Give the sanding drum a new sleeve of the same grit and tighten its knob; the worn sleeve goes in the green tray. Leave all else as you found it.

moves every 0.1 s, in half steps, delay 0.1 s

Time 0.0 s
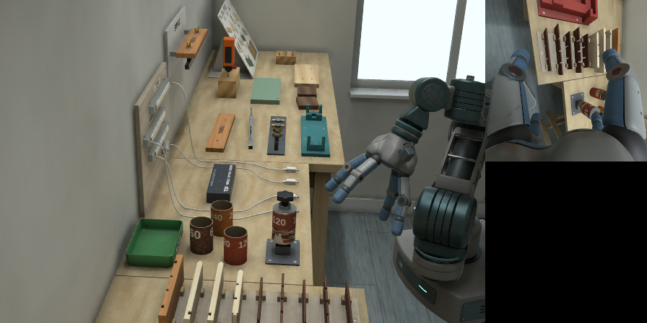C524 R563663564453585476439488578160t500407658i593500658m500593658r407500658e635637620

hold
R500494500
R500482500e500482500
R500466500e500466500
R501452502e501454497
R501448502e504452494
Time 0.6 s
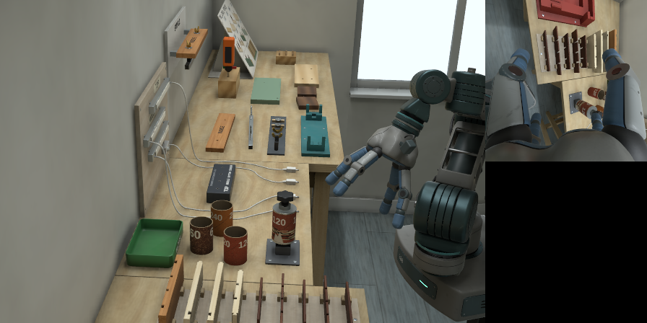C524 R563658564453585476439488578160t500407658i593500658m500593658r407500658e635633619

R500452500e503454497
R500456500e500456500
R500460500e497458503
R500472500e494466511
hold
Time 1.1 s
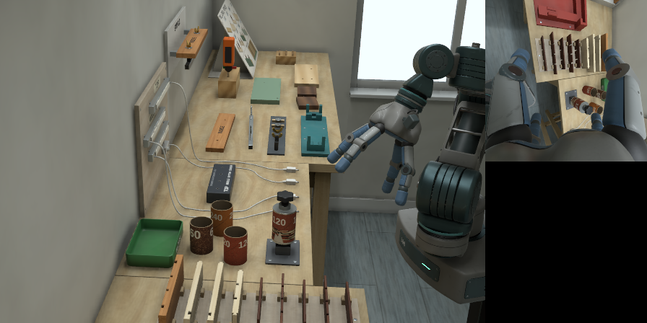C524 R563646564453585476439488578160t500407658i593500658m500593658r407500658e635621618

R498498501
hold
hold
hold
R493502509496508500500t500507500i493500500m500493500r507500500
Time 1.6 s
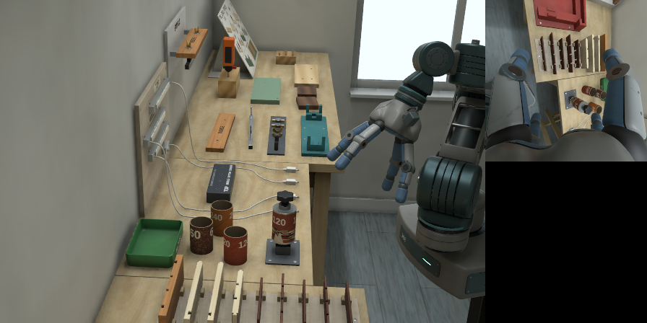C524 R563645564453585476439488578160t500407658i593500658m500593658r407500658e635619620

R484504519493518499500t500512500i488500500m500488500r512500500
R478506531488526496500t500511500i489500500m500489500r511500500
R475508534486532497500t500511499i489500499m500490499r511500499
R472508537486534497500t500511500i489500500m500489500r511500500
R472508537486534497500t500511500i489500500m500489500r511500500
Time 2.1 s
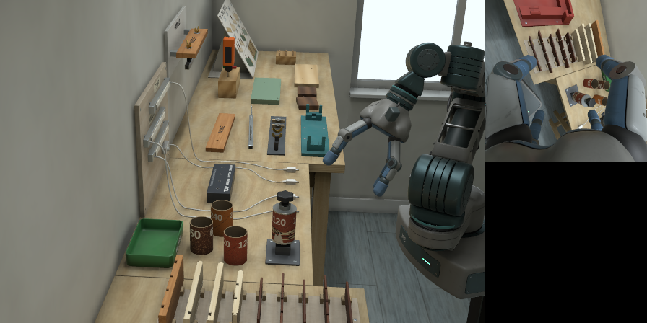C524 R558647571450583478456497590138t500422658i579500658m500579658r421500658e633621622

R470508538485534495500t500512500i489500500m500489500r511500500
R470508538485534495500t500511500i489500500m500489500r511500500
R470508538486534497500t500511500i489500500m500489500r511500500
R472508537486534497500t500505500i489500500m500489500r511500500
R472508537488536496500t500505500i496500500m500496500r504500500
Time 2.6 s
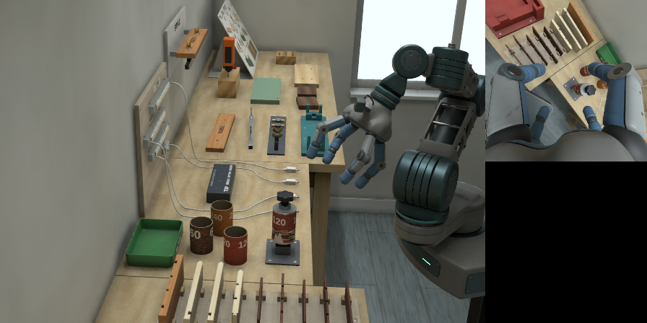C524 R550649581447583483487512598104t500440658i563500658m500563658r437500658e629623627

R470508538488536496500t500504500i496500500m500496500r504500500
R472508537486534497500t500502500
R472508537486534497500t500506499i488500499m500488499r512500499
R470508538486534497500t500503500i496500500m500496500r504500500
R470508538486534497500t500509499i488500498m500488498r512500498e488494524
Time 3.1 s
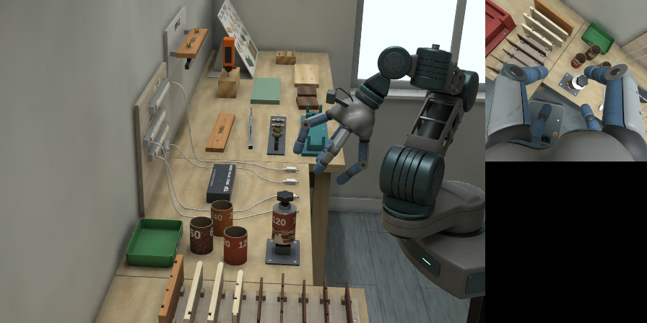C524 R542651592445583490519525595089t500446657i553500658m500554658r447500658e623623633

R472508537486534497500t500498500i503500500m500503500r497500500e492492523
R474508537486534497500i504500500r496500500
R473508535486532497500
R473508535486530497500
R479506528490524498500
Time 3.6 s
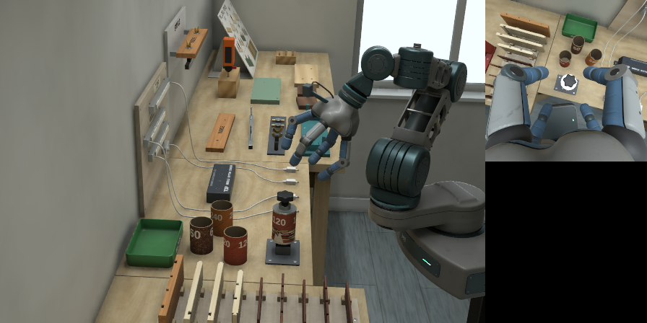C524 R535654601445584495547536581090t500445657i554500657m500554657r446500657e618619641

R484504519493518499500
hold
R497500503
hold
hold
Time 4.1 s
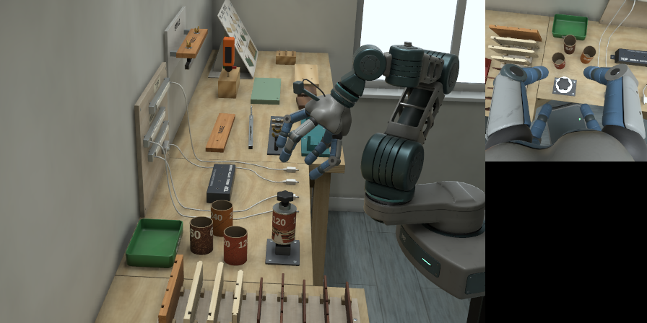C524 R532654605446584497556538573091t500445657i555500657m500555657r445500657e615616647

R495504498501502491500t500506500i494500500m500494500r506500500
R490510498499504483500t500512500i488500500m500488500r512500500
R487516499498506475500t500512500i488500500m500488500r512500500
R488520496499506470500t500512500i488500500m500488500r512500500
R487522495499506466500t500502500i496500499m500496499r504500499
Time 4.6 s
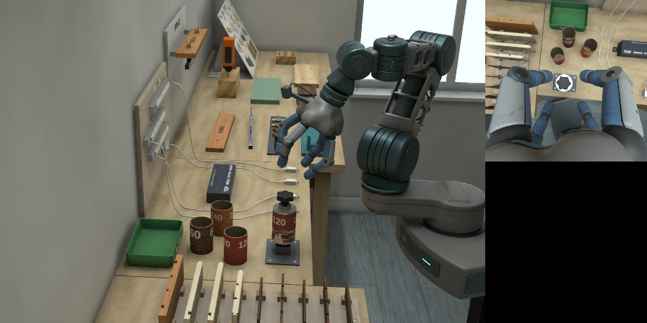C524 R530657605458591499564530571069t500456657i545500657m500545658r455500657e611605648

R482524494499506466500t500506499i490500498m500490498r510500498
R481524497497506467500t500501500i497500500m500497500r503500500
R481524497497506467500t500506499i491500498m500491498r509500498
R483528496497506467500t500501500i499500500m500499500r501500500
R484536498499506470500t500506499i492500498m500492498r508500498
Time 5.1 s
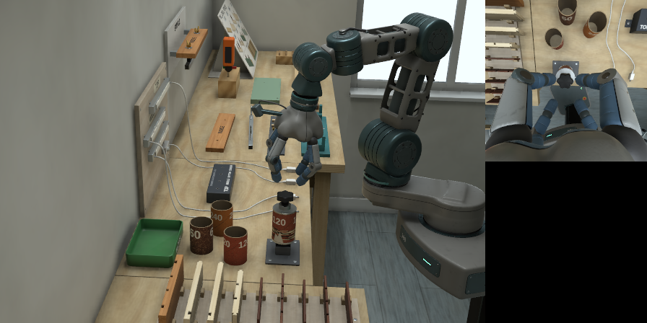C524 R527664603489599500574508567053t500463657i535500656m500535656r465500656e602592632

R489544500499504483500t500499501i504500502m500504502r496500502
R498548501500502494500t500498501
R502542499
R500530500
R500516500i501500500m500501500r499500500
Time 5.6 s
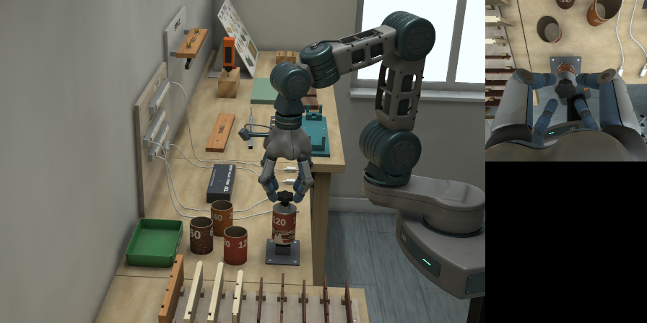C524 R525675603500600500576500565056t500462657i537500658m500537658r463500658e591590626

hold
hold
R500500500t500505500i495500500m500494500r505500500
hold
Rt500505500i495500500r505500500
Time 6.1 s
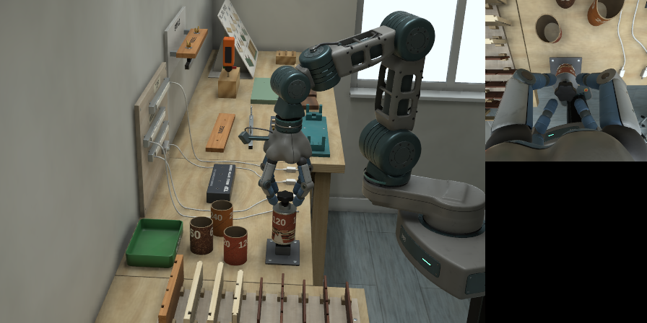C524 R525676603500600500576500565052t500465657i536500658m500536658r464500658e590590626

Rt500505500i495500500m500494500r505500500
Rt500505500i495500500m500494500r505500500
Rt500505500i495500500m500494500r505500500
Rt500505500i495500500m500494500r505500500
Rt500501500i495500500m500494500r505500500
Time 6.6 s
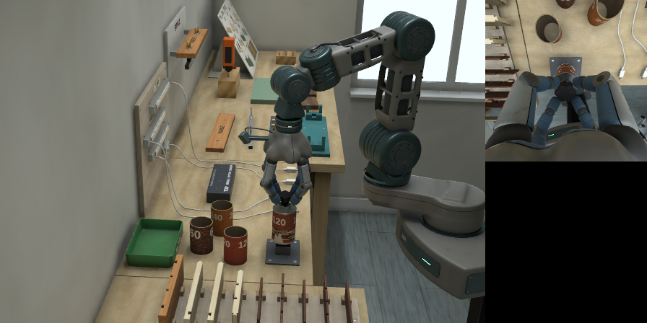C524 R525676603500600500576500565036t500472658i529500658m500527658r471500658e590590626

Rt500499500i495500500m500499500r505500500
Rt500502499i498500499m500497499r502500499
Rt500508497i492500496m500491496r508500496
Rt500512495i486500493m500484492r515500493
Rt500514494i482500491m500480490r519500491
Rt500513495
Ri483500492m500481491
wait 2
R500500500500454500500t500519491i474500486m500472484r528500485
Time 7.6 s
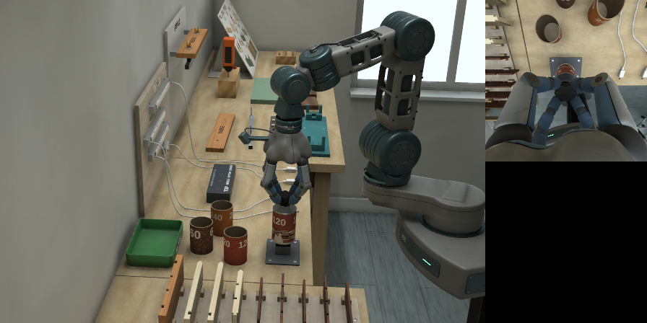C524 R525677603500600500576500565032t500474657i525500657m500524657r474500657e590590626

R500500500500410500500t500525487i465500479m500464477r536500478
R500500500500392500500i465500478m500463476r536500477e492498518
R500498500500390500500i465500478
R500498500500390500500
R500500500500390500500
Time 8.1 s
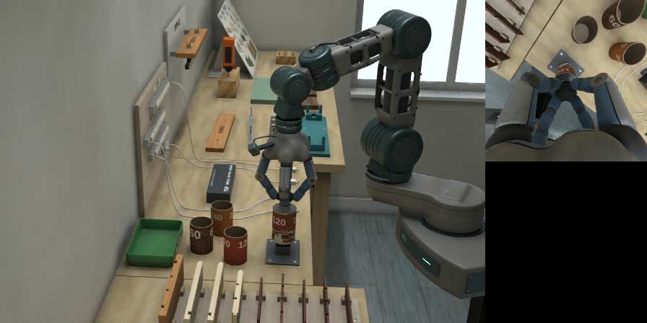C524 R525677603500600500504500600030t500474657i524500657m500524657r475500657e589589629

R500500500499390498500
R500500500499390498500
R500500500500390500500
R503500501500390500500
R503500501500390500500
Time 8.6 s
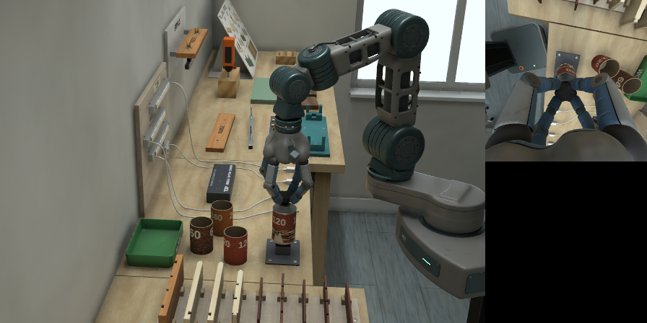C524 R525677603500600500417500556030t500474657i524500657m500524657r475500657e588589631

R503500501500390500500
R503500501500390500500
R501500502502390499500
R501500502502390499500
R501500502500392500500
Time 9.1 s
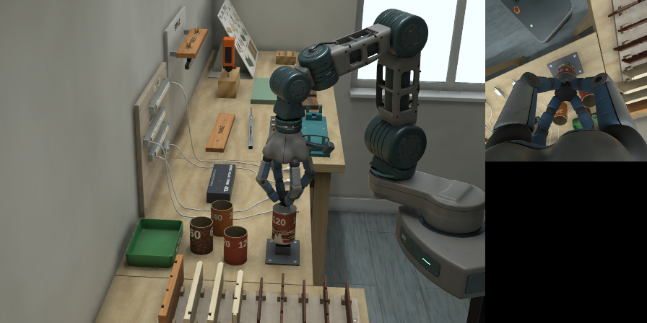C524 R525677603500600500409500459030t500475657i524500657m500524657r475500657e588590632

R501500502500392500500
R501500502500390500500
R501500502502390499500
R501500502500390500500
R501502502500390500500
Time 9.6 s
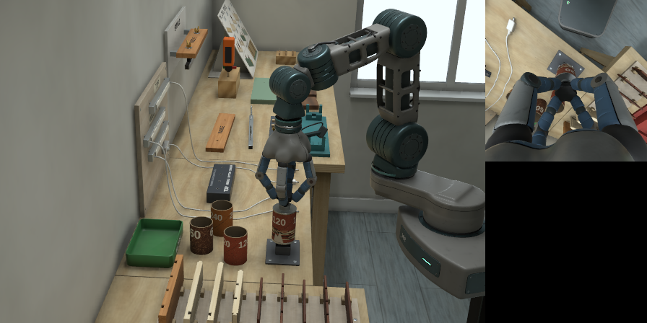C524 R525677603500600500486500401030t500475657i524500657m500524657r475500657e587590633

R501502502500390500500
R499502503500390500500
R499502503500390500500
R499502503501390502500
R499502503501392502500
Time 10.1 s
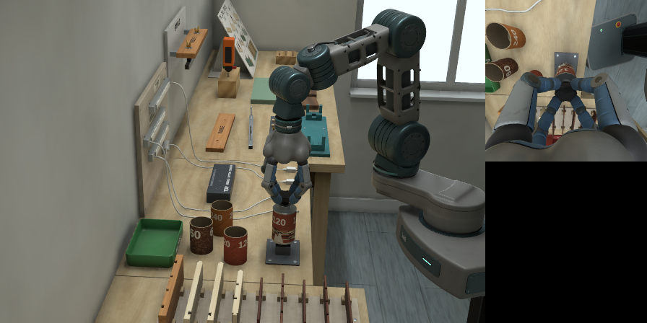C524 R525676603500600500576500435030t500475657i524500657m500524657r475500657e587590633

R499502503500392500500
R499502503500398500500t500519492i472500485m500471484r528500485
R499502503500436500500t500506498i490500496m500490496r510500496
Rt500499500i501500500m500501500r499500500
Rt500497500i503500500m500503500r497500500
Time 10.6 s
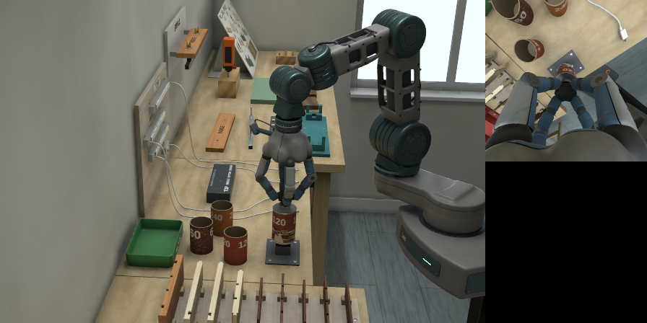C524 R525676603500600500600500508032t500474657i525500657m500525657r474500657e587590634

R498502501500510500500t500495500i505500500m500505500r496500500
R500502500500546500500t500492500i508500500m500509500r493500500e500504504
R500502500500584500500t500494500m500509500r493500500
R501500502500602500500t500497500m500505500r496500500
R499500498500608500500
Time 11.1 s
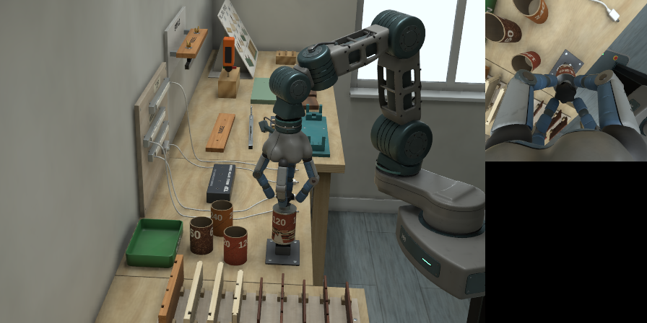C524 R525677603500600500595500467050t500465657i533500657m500534658r466500657e587591634

R499500498500610500500
R500498500500610500500
R500500500500608500500
R500502500500608500500
R500500500500610500500
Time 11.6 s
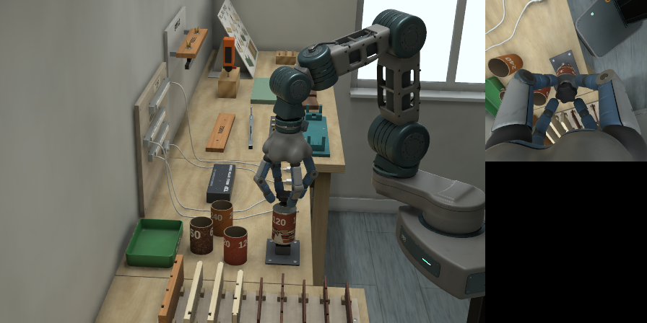C524 R525677603500600500524500403051t500465657i534500657m500535658r465500657e587590633

R500500500500610500500e498500501
R500500500500608500500
R500500500499608498500
R499500498499610498500
R500500500500610500500
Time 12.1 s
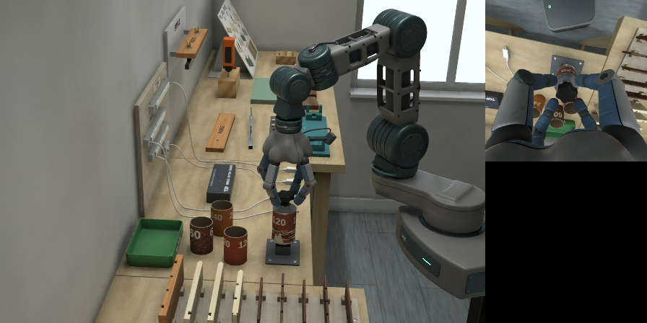C524 R525677603500600500430500428051t500465657i534500657m500535658r465500657e587590633

R500500500500608500500
R500498500500608500500
R500500500500610500500
R500500500500610500500e500500500
R500500500500610500500
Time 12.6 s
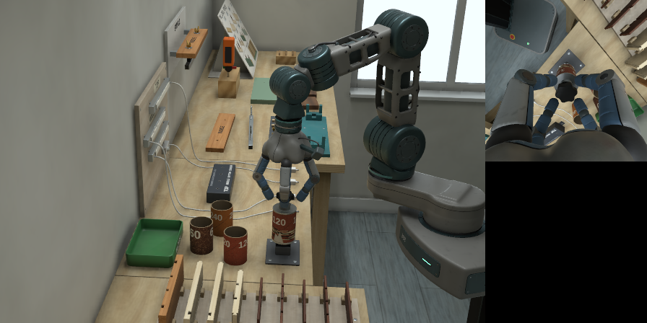C524 R525677603500600500402500521051t500465657i534500657m500535658r465500657e588590631

R501500502500608500500
R500500500500608500500
R500500500500610500500t500504500i496500500m500495500r505500500
R500500500500610500500
R500500500500608500500t500504500i496500500m500495500r505500500
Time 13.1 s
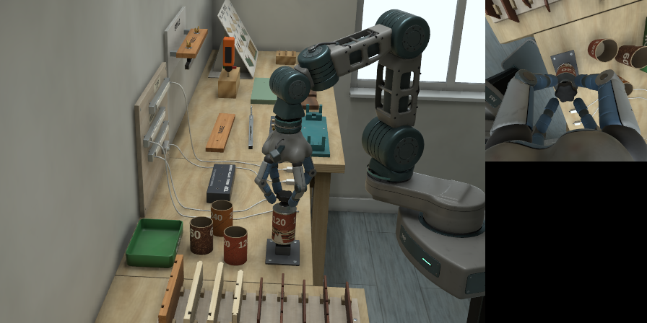C524 R525677603500600500475500597045t500468657i532500657m500532658r469500657e589589629

R500500500500608500500t500504500i496500500m500495500r505500500e503500497
R500500500500602500500t500504500i496500500m500495500r505500500
R500500500500566500500t500504500i496500500m500495500r501500500
Rt500501501i496500501m500495500r499500500
Rt500499500i499500500m500498500
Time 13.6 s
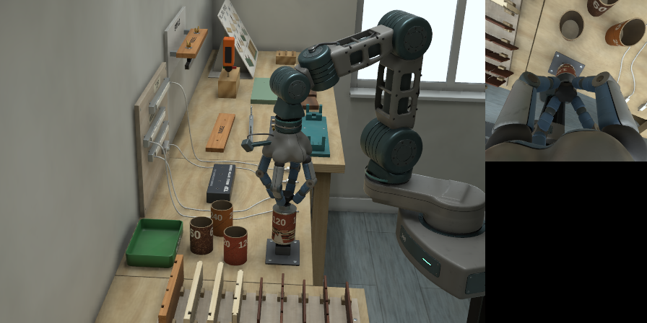C524 R525677603500600500542500591035t500473657i527500657m500526658r472500658e589589628

Rt500508496i487500494m500485493r515500494
R500500500500492500500t500518491i475500486m500473485r529500486
R500500500500456500500t500515493i479500489m500477488r524500489
R500498500500414500500t500513495i482500491m500480490r520500491
R500498500500394500500t500512495
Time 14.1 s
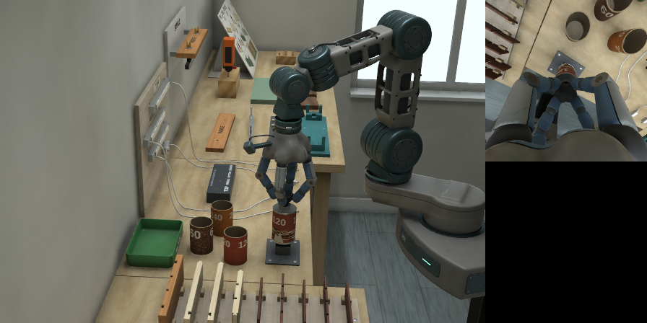C524 R525677603500600500522500598031t500474656i525500656m500524657r474500657e589589628

R500498500500390500500t500513494i480500490m500479489r521500490
R500498500498390501500t500514494i479500489m500477488r523500489
R500498500498390501500t500515494i478500489
R502498499500390500500t500514494i479500489
R502498499500390500500i479500490r522500489
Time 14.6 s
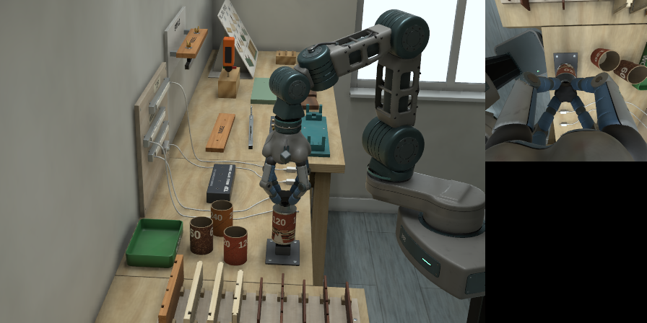C524 R525677603500600500429500570031t500474656i525500656m500524657r474500657e588590630

R503498501500388500500
R503498501500388500500
R503498501500390500500
R503498501500390500500
R501498502500390500500i480500490m500478489r521500490
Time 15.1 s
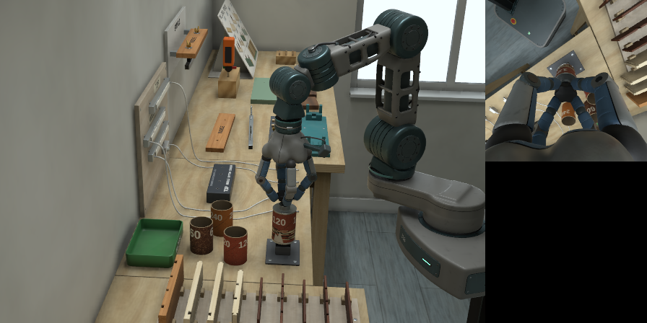C524 R525677603499600500406499466031t500474656i525500657m500524657r475500657e588590632

R501498502500390500500
R501498502500390500500
R501498502500390500500
R501498502502390499500
R501498502500390500500
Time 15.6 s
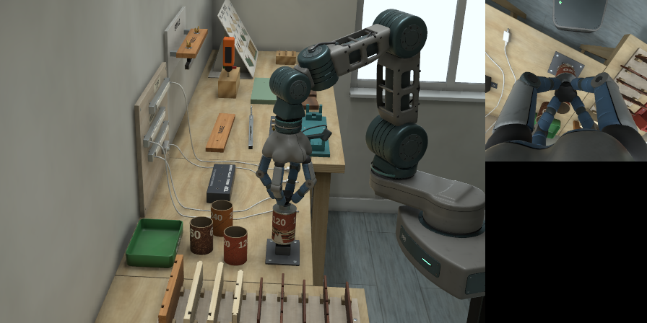C524 R525677603500600500469500405031t500474656i525500657m500524657r474500657e588590633

R502498504500392500500
R501498502500390500500
R499498503500390500500
R499498503500390500500
R499498503501390502500
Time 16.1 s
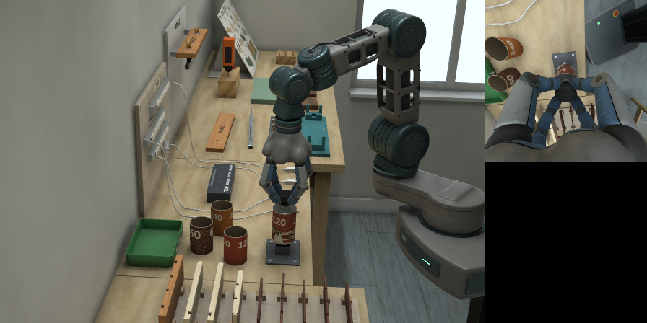C524 R525677603500600499564499423031t500474656i525500657m500524657r474500657e587590633

R499498503501390502500
R499498503500390500500
R499498503500398500500t500510496i485500493m501483492r516500493
R499498503500436500500t500503499i495500498m500494498r506500498
Rt500499500i501500500m500501500r499500500
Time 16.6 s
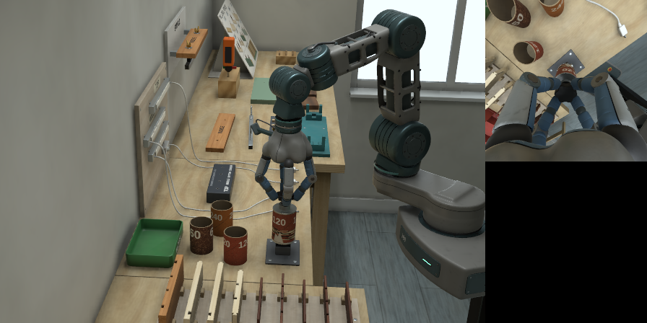C524 R525677603500600500600500508031t500474656i525500657m500524657r474500657e587590634

R498498501500500500500t500497500i503500500m500503500r497500500
R498498501501512502500t500495500i505500500m500505500r495500500
R500500500501546502500t500493500i508500500m500509499r493500499e500504506
R502500499500582500500t500495501i506500501r495500500
R503500501500602500500m500505500
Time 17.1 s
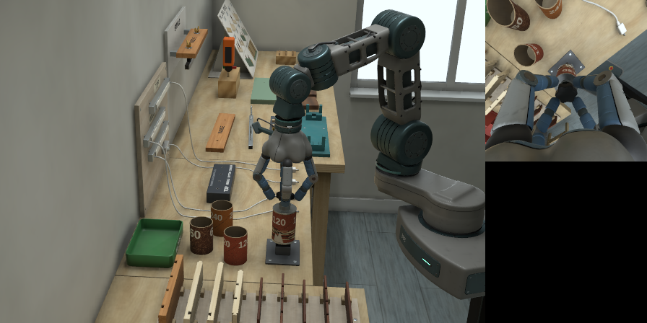C524 R525677603500600500599500489046t500467657i532500657m500532657r468500657e587590634

R499500498500608500500m500501500
R499500498500610500500i501500500
R500500500499610498500
R501500502499610498500
R500500500500608500500
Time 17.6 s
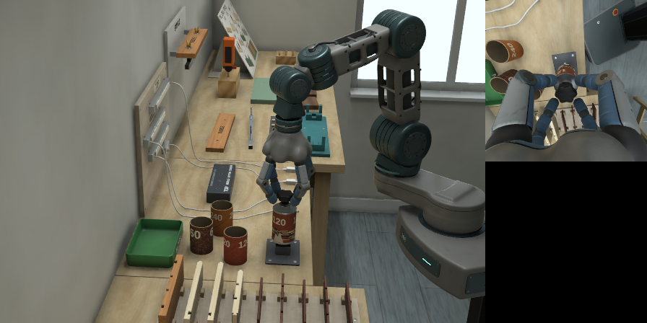C524 R525676603500600500536500407050t500466658i534500657m500535657r466500657e587590634

R500500500500608500500
R500500500500610500500
R498500501500610500500
R500500500500610500500
R500500500500610500500
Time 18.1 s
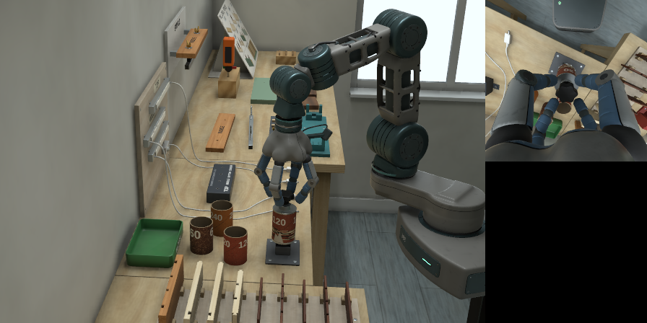C524 R525676603500600500449500414050t500466658i534500657m500535657r466500657e588590633

R499500498500610500500e498500501
R500500500499608498500
R501500502499608498500
R500500500500610500500
R499500498500610500500
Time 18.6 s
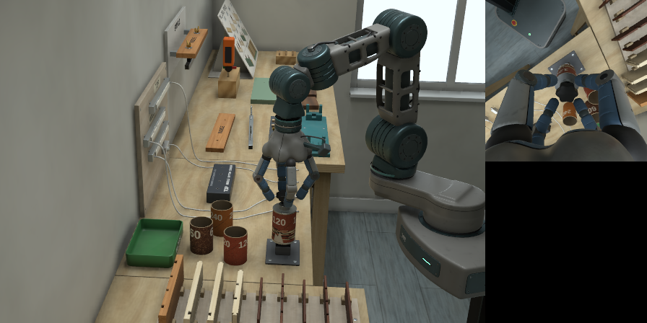C524 R525677603500600500400500498050t500466658i534500657m500535657r466500657e588590632

R500500500500610500500
R500500500500610500500
R500500500500608500500
R500500500500608500500t500505500i495500500m500496500r505500500
R500500500500610500500e502500499
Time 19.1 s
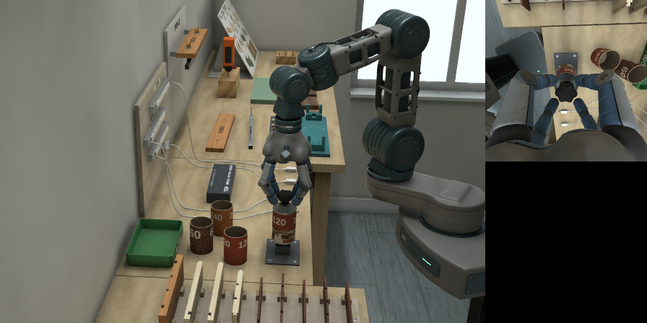C524 R525677603500600500445500583050t500466658i534500657m500534657r466500657e588589630

R500500500500610500500t500505500i495500500m500496500
R501500502500610500500t500505500i495500500m500496500r505500500
R499500498500602500500t500505500i495500500m500496500r505500500
R499500498500564500500t500506500i499500500m500496500r501500500
R501498502500524500500t500500499i501500500m500496501r499500500
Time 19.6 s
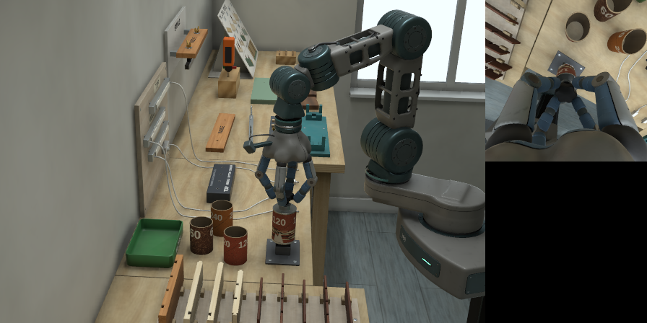C524 R525677603500600500536500593036t500474658i528500658m500528657r472500658e589589629

Rm500496501
R501500502t500506498i493500498m500496498r507500498
R500500500500492500500t500513496i484500494m500489494r516500494
R500500500500454500500t500518493i477500490m500481490r523500490
R500500500500414500500t500518492i478500489m500480489r522500489
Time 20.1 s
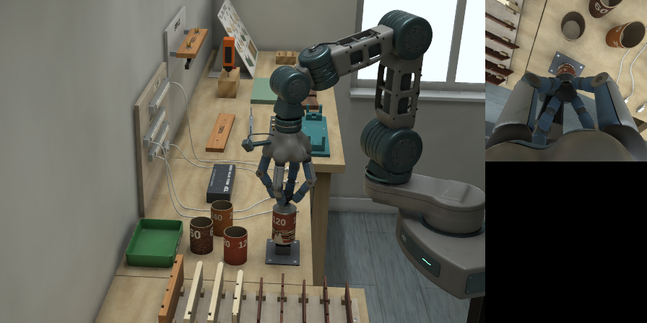C524 R525677603500600500535500594032t500475658i526500657m500525657r474500657e589589628

R500500500500394500500t500515493i480500491m500482491r520500491
R500498500500390500500t500516492i478500489m500480490r521500489
R501498502500390500500t500516493r521500490
R501498502500390500500
R500498500500390500500m500481490r521499490
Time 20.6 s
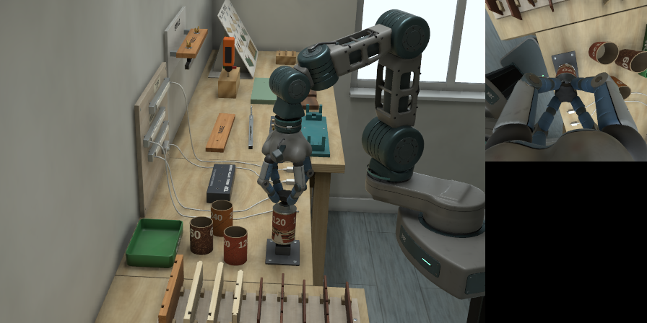C524 R525677603500600500442500582031t500475657i525500657m500525657r474500657e589589630

R501498502500390500500
R501498502501390502500
R501498502501392502500
R501498502500392500500
R501498502500390500500
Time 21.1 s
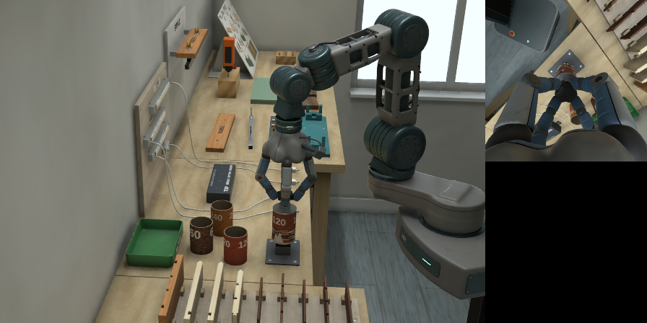C524 R525677603500600500400500495031t500475657i525500657m500525657r474500657e588590632

R501498502500390500500
R501498502500390500500
R501498502500390500500i478499489r521499490
R501498502500390500500i478499489r521499490
R501498502501390502500i478499489r521498490
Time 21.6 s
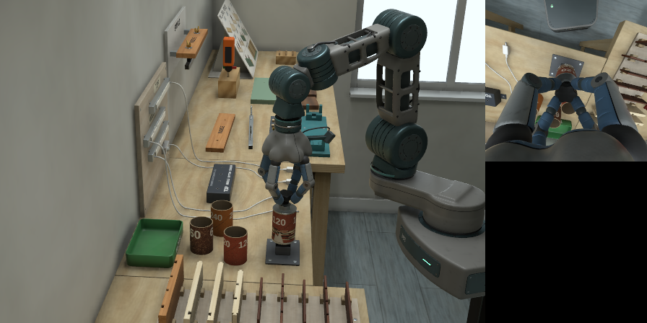C524 R525676603500600500451500413031t500475657i525500657m500525657r474500657e588590632

R501498502501390502500i478498489m501480490r521498490
R501498502500390500500i478498489m501480490r521498490
R501498502500392500500i478498489m501480490r521498490
R501498502500392500500i478498489m501480490r521498490
R501498502500390500500i478498489m501480490r521498490
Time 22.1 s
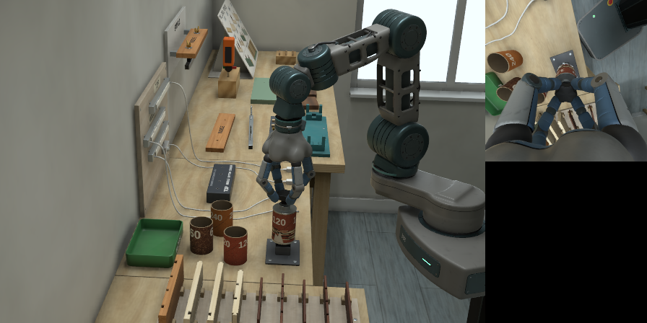C524 R525676603500600500548500412031t500475657i525500657m500525657r474500657e587590633

R501498502500390500500i478498489m501480490r521498490
R501498502500390500500i478498489m501480490r521498490
R501498502500390500500i478498489m501480490r521498490
R501498502500398500500t500512495i483498493m501485493r516498493
R501498502500436500500t500504499i494499498m500495498r506499498
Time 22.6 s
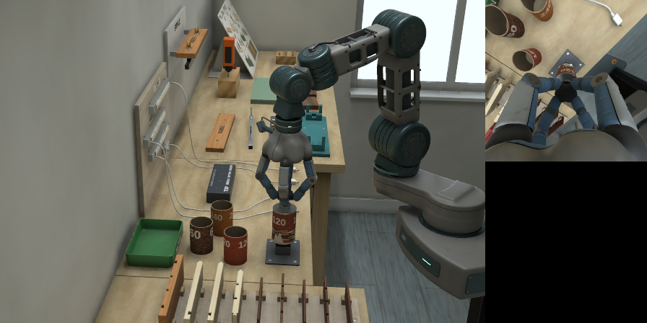C524 R525676603500600500600500493031t500475657i525500657m500525657r474500657e587590634

Rt500499500i501500500m500501500r499500500
Rt500497500i503500500m500503500r497500500
R501500502500510500500t500495500i505500500m500505500r495500500
R500500500500546500500t500492500i508500500m500509500r492500500e498504505
R500500500500584500500i506500500m500506501
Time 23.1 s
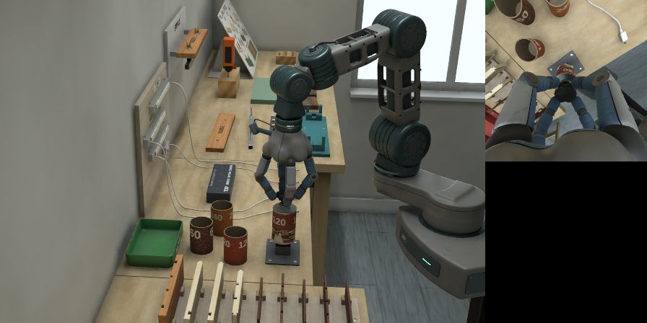C524 R525676603500600500600500506040t500470658i529500657m500529657r470500657e587590634

R500500500500604500500r497500500
R499500498500608500500t500499500m500501500
R499500498500610500500
R501500502500610500500
R500500500500610500500
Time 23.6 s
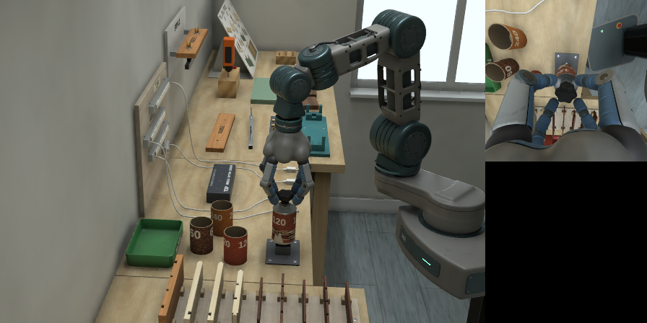C524 R525676603500600500562500422050t500465658i534500657m500534657r465500658e587590634

R499500498500610500500
R500500500500610500500
R500500500498610501500
R500500500498610501500
R500500500499610498500e496500502
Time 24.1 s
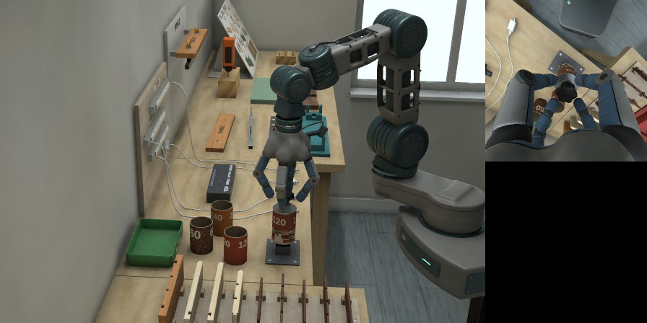C524 R525676603499600500466500406050t500465658i534500657m500534657r465500658e588590633

R500500500499610498500
R501500502500610500500
R500500500500610500500
R499500498500610500500
R498500501500610500500
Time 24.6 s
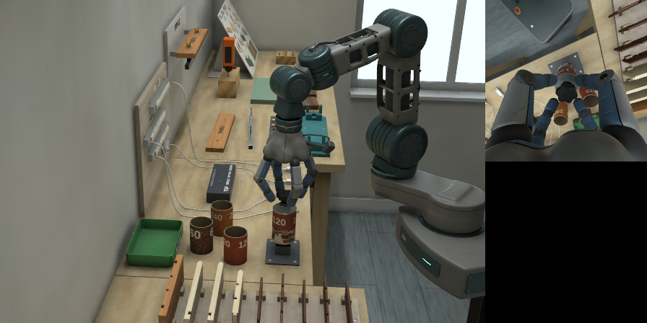C524 R525676603500600500401500489050t500465658i534500657m500534657r465500658e588590632

R500500500500608500500
R500500500500608500500
R500498500500610500500
R500500500500610500500e500500500
R500500500500610500500t500506500i495500500m500496500r505500500
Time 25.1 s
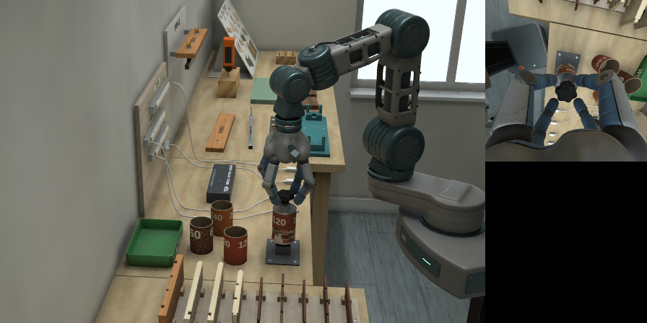C524 R525676603500600500430500572050t500465658i534500657m500534657r465500658e588589631

R501500502500610500500
R500500500500610500500t500506499i495500500m500496500r505500500
R499500498500610500500t500501499i495500500m500496500r505500500
R500500500500602500500i495500500m500496500r505500500
R500500500500566500500t500499500i499500500m500496500r502500500
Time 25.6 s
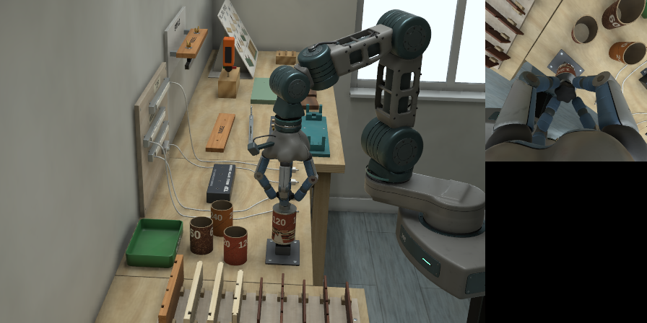C524 R525676603500600500523500597039t500471657i529500658m500529657r471500658e589589629

Ri501500500m500496501r500500499
Rt500499500m500496500
Ri498500499m500499499r502500499
Rt500504499i492500497m500494497r509500497
Rt500510497i484500494m500486494r517500494
Rt500514494i478500490m500479490r523500490
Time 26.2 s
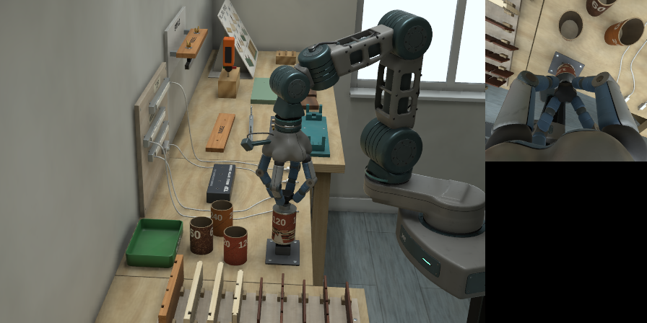C524 R525676603500600500542500591036t500470657i527500657m500526657r473500657e589589628

Ri478500489m500479489r523500489
R500498500500468500500
R500498500500424500500
R500498500500398500500i479500490
R500498500498390501500
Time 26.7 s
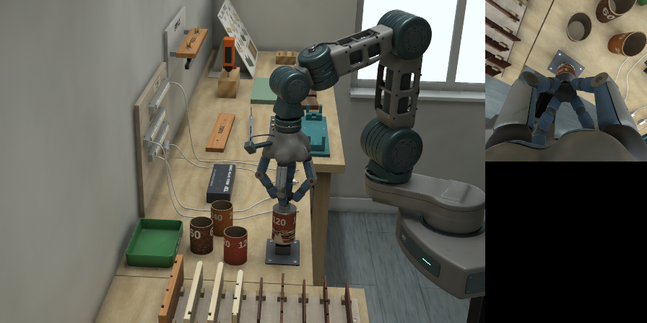C524 R525676603500600500517500599031t500473656i525500656m500524656r474500657e589589629

R502498499498390501500
R502498499500390500500
R502498499500390500500e495502513
R502498499500390500500
R503498501500390500500
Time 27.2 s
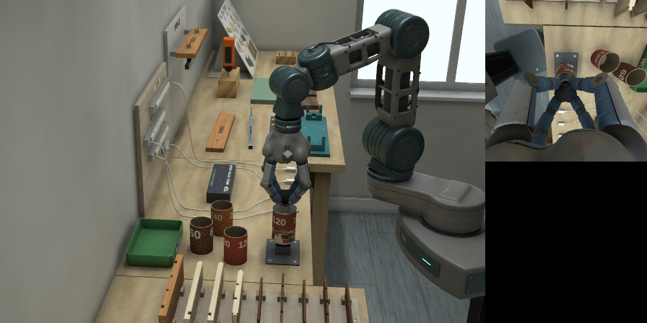C524 R525676603500600500426500567031t500473656i525500657m500524656r474500657e588590631

R503498501500390500500
R503498501500390500500
R503498501500390500500
R503498501499390498500
R503498501499390498500
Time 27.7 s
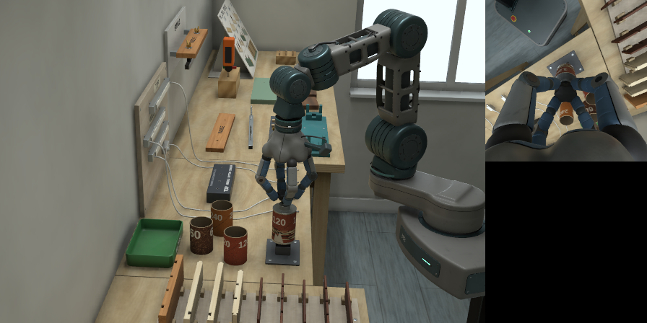C524 R525676603499600500404499472031t500473656i525500657m500524657r474500657e588590633

R503498503500390500500
R502498504500390500500
R502498504502390499500
R502498504502390499500
R502498504500390500500
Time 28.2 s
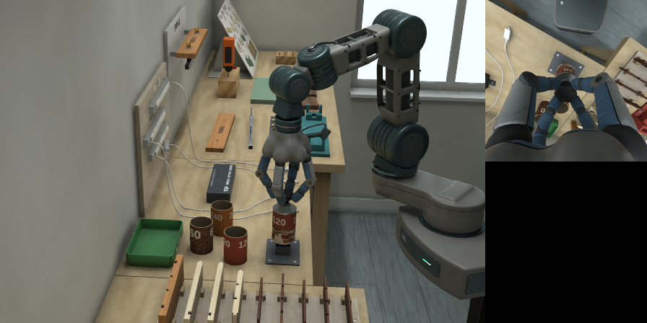C524 R525676603500600500473500404031t500474656i525500657m500524657r474500657e587590633

R502498504500390500500
R500498504500390500500
R499498503500392500500
R499498503501392502500
R499498503501390502500
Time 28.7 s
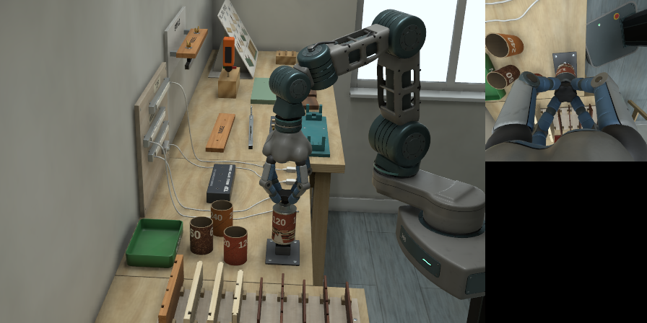C524 R525676603500600500567499426031t500474656i525500657m500524657r474500657e587590634

R499498503500390500500
R499498503500392500500t500509496i480501490m500482491r521501490
R499498503500424500500t500504498i491500496m500492496r510500496
R498498501501468502500t500499500i501500500m500501500r499500500
R498498501t500498500i503500500m500503500r497500500
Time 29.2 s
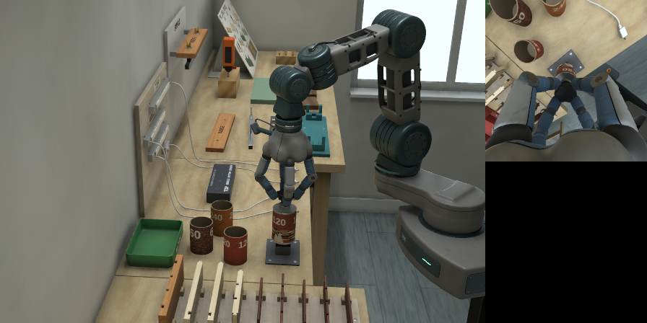C524 R525676603500600500600500509032t500473656i525500657m500524657r474500657e587590634

R498498501500504500500t500496500i504500500m500504500r496500500
R498498501500532500500t500496500i504500500m500504500r496500500
R500500500500570500500t500498500
R502500499500596500500m500501500e500502504
R500500500500606500500t500501500
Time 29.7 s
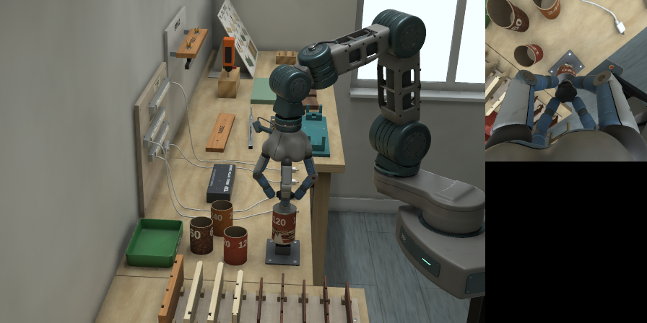C524 R525676603500600500599500487042t500468656i530500657m500530657r469500657e587590634

R501500502500608500500t500500501i503500500m500503500r498500500
R500500500500606500500t500498501m500504500
R499500498500606500500t500497501i503500500r498500500
R500500500500608500500
R500500500499608498500
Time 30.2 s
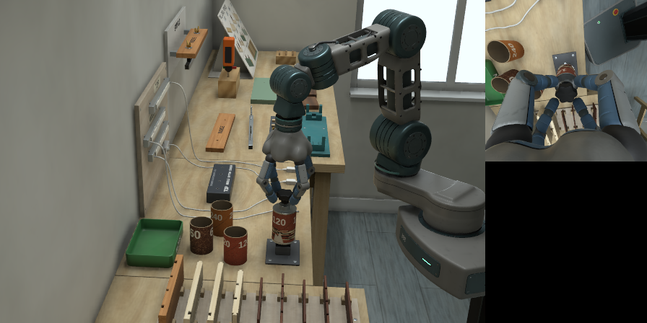C524 R525676603499600500545500411047t500467657i533500657m500533657r467500657e587590634

R500500500499606498500m500501500
R500500500500606500500
R500500500500606500500t500499500
R500500500500606500500
R500500500500606500500
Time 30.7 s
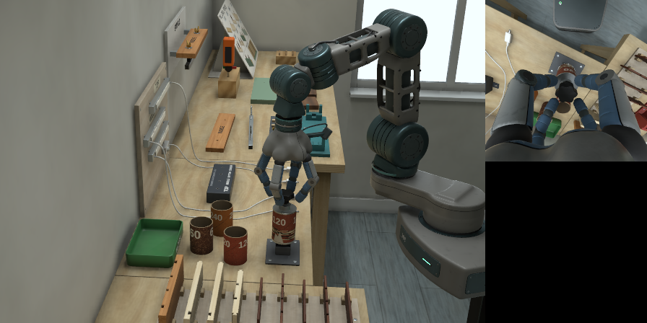C524 R525676603500600500450500413049t500466657i534500657m500534657r466500657e588590633

R500500500500608500500e499500503
R500500500500608500500
R501500502500606500500
R500500500500606500500
R499500498500606500500
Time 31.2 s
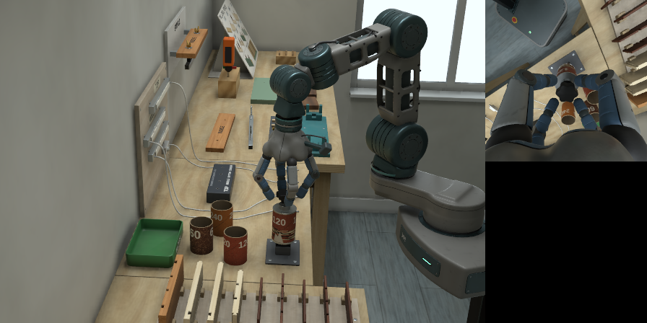C524 R525676603500600500400500494050t500465657i534500657m500534657r466500657e588590632

R500500500498606501500t500502500i499500500m500499500r502500500
R500500500498606501500t500504500i496500500m500496500r505500500
R500500500500608500500t500504500
R500500500500608500500t500504500i496500500m500496500r505500500
R500500500500606500500t500504500i496500500m500496500r505500500e501500497
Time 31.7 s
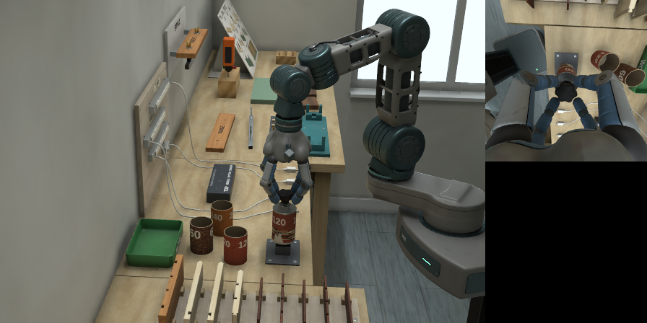C524 R525676603500600500448500585043t500469657i531500657m500531657r470500657e589589630

R500500500500574500500t500504500i496500500m500496500r505500500
R500500500500532500500t500505500i496500500m500496500r505500500
Rt500499500i496500500m500496500r502500500
R500500500500500500500i501500500m500496500r500500499
R500500500500498500500t500505498i495500498m500495498r507500497
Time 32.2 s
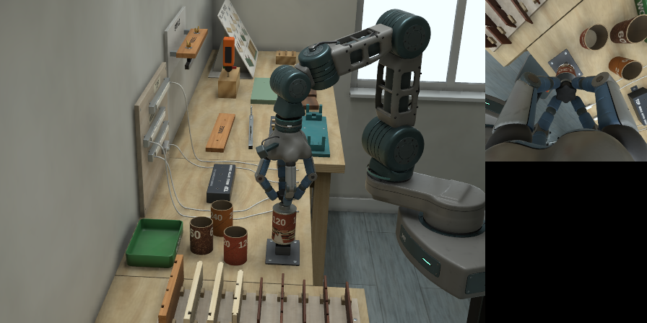C524 R525676603500600500489500599036t500472658i527500658m500527657r474500658e589589630

R500500500500470500500t500512496i486500494m500487494r516500493
R500500500500428500500t500516494i478500490m500479490r523500489
R500498500500404500500t500515493i478500489m500478489r523500488
R500498500500398500500
R500498500500396500500r523500489
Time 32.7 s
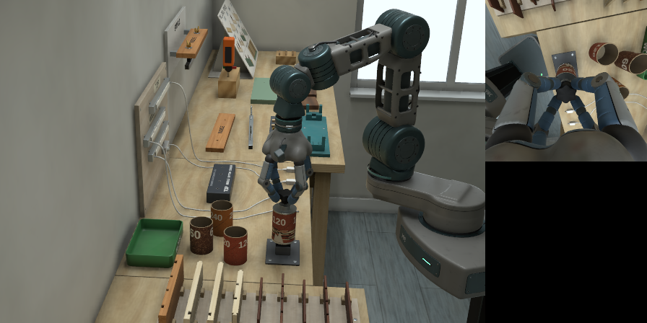C524 R525676603500600500440500580032t500474657i526500657m500525657r476500657e589589631

R500498500500396500500t500514494
R500498500500396500500
R500498500500396500500
R500498500500396500500
R500498500500396500500
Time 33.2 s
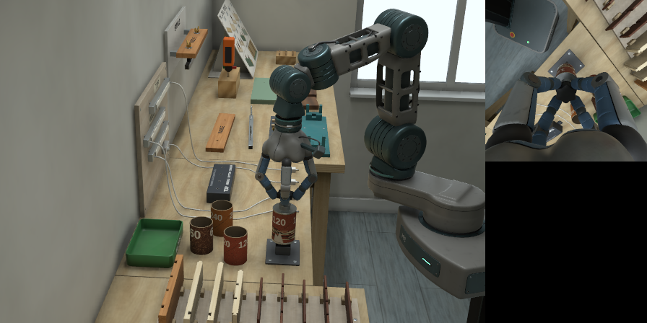C524 R525676603500600500401500488032t500474657i526500657m500525657r476500657e588590632

R501498502500396500500
R501498502500396500500
R501498502500396500500
R501498502500398500500
R501498502500398500500
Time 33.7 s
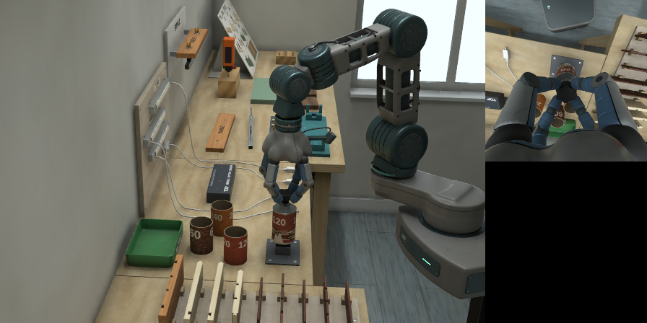C524 R525676603500600500444499417032t500474657i526500657m500525657r476500657e588590633

R501498502500396500500
R501498502500396500500
R501498502500396500500i479501490r523501489
R501498502500396500500i479501490r523501489
R501498502501396502500i479501490r523501488
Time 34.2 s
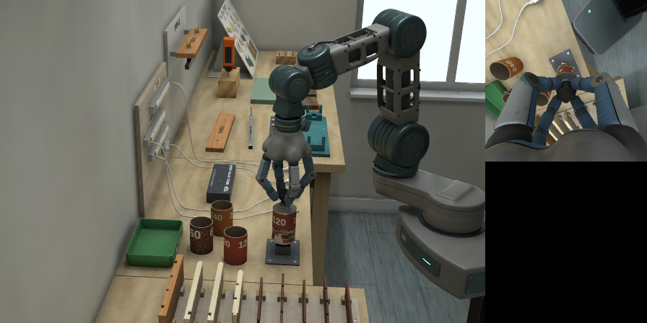C524 R525676603500600499544499410032t500474657i526500657m500525657r476500657e587590633

R501498502501398502500i479502490r523502488
R501498502500398500500i479502490r523502489
R501496502502426499500i479502490r523502489
R501494502500468500500i479502490r523502488
R501494502500494500500i479502490r523502488
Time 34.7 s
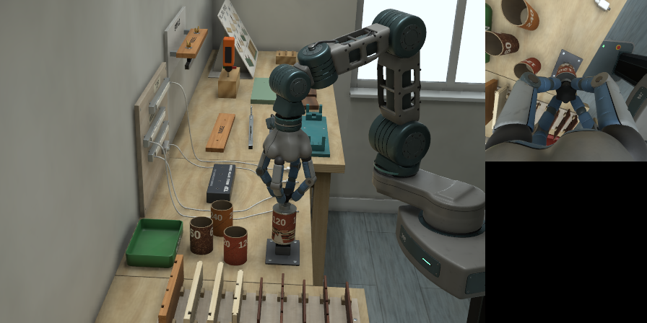C524 R525675603500600500592500460032t500474657i526500657m500525657r476500657e587590634

R500496500t500511495i483502492m500483492r519502491
Rt500510496i486502493m500486493r516502492
Ri485502493r517502492
Ri485502493r517502492
R497484503500502500500i485502494r517502493
R496464510500504500500i485502494r517502493
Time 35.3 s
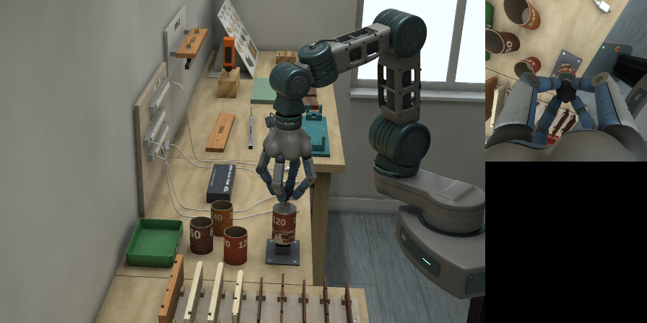C524 R525675603500600500592500461032t500474657i526500657m500525657r475500657e588590634

R484476535500510500500i485503494r517503492e502504514
R470506564500514500500i485503494m500486494r517503492
R466544575500518500500i485503494r517503492
R470572564500518500500i485503493r517503492
R475588556500518500500t500511496i483503493m500484493r519503491
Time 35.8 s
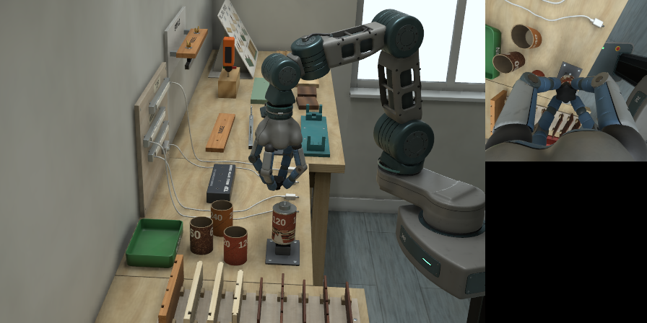C524 R520674614500600500588500452032t500474657i526500657m500525657r475500657e586591637

R475592556501516502500t500513494i481503491m500482491r521503489
R475590556501516502500t500514494i479503490m500480490r523503488
R476588553501516502500i479503490m500479490r523503488
R482580540501516502500i479503490r523503488
R489570522501512502500i479503490r523503488
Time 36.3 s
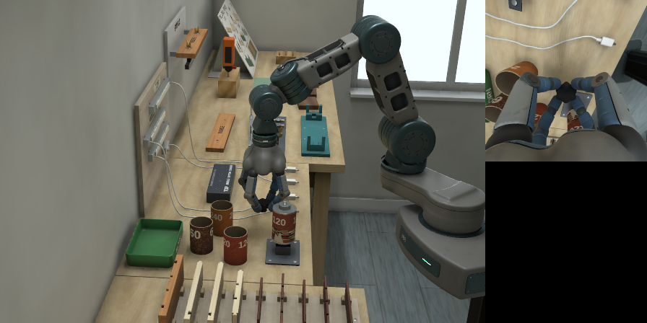C524 R513698629500600500579499439032t500474657i526500657m500525657r476500657e574595639

R497554508501508502500i479503490m500480490r523503488
R500538500i479503490r523503488
R502520499i480503490r522503488
R500506500500500500500t500509497i485503494m500486494r517503493
Rt500510496i485503493m500485493r517503492
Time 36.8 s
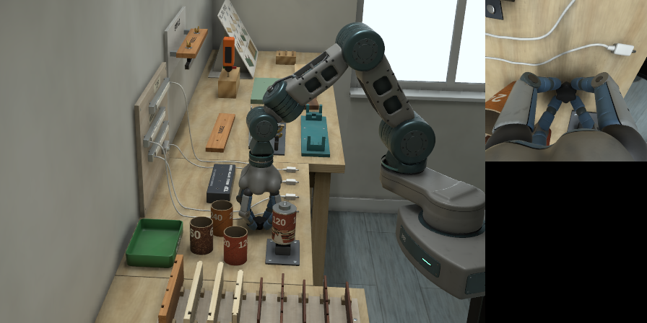C524 R512710632500600500575500434032t500474657i526500657m500525656r476500657e567599639

Ri485503493r517503492
Ri485503493r517503492
Rt500505498i493501497m500493497r508501496
Rt500499500i501500500m500501500r499500500
Rt500497500i503500500m500503500r497500500
Rt500495500i504500500m500504500r496500500
Rt500494500i506500500m500506500r492500500
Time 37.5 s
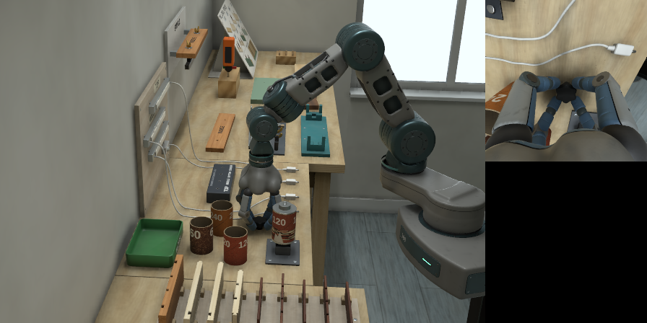C524 R512710632500600500575500434037t500471657i528500657m500527657r473500657e567599639

hold
Rr496500500
hold
hold
R500480500500504500500t500504500i496500500m500496500r505500500
R500460500500508500500
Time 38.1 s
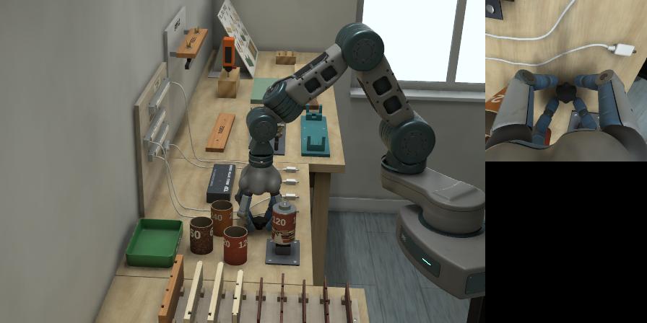C524 R512711632500600500575500434048t500466657i533500657m500533657r467500657e567599639

R500448500500518500500t500504500
R500444500500528500500t500501500
R499438498500532500500t500505498i491500497m500492497r509500497
R499434498500534500500t500502500i497500500m500497500r504500499
R500434500499536498500t500506498i490500497m500491497r510500496
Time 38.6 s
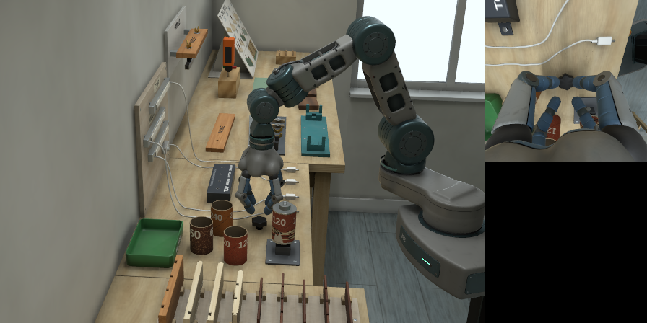C524 R512697632499600500562500421038t500471657i528500657m500528656r473500657e574595639

R500436500499538498500t500500501i499500500m500499500r501500500
R502440495500536500500t500498501i504500502m500504502r495500502e523494503
R505446487502536499500
R511458478501536497500r494500502
R515470468499536498500
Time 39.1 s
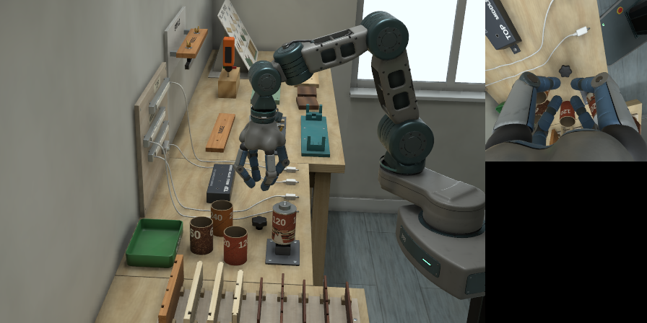C524 R513679630500600500528500404036t500472657i527500657m500527657r473500657e581592639

R518482456500536500500i501500500
R526492448500536500500
R526498442500536500500
R528500441499536498500
R529500438499536498500
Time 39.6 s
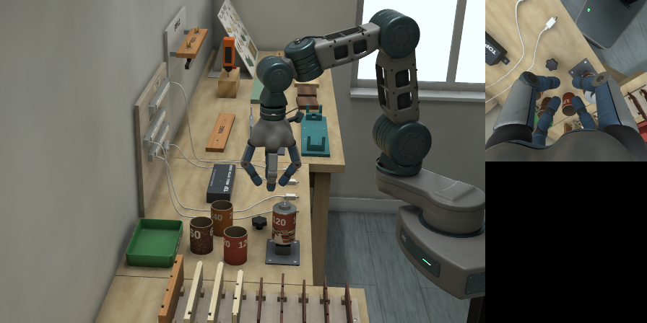C524 R518676619499600500498500400037t500472657i528500657m500528658r472500657e585591636

R527500439500536500500
R524502447500534500500
R521508457499530498500
R513516473497522499500
R504524490498514501500
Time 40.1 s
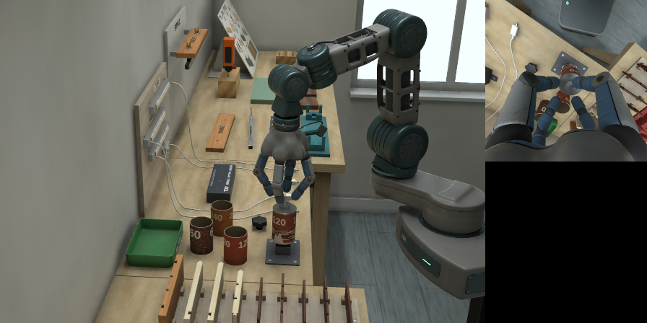C524 R525677604500600501467500406037t500472657i528500657m500528658r472500657e587590633

R500526500500508500500
R500524500
R500514500
hold
Rt500504500i495500500m500496500r505500500
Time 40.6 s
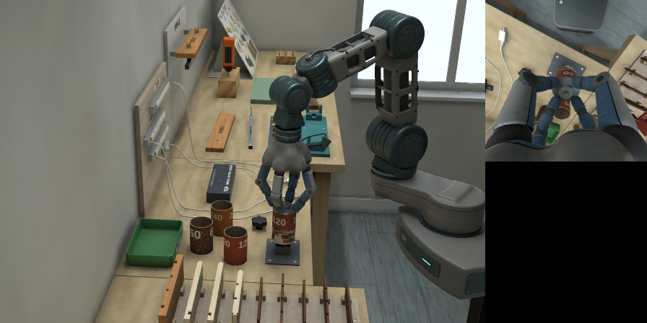C524 R525682603500600500460500408037t500472657i528500657m500527657r472500657e586590632

hold
Rt500504500i495500500m500495500
Rt500499500i495500500m500498500r501500500
Rt500503499i495500498m500495498r506500498
Rt500509496i487500494m500487494r514500494
Rt500514494i479500490m500479490r521500490
Ri478500489m500478489r523500489
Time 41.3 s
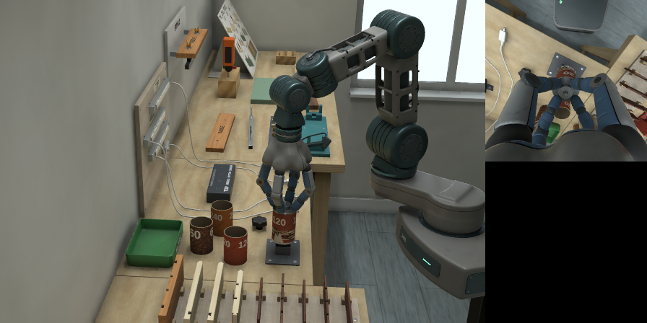C524 R525682603500600500460500408032t500474657i525500658m500525658r474500658e586590632

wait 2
R500502500
R500496500
R500484500
R500470500
R501462502
R499458503500502500500
R500462504500510500500
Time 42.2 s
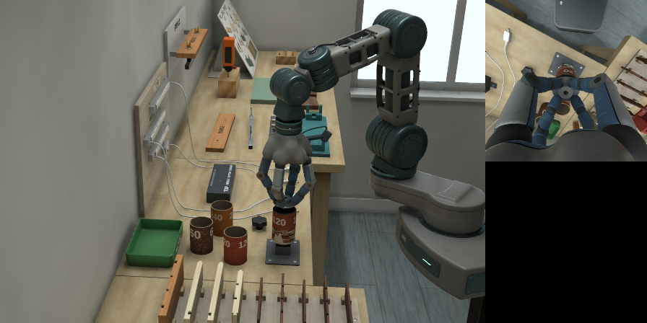C524 R525677603500600500461500408031t500475657i525500658m500525658r474500658e588590633

R502470510500520500500
R504482526500530500500
R506492545500538500500
R508500555500540500500
R508500557500538500500
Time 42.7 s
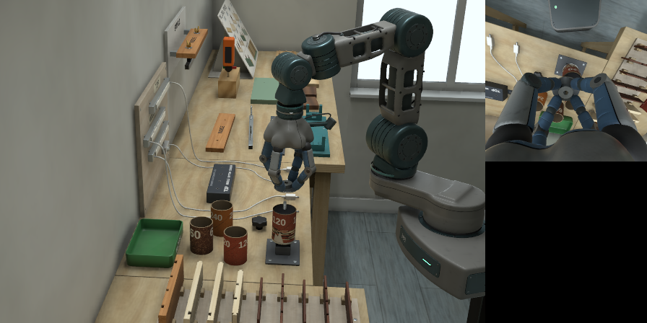C524 R526670608500600500442500418031t500475657i525500658m500525658r474500658e592590635

R510500556500538500500e518500523
R510500556500538500500
R510500556500538500500
R507500553500538500500
R507506549502538499500
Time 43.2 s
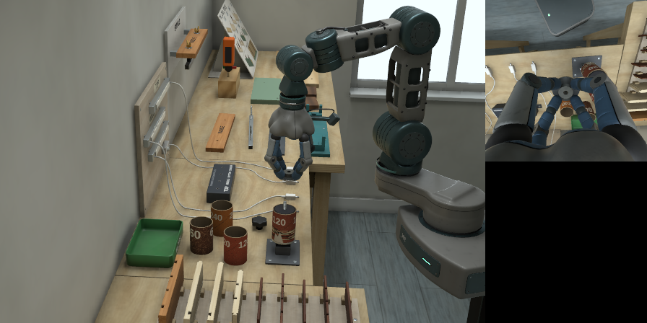C524 R529670624499600500417499444031t500475657i525500658m500525658r474500658e598589640

R508512544502540499500
R505522533500540500500
R503532523500538500500
R503544512500538500500
R502550504500538500500
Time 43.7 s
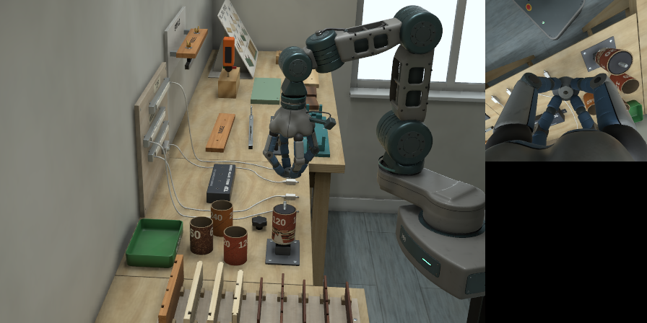C524 R530675634500600500403500477031t500475657i525500658m500525658r474500658e599589641

R500554500500538500500
R500554500500538500500
R500554500500538500500
R499554498500538500500
R500556500500540500500
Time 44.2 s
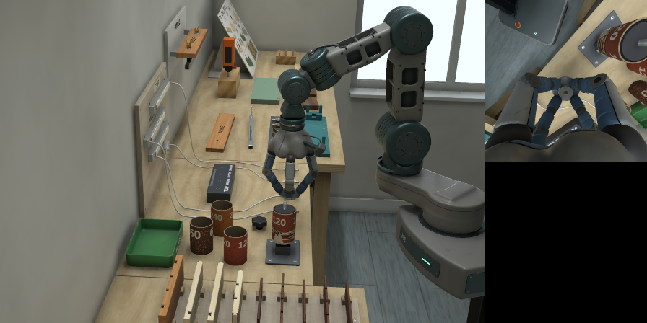C524 R530689635500600500401500512031t500475657i525500658m500525658r474500658e593590640

R500556500500538500500
R502554499501538502500
R500550500501536502500
R500544500500532500500
R500536500500524500500
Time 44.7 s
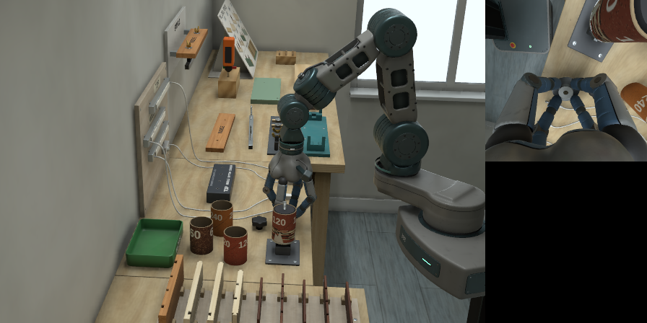C524 R530704635500600500411500546031t500475657i525500658m500525658r474500658e584591638

R500530500500514500500
R502524499
R500514500
hold
hold
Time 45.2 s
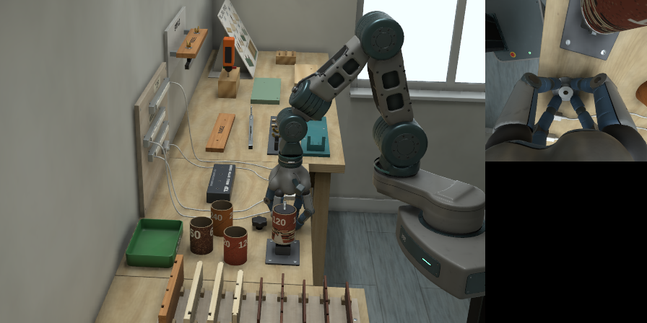C524 R530712634500600500418500557031t500474657i525500658m500525658r474500658e577592637

R500502500500500500500i479500489m500479489r522500489
Rt500510495i484500492m500484492r516500492
Rt500503498i495500497m500495497r506500497
Rt500498500i503500499m500503499r498500499
Rt500497501i504500500m500504500r497500500
Rt500497501i504500501m500504501
Rt500497501i504500501r496500501
Ri502500501r498500501
Ri501500500r499500500
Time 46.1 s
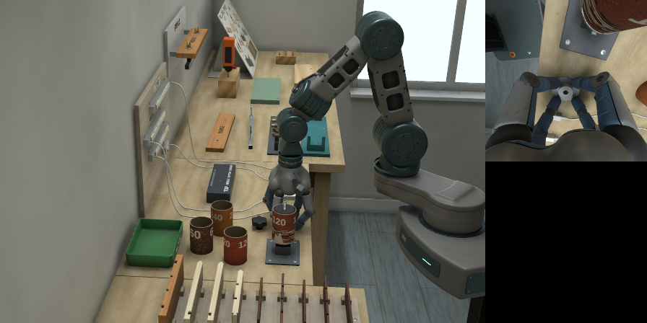C524 R530712634500600500418500557038t500472657i529500658m500529658r471500658e577592637

Rt500498501i499500500
Ri499500500
hold
R500496500500502500500t500489500i508500500m500508500r492500500
R500480500499504503500t500475499i520500500m500520500r480500500
R500464500497510503500i520500500m500519500r481500500
R502456499493520505500t500489500
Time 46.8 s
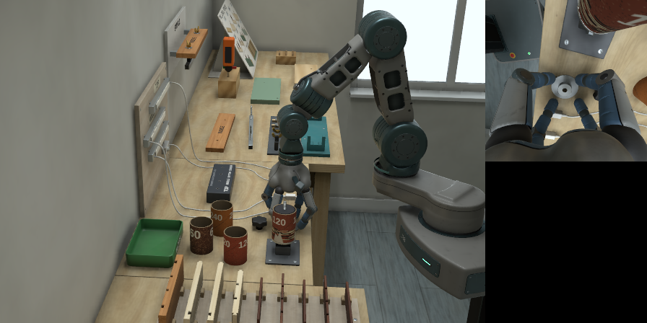C524 R530709634499600499419500559066t500455658i540500658m500540658r460500658e579592637

R499456498490528506500t500499500r494500500
R500458494490534508500e550494512
R500458489490536508500
R500456485489536509500t500501500
R499456483488536507500
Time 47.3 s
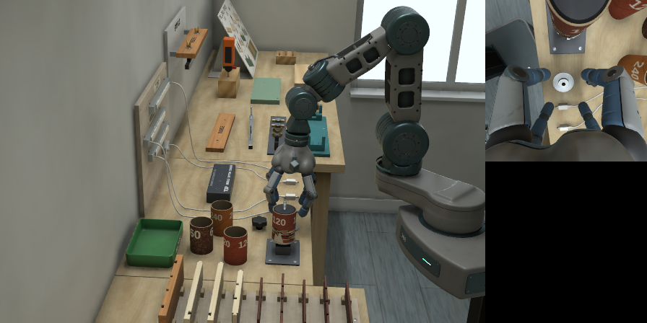C524 R530697633491599492439501579080t500450657i550500658m500549658r451500658e592590640

R499456483488534507500
R498458486489534509500
R498458486489536509500
R500456485489536509500
R500456485489536509500
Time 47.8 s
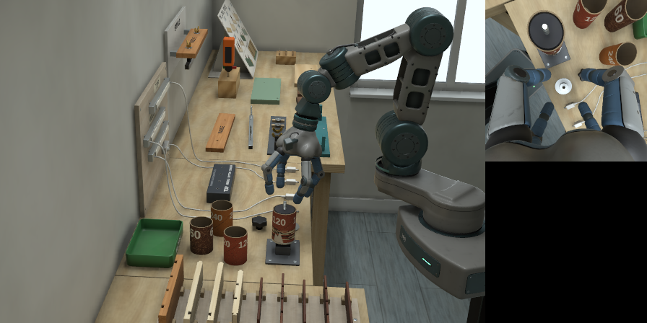C524 R529684628478597486471507595080t500450657i550500658m500549658r451500658e609591639

R499458483488534507500
R499460481490534506500
R496464480490536508500e536512504
R498472475489536509500
R498480468489534509500
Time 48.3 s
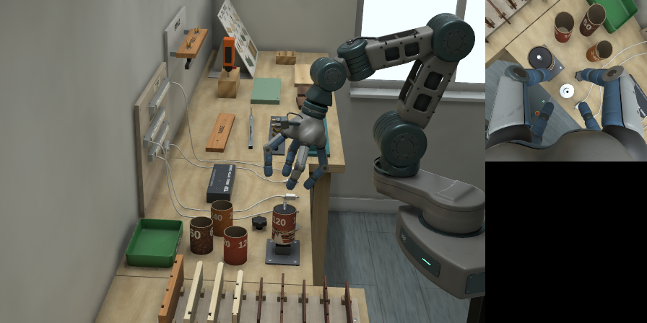C524 R529675623467593486499515599080t500450657i550500658m500549658r451500658e618593639

R497488460488534507500e517516521
R495494457488536507500e505512539
R495498457489536509500e492510544
R496500454490536508500e474504552
R495500450490536508500e452496552
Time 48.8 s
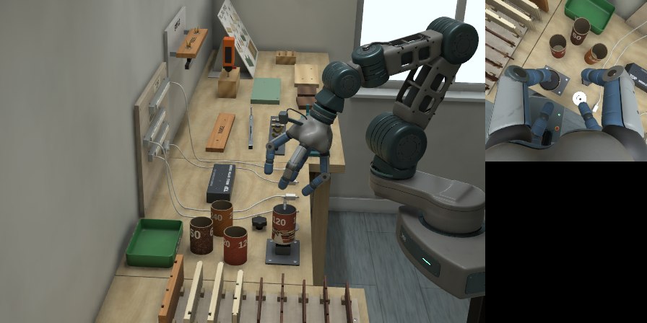C524 R527672613456589489530526592080t500451657i550500658m500549658r451500658e621597646

R495504457490536508500e440490538
R495510463490534508500e440484518
R497518471490530508500e446482501
R498532486494520507500e463478485
R500546496497512503500e477478475
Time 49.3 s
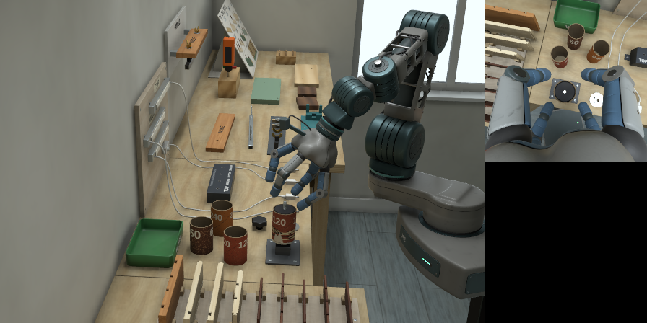C524 R526676603447585496554537576080t500451657i550500658m500549658r451500658e606592652

R503554501e483482468
R502556499e484486466
R502554499e484492466
R500542500e486496471
R500522500
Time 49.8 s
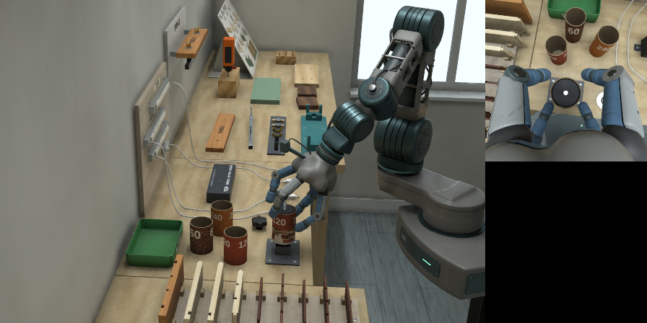C524 R526689603447585497555537574080t500451657i550500658m500549658r451500658e601590644

hold
hold
R501500502t500505500i494500500m500494500r505500500
hold
Rt500505500m500494500r505500500
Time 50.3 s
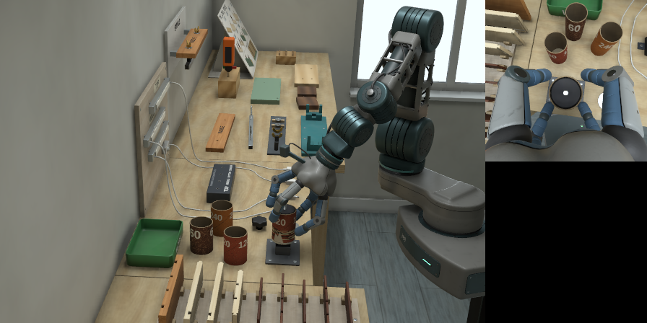C524 R526691603447585497555538574075t500453657i547500658m500547658r453500658e600590642

Rt500505500i494500500m500494500r505500500
Rt500505500i494500500m500494500r505500500
Rt500505500i494500500m500494500r505500500
Rt500505500i494500500m500494500r505500500
Rt500505500i494500500m500494500r505500500
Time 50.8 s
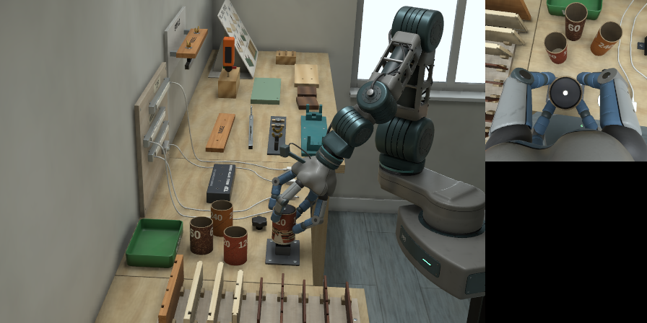C524 R526691603447585497555538574057t500461658i538500658m500537658r461500658e600590642

Rt500499500i499500500m500499500r505500500
Rt500503499i495500498m500494498r505500499
Rt500506498i490500496m500489496r509500497
Rt500508498i487500496m500487496r511500496
Rm500488496
Rt500507498i489500497
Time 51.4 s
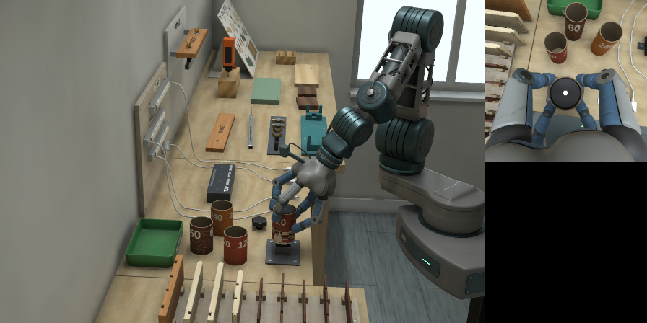C524 R526691603447585497555537574054t500462657i536500657m500536658r462500657e600590642

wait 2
R500474500
R500448500e532500526
R500428500e540500529
R500420500e537500528
R499420498
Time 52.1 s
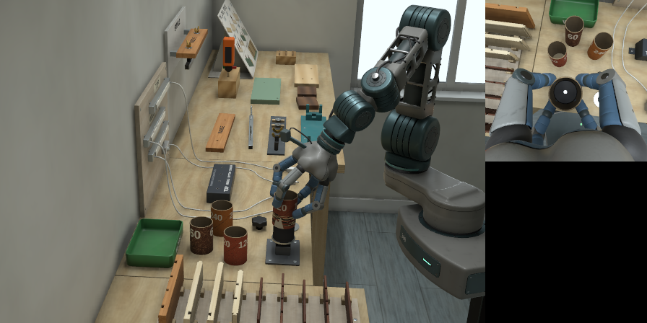C524 R526679603447585497555538574054t500463657i536500657m500536658r462500657e605590646

R497420499
R483418501
R464424502500502500500
R432454502
R404486503
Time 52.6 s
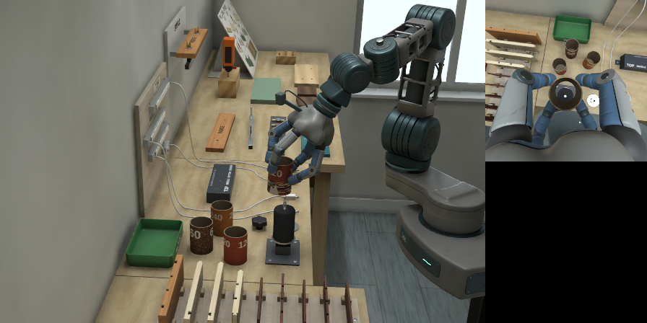C524 R521659603447585497556538574054t500463657i536500657m500536658r462500657e609590650

R391506504500502500500
R391516504
R394524505499502503500
R396532504
R396538504
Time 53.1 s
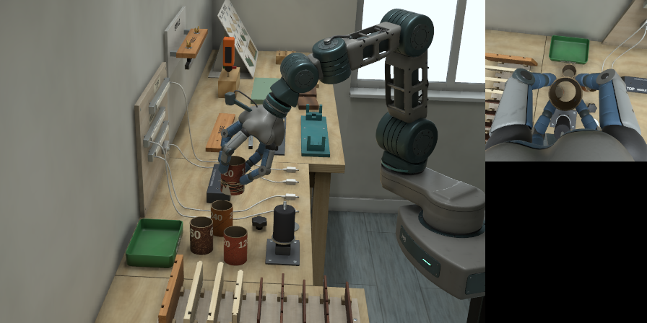C524 R493662605448585498557537573054t500463657i536500657m500536658r462500657e593590637

R396540504
R398540503499502503500
R399540501
R397542502e411546478
R398542503501502502500
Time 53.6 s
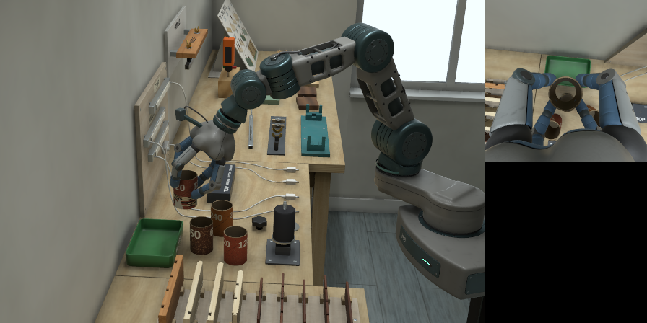C524 R466672605447585498558537572054t500463657i536500657m500536658r462500657e569597628

R405544507
R418546499
R450550499
R482546499
R500528500
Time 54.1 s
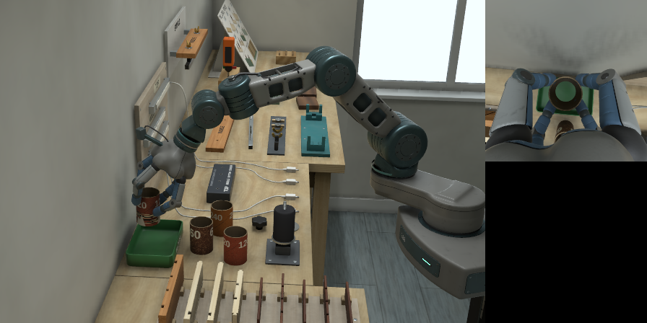C524 R446684606447585499559537572054t500463657i536500657m500536658r462500657e549609623

hold
R500502500
R499500498
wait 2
R502526499500500496500
R504550500500500494500
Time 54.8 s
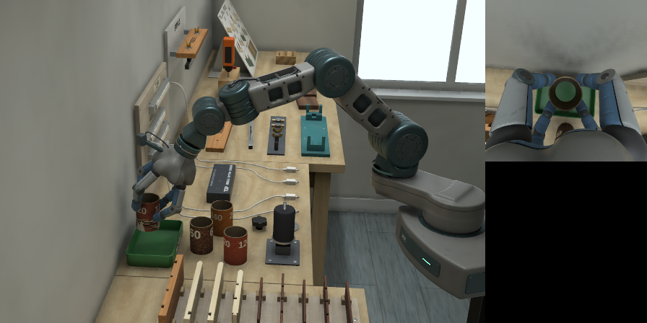C524 R446686606447585499558538572054t500463657i536500657m500536658r462500657e548610623

R502558499500500494500
R503550501
R502538499
R502528499
R500516500
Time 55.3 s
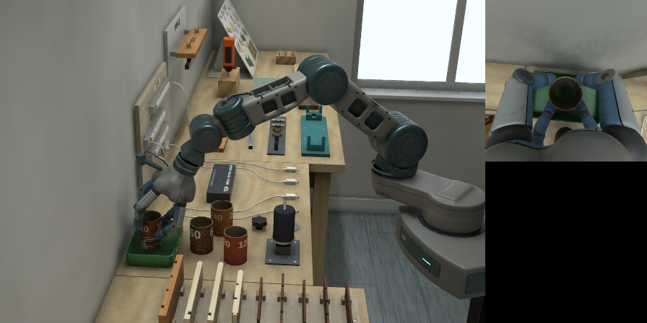C524 R447699606450587499560535572054t500463657i536500657m500536658r462500657e544614622

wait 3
Rt500503499i495500498m500494498r506500498
Rt500501500i501500500m500501500r501500500
Rt500498500i502500500m500502500r498500500
Rt500496500i504500500m500504500r496500500
Rt500492500i508500500m500509500r492500500
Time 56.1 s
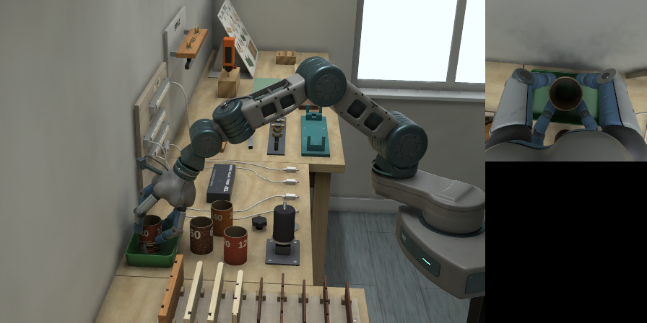C524 R447701606450587499560536572057t500462657i538500657m500538658r461500658e544615622

Rt500493500r494500500
Rt500497500m500505500
hold
hold
hold
R500474500
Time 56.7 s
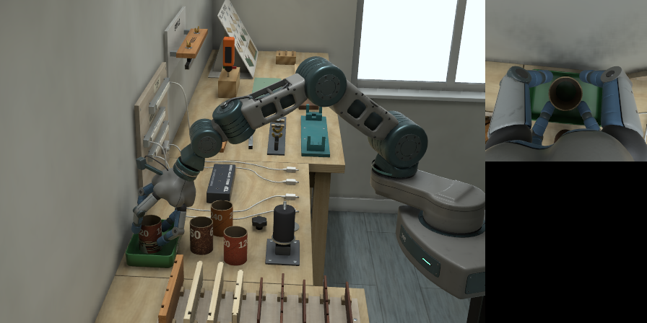C524 R447701606450587499560536572072t500455657i546500658m500546658r454500658e544615622

R500446500
R502424499
R506420498t500496500i504500500m500504500r496500500e521478504
R526432496501498497500
R551448492501496493500i503500500
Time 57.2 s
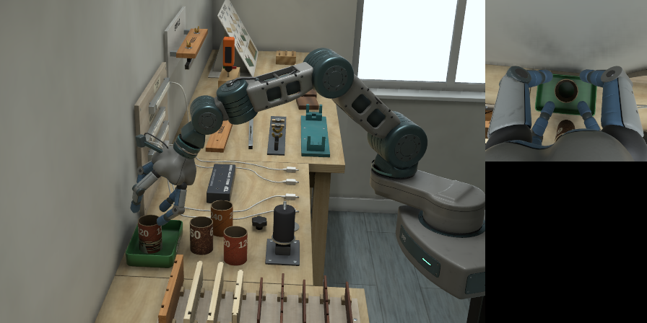C524 R448685606450587499559536572075t500453657i547500658m500547658r453500658e548610623

R576472484501496493500
R593490479501496493500
R601500478501496491500
R601500478499496492500
R601502478501496491500
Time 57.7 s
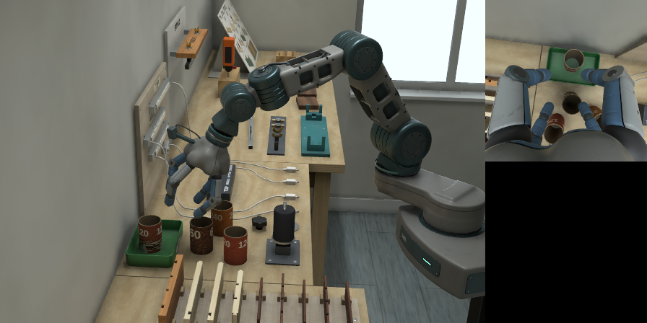C524 R470680601455589497559532575079t500451657i549500658m500549658r451500658e563601625

R602502480501496491500
R597500479501496491500
R587504481501496491500
R559516486
R527528493500498494500
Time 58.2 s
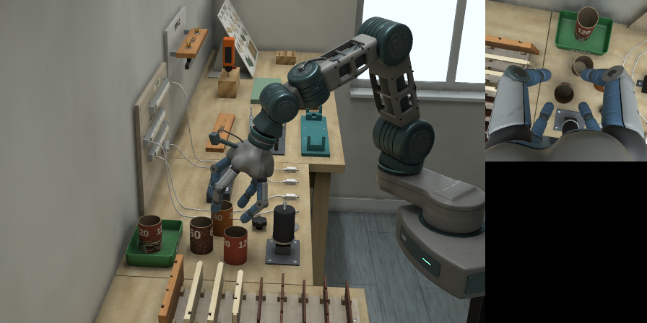C524 R495680596461592496557528577079t500451657i549500658m500549658r451500658e579594629

R507522497
hold
R502500499
R500500500
R500506500
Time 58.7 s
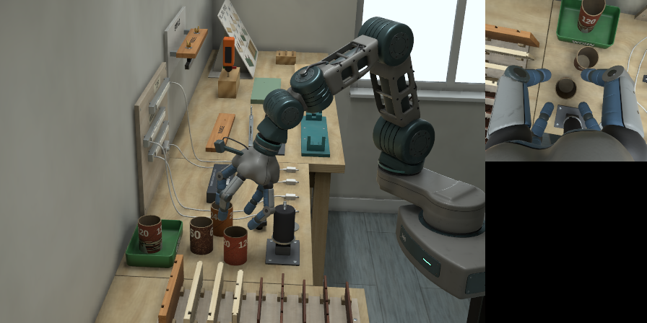C524 R497684595463593496558527577079t500451657i549500658m500549658r451500658e579594629

R500524500
R502546499
R500558500e481518491
R500558500
R501546502
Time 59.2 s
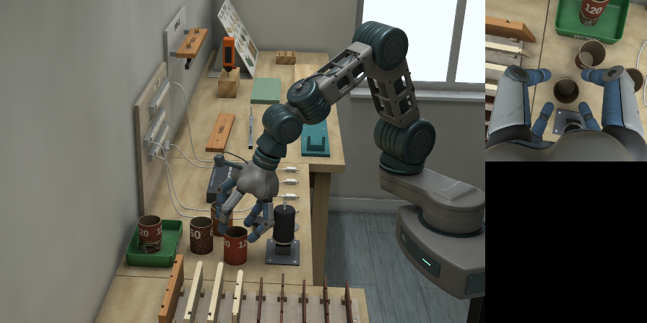C524 R497694595463593496558526577079t500451657i549500658m500549658r451500658e577596627

R500534500
R500518500
hold
hold
Rt500505500i495500500m500494500r505500500
hold
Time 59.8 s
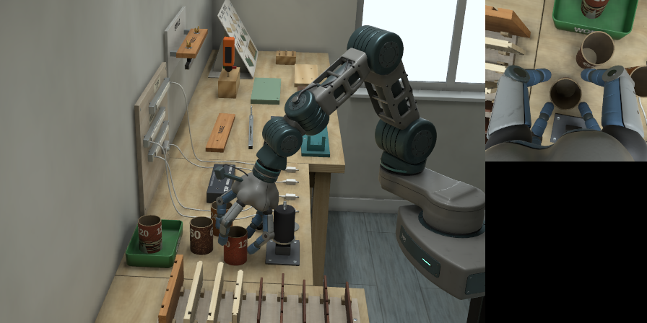C524 R498700595463593496558527577079t500451657i549500658m500549658r451500658e574598626

Ri495500500r505500500
Rt500505500i495500500m500494500r505500500
Ri495500500m500494500r505500500
Rt500504500i495500500m500494500r505500500
Rt500504500i495500500m500494500r505500500
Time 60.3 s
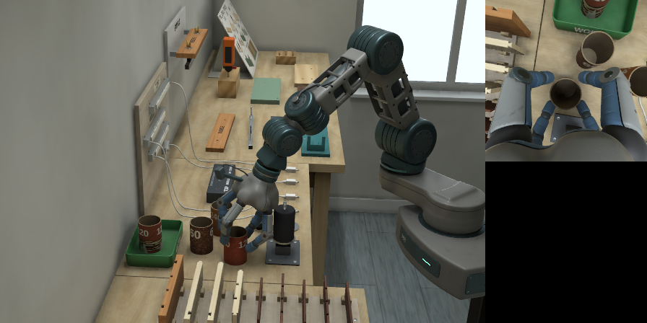C524 R498700595463593496558527577064t500458657i542500658m500541658r458500658e574598626

Rt500504500i495500500m500494500r505500500
Rt500504500i495500500m500494500r505500500
Rt500499500i495500500m500499499r505500500
Rt500501500i498500500m500497499r502500500
Rt500504499i494500498m500492497r506500498
Rt500508498i491500496m500488496r510500496
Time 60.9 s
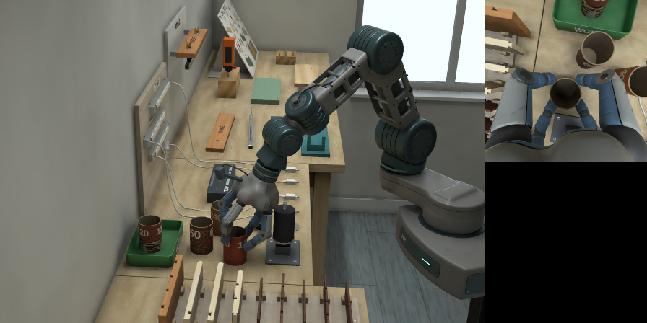C524 R498700595463593496558527577055t500461658i536500658m500536658r463500658e574598626

Rt500507498i491500497
hold
hold
R500476500
R502450499
R510426502500502500500
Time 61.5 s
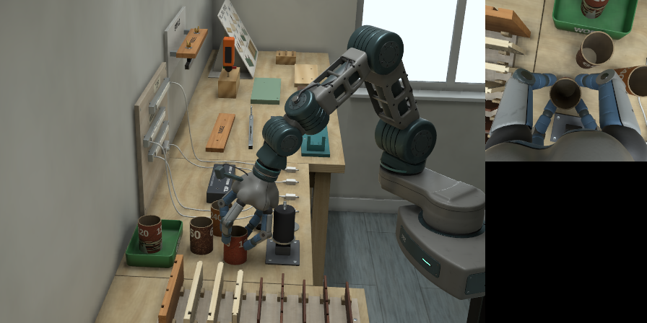C524 R498698595463593496558527577052t500463657i535500657m500534657r464500657e574597626

R518412506
R525400507499502498500
R532396509499504498500
R539398510
R548406512501504497500
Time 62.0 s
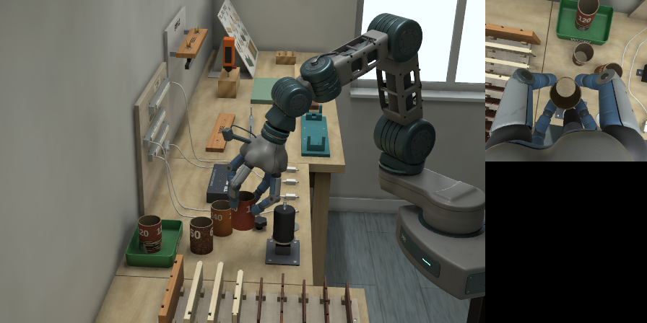C524 R503675597463593496559527576052t500463657i535500657m500534657r464500657e586592633

R568432517501504497500
R587462522501504497500
R585498523
R569526519501502497500
R537542511
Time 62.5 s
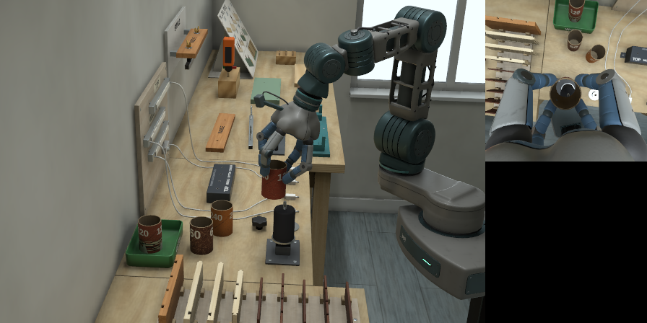C524 R521660602463593497562527574052t500463657i535500657m500534657r464500657e603590644

R514544503499502498500
R502528499
R500510500
hold
hold
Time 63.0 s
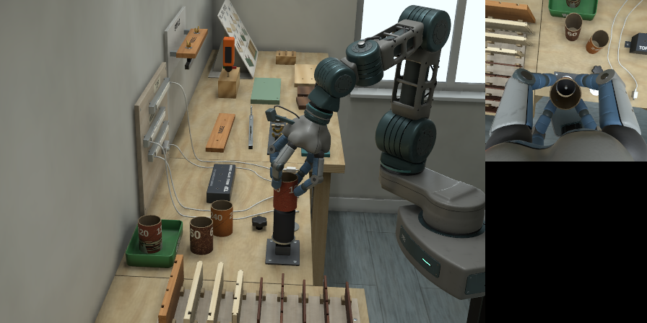C524 R526668603464593497563526573052t500463657i535500657m500534657r464500657e605590646

R500502500
R500506500501498502500
R498514501
R500520500
R500528500
R500536500
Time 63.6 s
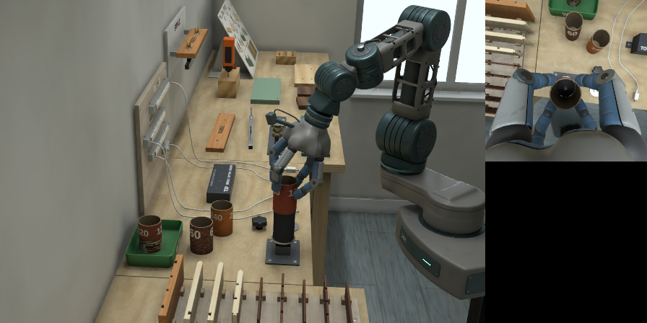C524 R526671603464593498562526574052t500463657i535500657m500534657r464500657e605590646

R500550500
R500558500
R500554500
R500544500
R500534500
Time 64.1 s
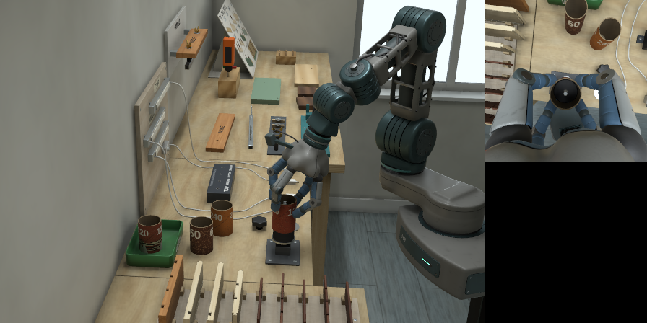C524 R526684603464593498562526574052t500463657i535500657m500534657r464500657e601590642

R500526500
R500514500
hold
Ri491500497m500491497
hold
R500502500t500504499i493500498m500493498r507500498
Rt500501500i498500500m500498500r502500500
R500500500t500499500i501500500m500501500r499500500
Rt500497500i503500500m500503500r497500500
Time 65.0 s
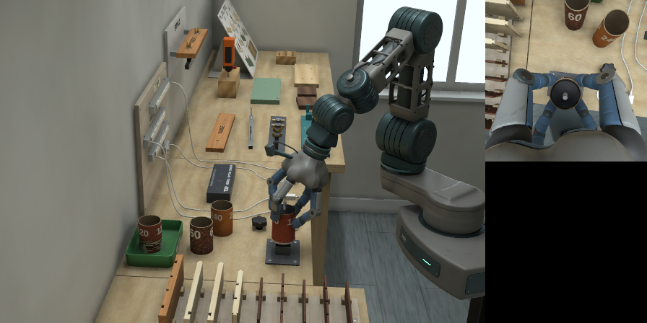C524 R526689603464593497562526574055t500462657i537500657m500535658r463500657e599590640

Rt500495500i505500500m500505500r495500500
Rt500489500i512500500m500513500r489500500
Rt500492500i509500500m500511500r491500500
Rt500496500
Rm500502500r498500500
R500492500i501500500
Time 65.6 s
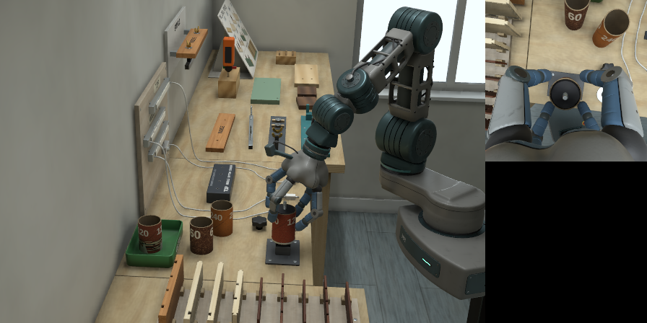C524 R526689603464593497562526574076t500452657i547500657m500547658r453500657e598590640

R500466500
R500442500
R500428500502496499500
R501432502503490497500t500508500i492500500m500492500r508500500
R501452508505478496500t500512500i488500500m500488500r512500500
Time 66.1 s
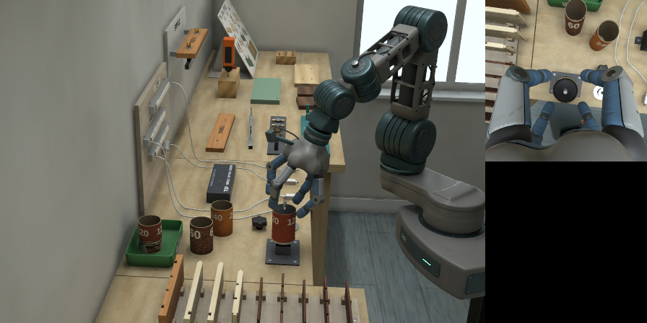C524 R526679603464593497561526575076t500453657i547500657m500547658r453500657e603590644

R501474517507468495500t500512500i488500500m500488500r512500500
R501490530507464495500t500512500i488500500m500488500r512500500
R502498536507464495500t500502499i497500499m500497499r503500499
R505504537507464495500t500501500i499500500m500498500r501500500
R505510533507464495500t500501500i498500500m500498500r502500500
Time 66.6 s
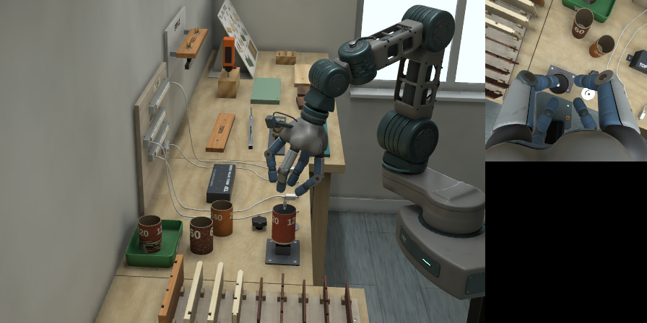C524 R527672609469595493539519590045t500468657i533500657m500532657r467500657e607590647

R504516531508466494500t500505499i493500498m500493498r507500498
R503522529508464492500t500501500i499500500m500499500r501500500
R503526527506464493500t500501500i499500500m500498500r501500500
R502526525507464495500t500502500i496500499m500495499r504500499
R502528525507464495500t500499501i501500501m500501501r499500501
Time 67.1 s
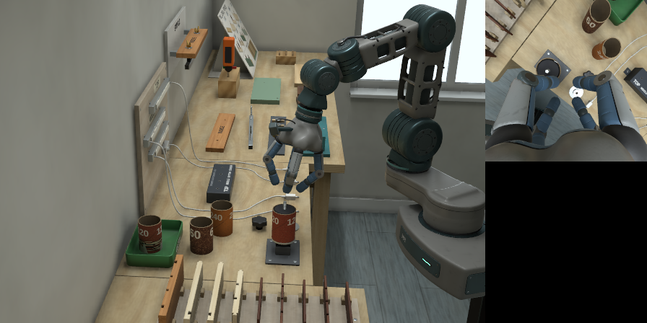C524 R528677617477597490508512599041t500470657i530500657m500530657r470500657e607590646

R502528525507464495500t500502499i497500499m500497499r503500499
R502528525508466494500t500499501i502500501m500501501r498500501
R504528524508464494500t500503499i496500499m500496499r504500499
R502528525507464495500t500505498i492500497m500492497r507500497
R503526527507464495500t500501500i501500500m500500501r499500500
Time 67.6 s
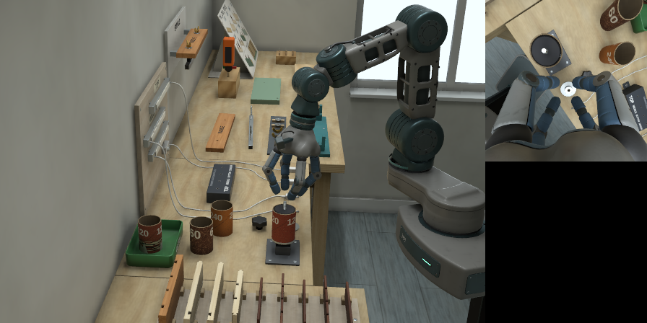C524 R529684623485598491475505597037t500471657i528500657m500527657r471500657e602590645

R503528527508464494500t500501500i498500500m500498500r502500500
R504528524508464494500t500497502i504500502m500505502r496500502e476508505
R503528523507464495500m500504501r498500502
R505528524507464495500
R500530522507464495500
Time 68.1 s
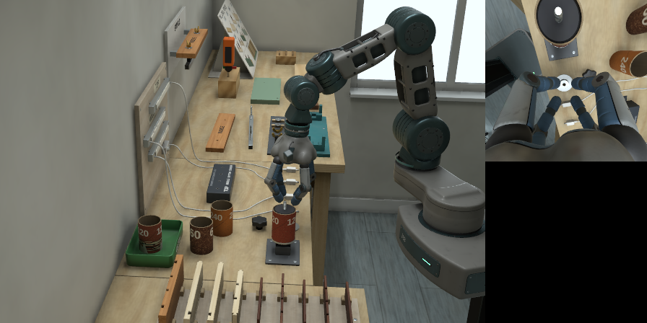C524 R530692630493600493445501583035t500472657i527500657m500526657r473500657e596591646

R501530517508466494500
R503530512508468494500
R502530504507470495500
R498528501505478496500
R500522500504486498500
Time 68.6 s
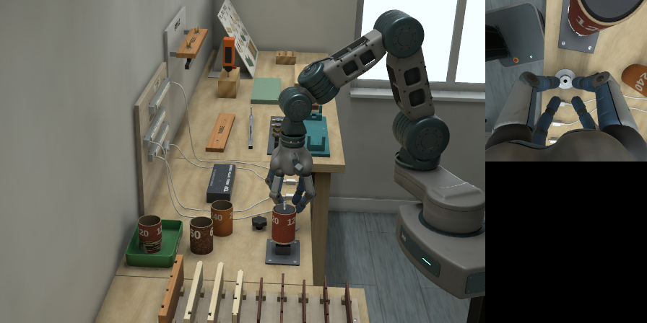C524 R530700634499600499422500562038t500471658i528500657m500528657r472500658e589593645

R500510500
R500504500500498500500
R500500500
hold
R502504499
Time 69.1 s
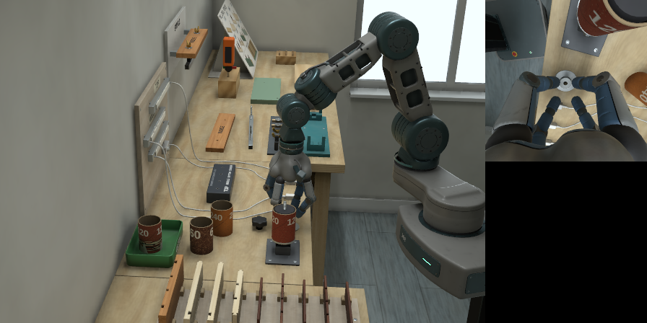C524 R530703635500600500418500557038t500471658i528500657m500528657r472500658e587594644

R502520499
R501534497
R501534497
R502528499
R503522501
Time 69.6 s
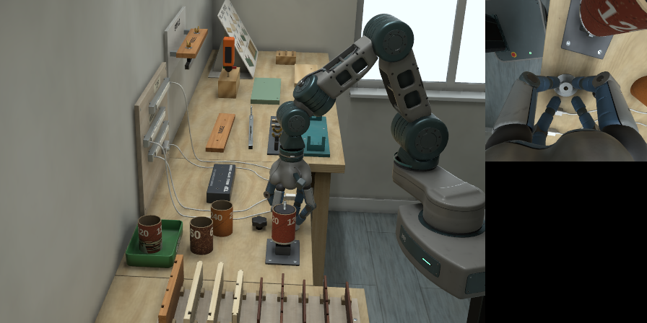C524 R530708634500600500418500557038t500471658i528500657m500528657r472500658e584595643

R500518500
R500508500
R500502500
Rt500505500i496500501m500496501r505500500
hold
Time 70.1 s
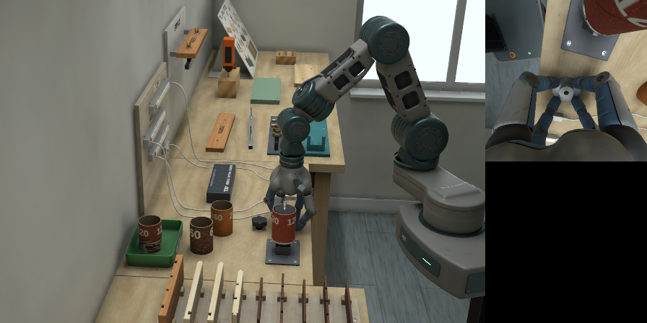C524 R531712634500600500418500557038t500471658i528500657m500528657r472500658e582596643

Rt500506500i496500500m500495500r506500500
Rt500506500i494500500m500494500r506500500
Rt500502499i497500499m500497499r503500499
Rt500507496i489500495m500488495r511500495
Rt500513493i481500490m500481490r519500490
Rt500516492i477500488m500476488r523500488
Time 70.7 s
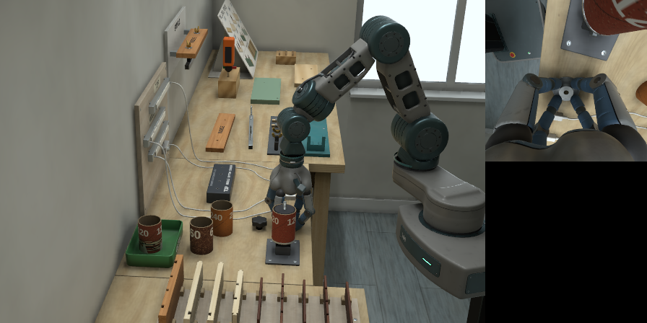C524 R531712634500600500418500557031t500475658i525500658m500525658r475500658e582596643

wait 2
R500502500
R500496500
R500484500500496500500
R500472500500490500500
R499462498500480500500
R498458496500472500500
R500456494500466500500
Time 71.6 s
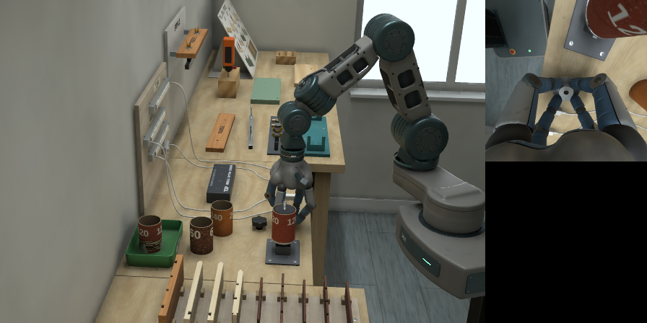C524 R531706634500600500414500551031t500475658i525500658m500525658r475500658e585594643

R500456489500464500500
R497458486500464500500
R496458484499464498500
R497458486499464498500
R497456486500464500500
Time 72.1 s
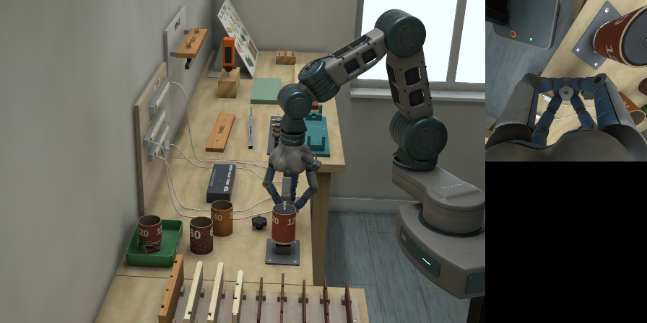C524 R530695631500600500402500520031t500475658i525500658m500525658r475500658e591592644

R498458486500464500500
R498456484500464500500
R498458486500464500500
R497458486500464500500
R497458486500464500500
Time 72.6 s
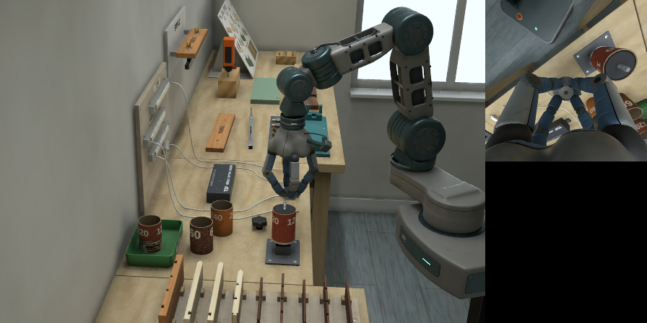C524 R530683627500600500401500487031t500475658i525500658m500525658r475500658e595591644

R496458484500464500500
R497462482502464499500
R495468478500464500500
R495476472500464500500
R495482467500464500500
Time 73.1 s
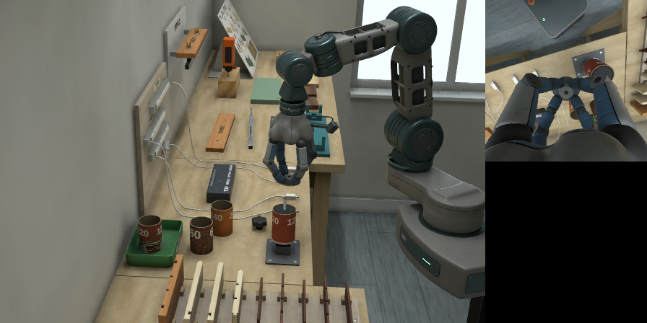C524 R529673623500600500411500455031t500475658i525500658m500525658r475500658e596590643

R493490462500464500500
R493496457500464500500
R492500456500466500500
R492500454500464500500
R492500454500464500500
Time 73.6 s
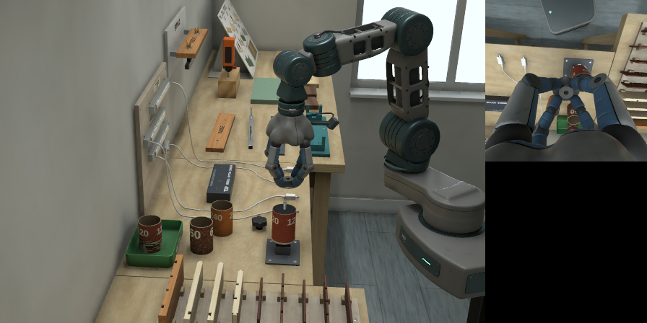C524 R527671613500600500431500428031t500475658i525500658m500525658r475500658e592590640

R493500457500464500500
R493506468500468500500
R496516480500472500500
R499524492498482501500
R501524497498490501500
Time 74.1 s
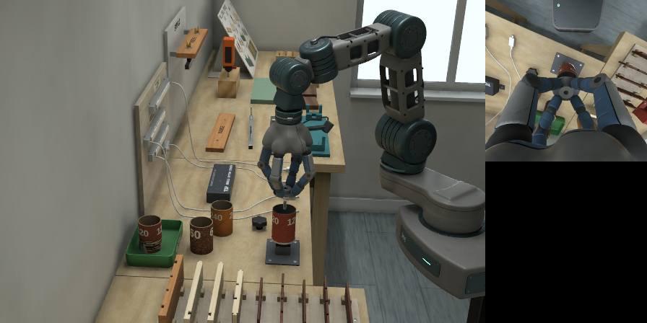C524 R525672603500600500456500410031t500475658i525500658m500525658r475500658e588591635

R501514502
hold
hold
hold
R500500500
R499502498
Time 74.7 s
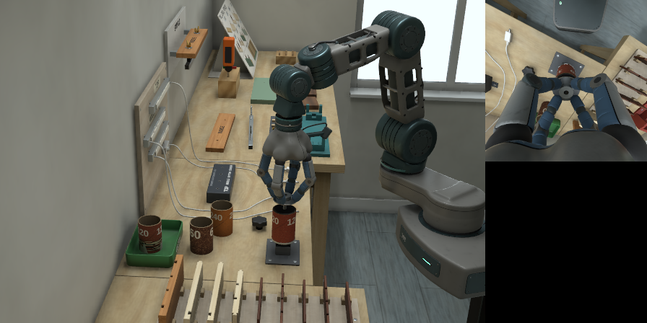C524 R525676603500600499460499408031t500475658i525500658m500525658r475500658e587591635

R500506500
R500506500
R502506499
R502506499
R500506500
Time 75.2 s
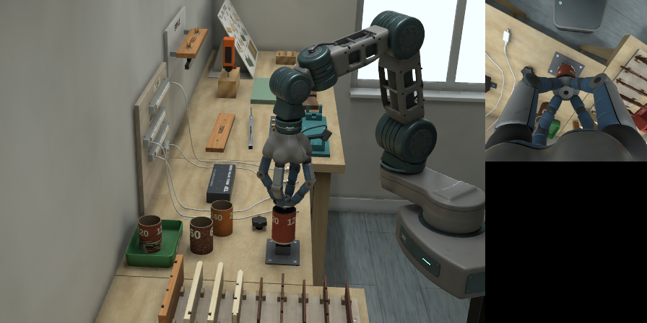C524 R525677603500600499460499408031t500475658i525500658m500525658r475500658e587591635

R500506500
R500504500
hold
hold
R500506500
R500514500e496506500
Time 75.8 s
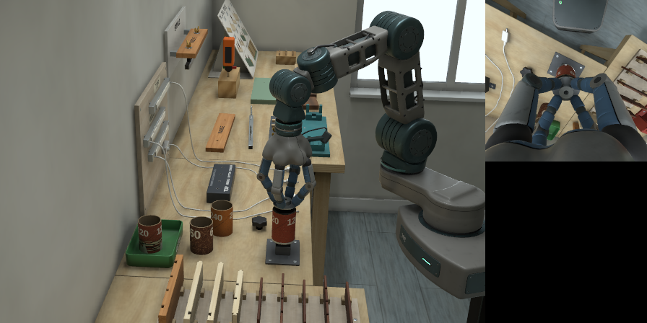C524 R525679603500600499460499408031t500475658i525500658m500525658r475500658e586591635

R500516500e496510502
R501514502
hold
hold
hold
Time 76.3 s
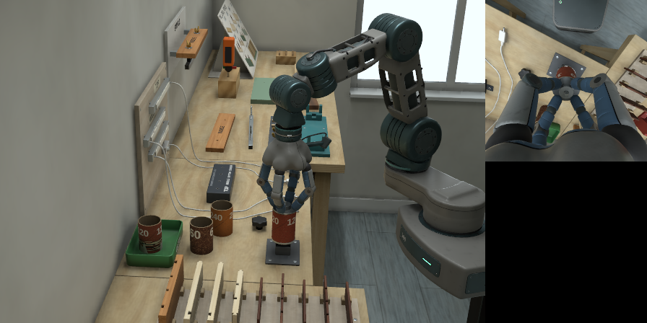C524 R525682603500600499460499408031t500475658i525500658m500525658r475500658e586593635

R500502500t500514493i479500489m500479489r521500489
Rt500507496i489500494m500489494r511500494
Rt500498499i500500498m500500498r500500498
Rt500495500i504500500m500504500r496500500
Ri505500500m500505500r495500500
Rt500496501r494500501
Ri502500500
Rt500500501m500501500r499500500
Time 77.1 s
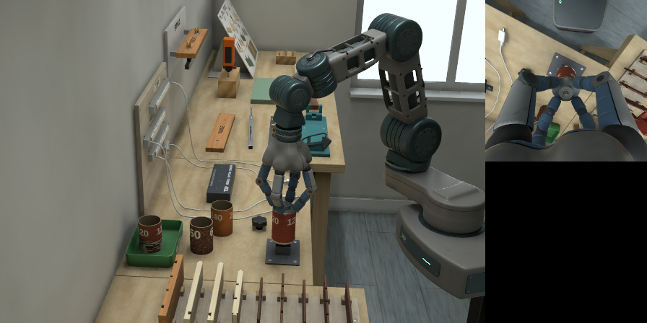C524 R525682603500600499460499408040t500470657i529500657m500529657r471500657e586593635

Rt500501500
Rm500499500r501500500
hold
R500488500502498499500t500494500i506500500m500506500r495500500
R500470500502494499500m500506500
R496462506500486500500
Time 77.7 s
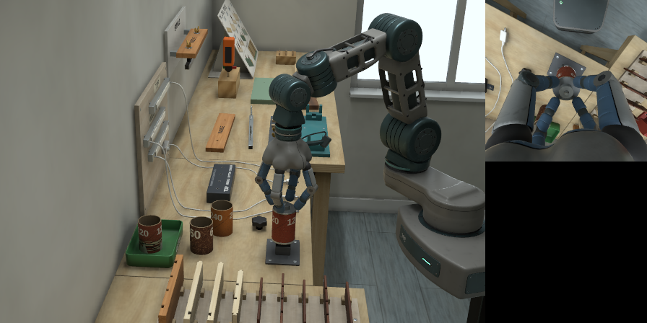C524 R525680603500600500461500408045t500468658i532500657m500532658r468500658e586593635

R491472519500474500500
R485484532500468500500
R482494540500464500500
R480500545500464500500
R478500546500464500500
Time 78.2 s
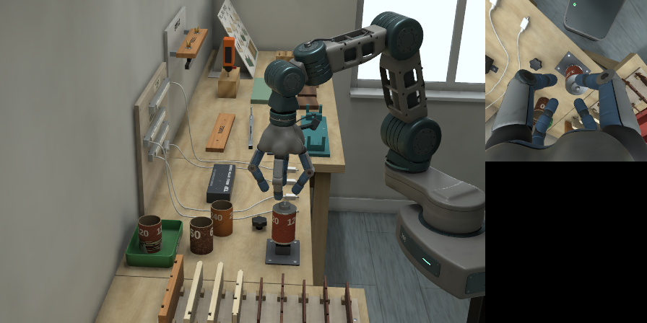C524 R521675611500600500490500401052t500465658i536500657m500535658r465500658e586592638

R480504545500466500500
R481508543500464500500
R481514538501464502500
R484520535501464502500
R487528531500464500500
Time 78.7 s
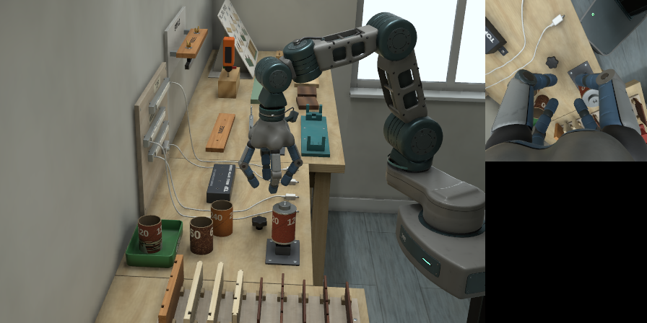C524 R517677621500600500520500402052t500465658i536500657m500535658r465500658e584593640

R487536527500466500500
R488542524501466502500
R490544524501464502500
R490542524500464500500
R489544522500464500500
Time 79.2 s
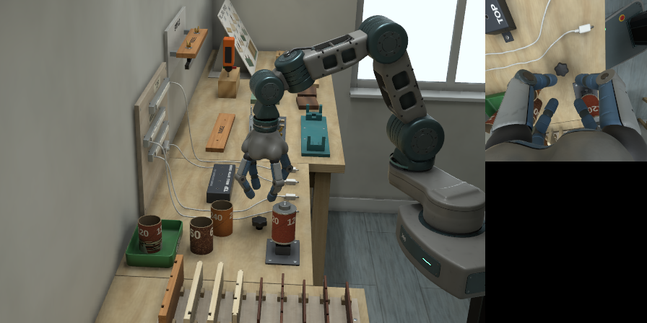C524 R514687628500600500551500414052t500465658i536500657m500535658r465500658e580595641

R490544517501466502500
R496542512501468502500
R499538507500472500500
R499532503500480500500
R500522500501490502500
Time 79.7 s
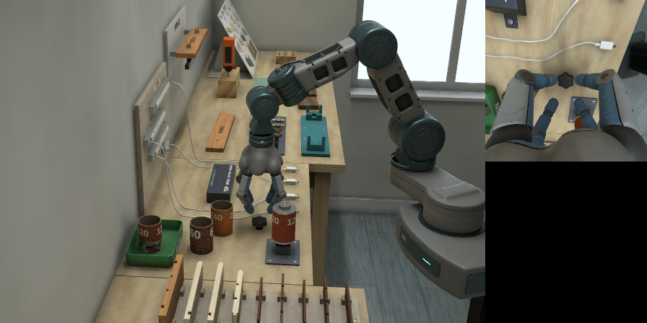C524 R512699632501600500573499432052t500465658i536500657m500535658r465500658e575599642

R500508500501496502500
hold
hold
R499500498
hold
hold
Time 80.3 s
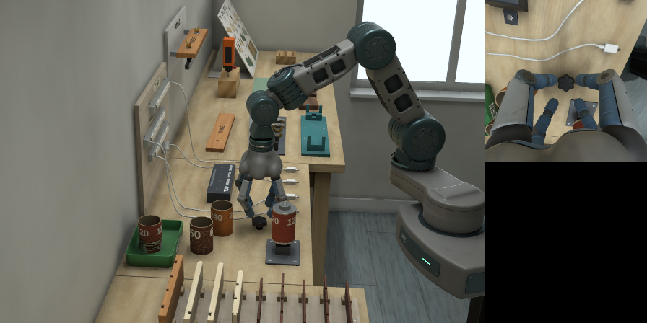C524 R512700632500600500575500434052t500465658i536500657m500535658r465500658e574599642

hold
hold
R500516500500504500500
R501532502500506500500
R502536504
R501528502500502500500
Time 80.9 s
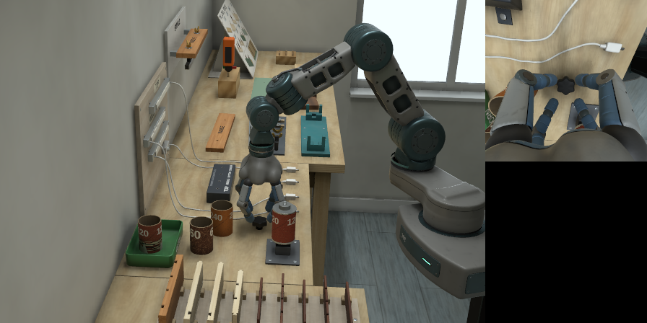C524 R512705632500600500574500432052t500465658i536500657m500535658r465500658e572600641

R501524502500502500500e492514501
R500520500
R500512500
hold
hold
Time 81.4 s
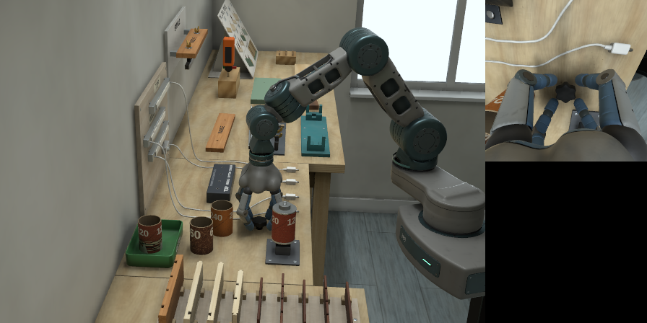C524 R512710632500600500573500432052t500465658i536500657m500535658r465500658e570603641

R500500500t500506500i495500500m500495500r505500500
hold
Rt500506500m500495500r505500500
Rt500506500i495500500m500495500r505500500
Rt500506500i495500500m500495500r505500500
Rt500506500m500495500r505500500
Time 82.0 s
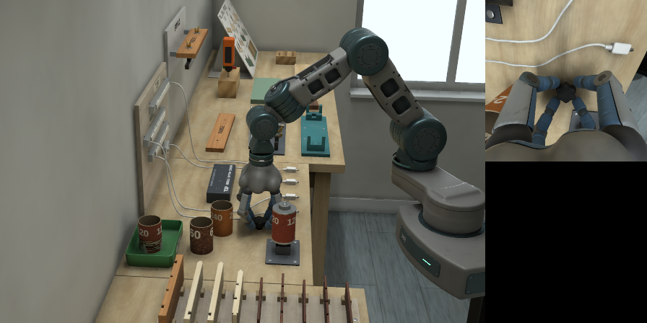C524 R512710632500600500573500432039t500472658i530500657m500530658r470500658e570603641

Rt500501499i495500500m500499500r502500500
Ri495500500r500500499
Rt500503499i499500500m500497499r503500499
Rt500509497i492500496m500489496r511500496
Rt500513495i486500493m500482493r518500493
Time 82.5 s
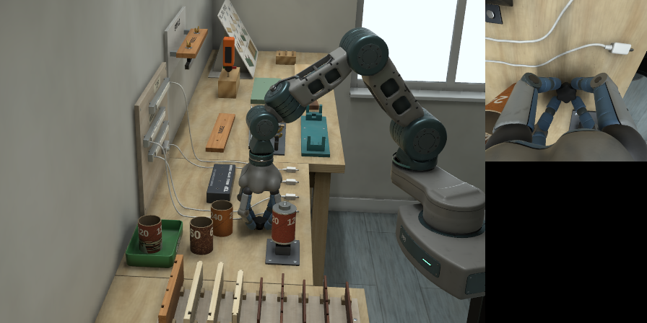C524 R512710632500600500573500432035t500474658i526500658m500529658r472500658e570603641

hold
Rm500483493
Ri486500494
Rt500512495m500482492
Ri485500493r517500492
Rr518500492
Ri484500493m500481492
Rt500513495
R500488500500498500500t500513494i483500492m500480491r519500491
R500470500500494500500
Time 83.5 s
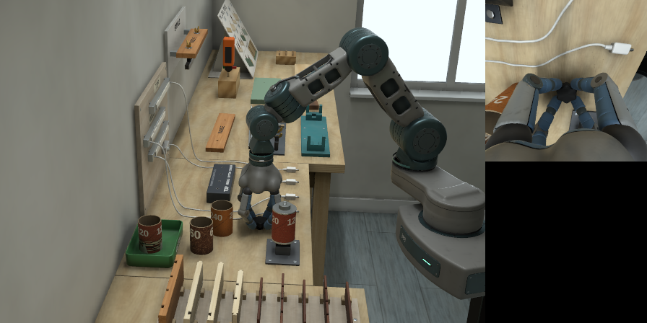C524 R512710632500600500573500432031t500476658i525500657m500527658r474500657e570603641

R502452495500486500500
R505442487500476500500
R510438476500468500500
R515438468500464500500t500514494i481500491m499478489r521500490
R516440461500462500500t500515494m499477489r522500490
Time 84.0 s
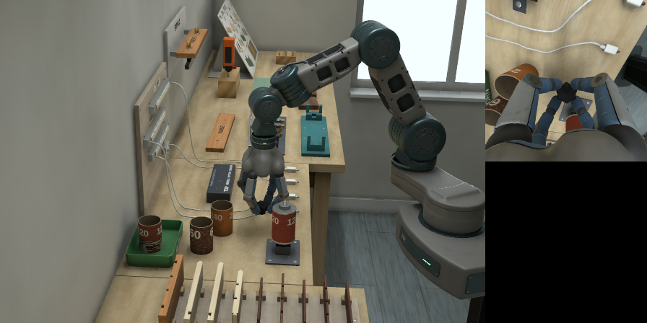C524 R513696629499600500585500448031t500476657i525500657m500527658r474500657e576598641

R518440460499462498500m499477489
R518440460499464498500i481500490m499477489
R518438460500464500500
R517438458500464500500
R517440458500464500500
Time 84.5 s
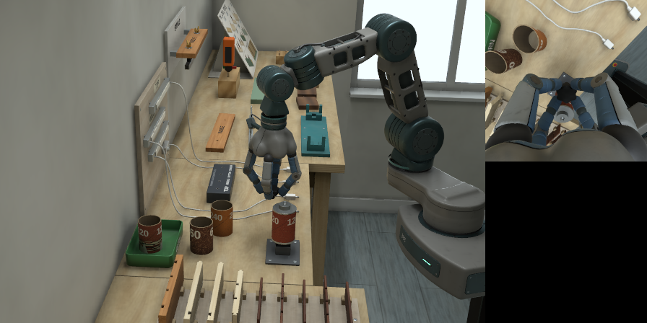C524 R518679618499600500598501479031t500477658i525500657m500527658r474500657e584594639

R518450456501462497500
R521462450501464497500
R522482448500466500500
R521500452500468500500
R515516468499476498500
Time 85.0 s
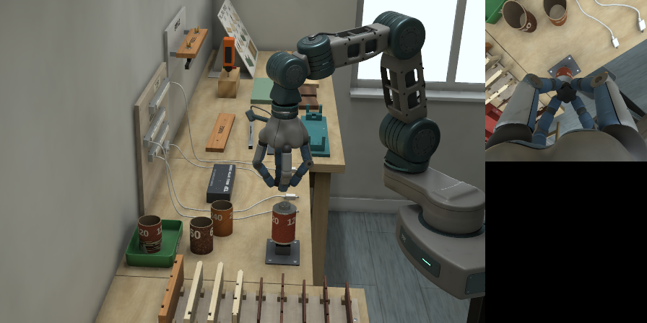C524 R524670604500600500599500515031t500477658i525500657m500527658r474500657e588592636

R505526485499486498500
R501524497500492500500
R500512500
hold
Rm499477489
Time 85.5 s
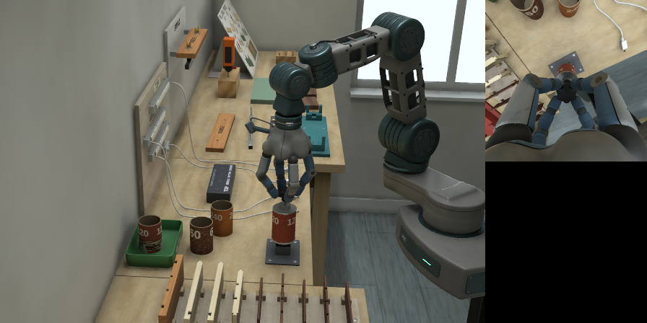C524 R525674602500600500597500523031t500477658i525500657m500527658r474500657e587592635

Rm499477489
Rm499477489
Rm499477489
R501500502m499477489
Rm499477489
Rm498477489
Rm498477489
Rm498477489
Rm498477489
R498502501m498477489
R497504499m498477489
R497504499m498477489
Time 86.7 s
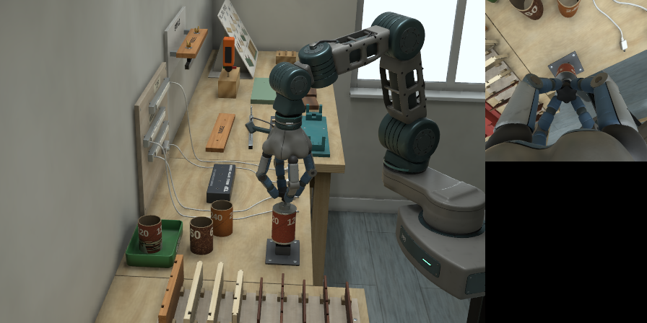C524 R525674603500600500597500523031t500477658i525500657m500527658r474500657e587592635

R500504500m498477489
R500504500m498477489
R500504500498508501500m498477489
R500504500498546501500m498477489
R500502500500586500500m498477489
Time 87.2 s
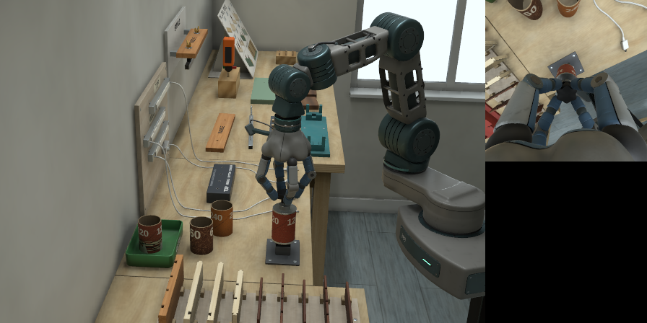C524 R525676603500600500598500521031t500477658i525500657m500527658r474500657e587592635

R499502498500608500500m498477489
R499502498500612500500m498477489
R499502498500612500500m498477489e498506501
R499502498500612500500m498477489
R499502498500612500500m498477489
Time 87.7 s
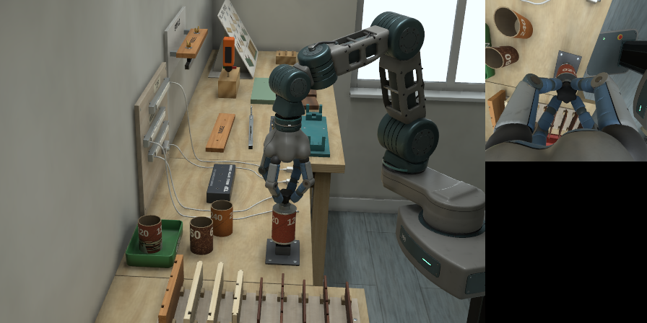C524 R525676603500600500576500435031t500477658i525500657m500527658r474500657e587592636

R498502496499612498500m498477489
R498502496500612500500m498477489
R498502496500612500500m498478489
R498502496500612500500m498478489
R497502497500612500500m498478489
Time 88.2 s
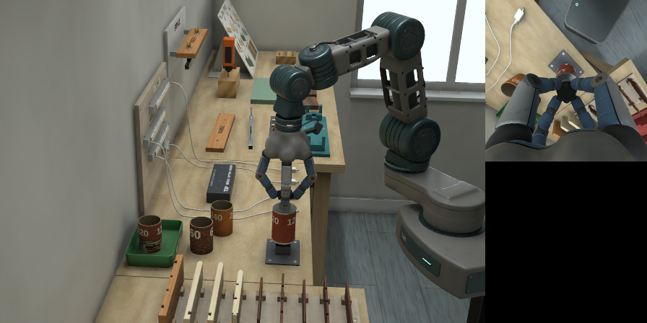C524 R525676603500600500483500401031t500476658i525500657m500526657r474500657e587592635

R497502497500612500500m498478489
R497502497498612501500m498478489
R497502497498612501500m498478489e499506503
R497502497500612500500i481500491m498478489
R495502498498612501500m498478489
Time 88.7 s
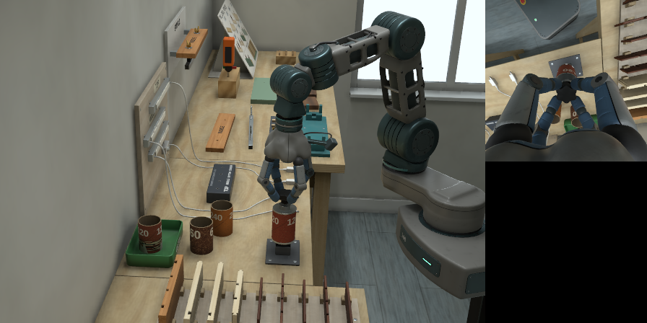C524 R525676603500600500407500464031t500476658i525500657m500526657r474500657e587592635

R495502498498612501500m498478489
R496502500498612501500m498478489
R496502500500612500500m498478489
R496502500500612500500m498478489
R497502499500612500500m498478489
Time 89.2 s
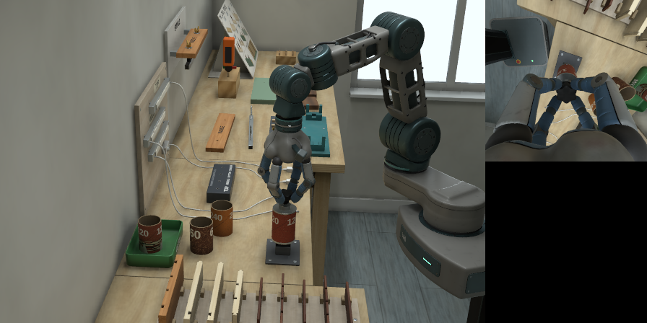C524 R525676603500600500427500569031t500476658i525500657m500526657r474500657e586592635

R497502499498612501500m498478489
R498502501501612502500m498478489
R498502501501612502500m498478489e500504500
R498502501500612500500m497478489
R500502500498612501500m497478489
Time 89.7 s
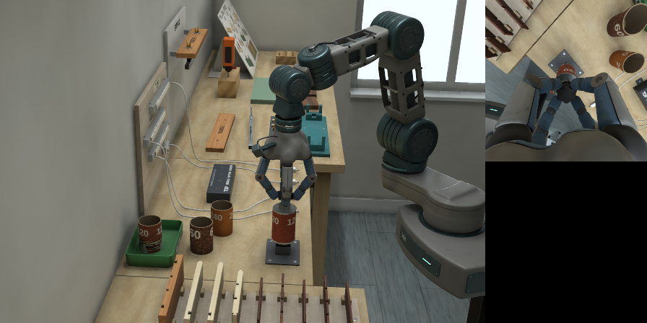C524 R525676602500600500521500598031t500476658i525500657m500527657r474500657e587592635

R500500500500604500500m497478489
R500496500500566500500m497478489
R500492500500526500500m497478489
R500490500m497478489
Rm497478489
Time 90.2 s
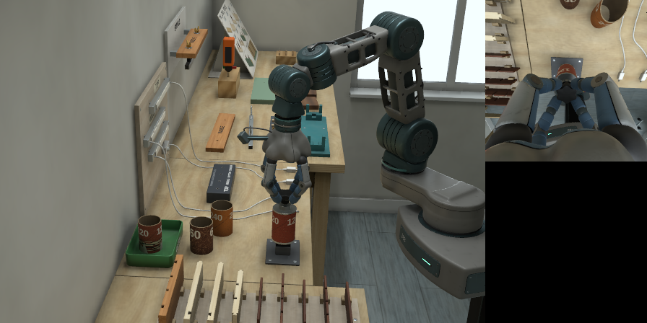C524 R525676603500600500573500568031t500476658i525500657m500527657r474500658e587592635

Rm497478489
Rm497478489
R502492499t500511495i485500493m498483492r517500492
R503496501500498500500t500504499i495500498m499494498r506500498
R503498501t500499500i501500500m500501500r499500500
R503500501500498500500t500497500i503500500m500503500r497500500
R503500501502490499500t500495500i505500500m500505500r495500500
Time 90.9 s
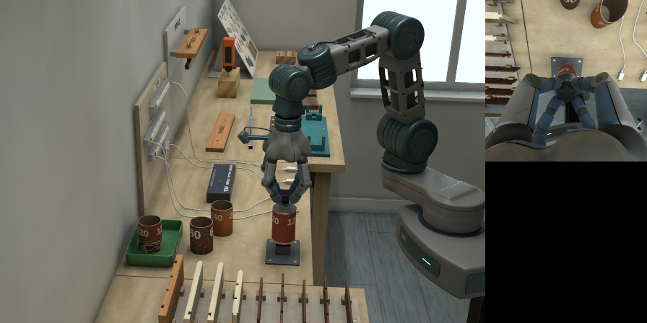C524 R525676603500600499573501569035t500475658i527500657m500528658r473500658e587592635

R503500501502454499500t500489499i510500500m500510499r491500499
R500502500500416500500t500489499i508500500m500505500r494500500
R500502500500396500500t500495499i504500500
R500500500500390500500
R500500500500388500500t500502500
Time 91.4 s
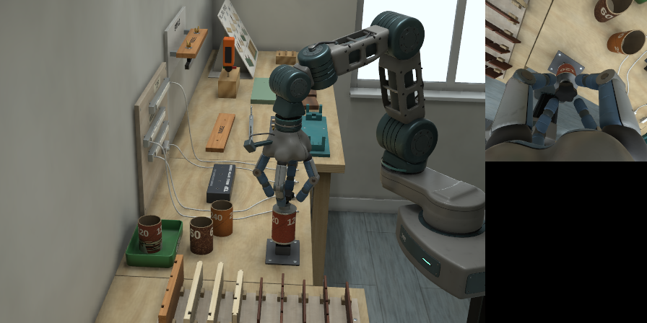C524 R525676603500600500519500598053t500463657i535500657m500535657r465500658e587591635

R501500502500388500500
R501500502500388500500t500501500
R500500500500388500500e499508503
R499500498500388500500
R500500500500390500500
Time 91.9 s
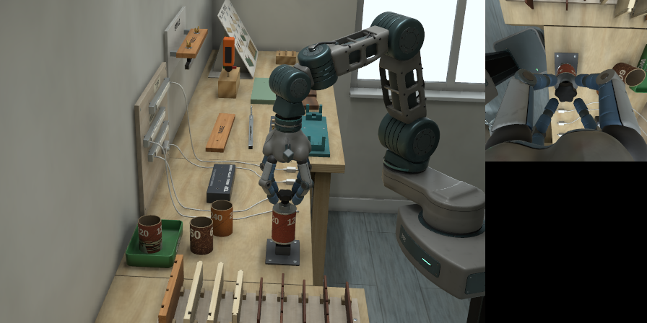C524 R525676603500600500425500567051t500465657i535500657m500535658r465500658e587592636

R499500498500390500500
R500500500500388500500
R501500502500388500500
R500500500500388500500
R499500498500388500500
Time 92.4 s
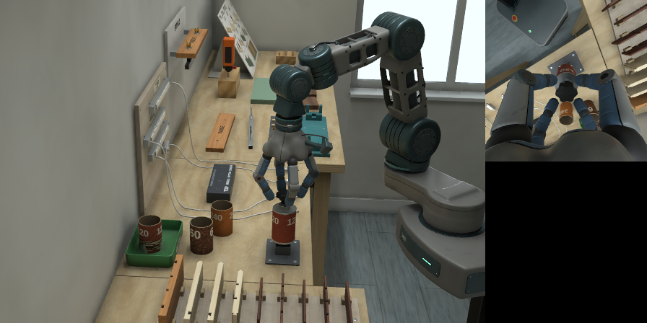C524 R525676603500600500404500471051t500465657i535500657m500535658r465500658e587592636

R500500500500388500500
R500500500500388500500
R500500500500388500500
R500500500501390502500
R500500500501390502500
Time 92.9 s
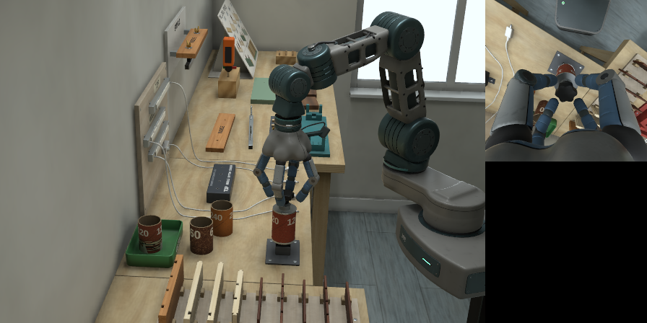C524 R525676603500600499476499403051t500465657i535500657m500535658r465500658e587592636

R500500500500388500500
R500500500502388499500e498510501
R500500500500388500500
R503498501500388500500t500505500i496500500m500495500r506500500
R499500498501388502500
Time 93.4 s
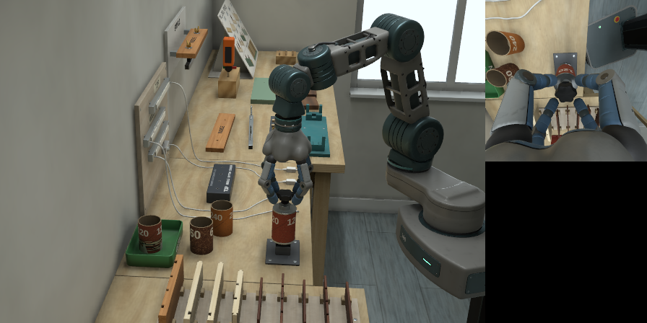C524 R525676603500600500571499429050t500465657i535500657m500535658r465500658e587593636

R499500498501388502500t500505500i496500500m500495500r506500500
R500498500500390500500t500505500i496500500m500495500r506500500
R500500500500396500500t500505500i496500500m500495500r506500500
R500502500500434500500t500499500i496500501m500495500r506500500
R501500502500476500500t500499500i496500501m500500499r501500500
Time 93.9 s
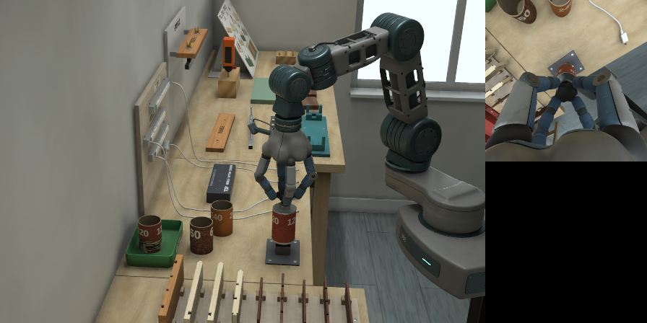C524 R525676603500600500598500518036t500473658i529500657m500528658r474500658e587592636

Ri499500500
Rt500507498i492500496m500490496r511500495
Rt500513495i484500492m500481492r520500491
Rt500516493i478500489m500475489r526500487
R500498500500514500500t500510496i486500493m500483493r519500491
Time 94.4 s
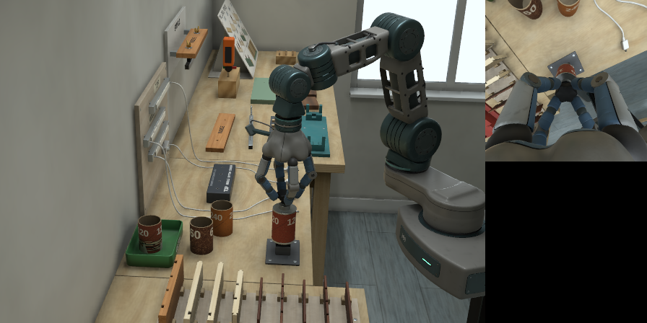C524 R525676603500600500597500522032t500474657i525500657m500526657r475500658e587592636

R500498500500554500500i487500494r518500492
R500498500500592500500m500484493
R500500500500608500500t500511496i485500493m500482492r520500491
R500500500500612500500t500512495i482500492m500480491r522500489
R500498500500612500500t500514494i480500490m500477489r525500487
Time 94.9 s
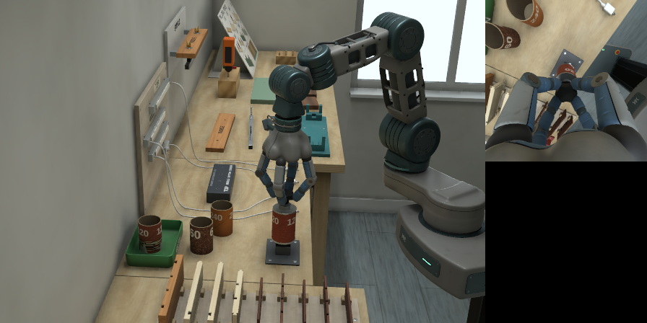C524 R525676603500600500590500457032t500475657i525500657m500526657r475500658e587592636

R500498500500612500500
R500498500500612500500e501506502
R500498500502612499500
R500498500500612500500
R500500500500612500500
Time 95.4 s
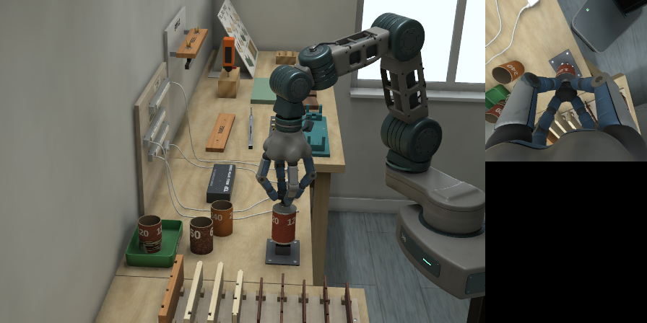C524 R525676603500600500510500400032t500475657i525500657m500526657r475500658e587593636

R500498500500612500500
R500498500499612498500
R500498500499612498500
R500498500500612500500
R500500500500612500500
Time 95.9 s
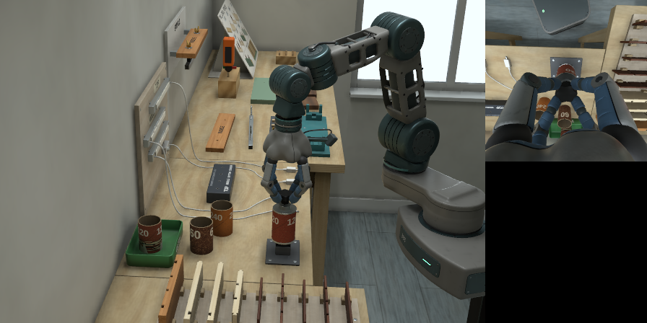C524 R525676603500600500414500449032t500475657i525500657m500526657r475500658e587592635

R500500500500612500500
R500498500500612500500
R500498500500612500500e498506501
R500498500500612500500
R500498500498612501500
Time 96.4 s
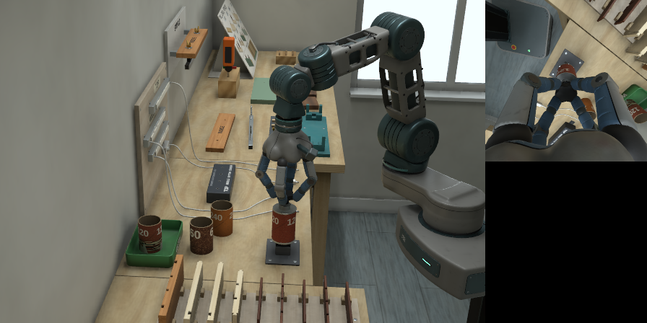C524 R525676603500600500407500538032t500475657i525500657m500526657r475500658e587592635

R500500500497612499500
R500498500500612500500
R500498500500612500500
R500500500500612500500
R500498500500612500500
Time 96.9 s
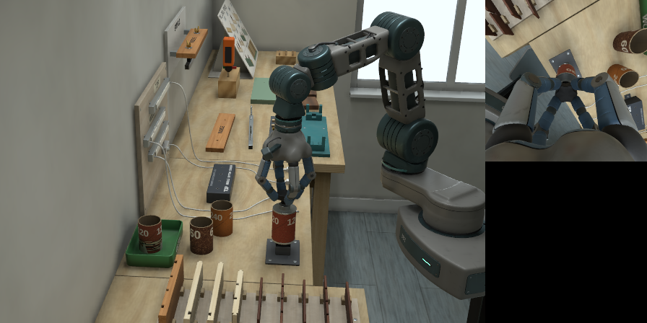C524 R525676603500600500485500599032t500475657i525500656m500526657r475500658e587592635

R500498500500612500500
R500498500500612500500
R500498500500598500500t500509496i487500494m500484493r516500492e502504504
R500498500500556500500t500502499i497500499m500496499r504500499
Rt500498500i502500500m500502500r498500500
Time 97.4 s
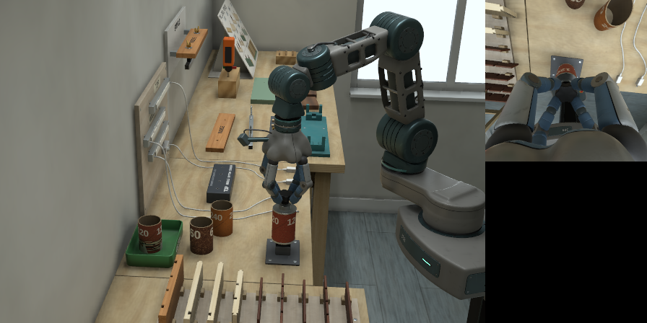C524 R525676603500600500571500570032t500474657i525500657m500526657r475500658e587592635

R500500500500498500500t500497500i504500500m500504500r497500500
R500500500500484500500t500494500i507500500m500506500r491500500
R501500502500446500500t500493500i508500500m500508500r491500499
R500500500500410500500i505500500m500505500r494500499
R500500500500392500500
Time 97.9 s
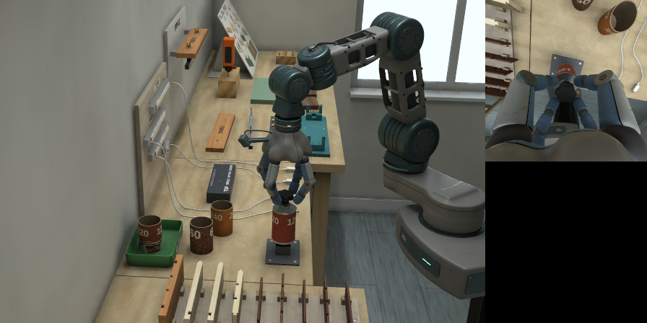C524 R525676603500600500552500585047t500467657i533500657m500533657r466500658e587592635

R500500500500388500500
R500500500500388500500
R500500500500388500500
R500500500500388500500
R500500500500388500500
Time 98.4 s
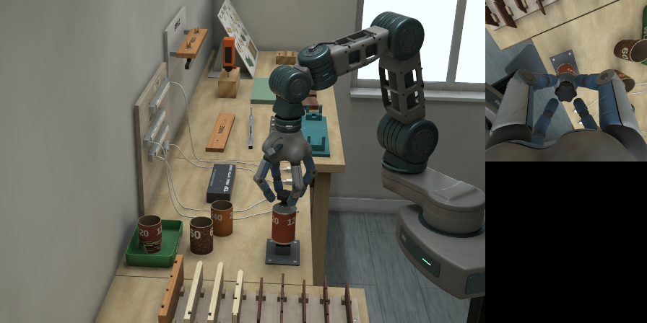C524 R525676603500600500454500589050t500465657i534500657m500534657r465500657e587592635

R500500500500388500500
R500500500500388500500
R500500500500386500500
R500500500500386500500
R500500500500388500500
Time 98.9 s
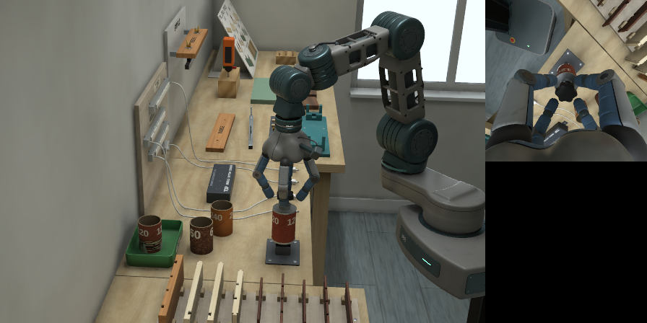C524 R525676603500600500400500505050t500465657i534500657m500534657r465500657e587592635

R500500500500388500500e499508503
R500500500500388500500
R502498499500388500500
R499500498500388500500
R500500500500388500500
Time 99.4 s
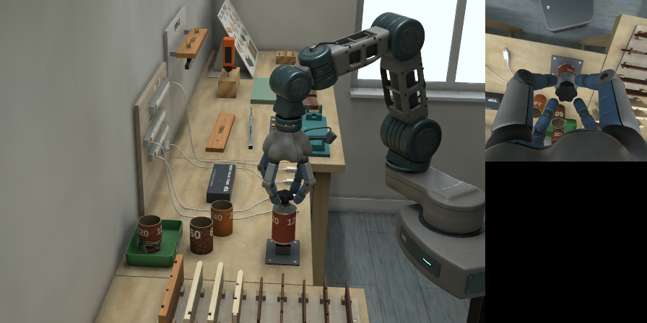C524 R525676603500600500444499417050t500465657i534500657m500534657r465500657e587592636

R501500502500388500500
R500500500500388500500
R499500498501388502500
R502500499501388502500
R502500499500388500500
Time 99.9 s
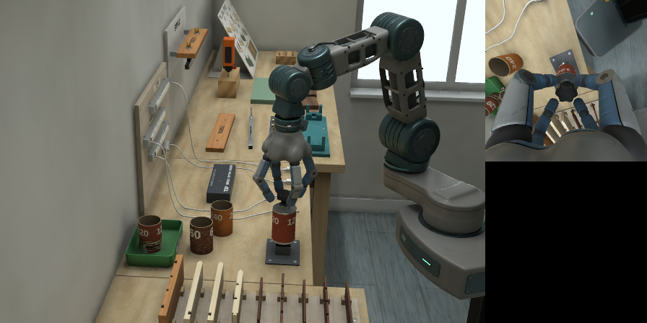C524 R525676603500600499543500409050t500465657i534500657m500534657r465500657e587592636

R500500500500388500500t500504500i497500500m500496500r504500500
R498500501500386500500
R500498500501388502500m500496500r504500500
R500500500501388502500t500504500i497500500m500496500r504500500
R500500500500402500500i497500500m500496500r504500500
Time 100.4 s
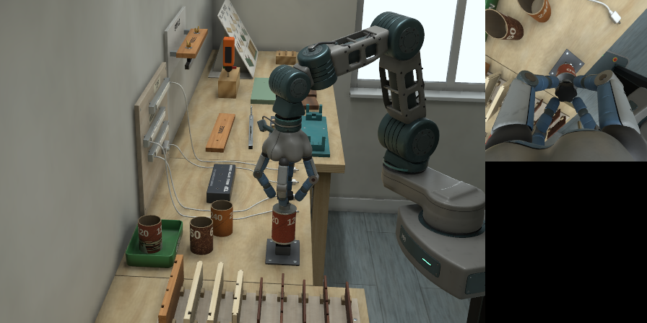C524 R525676603500600500600500490042t500469657i531500657m500531657r469500657e587592635

R500500500500442500500t500504500i497500500m500496500r504500500
Rt500504500i497500500m500496500r504500500
Ri497500500m500501500r504500500
Rt500499500i497500501m500501500r504500500
R500500500500514500500t500501500i499500500m500497499r502500499
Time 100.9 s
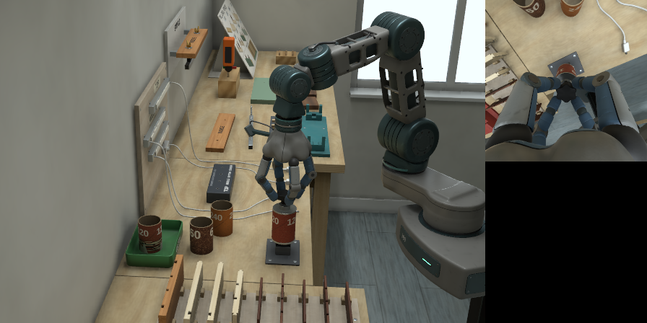C524 R525676603500600500596500526035t500473657i528500657m500528658r473500658e587592635

R500500500500554500500t500507497i491500496m500487495r511500495e502508504
R500502500500592500500t500513494i482500491m500479491r519500491
R501500502500610500500t500515493i479500489m500477489r522500489
R500500500500612500500t500514494m500479490
R500498500500612500500
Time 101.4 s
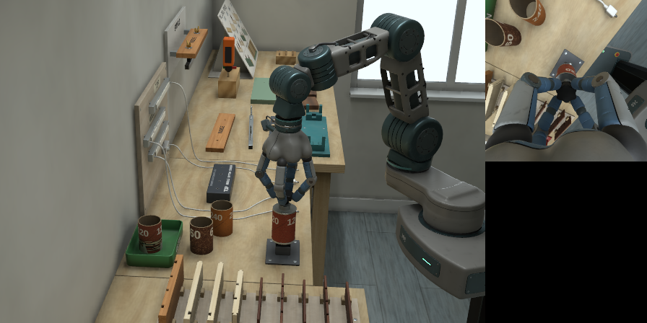C524 R525676603500600500592500461031t500475656i526500656m500525657r475500657e587593636

R500498500500612500500
R500500500500612500500
R500498500500612500500
R500498500499612498500
R500500500499612498500
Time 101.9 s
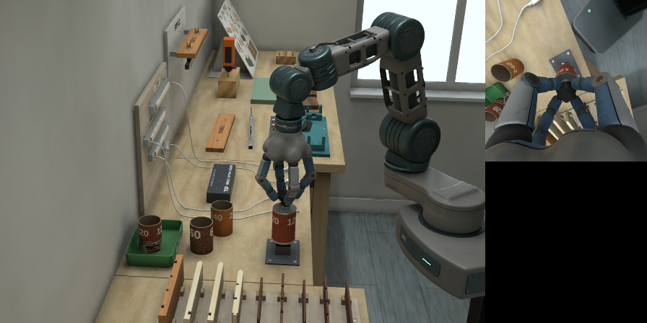C524 R525676603500600500514500401031t500475656i526500656m500525657r475500657e587592636

R500498500500612500500
R500498500500612500500
R500500500500612500500e501506502
R500500500500612500500
R500498500500612500500
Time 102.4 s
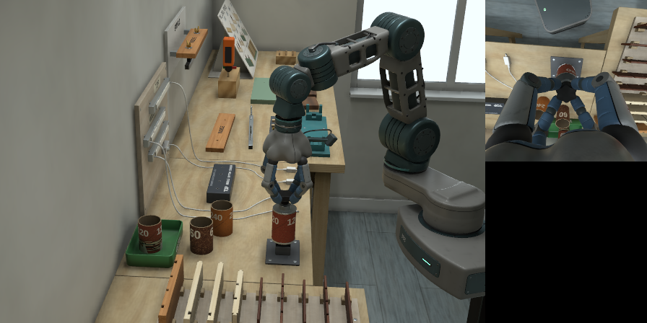C524 R525676603500600500422500437031t500475656i526500656m500525657r475500657e587592636

R500500500499612498500
R500498500500612500500
R500498500500612500500
R500500500500612500500
R500500500498612501500
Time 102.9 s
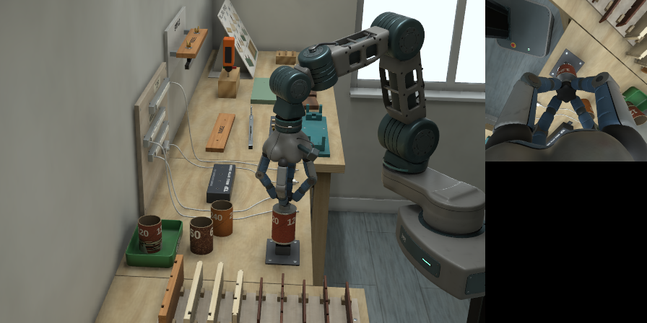C524 R525676603500600500406500534031t500475656i526500656m500525657r475500657e587592635

R500498500500612500500
R500498500500612500500
R500500500500612500500
R500500500498612501500e500506504
R498498501500612500500
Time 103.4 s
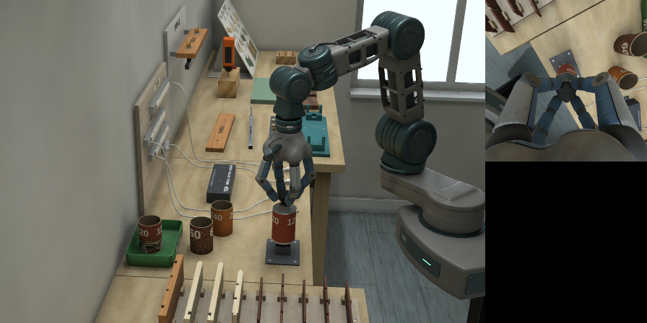C524 R525676603500600500481500598031t500475656i526500656m500525657r475500657e587591635

R500498500500612500500
R500500500500612500500
R500498500500598500500t500508496i487499494m500486494r514499494
R500498500500556500500t500502499i497500499m500497499r503500499
Rt500498500i501500500m500502500r498500500
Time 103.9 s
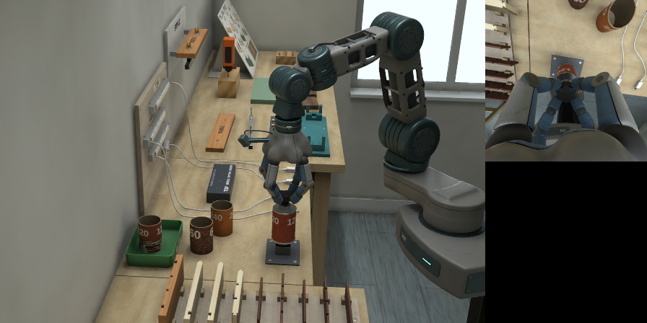C524 R525676603501600500568500573031t500475656i526500656m500525657r475500657e587592635

Rt500497500i503500500m500503500r496500500
R500500500500484500500t500494500i506500500m500507500r493500500
R500500500500446500500t500493500i508500500m500508500r493500500
R500500500500412500500i505500500m500506500
R500500500500396500500t500497501i502500501
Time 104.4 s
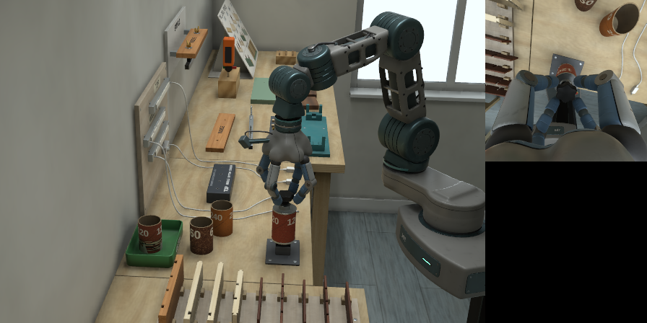C524 R525676603500600500549500587047t500467657i533500657m500533657r467500657e587592635

R500500500500392500500
R501500502500390500500
R501500502500390500500
R500500500500390500500
R499500498500390500500
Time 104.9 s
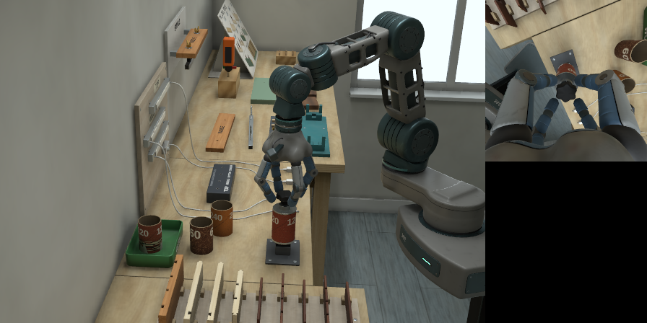C524 R525676603500600500454500589050t500465658i534500658m500535657r465500657e587592635

R499500498500390500500
R500500500500392500500e502508504
R500500500500392500500
R501500502500390500500
R499500498500390500500
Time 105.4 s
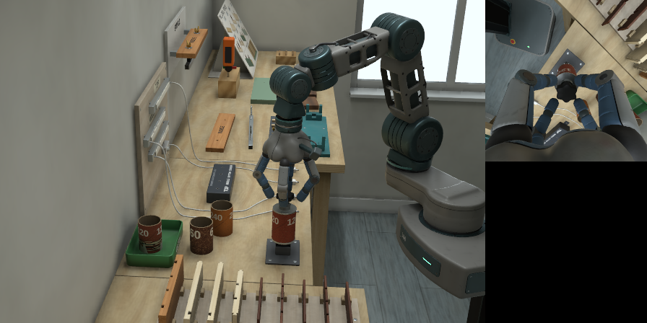C524 R525676603500600500400500508050t500465658i534500658m500535657r465500657e587593636

R499500498500390500500
R501500502500390500500
R501500502500392500500
R500500500500392500500
R500500500500390500500
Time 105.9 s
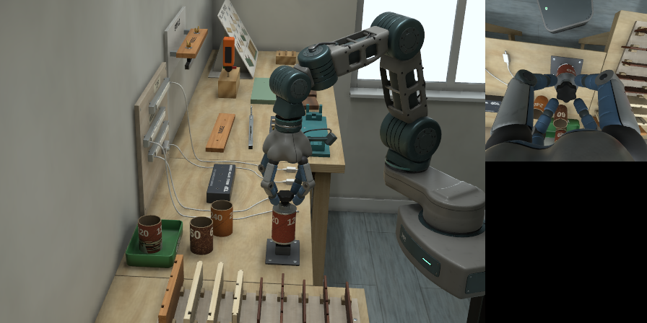C524 R525676603500600500440499420050t500465658i534500658m500535657r465500657e587592636

R500500500500390500500
R499500498500390500500
R499500498501390502500
R500500500501392502500t500505500i495500500m500496500r504500500
R500498500500392500500
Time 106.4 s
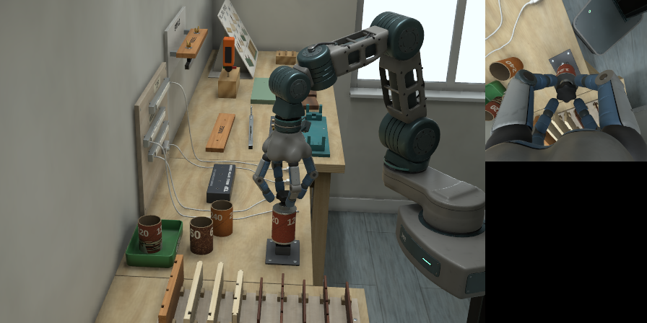C524 R525676603500600499536500407050t500465658i534500658m500535657r465500657e587592636

R500500500500390500500t500505500i495500500m500496500r504500500e501506502
R500500500500390500500t500505500i495500500m500496500r504500500
R503500501501404502500t500505500i495500500m500496500r504500500
R500500500501444502500t500505500i500500499m500496501r504500501
Rt500506499m500496500r505500500
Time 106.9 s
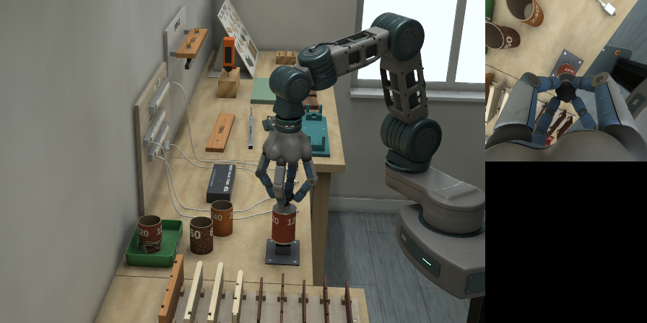C524 R525676603500600500596500472036t500474658i527500658m500528657r471500657e587592636

R500500500500498500500t500500499i502500500m500495500r501500500
Rt500505498i492500498m500494497r507500497
R502500499500514500500t500511495i483500494m500486493r515500493
R500500500500556500500t500516493i477500490m500478489r523500489
R500500500500592500500m500479490
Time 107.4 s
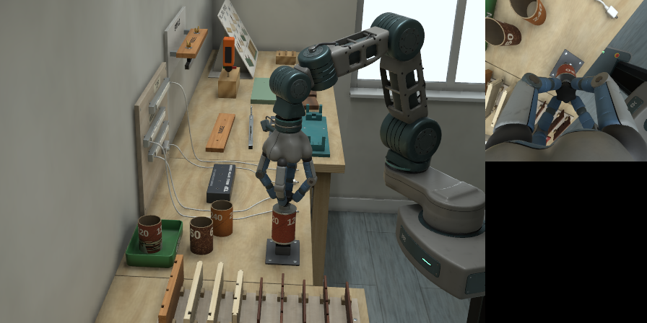C524 R525676603500600500594500467032t500475657i525500657m500526657r473500657e587592636

R500498500500608500500i481500491m500480491r521500490
R499498498500612500500t500515493i479500490m500479490r522500489
R499498498500612500500
R499498498500612500500
R500498500500612500500e498506501
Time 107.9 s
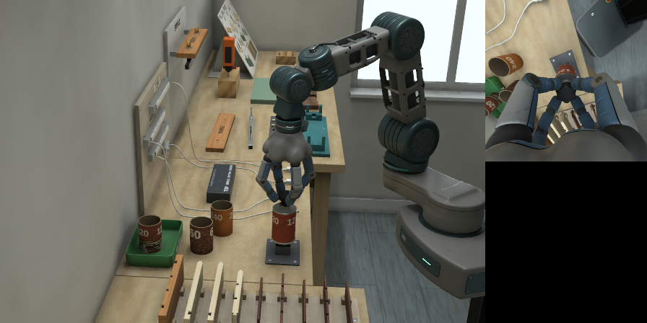C524 R525677603500600500524500403031t500476657i525500657m500526657r474500657e587592635

R500498500500612500500
R500498500498612501500
R498498501500612500500
R498498501500612500500
R498498501500612500500
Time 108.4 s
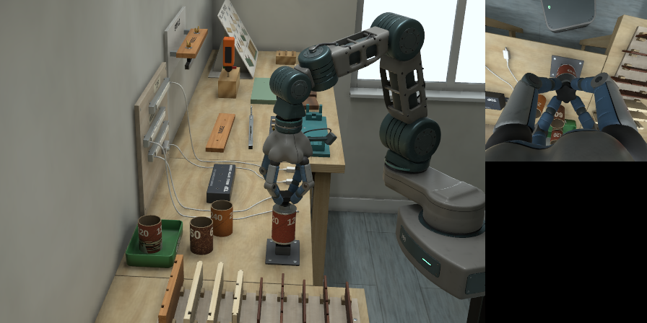C524 R525677603500600500429500429031t500476657i525500657m500526657r474500657e587592635

R498498501498612501500
R498498501500612500500
R498498501500612500500
R498498501500612500500
R500498500500612500500
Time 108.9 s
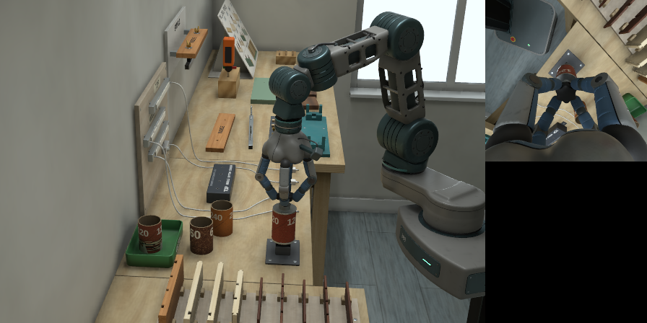C524 R525677603500600500403500524031t500476657i525500657m500526657r474500657e587592635

R501498502500612500500e502506504
R501498502500612500500
R501498502500612500500
R501498502500612500500
R501498502500612500500
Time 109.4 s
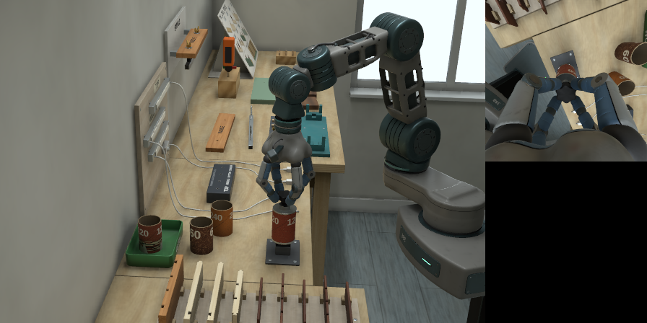C524 R525677603500600500471500596031t500476657i525500657m500526657r474500657e587592635

R501498502500612500500m499479489r522499489
R501498502500610500500i479499489m499479489r522499489
R501498502500610500500i479499489m499479489r522499489
R500498500500598500500t500510496i486499494m499486494r515499494
R502498499500556500500t500502499i497500499m500497499r504500499
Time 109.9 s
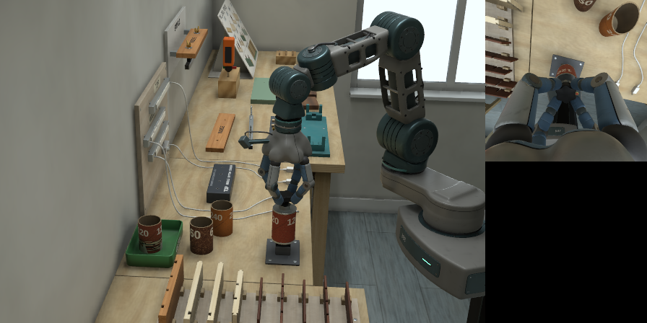C524 R525677603500600500565500576031t500476657i525500657m500525657r474500657e587592635

Rt500498500i502500500m500502500r498500500
Rt500496500i503500500m500503500r497500500
R500500500502484499500t500493500i506500500m500506500r494500500
R500500500500446500500t500491500i508500500m500508500r492500500
R500500500500412500500t500494500i506500500m500505500r495500500
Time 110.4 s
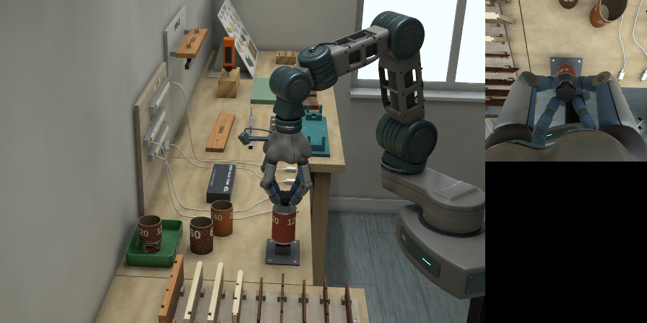C524 R525677603500600500570500571042t500469657i530500657m500530657r469500658e587591635

R501500502500396500500
R500500500500392500500
R500500500500390500500e499508503
R500500500500390500500
R500500500500390500500
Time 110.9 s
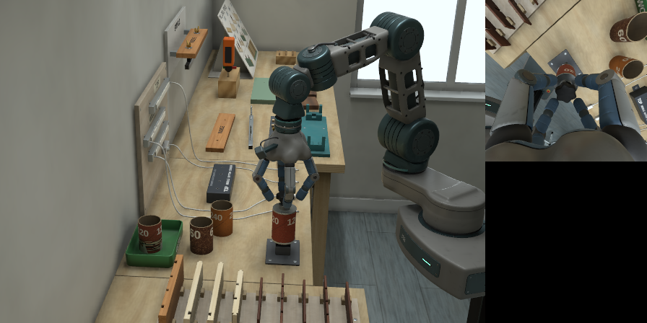C524 R525677603500600500481500598050t500465657i535500657m500534657r465500658e587592635

R499500498500390500500
R500500500500390500500
R501498502500390500500
R500500500500390500500
R499500498500390500500
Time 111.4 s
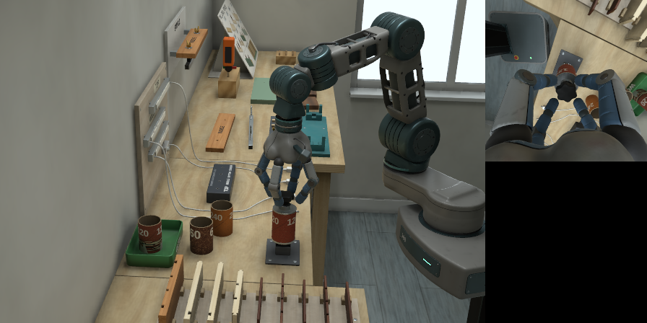C524 R525676603500600500407500536050t500465657i535500657m500534657r465500658e587592635

R500500500500390500500
R500500500500390500500
R500500500500390500500
R500500500500390500500
R500500500500390500500
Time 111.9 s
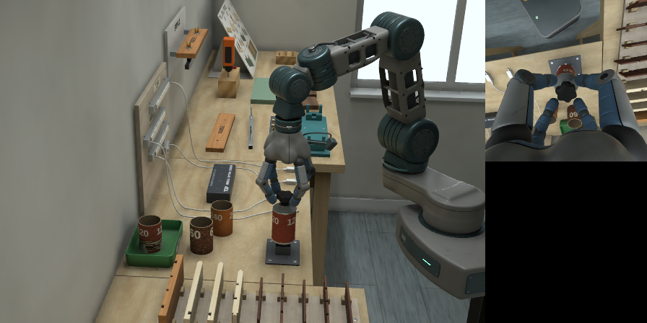C524 R525677603500600500420500440050t500465657i535500657m500534657r465500658e587592635

R500500500500390500500
R500500500501390502500
R500500500501390502500
R499500498500390500500e502508504
R499500498500392500500t500505500i496500500m500496500r505500500
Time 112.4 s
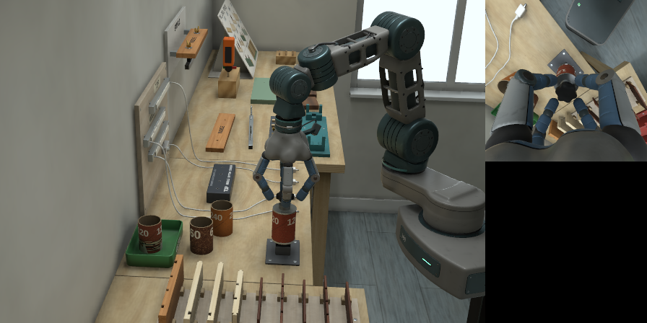C524 R525677603500600500509500400050t500465657i535500657m500534657r465500658e587592635

R503500501500392500500
R500500500500390500500t500505500i496500500m500496500r505500500
R500500500500390500500t500505500i496500500m500496500r505500500
R500498500501404502500t500505500i496500500m500496500r505500500
R500498500501444502500t500505500i496500500m500496500r501500500
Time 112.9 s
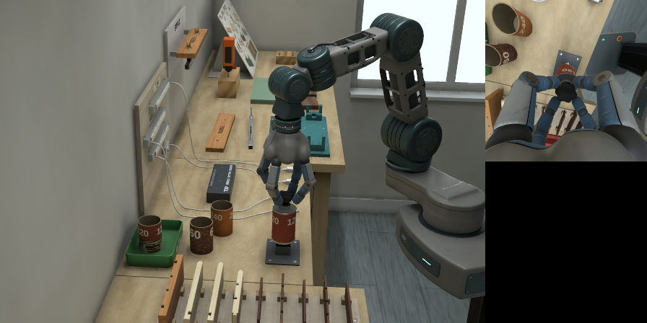C524 R525677603500600500588500453038t500472657i530500657m500529657r471500658e587593636

R500500500500480500500t500505500i496500500m500496500
Rt500499500i496500500m500501500
Rt500504498i495500498m500495498r507500498
R502502499500514500500t500511495i486500494m500484493r518500493
R502500499500556500500t500519491i475500487m500473486r528500486
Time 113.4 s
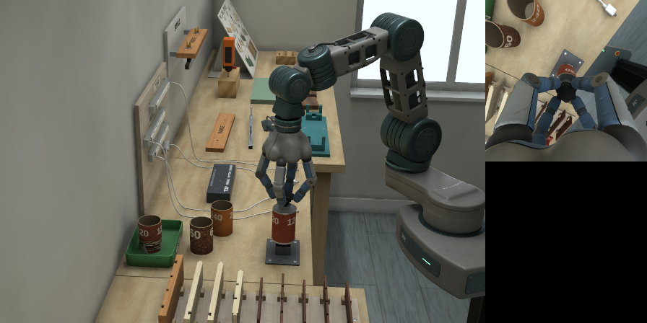C524 R525677603500600500594500465032t500475657i526500657m500526657r473500657e587592636

R500500500500594500500i475500486m500473486r527500486
R500500500500610500500t500520490i472500485m500472485r529500484
R500500500500612500500t500522489i469500482m500468482r532500481
R500500500500612500500t500524487i466500479m500465479r536500478
R500498500500612500500m500465478
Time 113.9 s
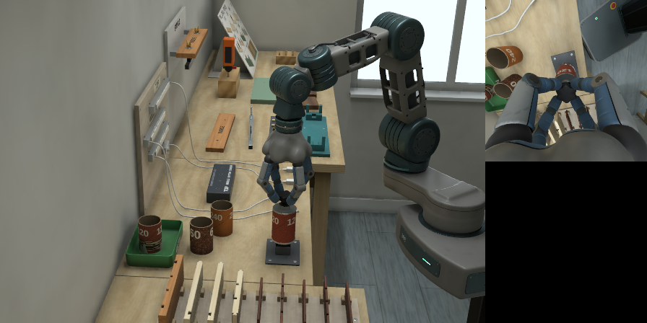C524 R525677603500600500526500404030t500476657i525500657m500525657r475500657e587592636

R500498500500612500500e498506501
R500498500499612498500
R500498500500612500500
R499498498500612500500
R500498500500612500500
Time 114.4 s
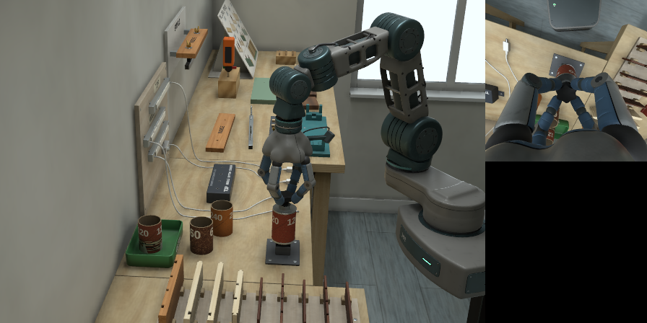C524 R525677603500600500439500421030t500476657i525500657m500525657r475500657e587592636

R500498500500612500500
R500498500500614500500
R498498501500612500500
R498498501498612501500
R498498501498614501500
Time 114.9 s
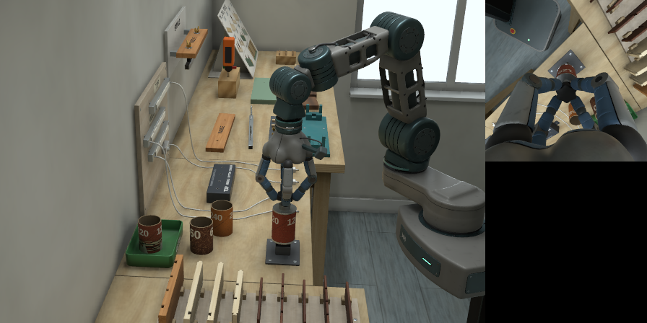C524 R525677603500600500401500512030t500476657i525500657m500525656r475500657e587592635

R498498501500614500500
R498498501500608500500e501506502
R500498500500596500500
R501498502498584501500
R498498501500578500500
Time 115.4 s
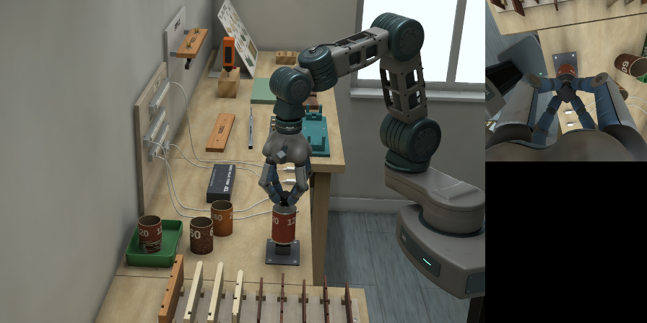C524 R525677603500600500451500587030t500476657i525500657m500525656r475500657e587592635

R501498502500578500500
R501498502500580500500
R501498502500572500500
R501498502500544500500
hold
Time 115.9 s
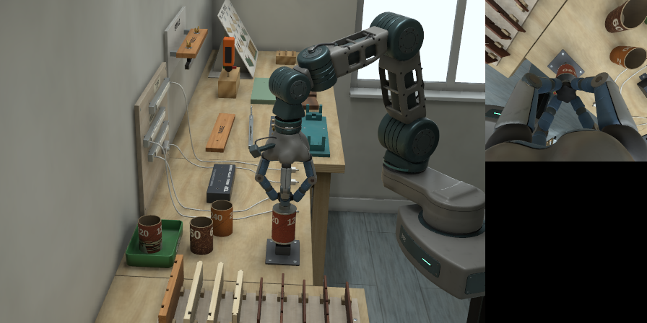C524 R525677603500600500511500599029t500476657i525500657m500525656r474500657e587592635

hold
Rt500521489i468500481m500468481r533500480
Rt500510496i485500493m500485493r516500493
Rt500499500i501500500m500501500r499500500
Rt500497500i503500500m500503500r497500500
Rt500496500i504500500m500504500r496500500
R500500500t500491500i508500500m500509500r492500500
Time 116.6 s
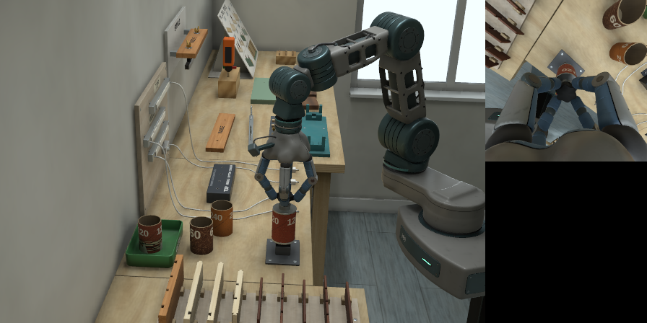C524 R525677603500600500514500599034t500474657i528500657m500527657r472500658e587592635

Rt500490500i509500500m500507501r492500500
Rt500494500i505500500m500505501r495500500
Rt500497500i502500500m500503500r497500500
R500482500499504503500t500488500i512500500m500514500r487500500
R500456500498506505500t500476500i524500500m500526500r475500500
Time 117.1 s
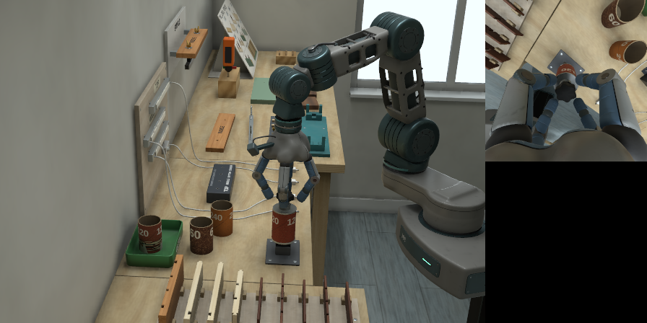C524 R525677603500600500516500599051t500464657i536500657m500534657r464500658e587592635

R503446501496512512500t500474500i526500500m500527500r474500500
R503454501493520520500t500483500
R509462501491524525500
R513464501491526525500i504500500
R520466501491526525500
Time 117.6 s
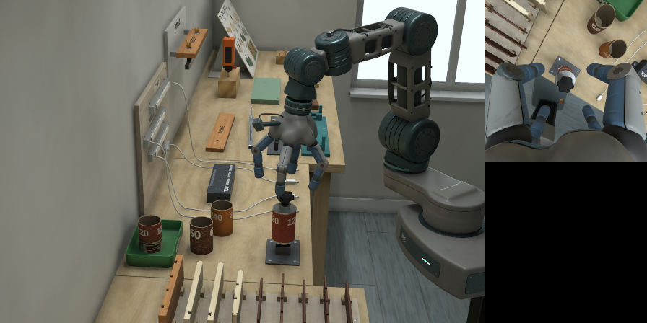C524 R526665603486599496529508595107t500436657i563500657m500563657r437500658e597590640

R522468502491526525500m500501500
R527468502491526525500
R527468502491526525500e545502540
R524470501493524525500
R524472501492524523500
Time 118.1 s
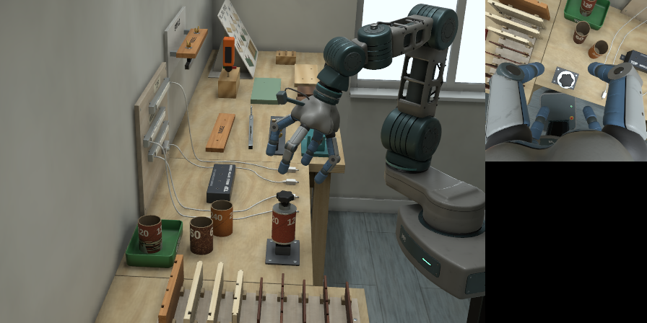C524 R531656603462592494547525584109t500436657i564500658m500564657r436500658e612590651

R519478499492520518500
R515482500495516515500
R509488501
R502496499499502503500
R499502498500500500500
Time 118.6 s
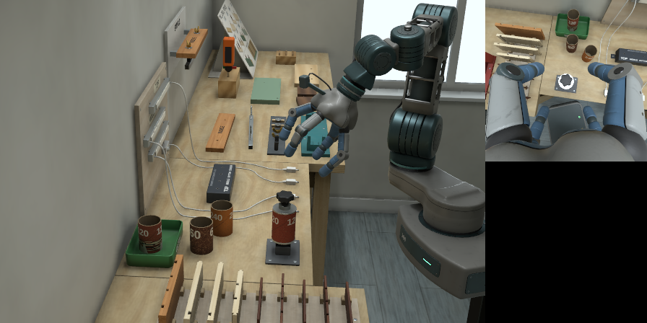C524 R535650604447584496555538574109t500436657i564500658m500564657r436500658e614591658

hold
hold
R500500500
hold
hold
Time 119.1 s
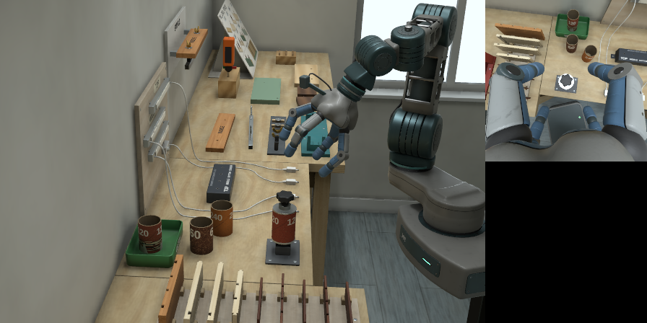C524 R535651603447584496555538574109t500436657i564500658m500564657r436500658e614591658

hold
hold
hold
hold
hold
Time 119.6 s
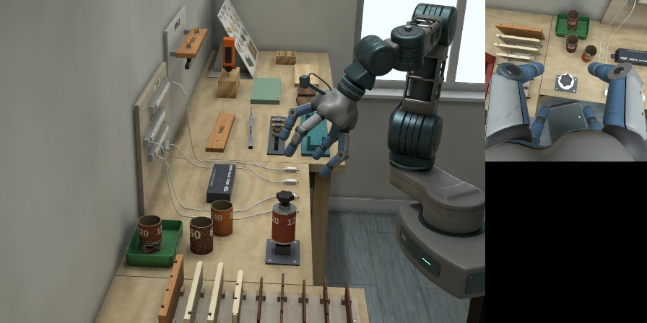C524 R535651603447584496555538574109t500436657i564500658m500564657r436500658e614591658

done
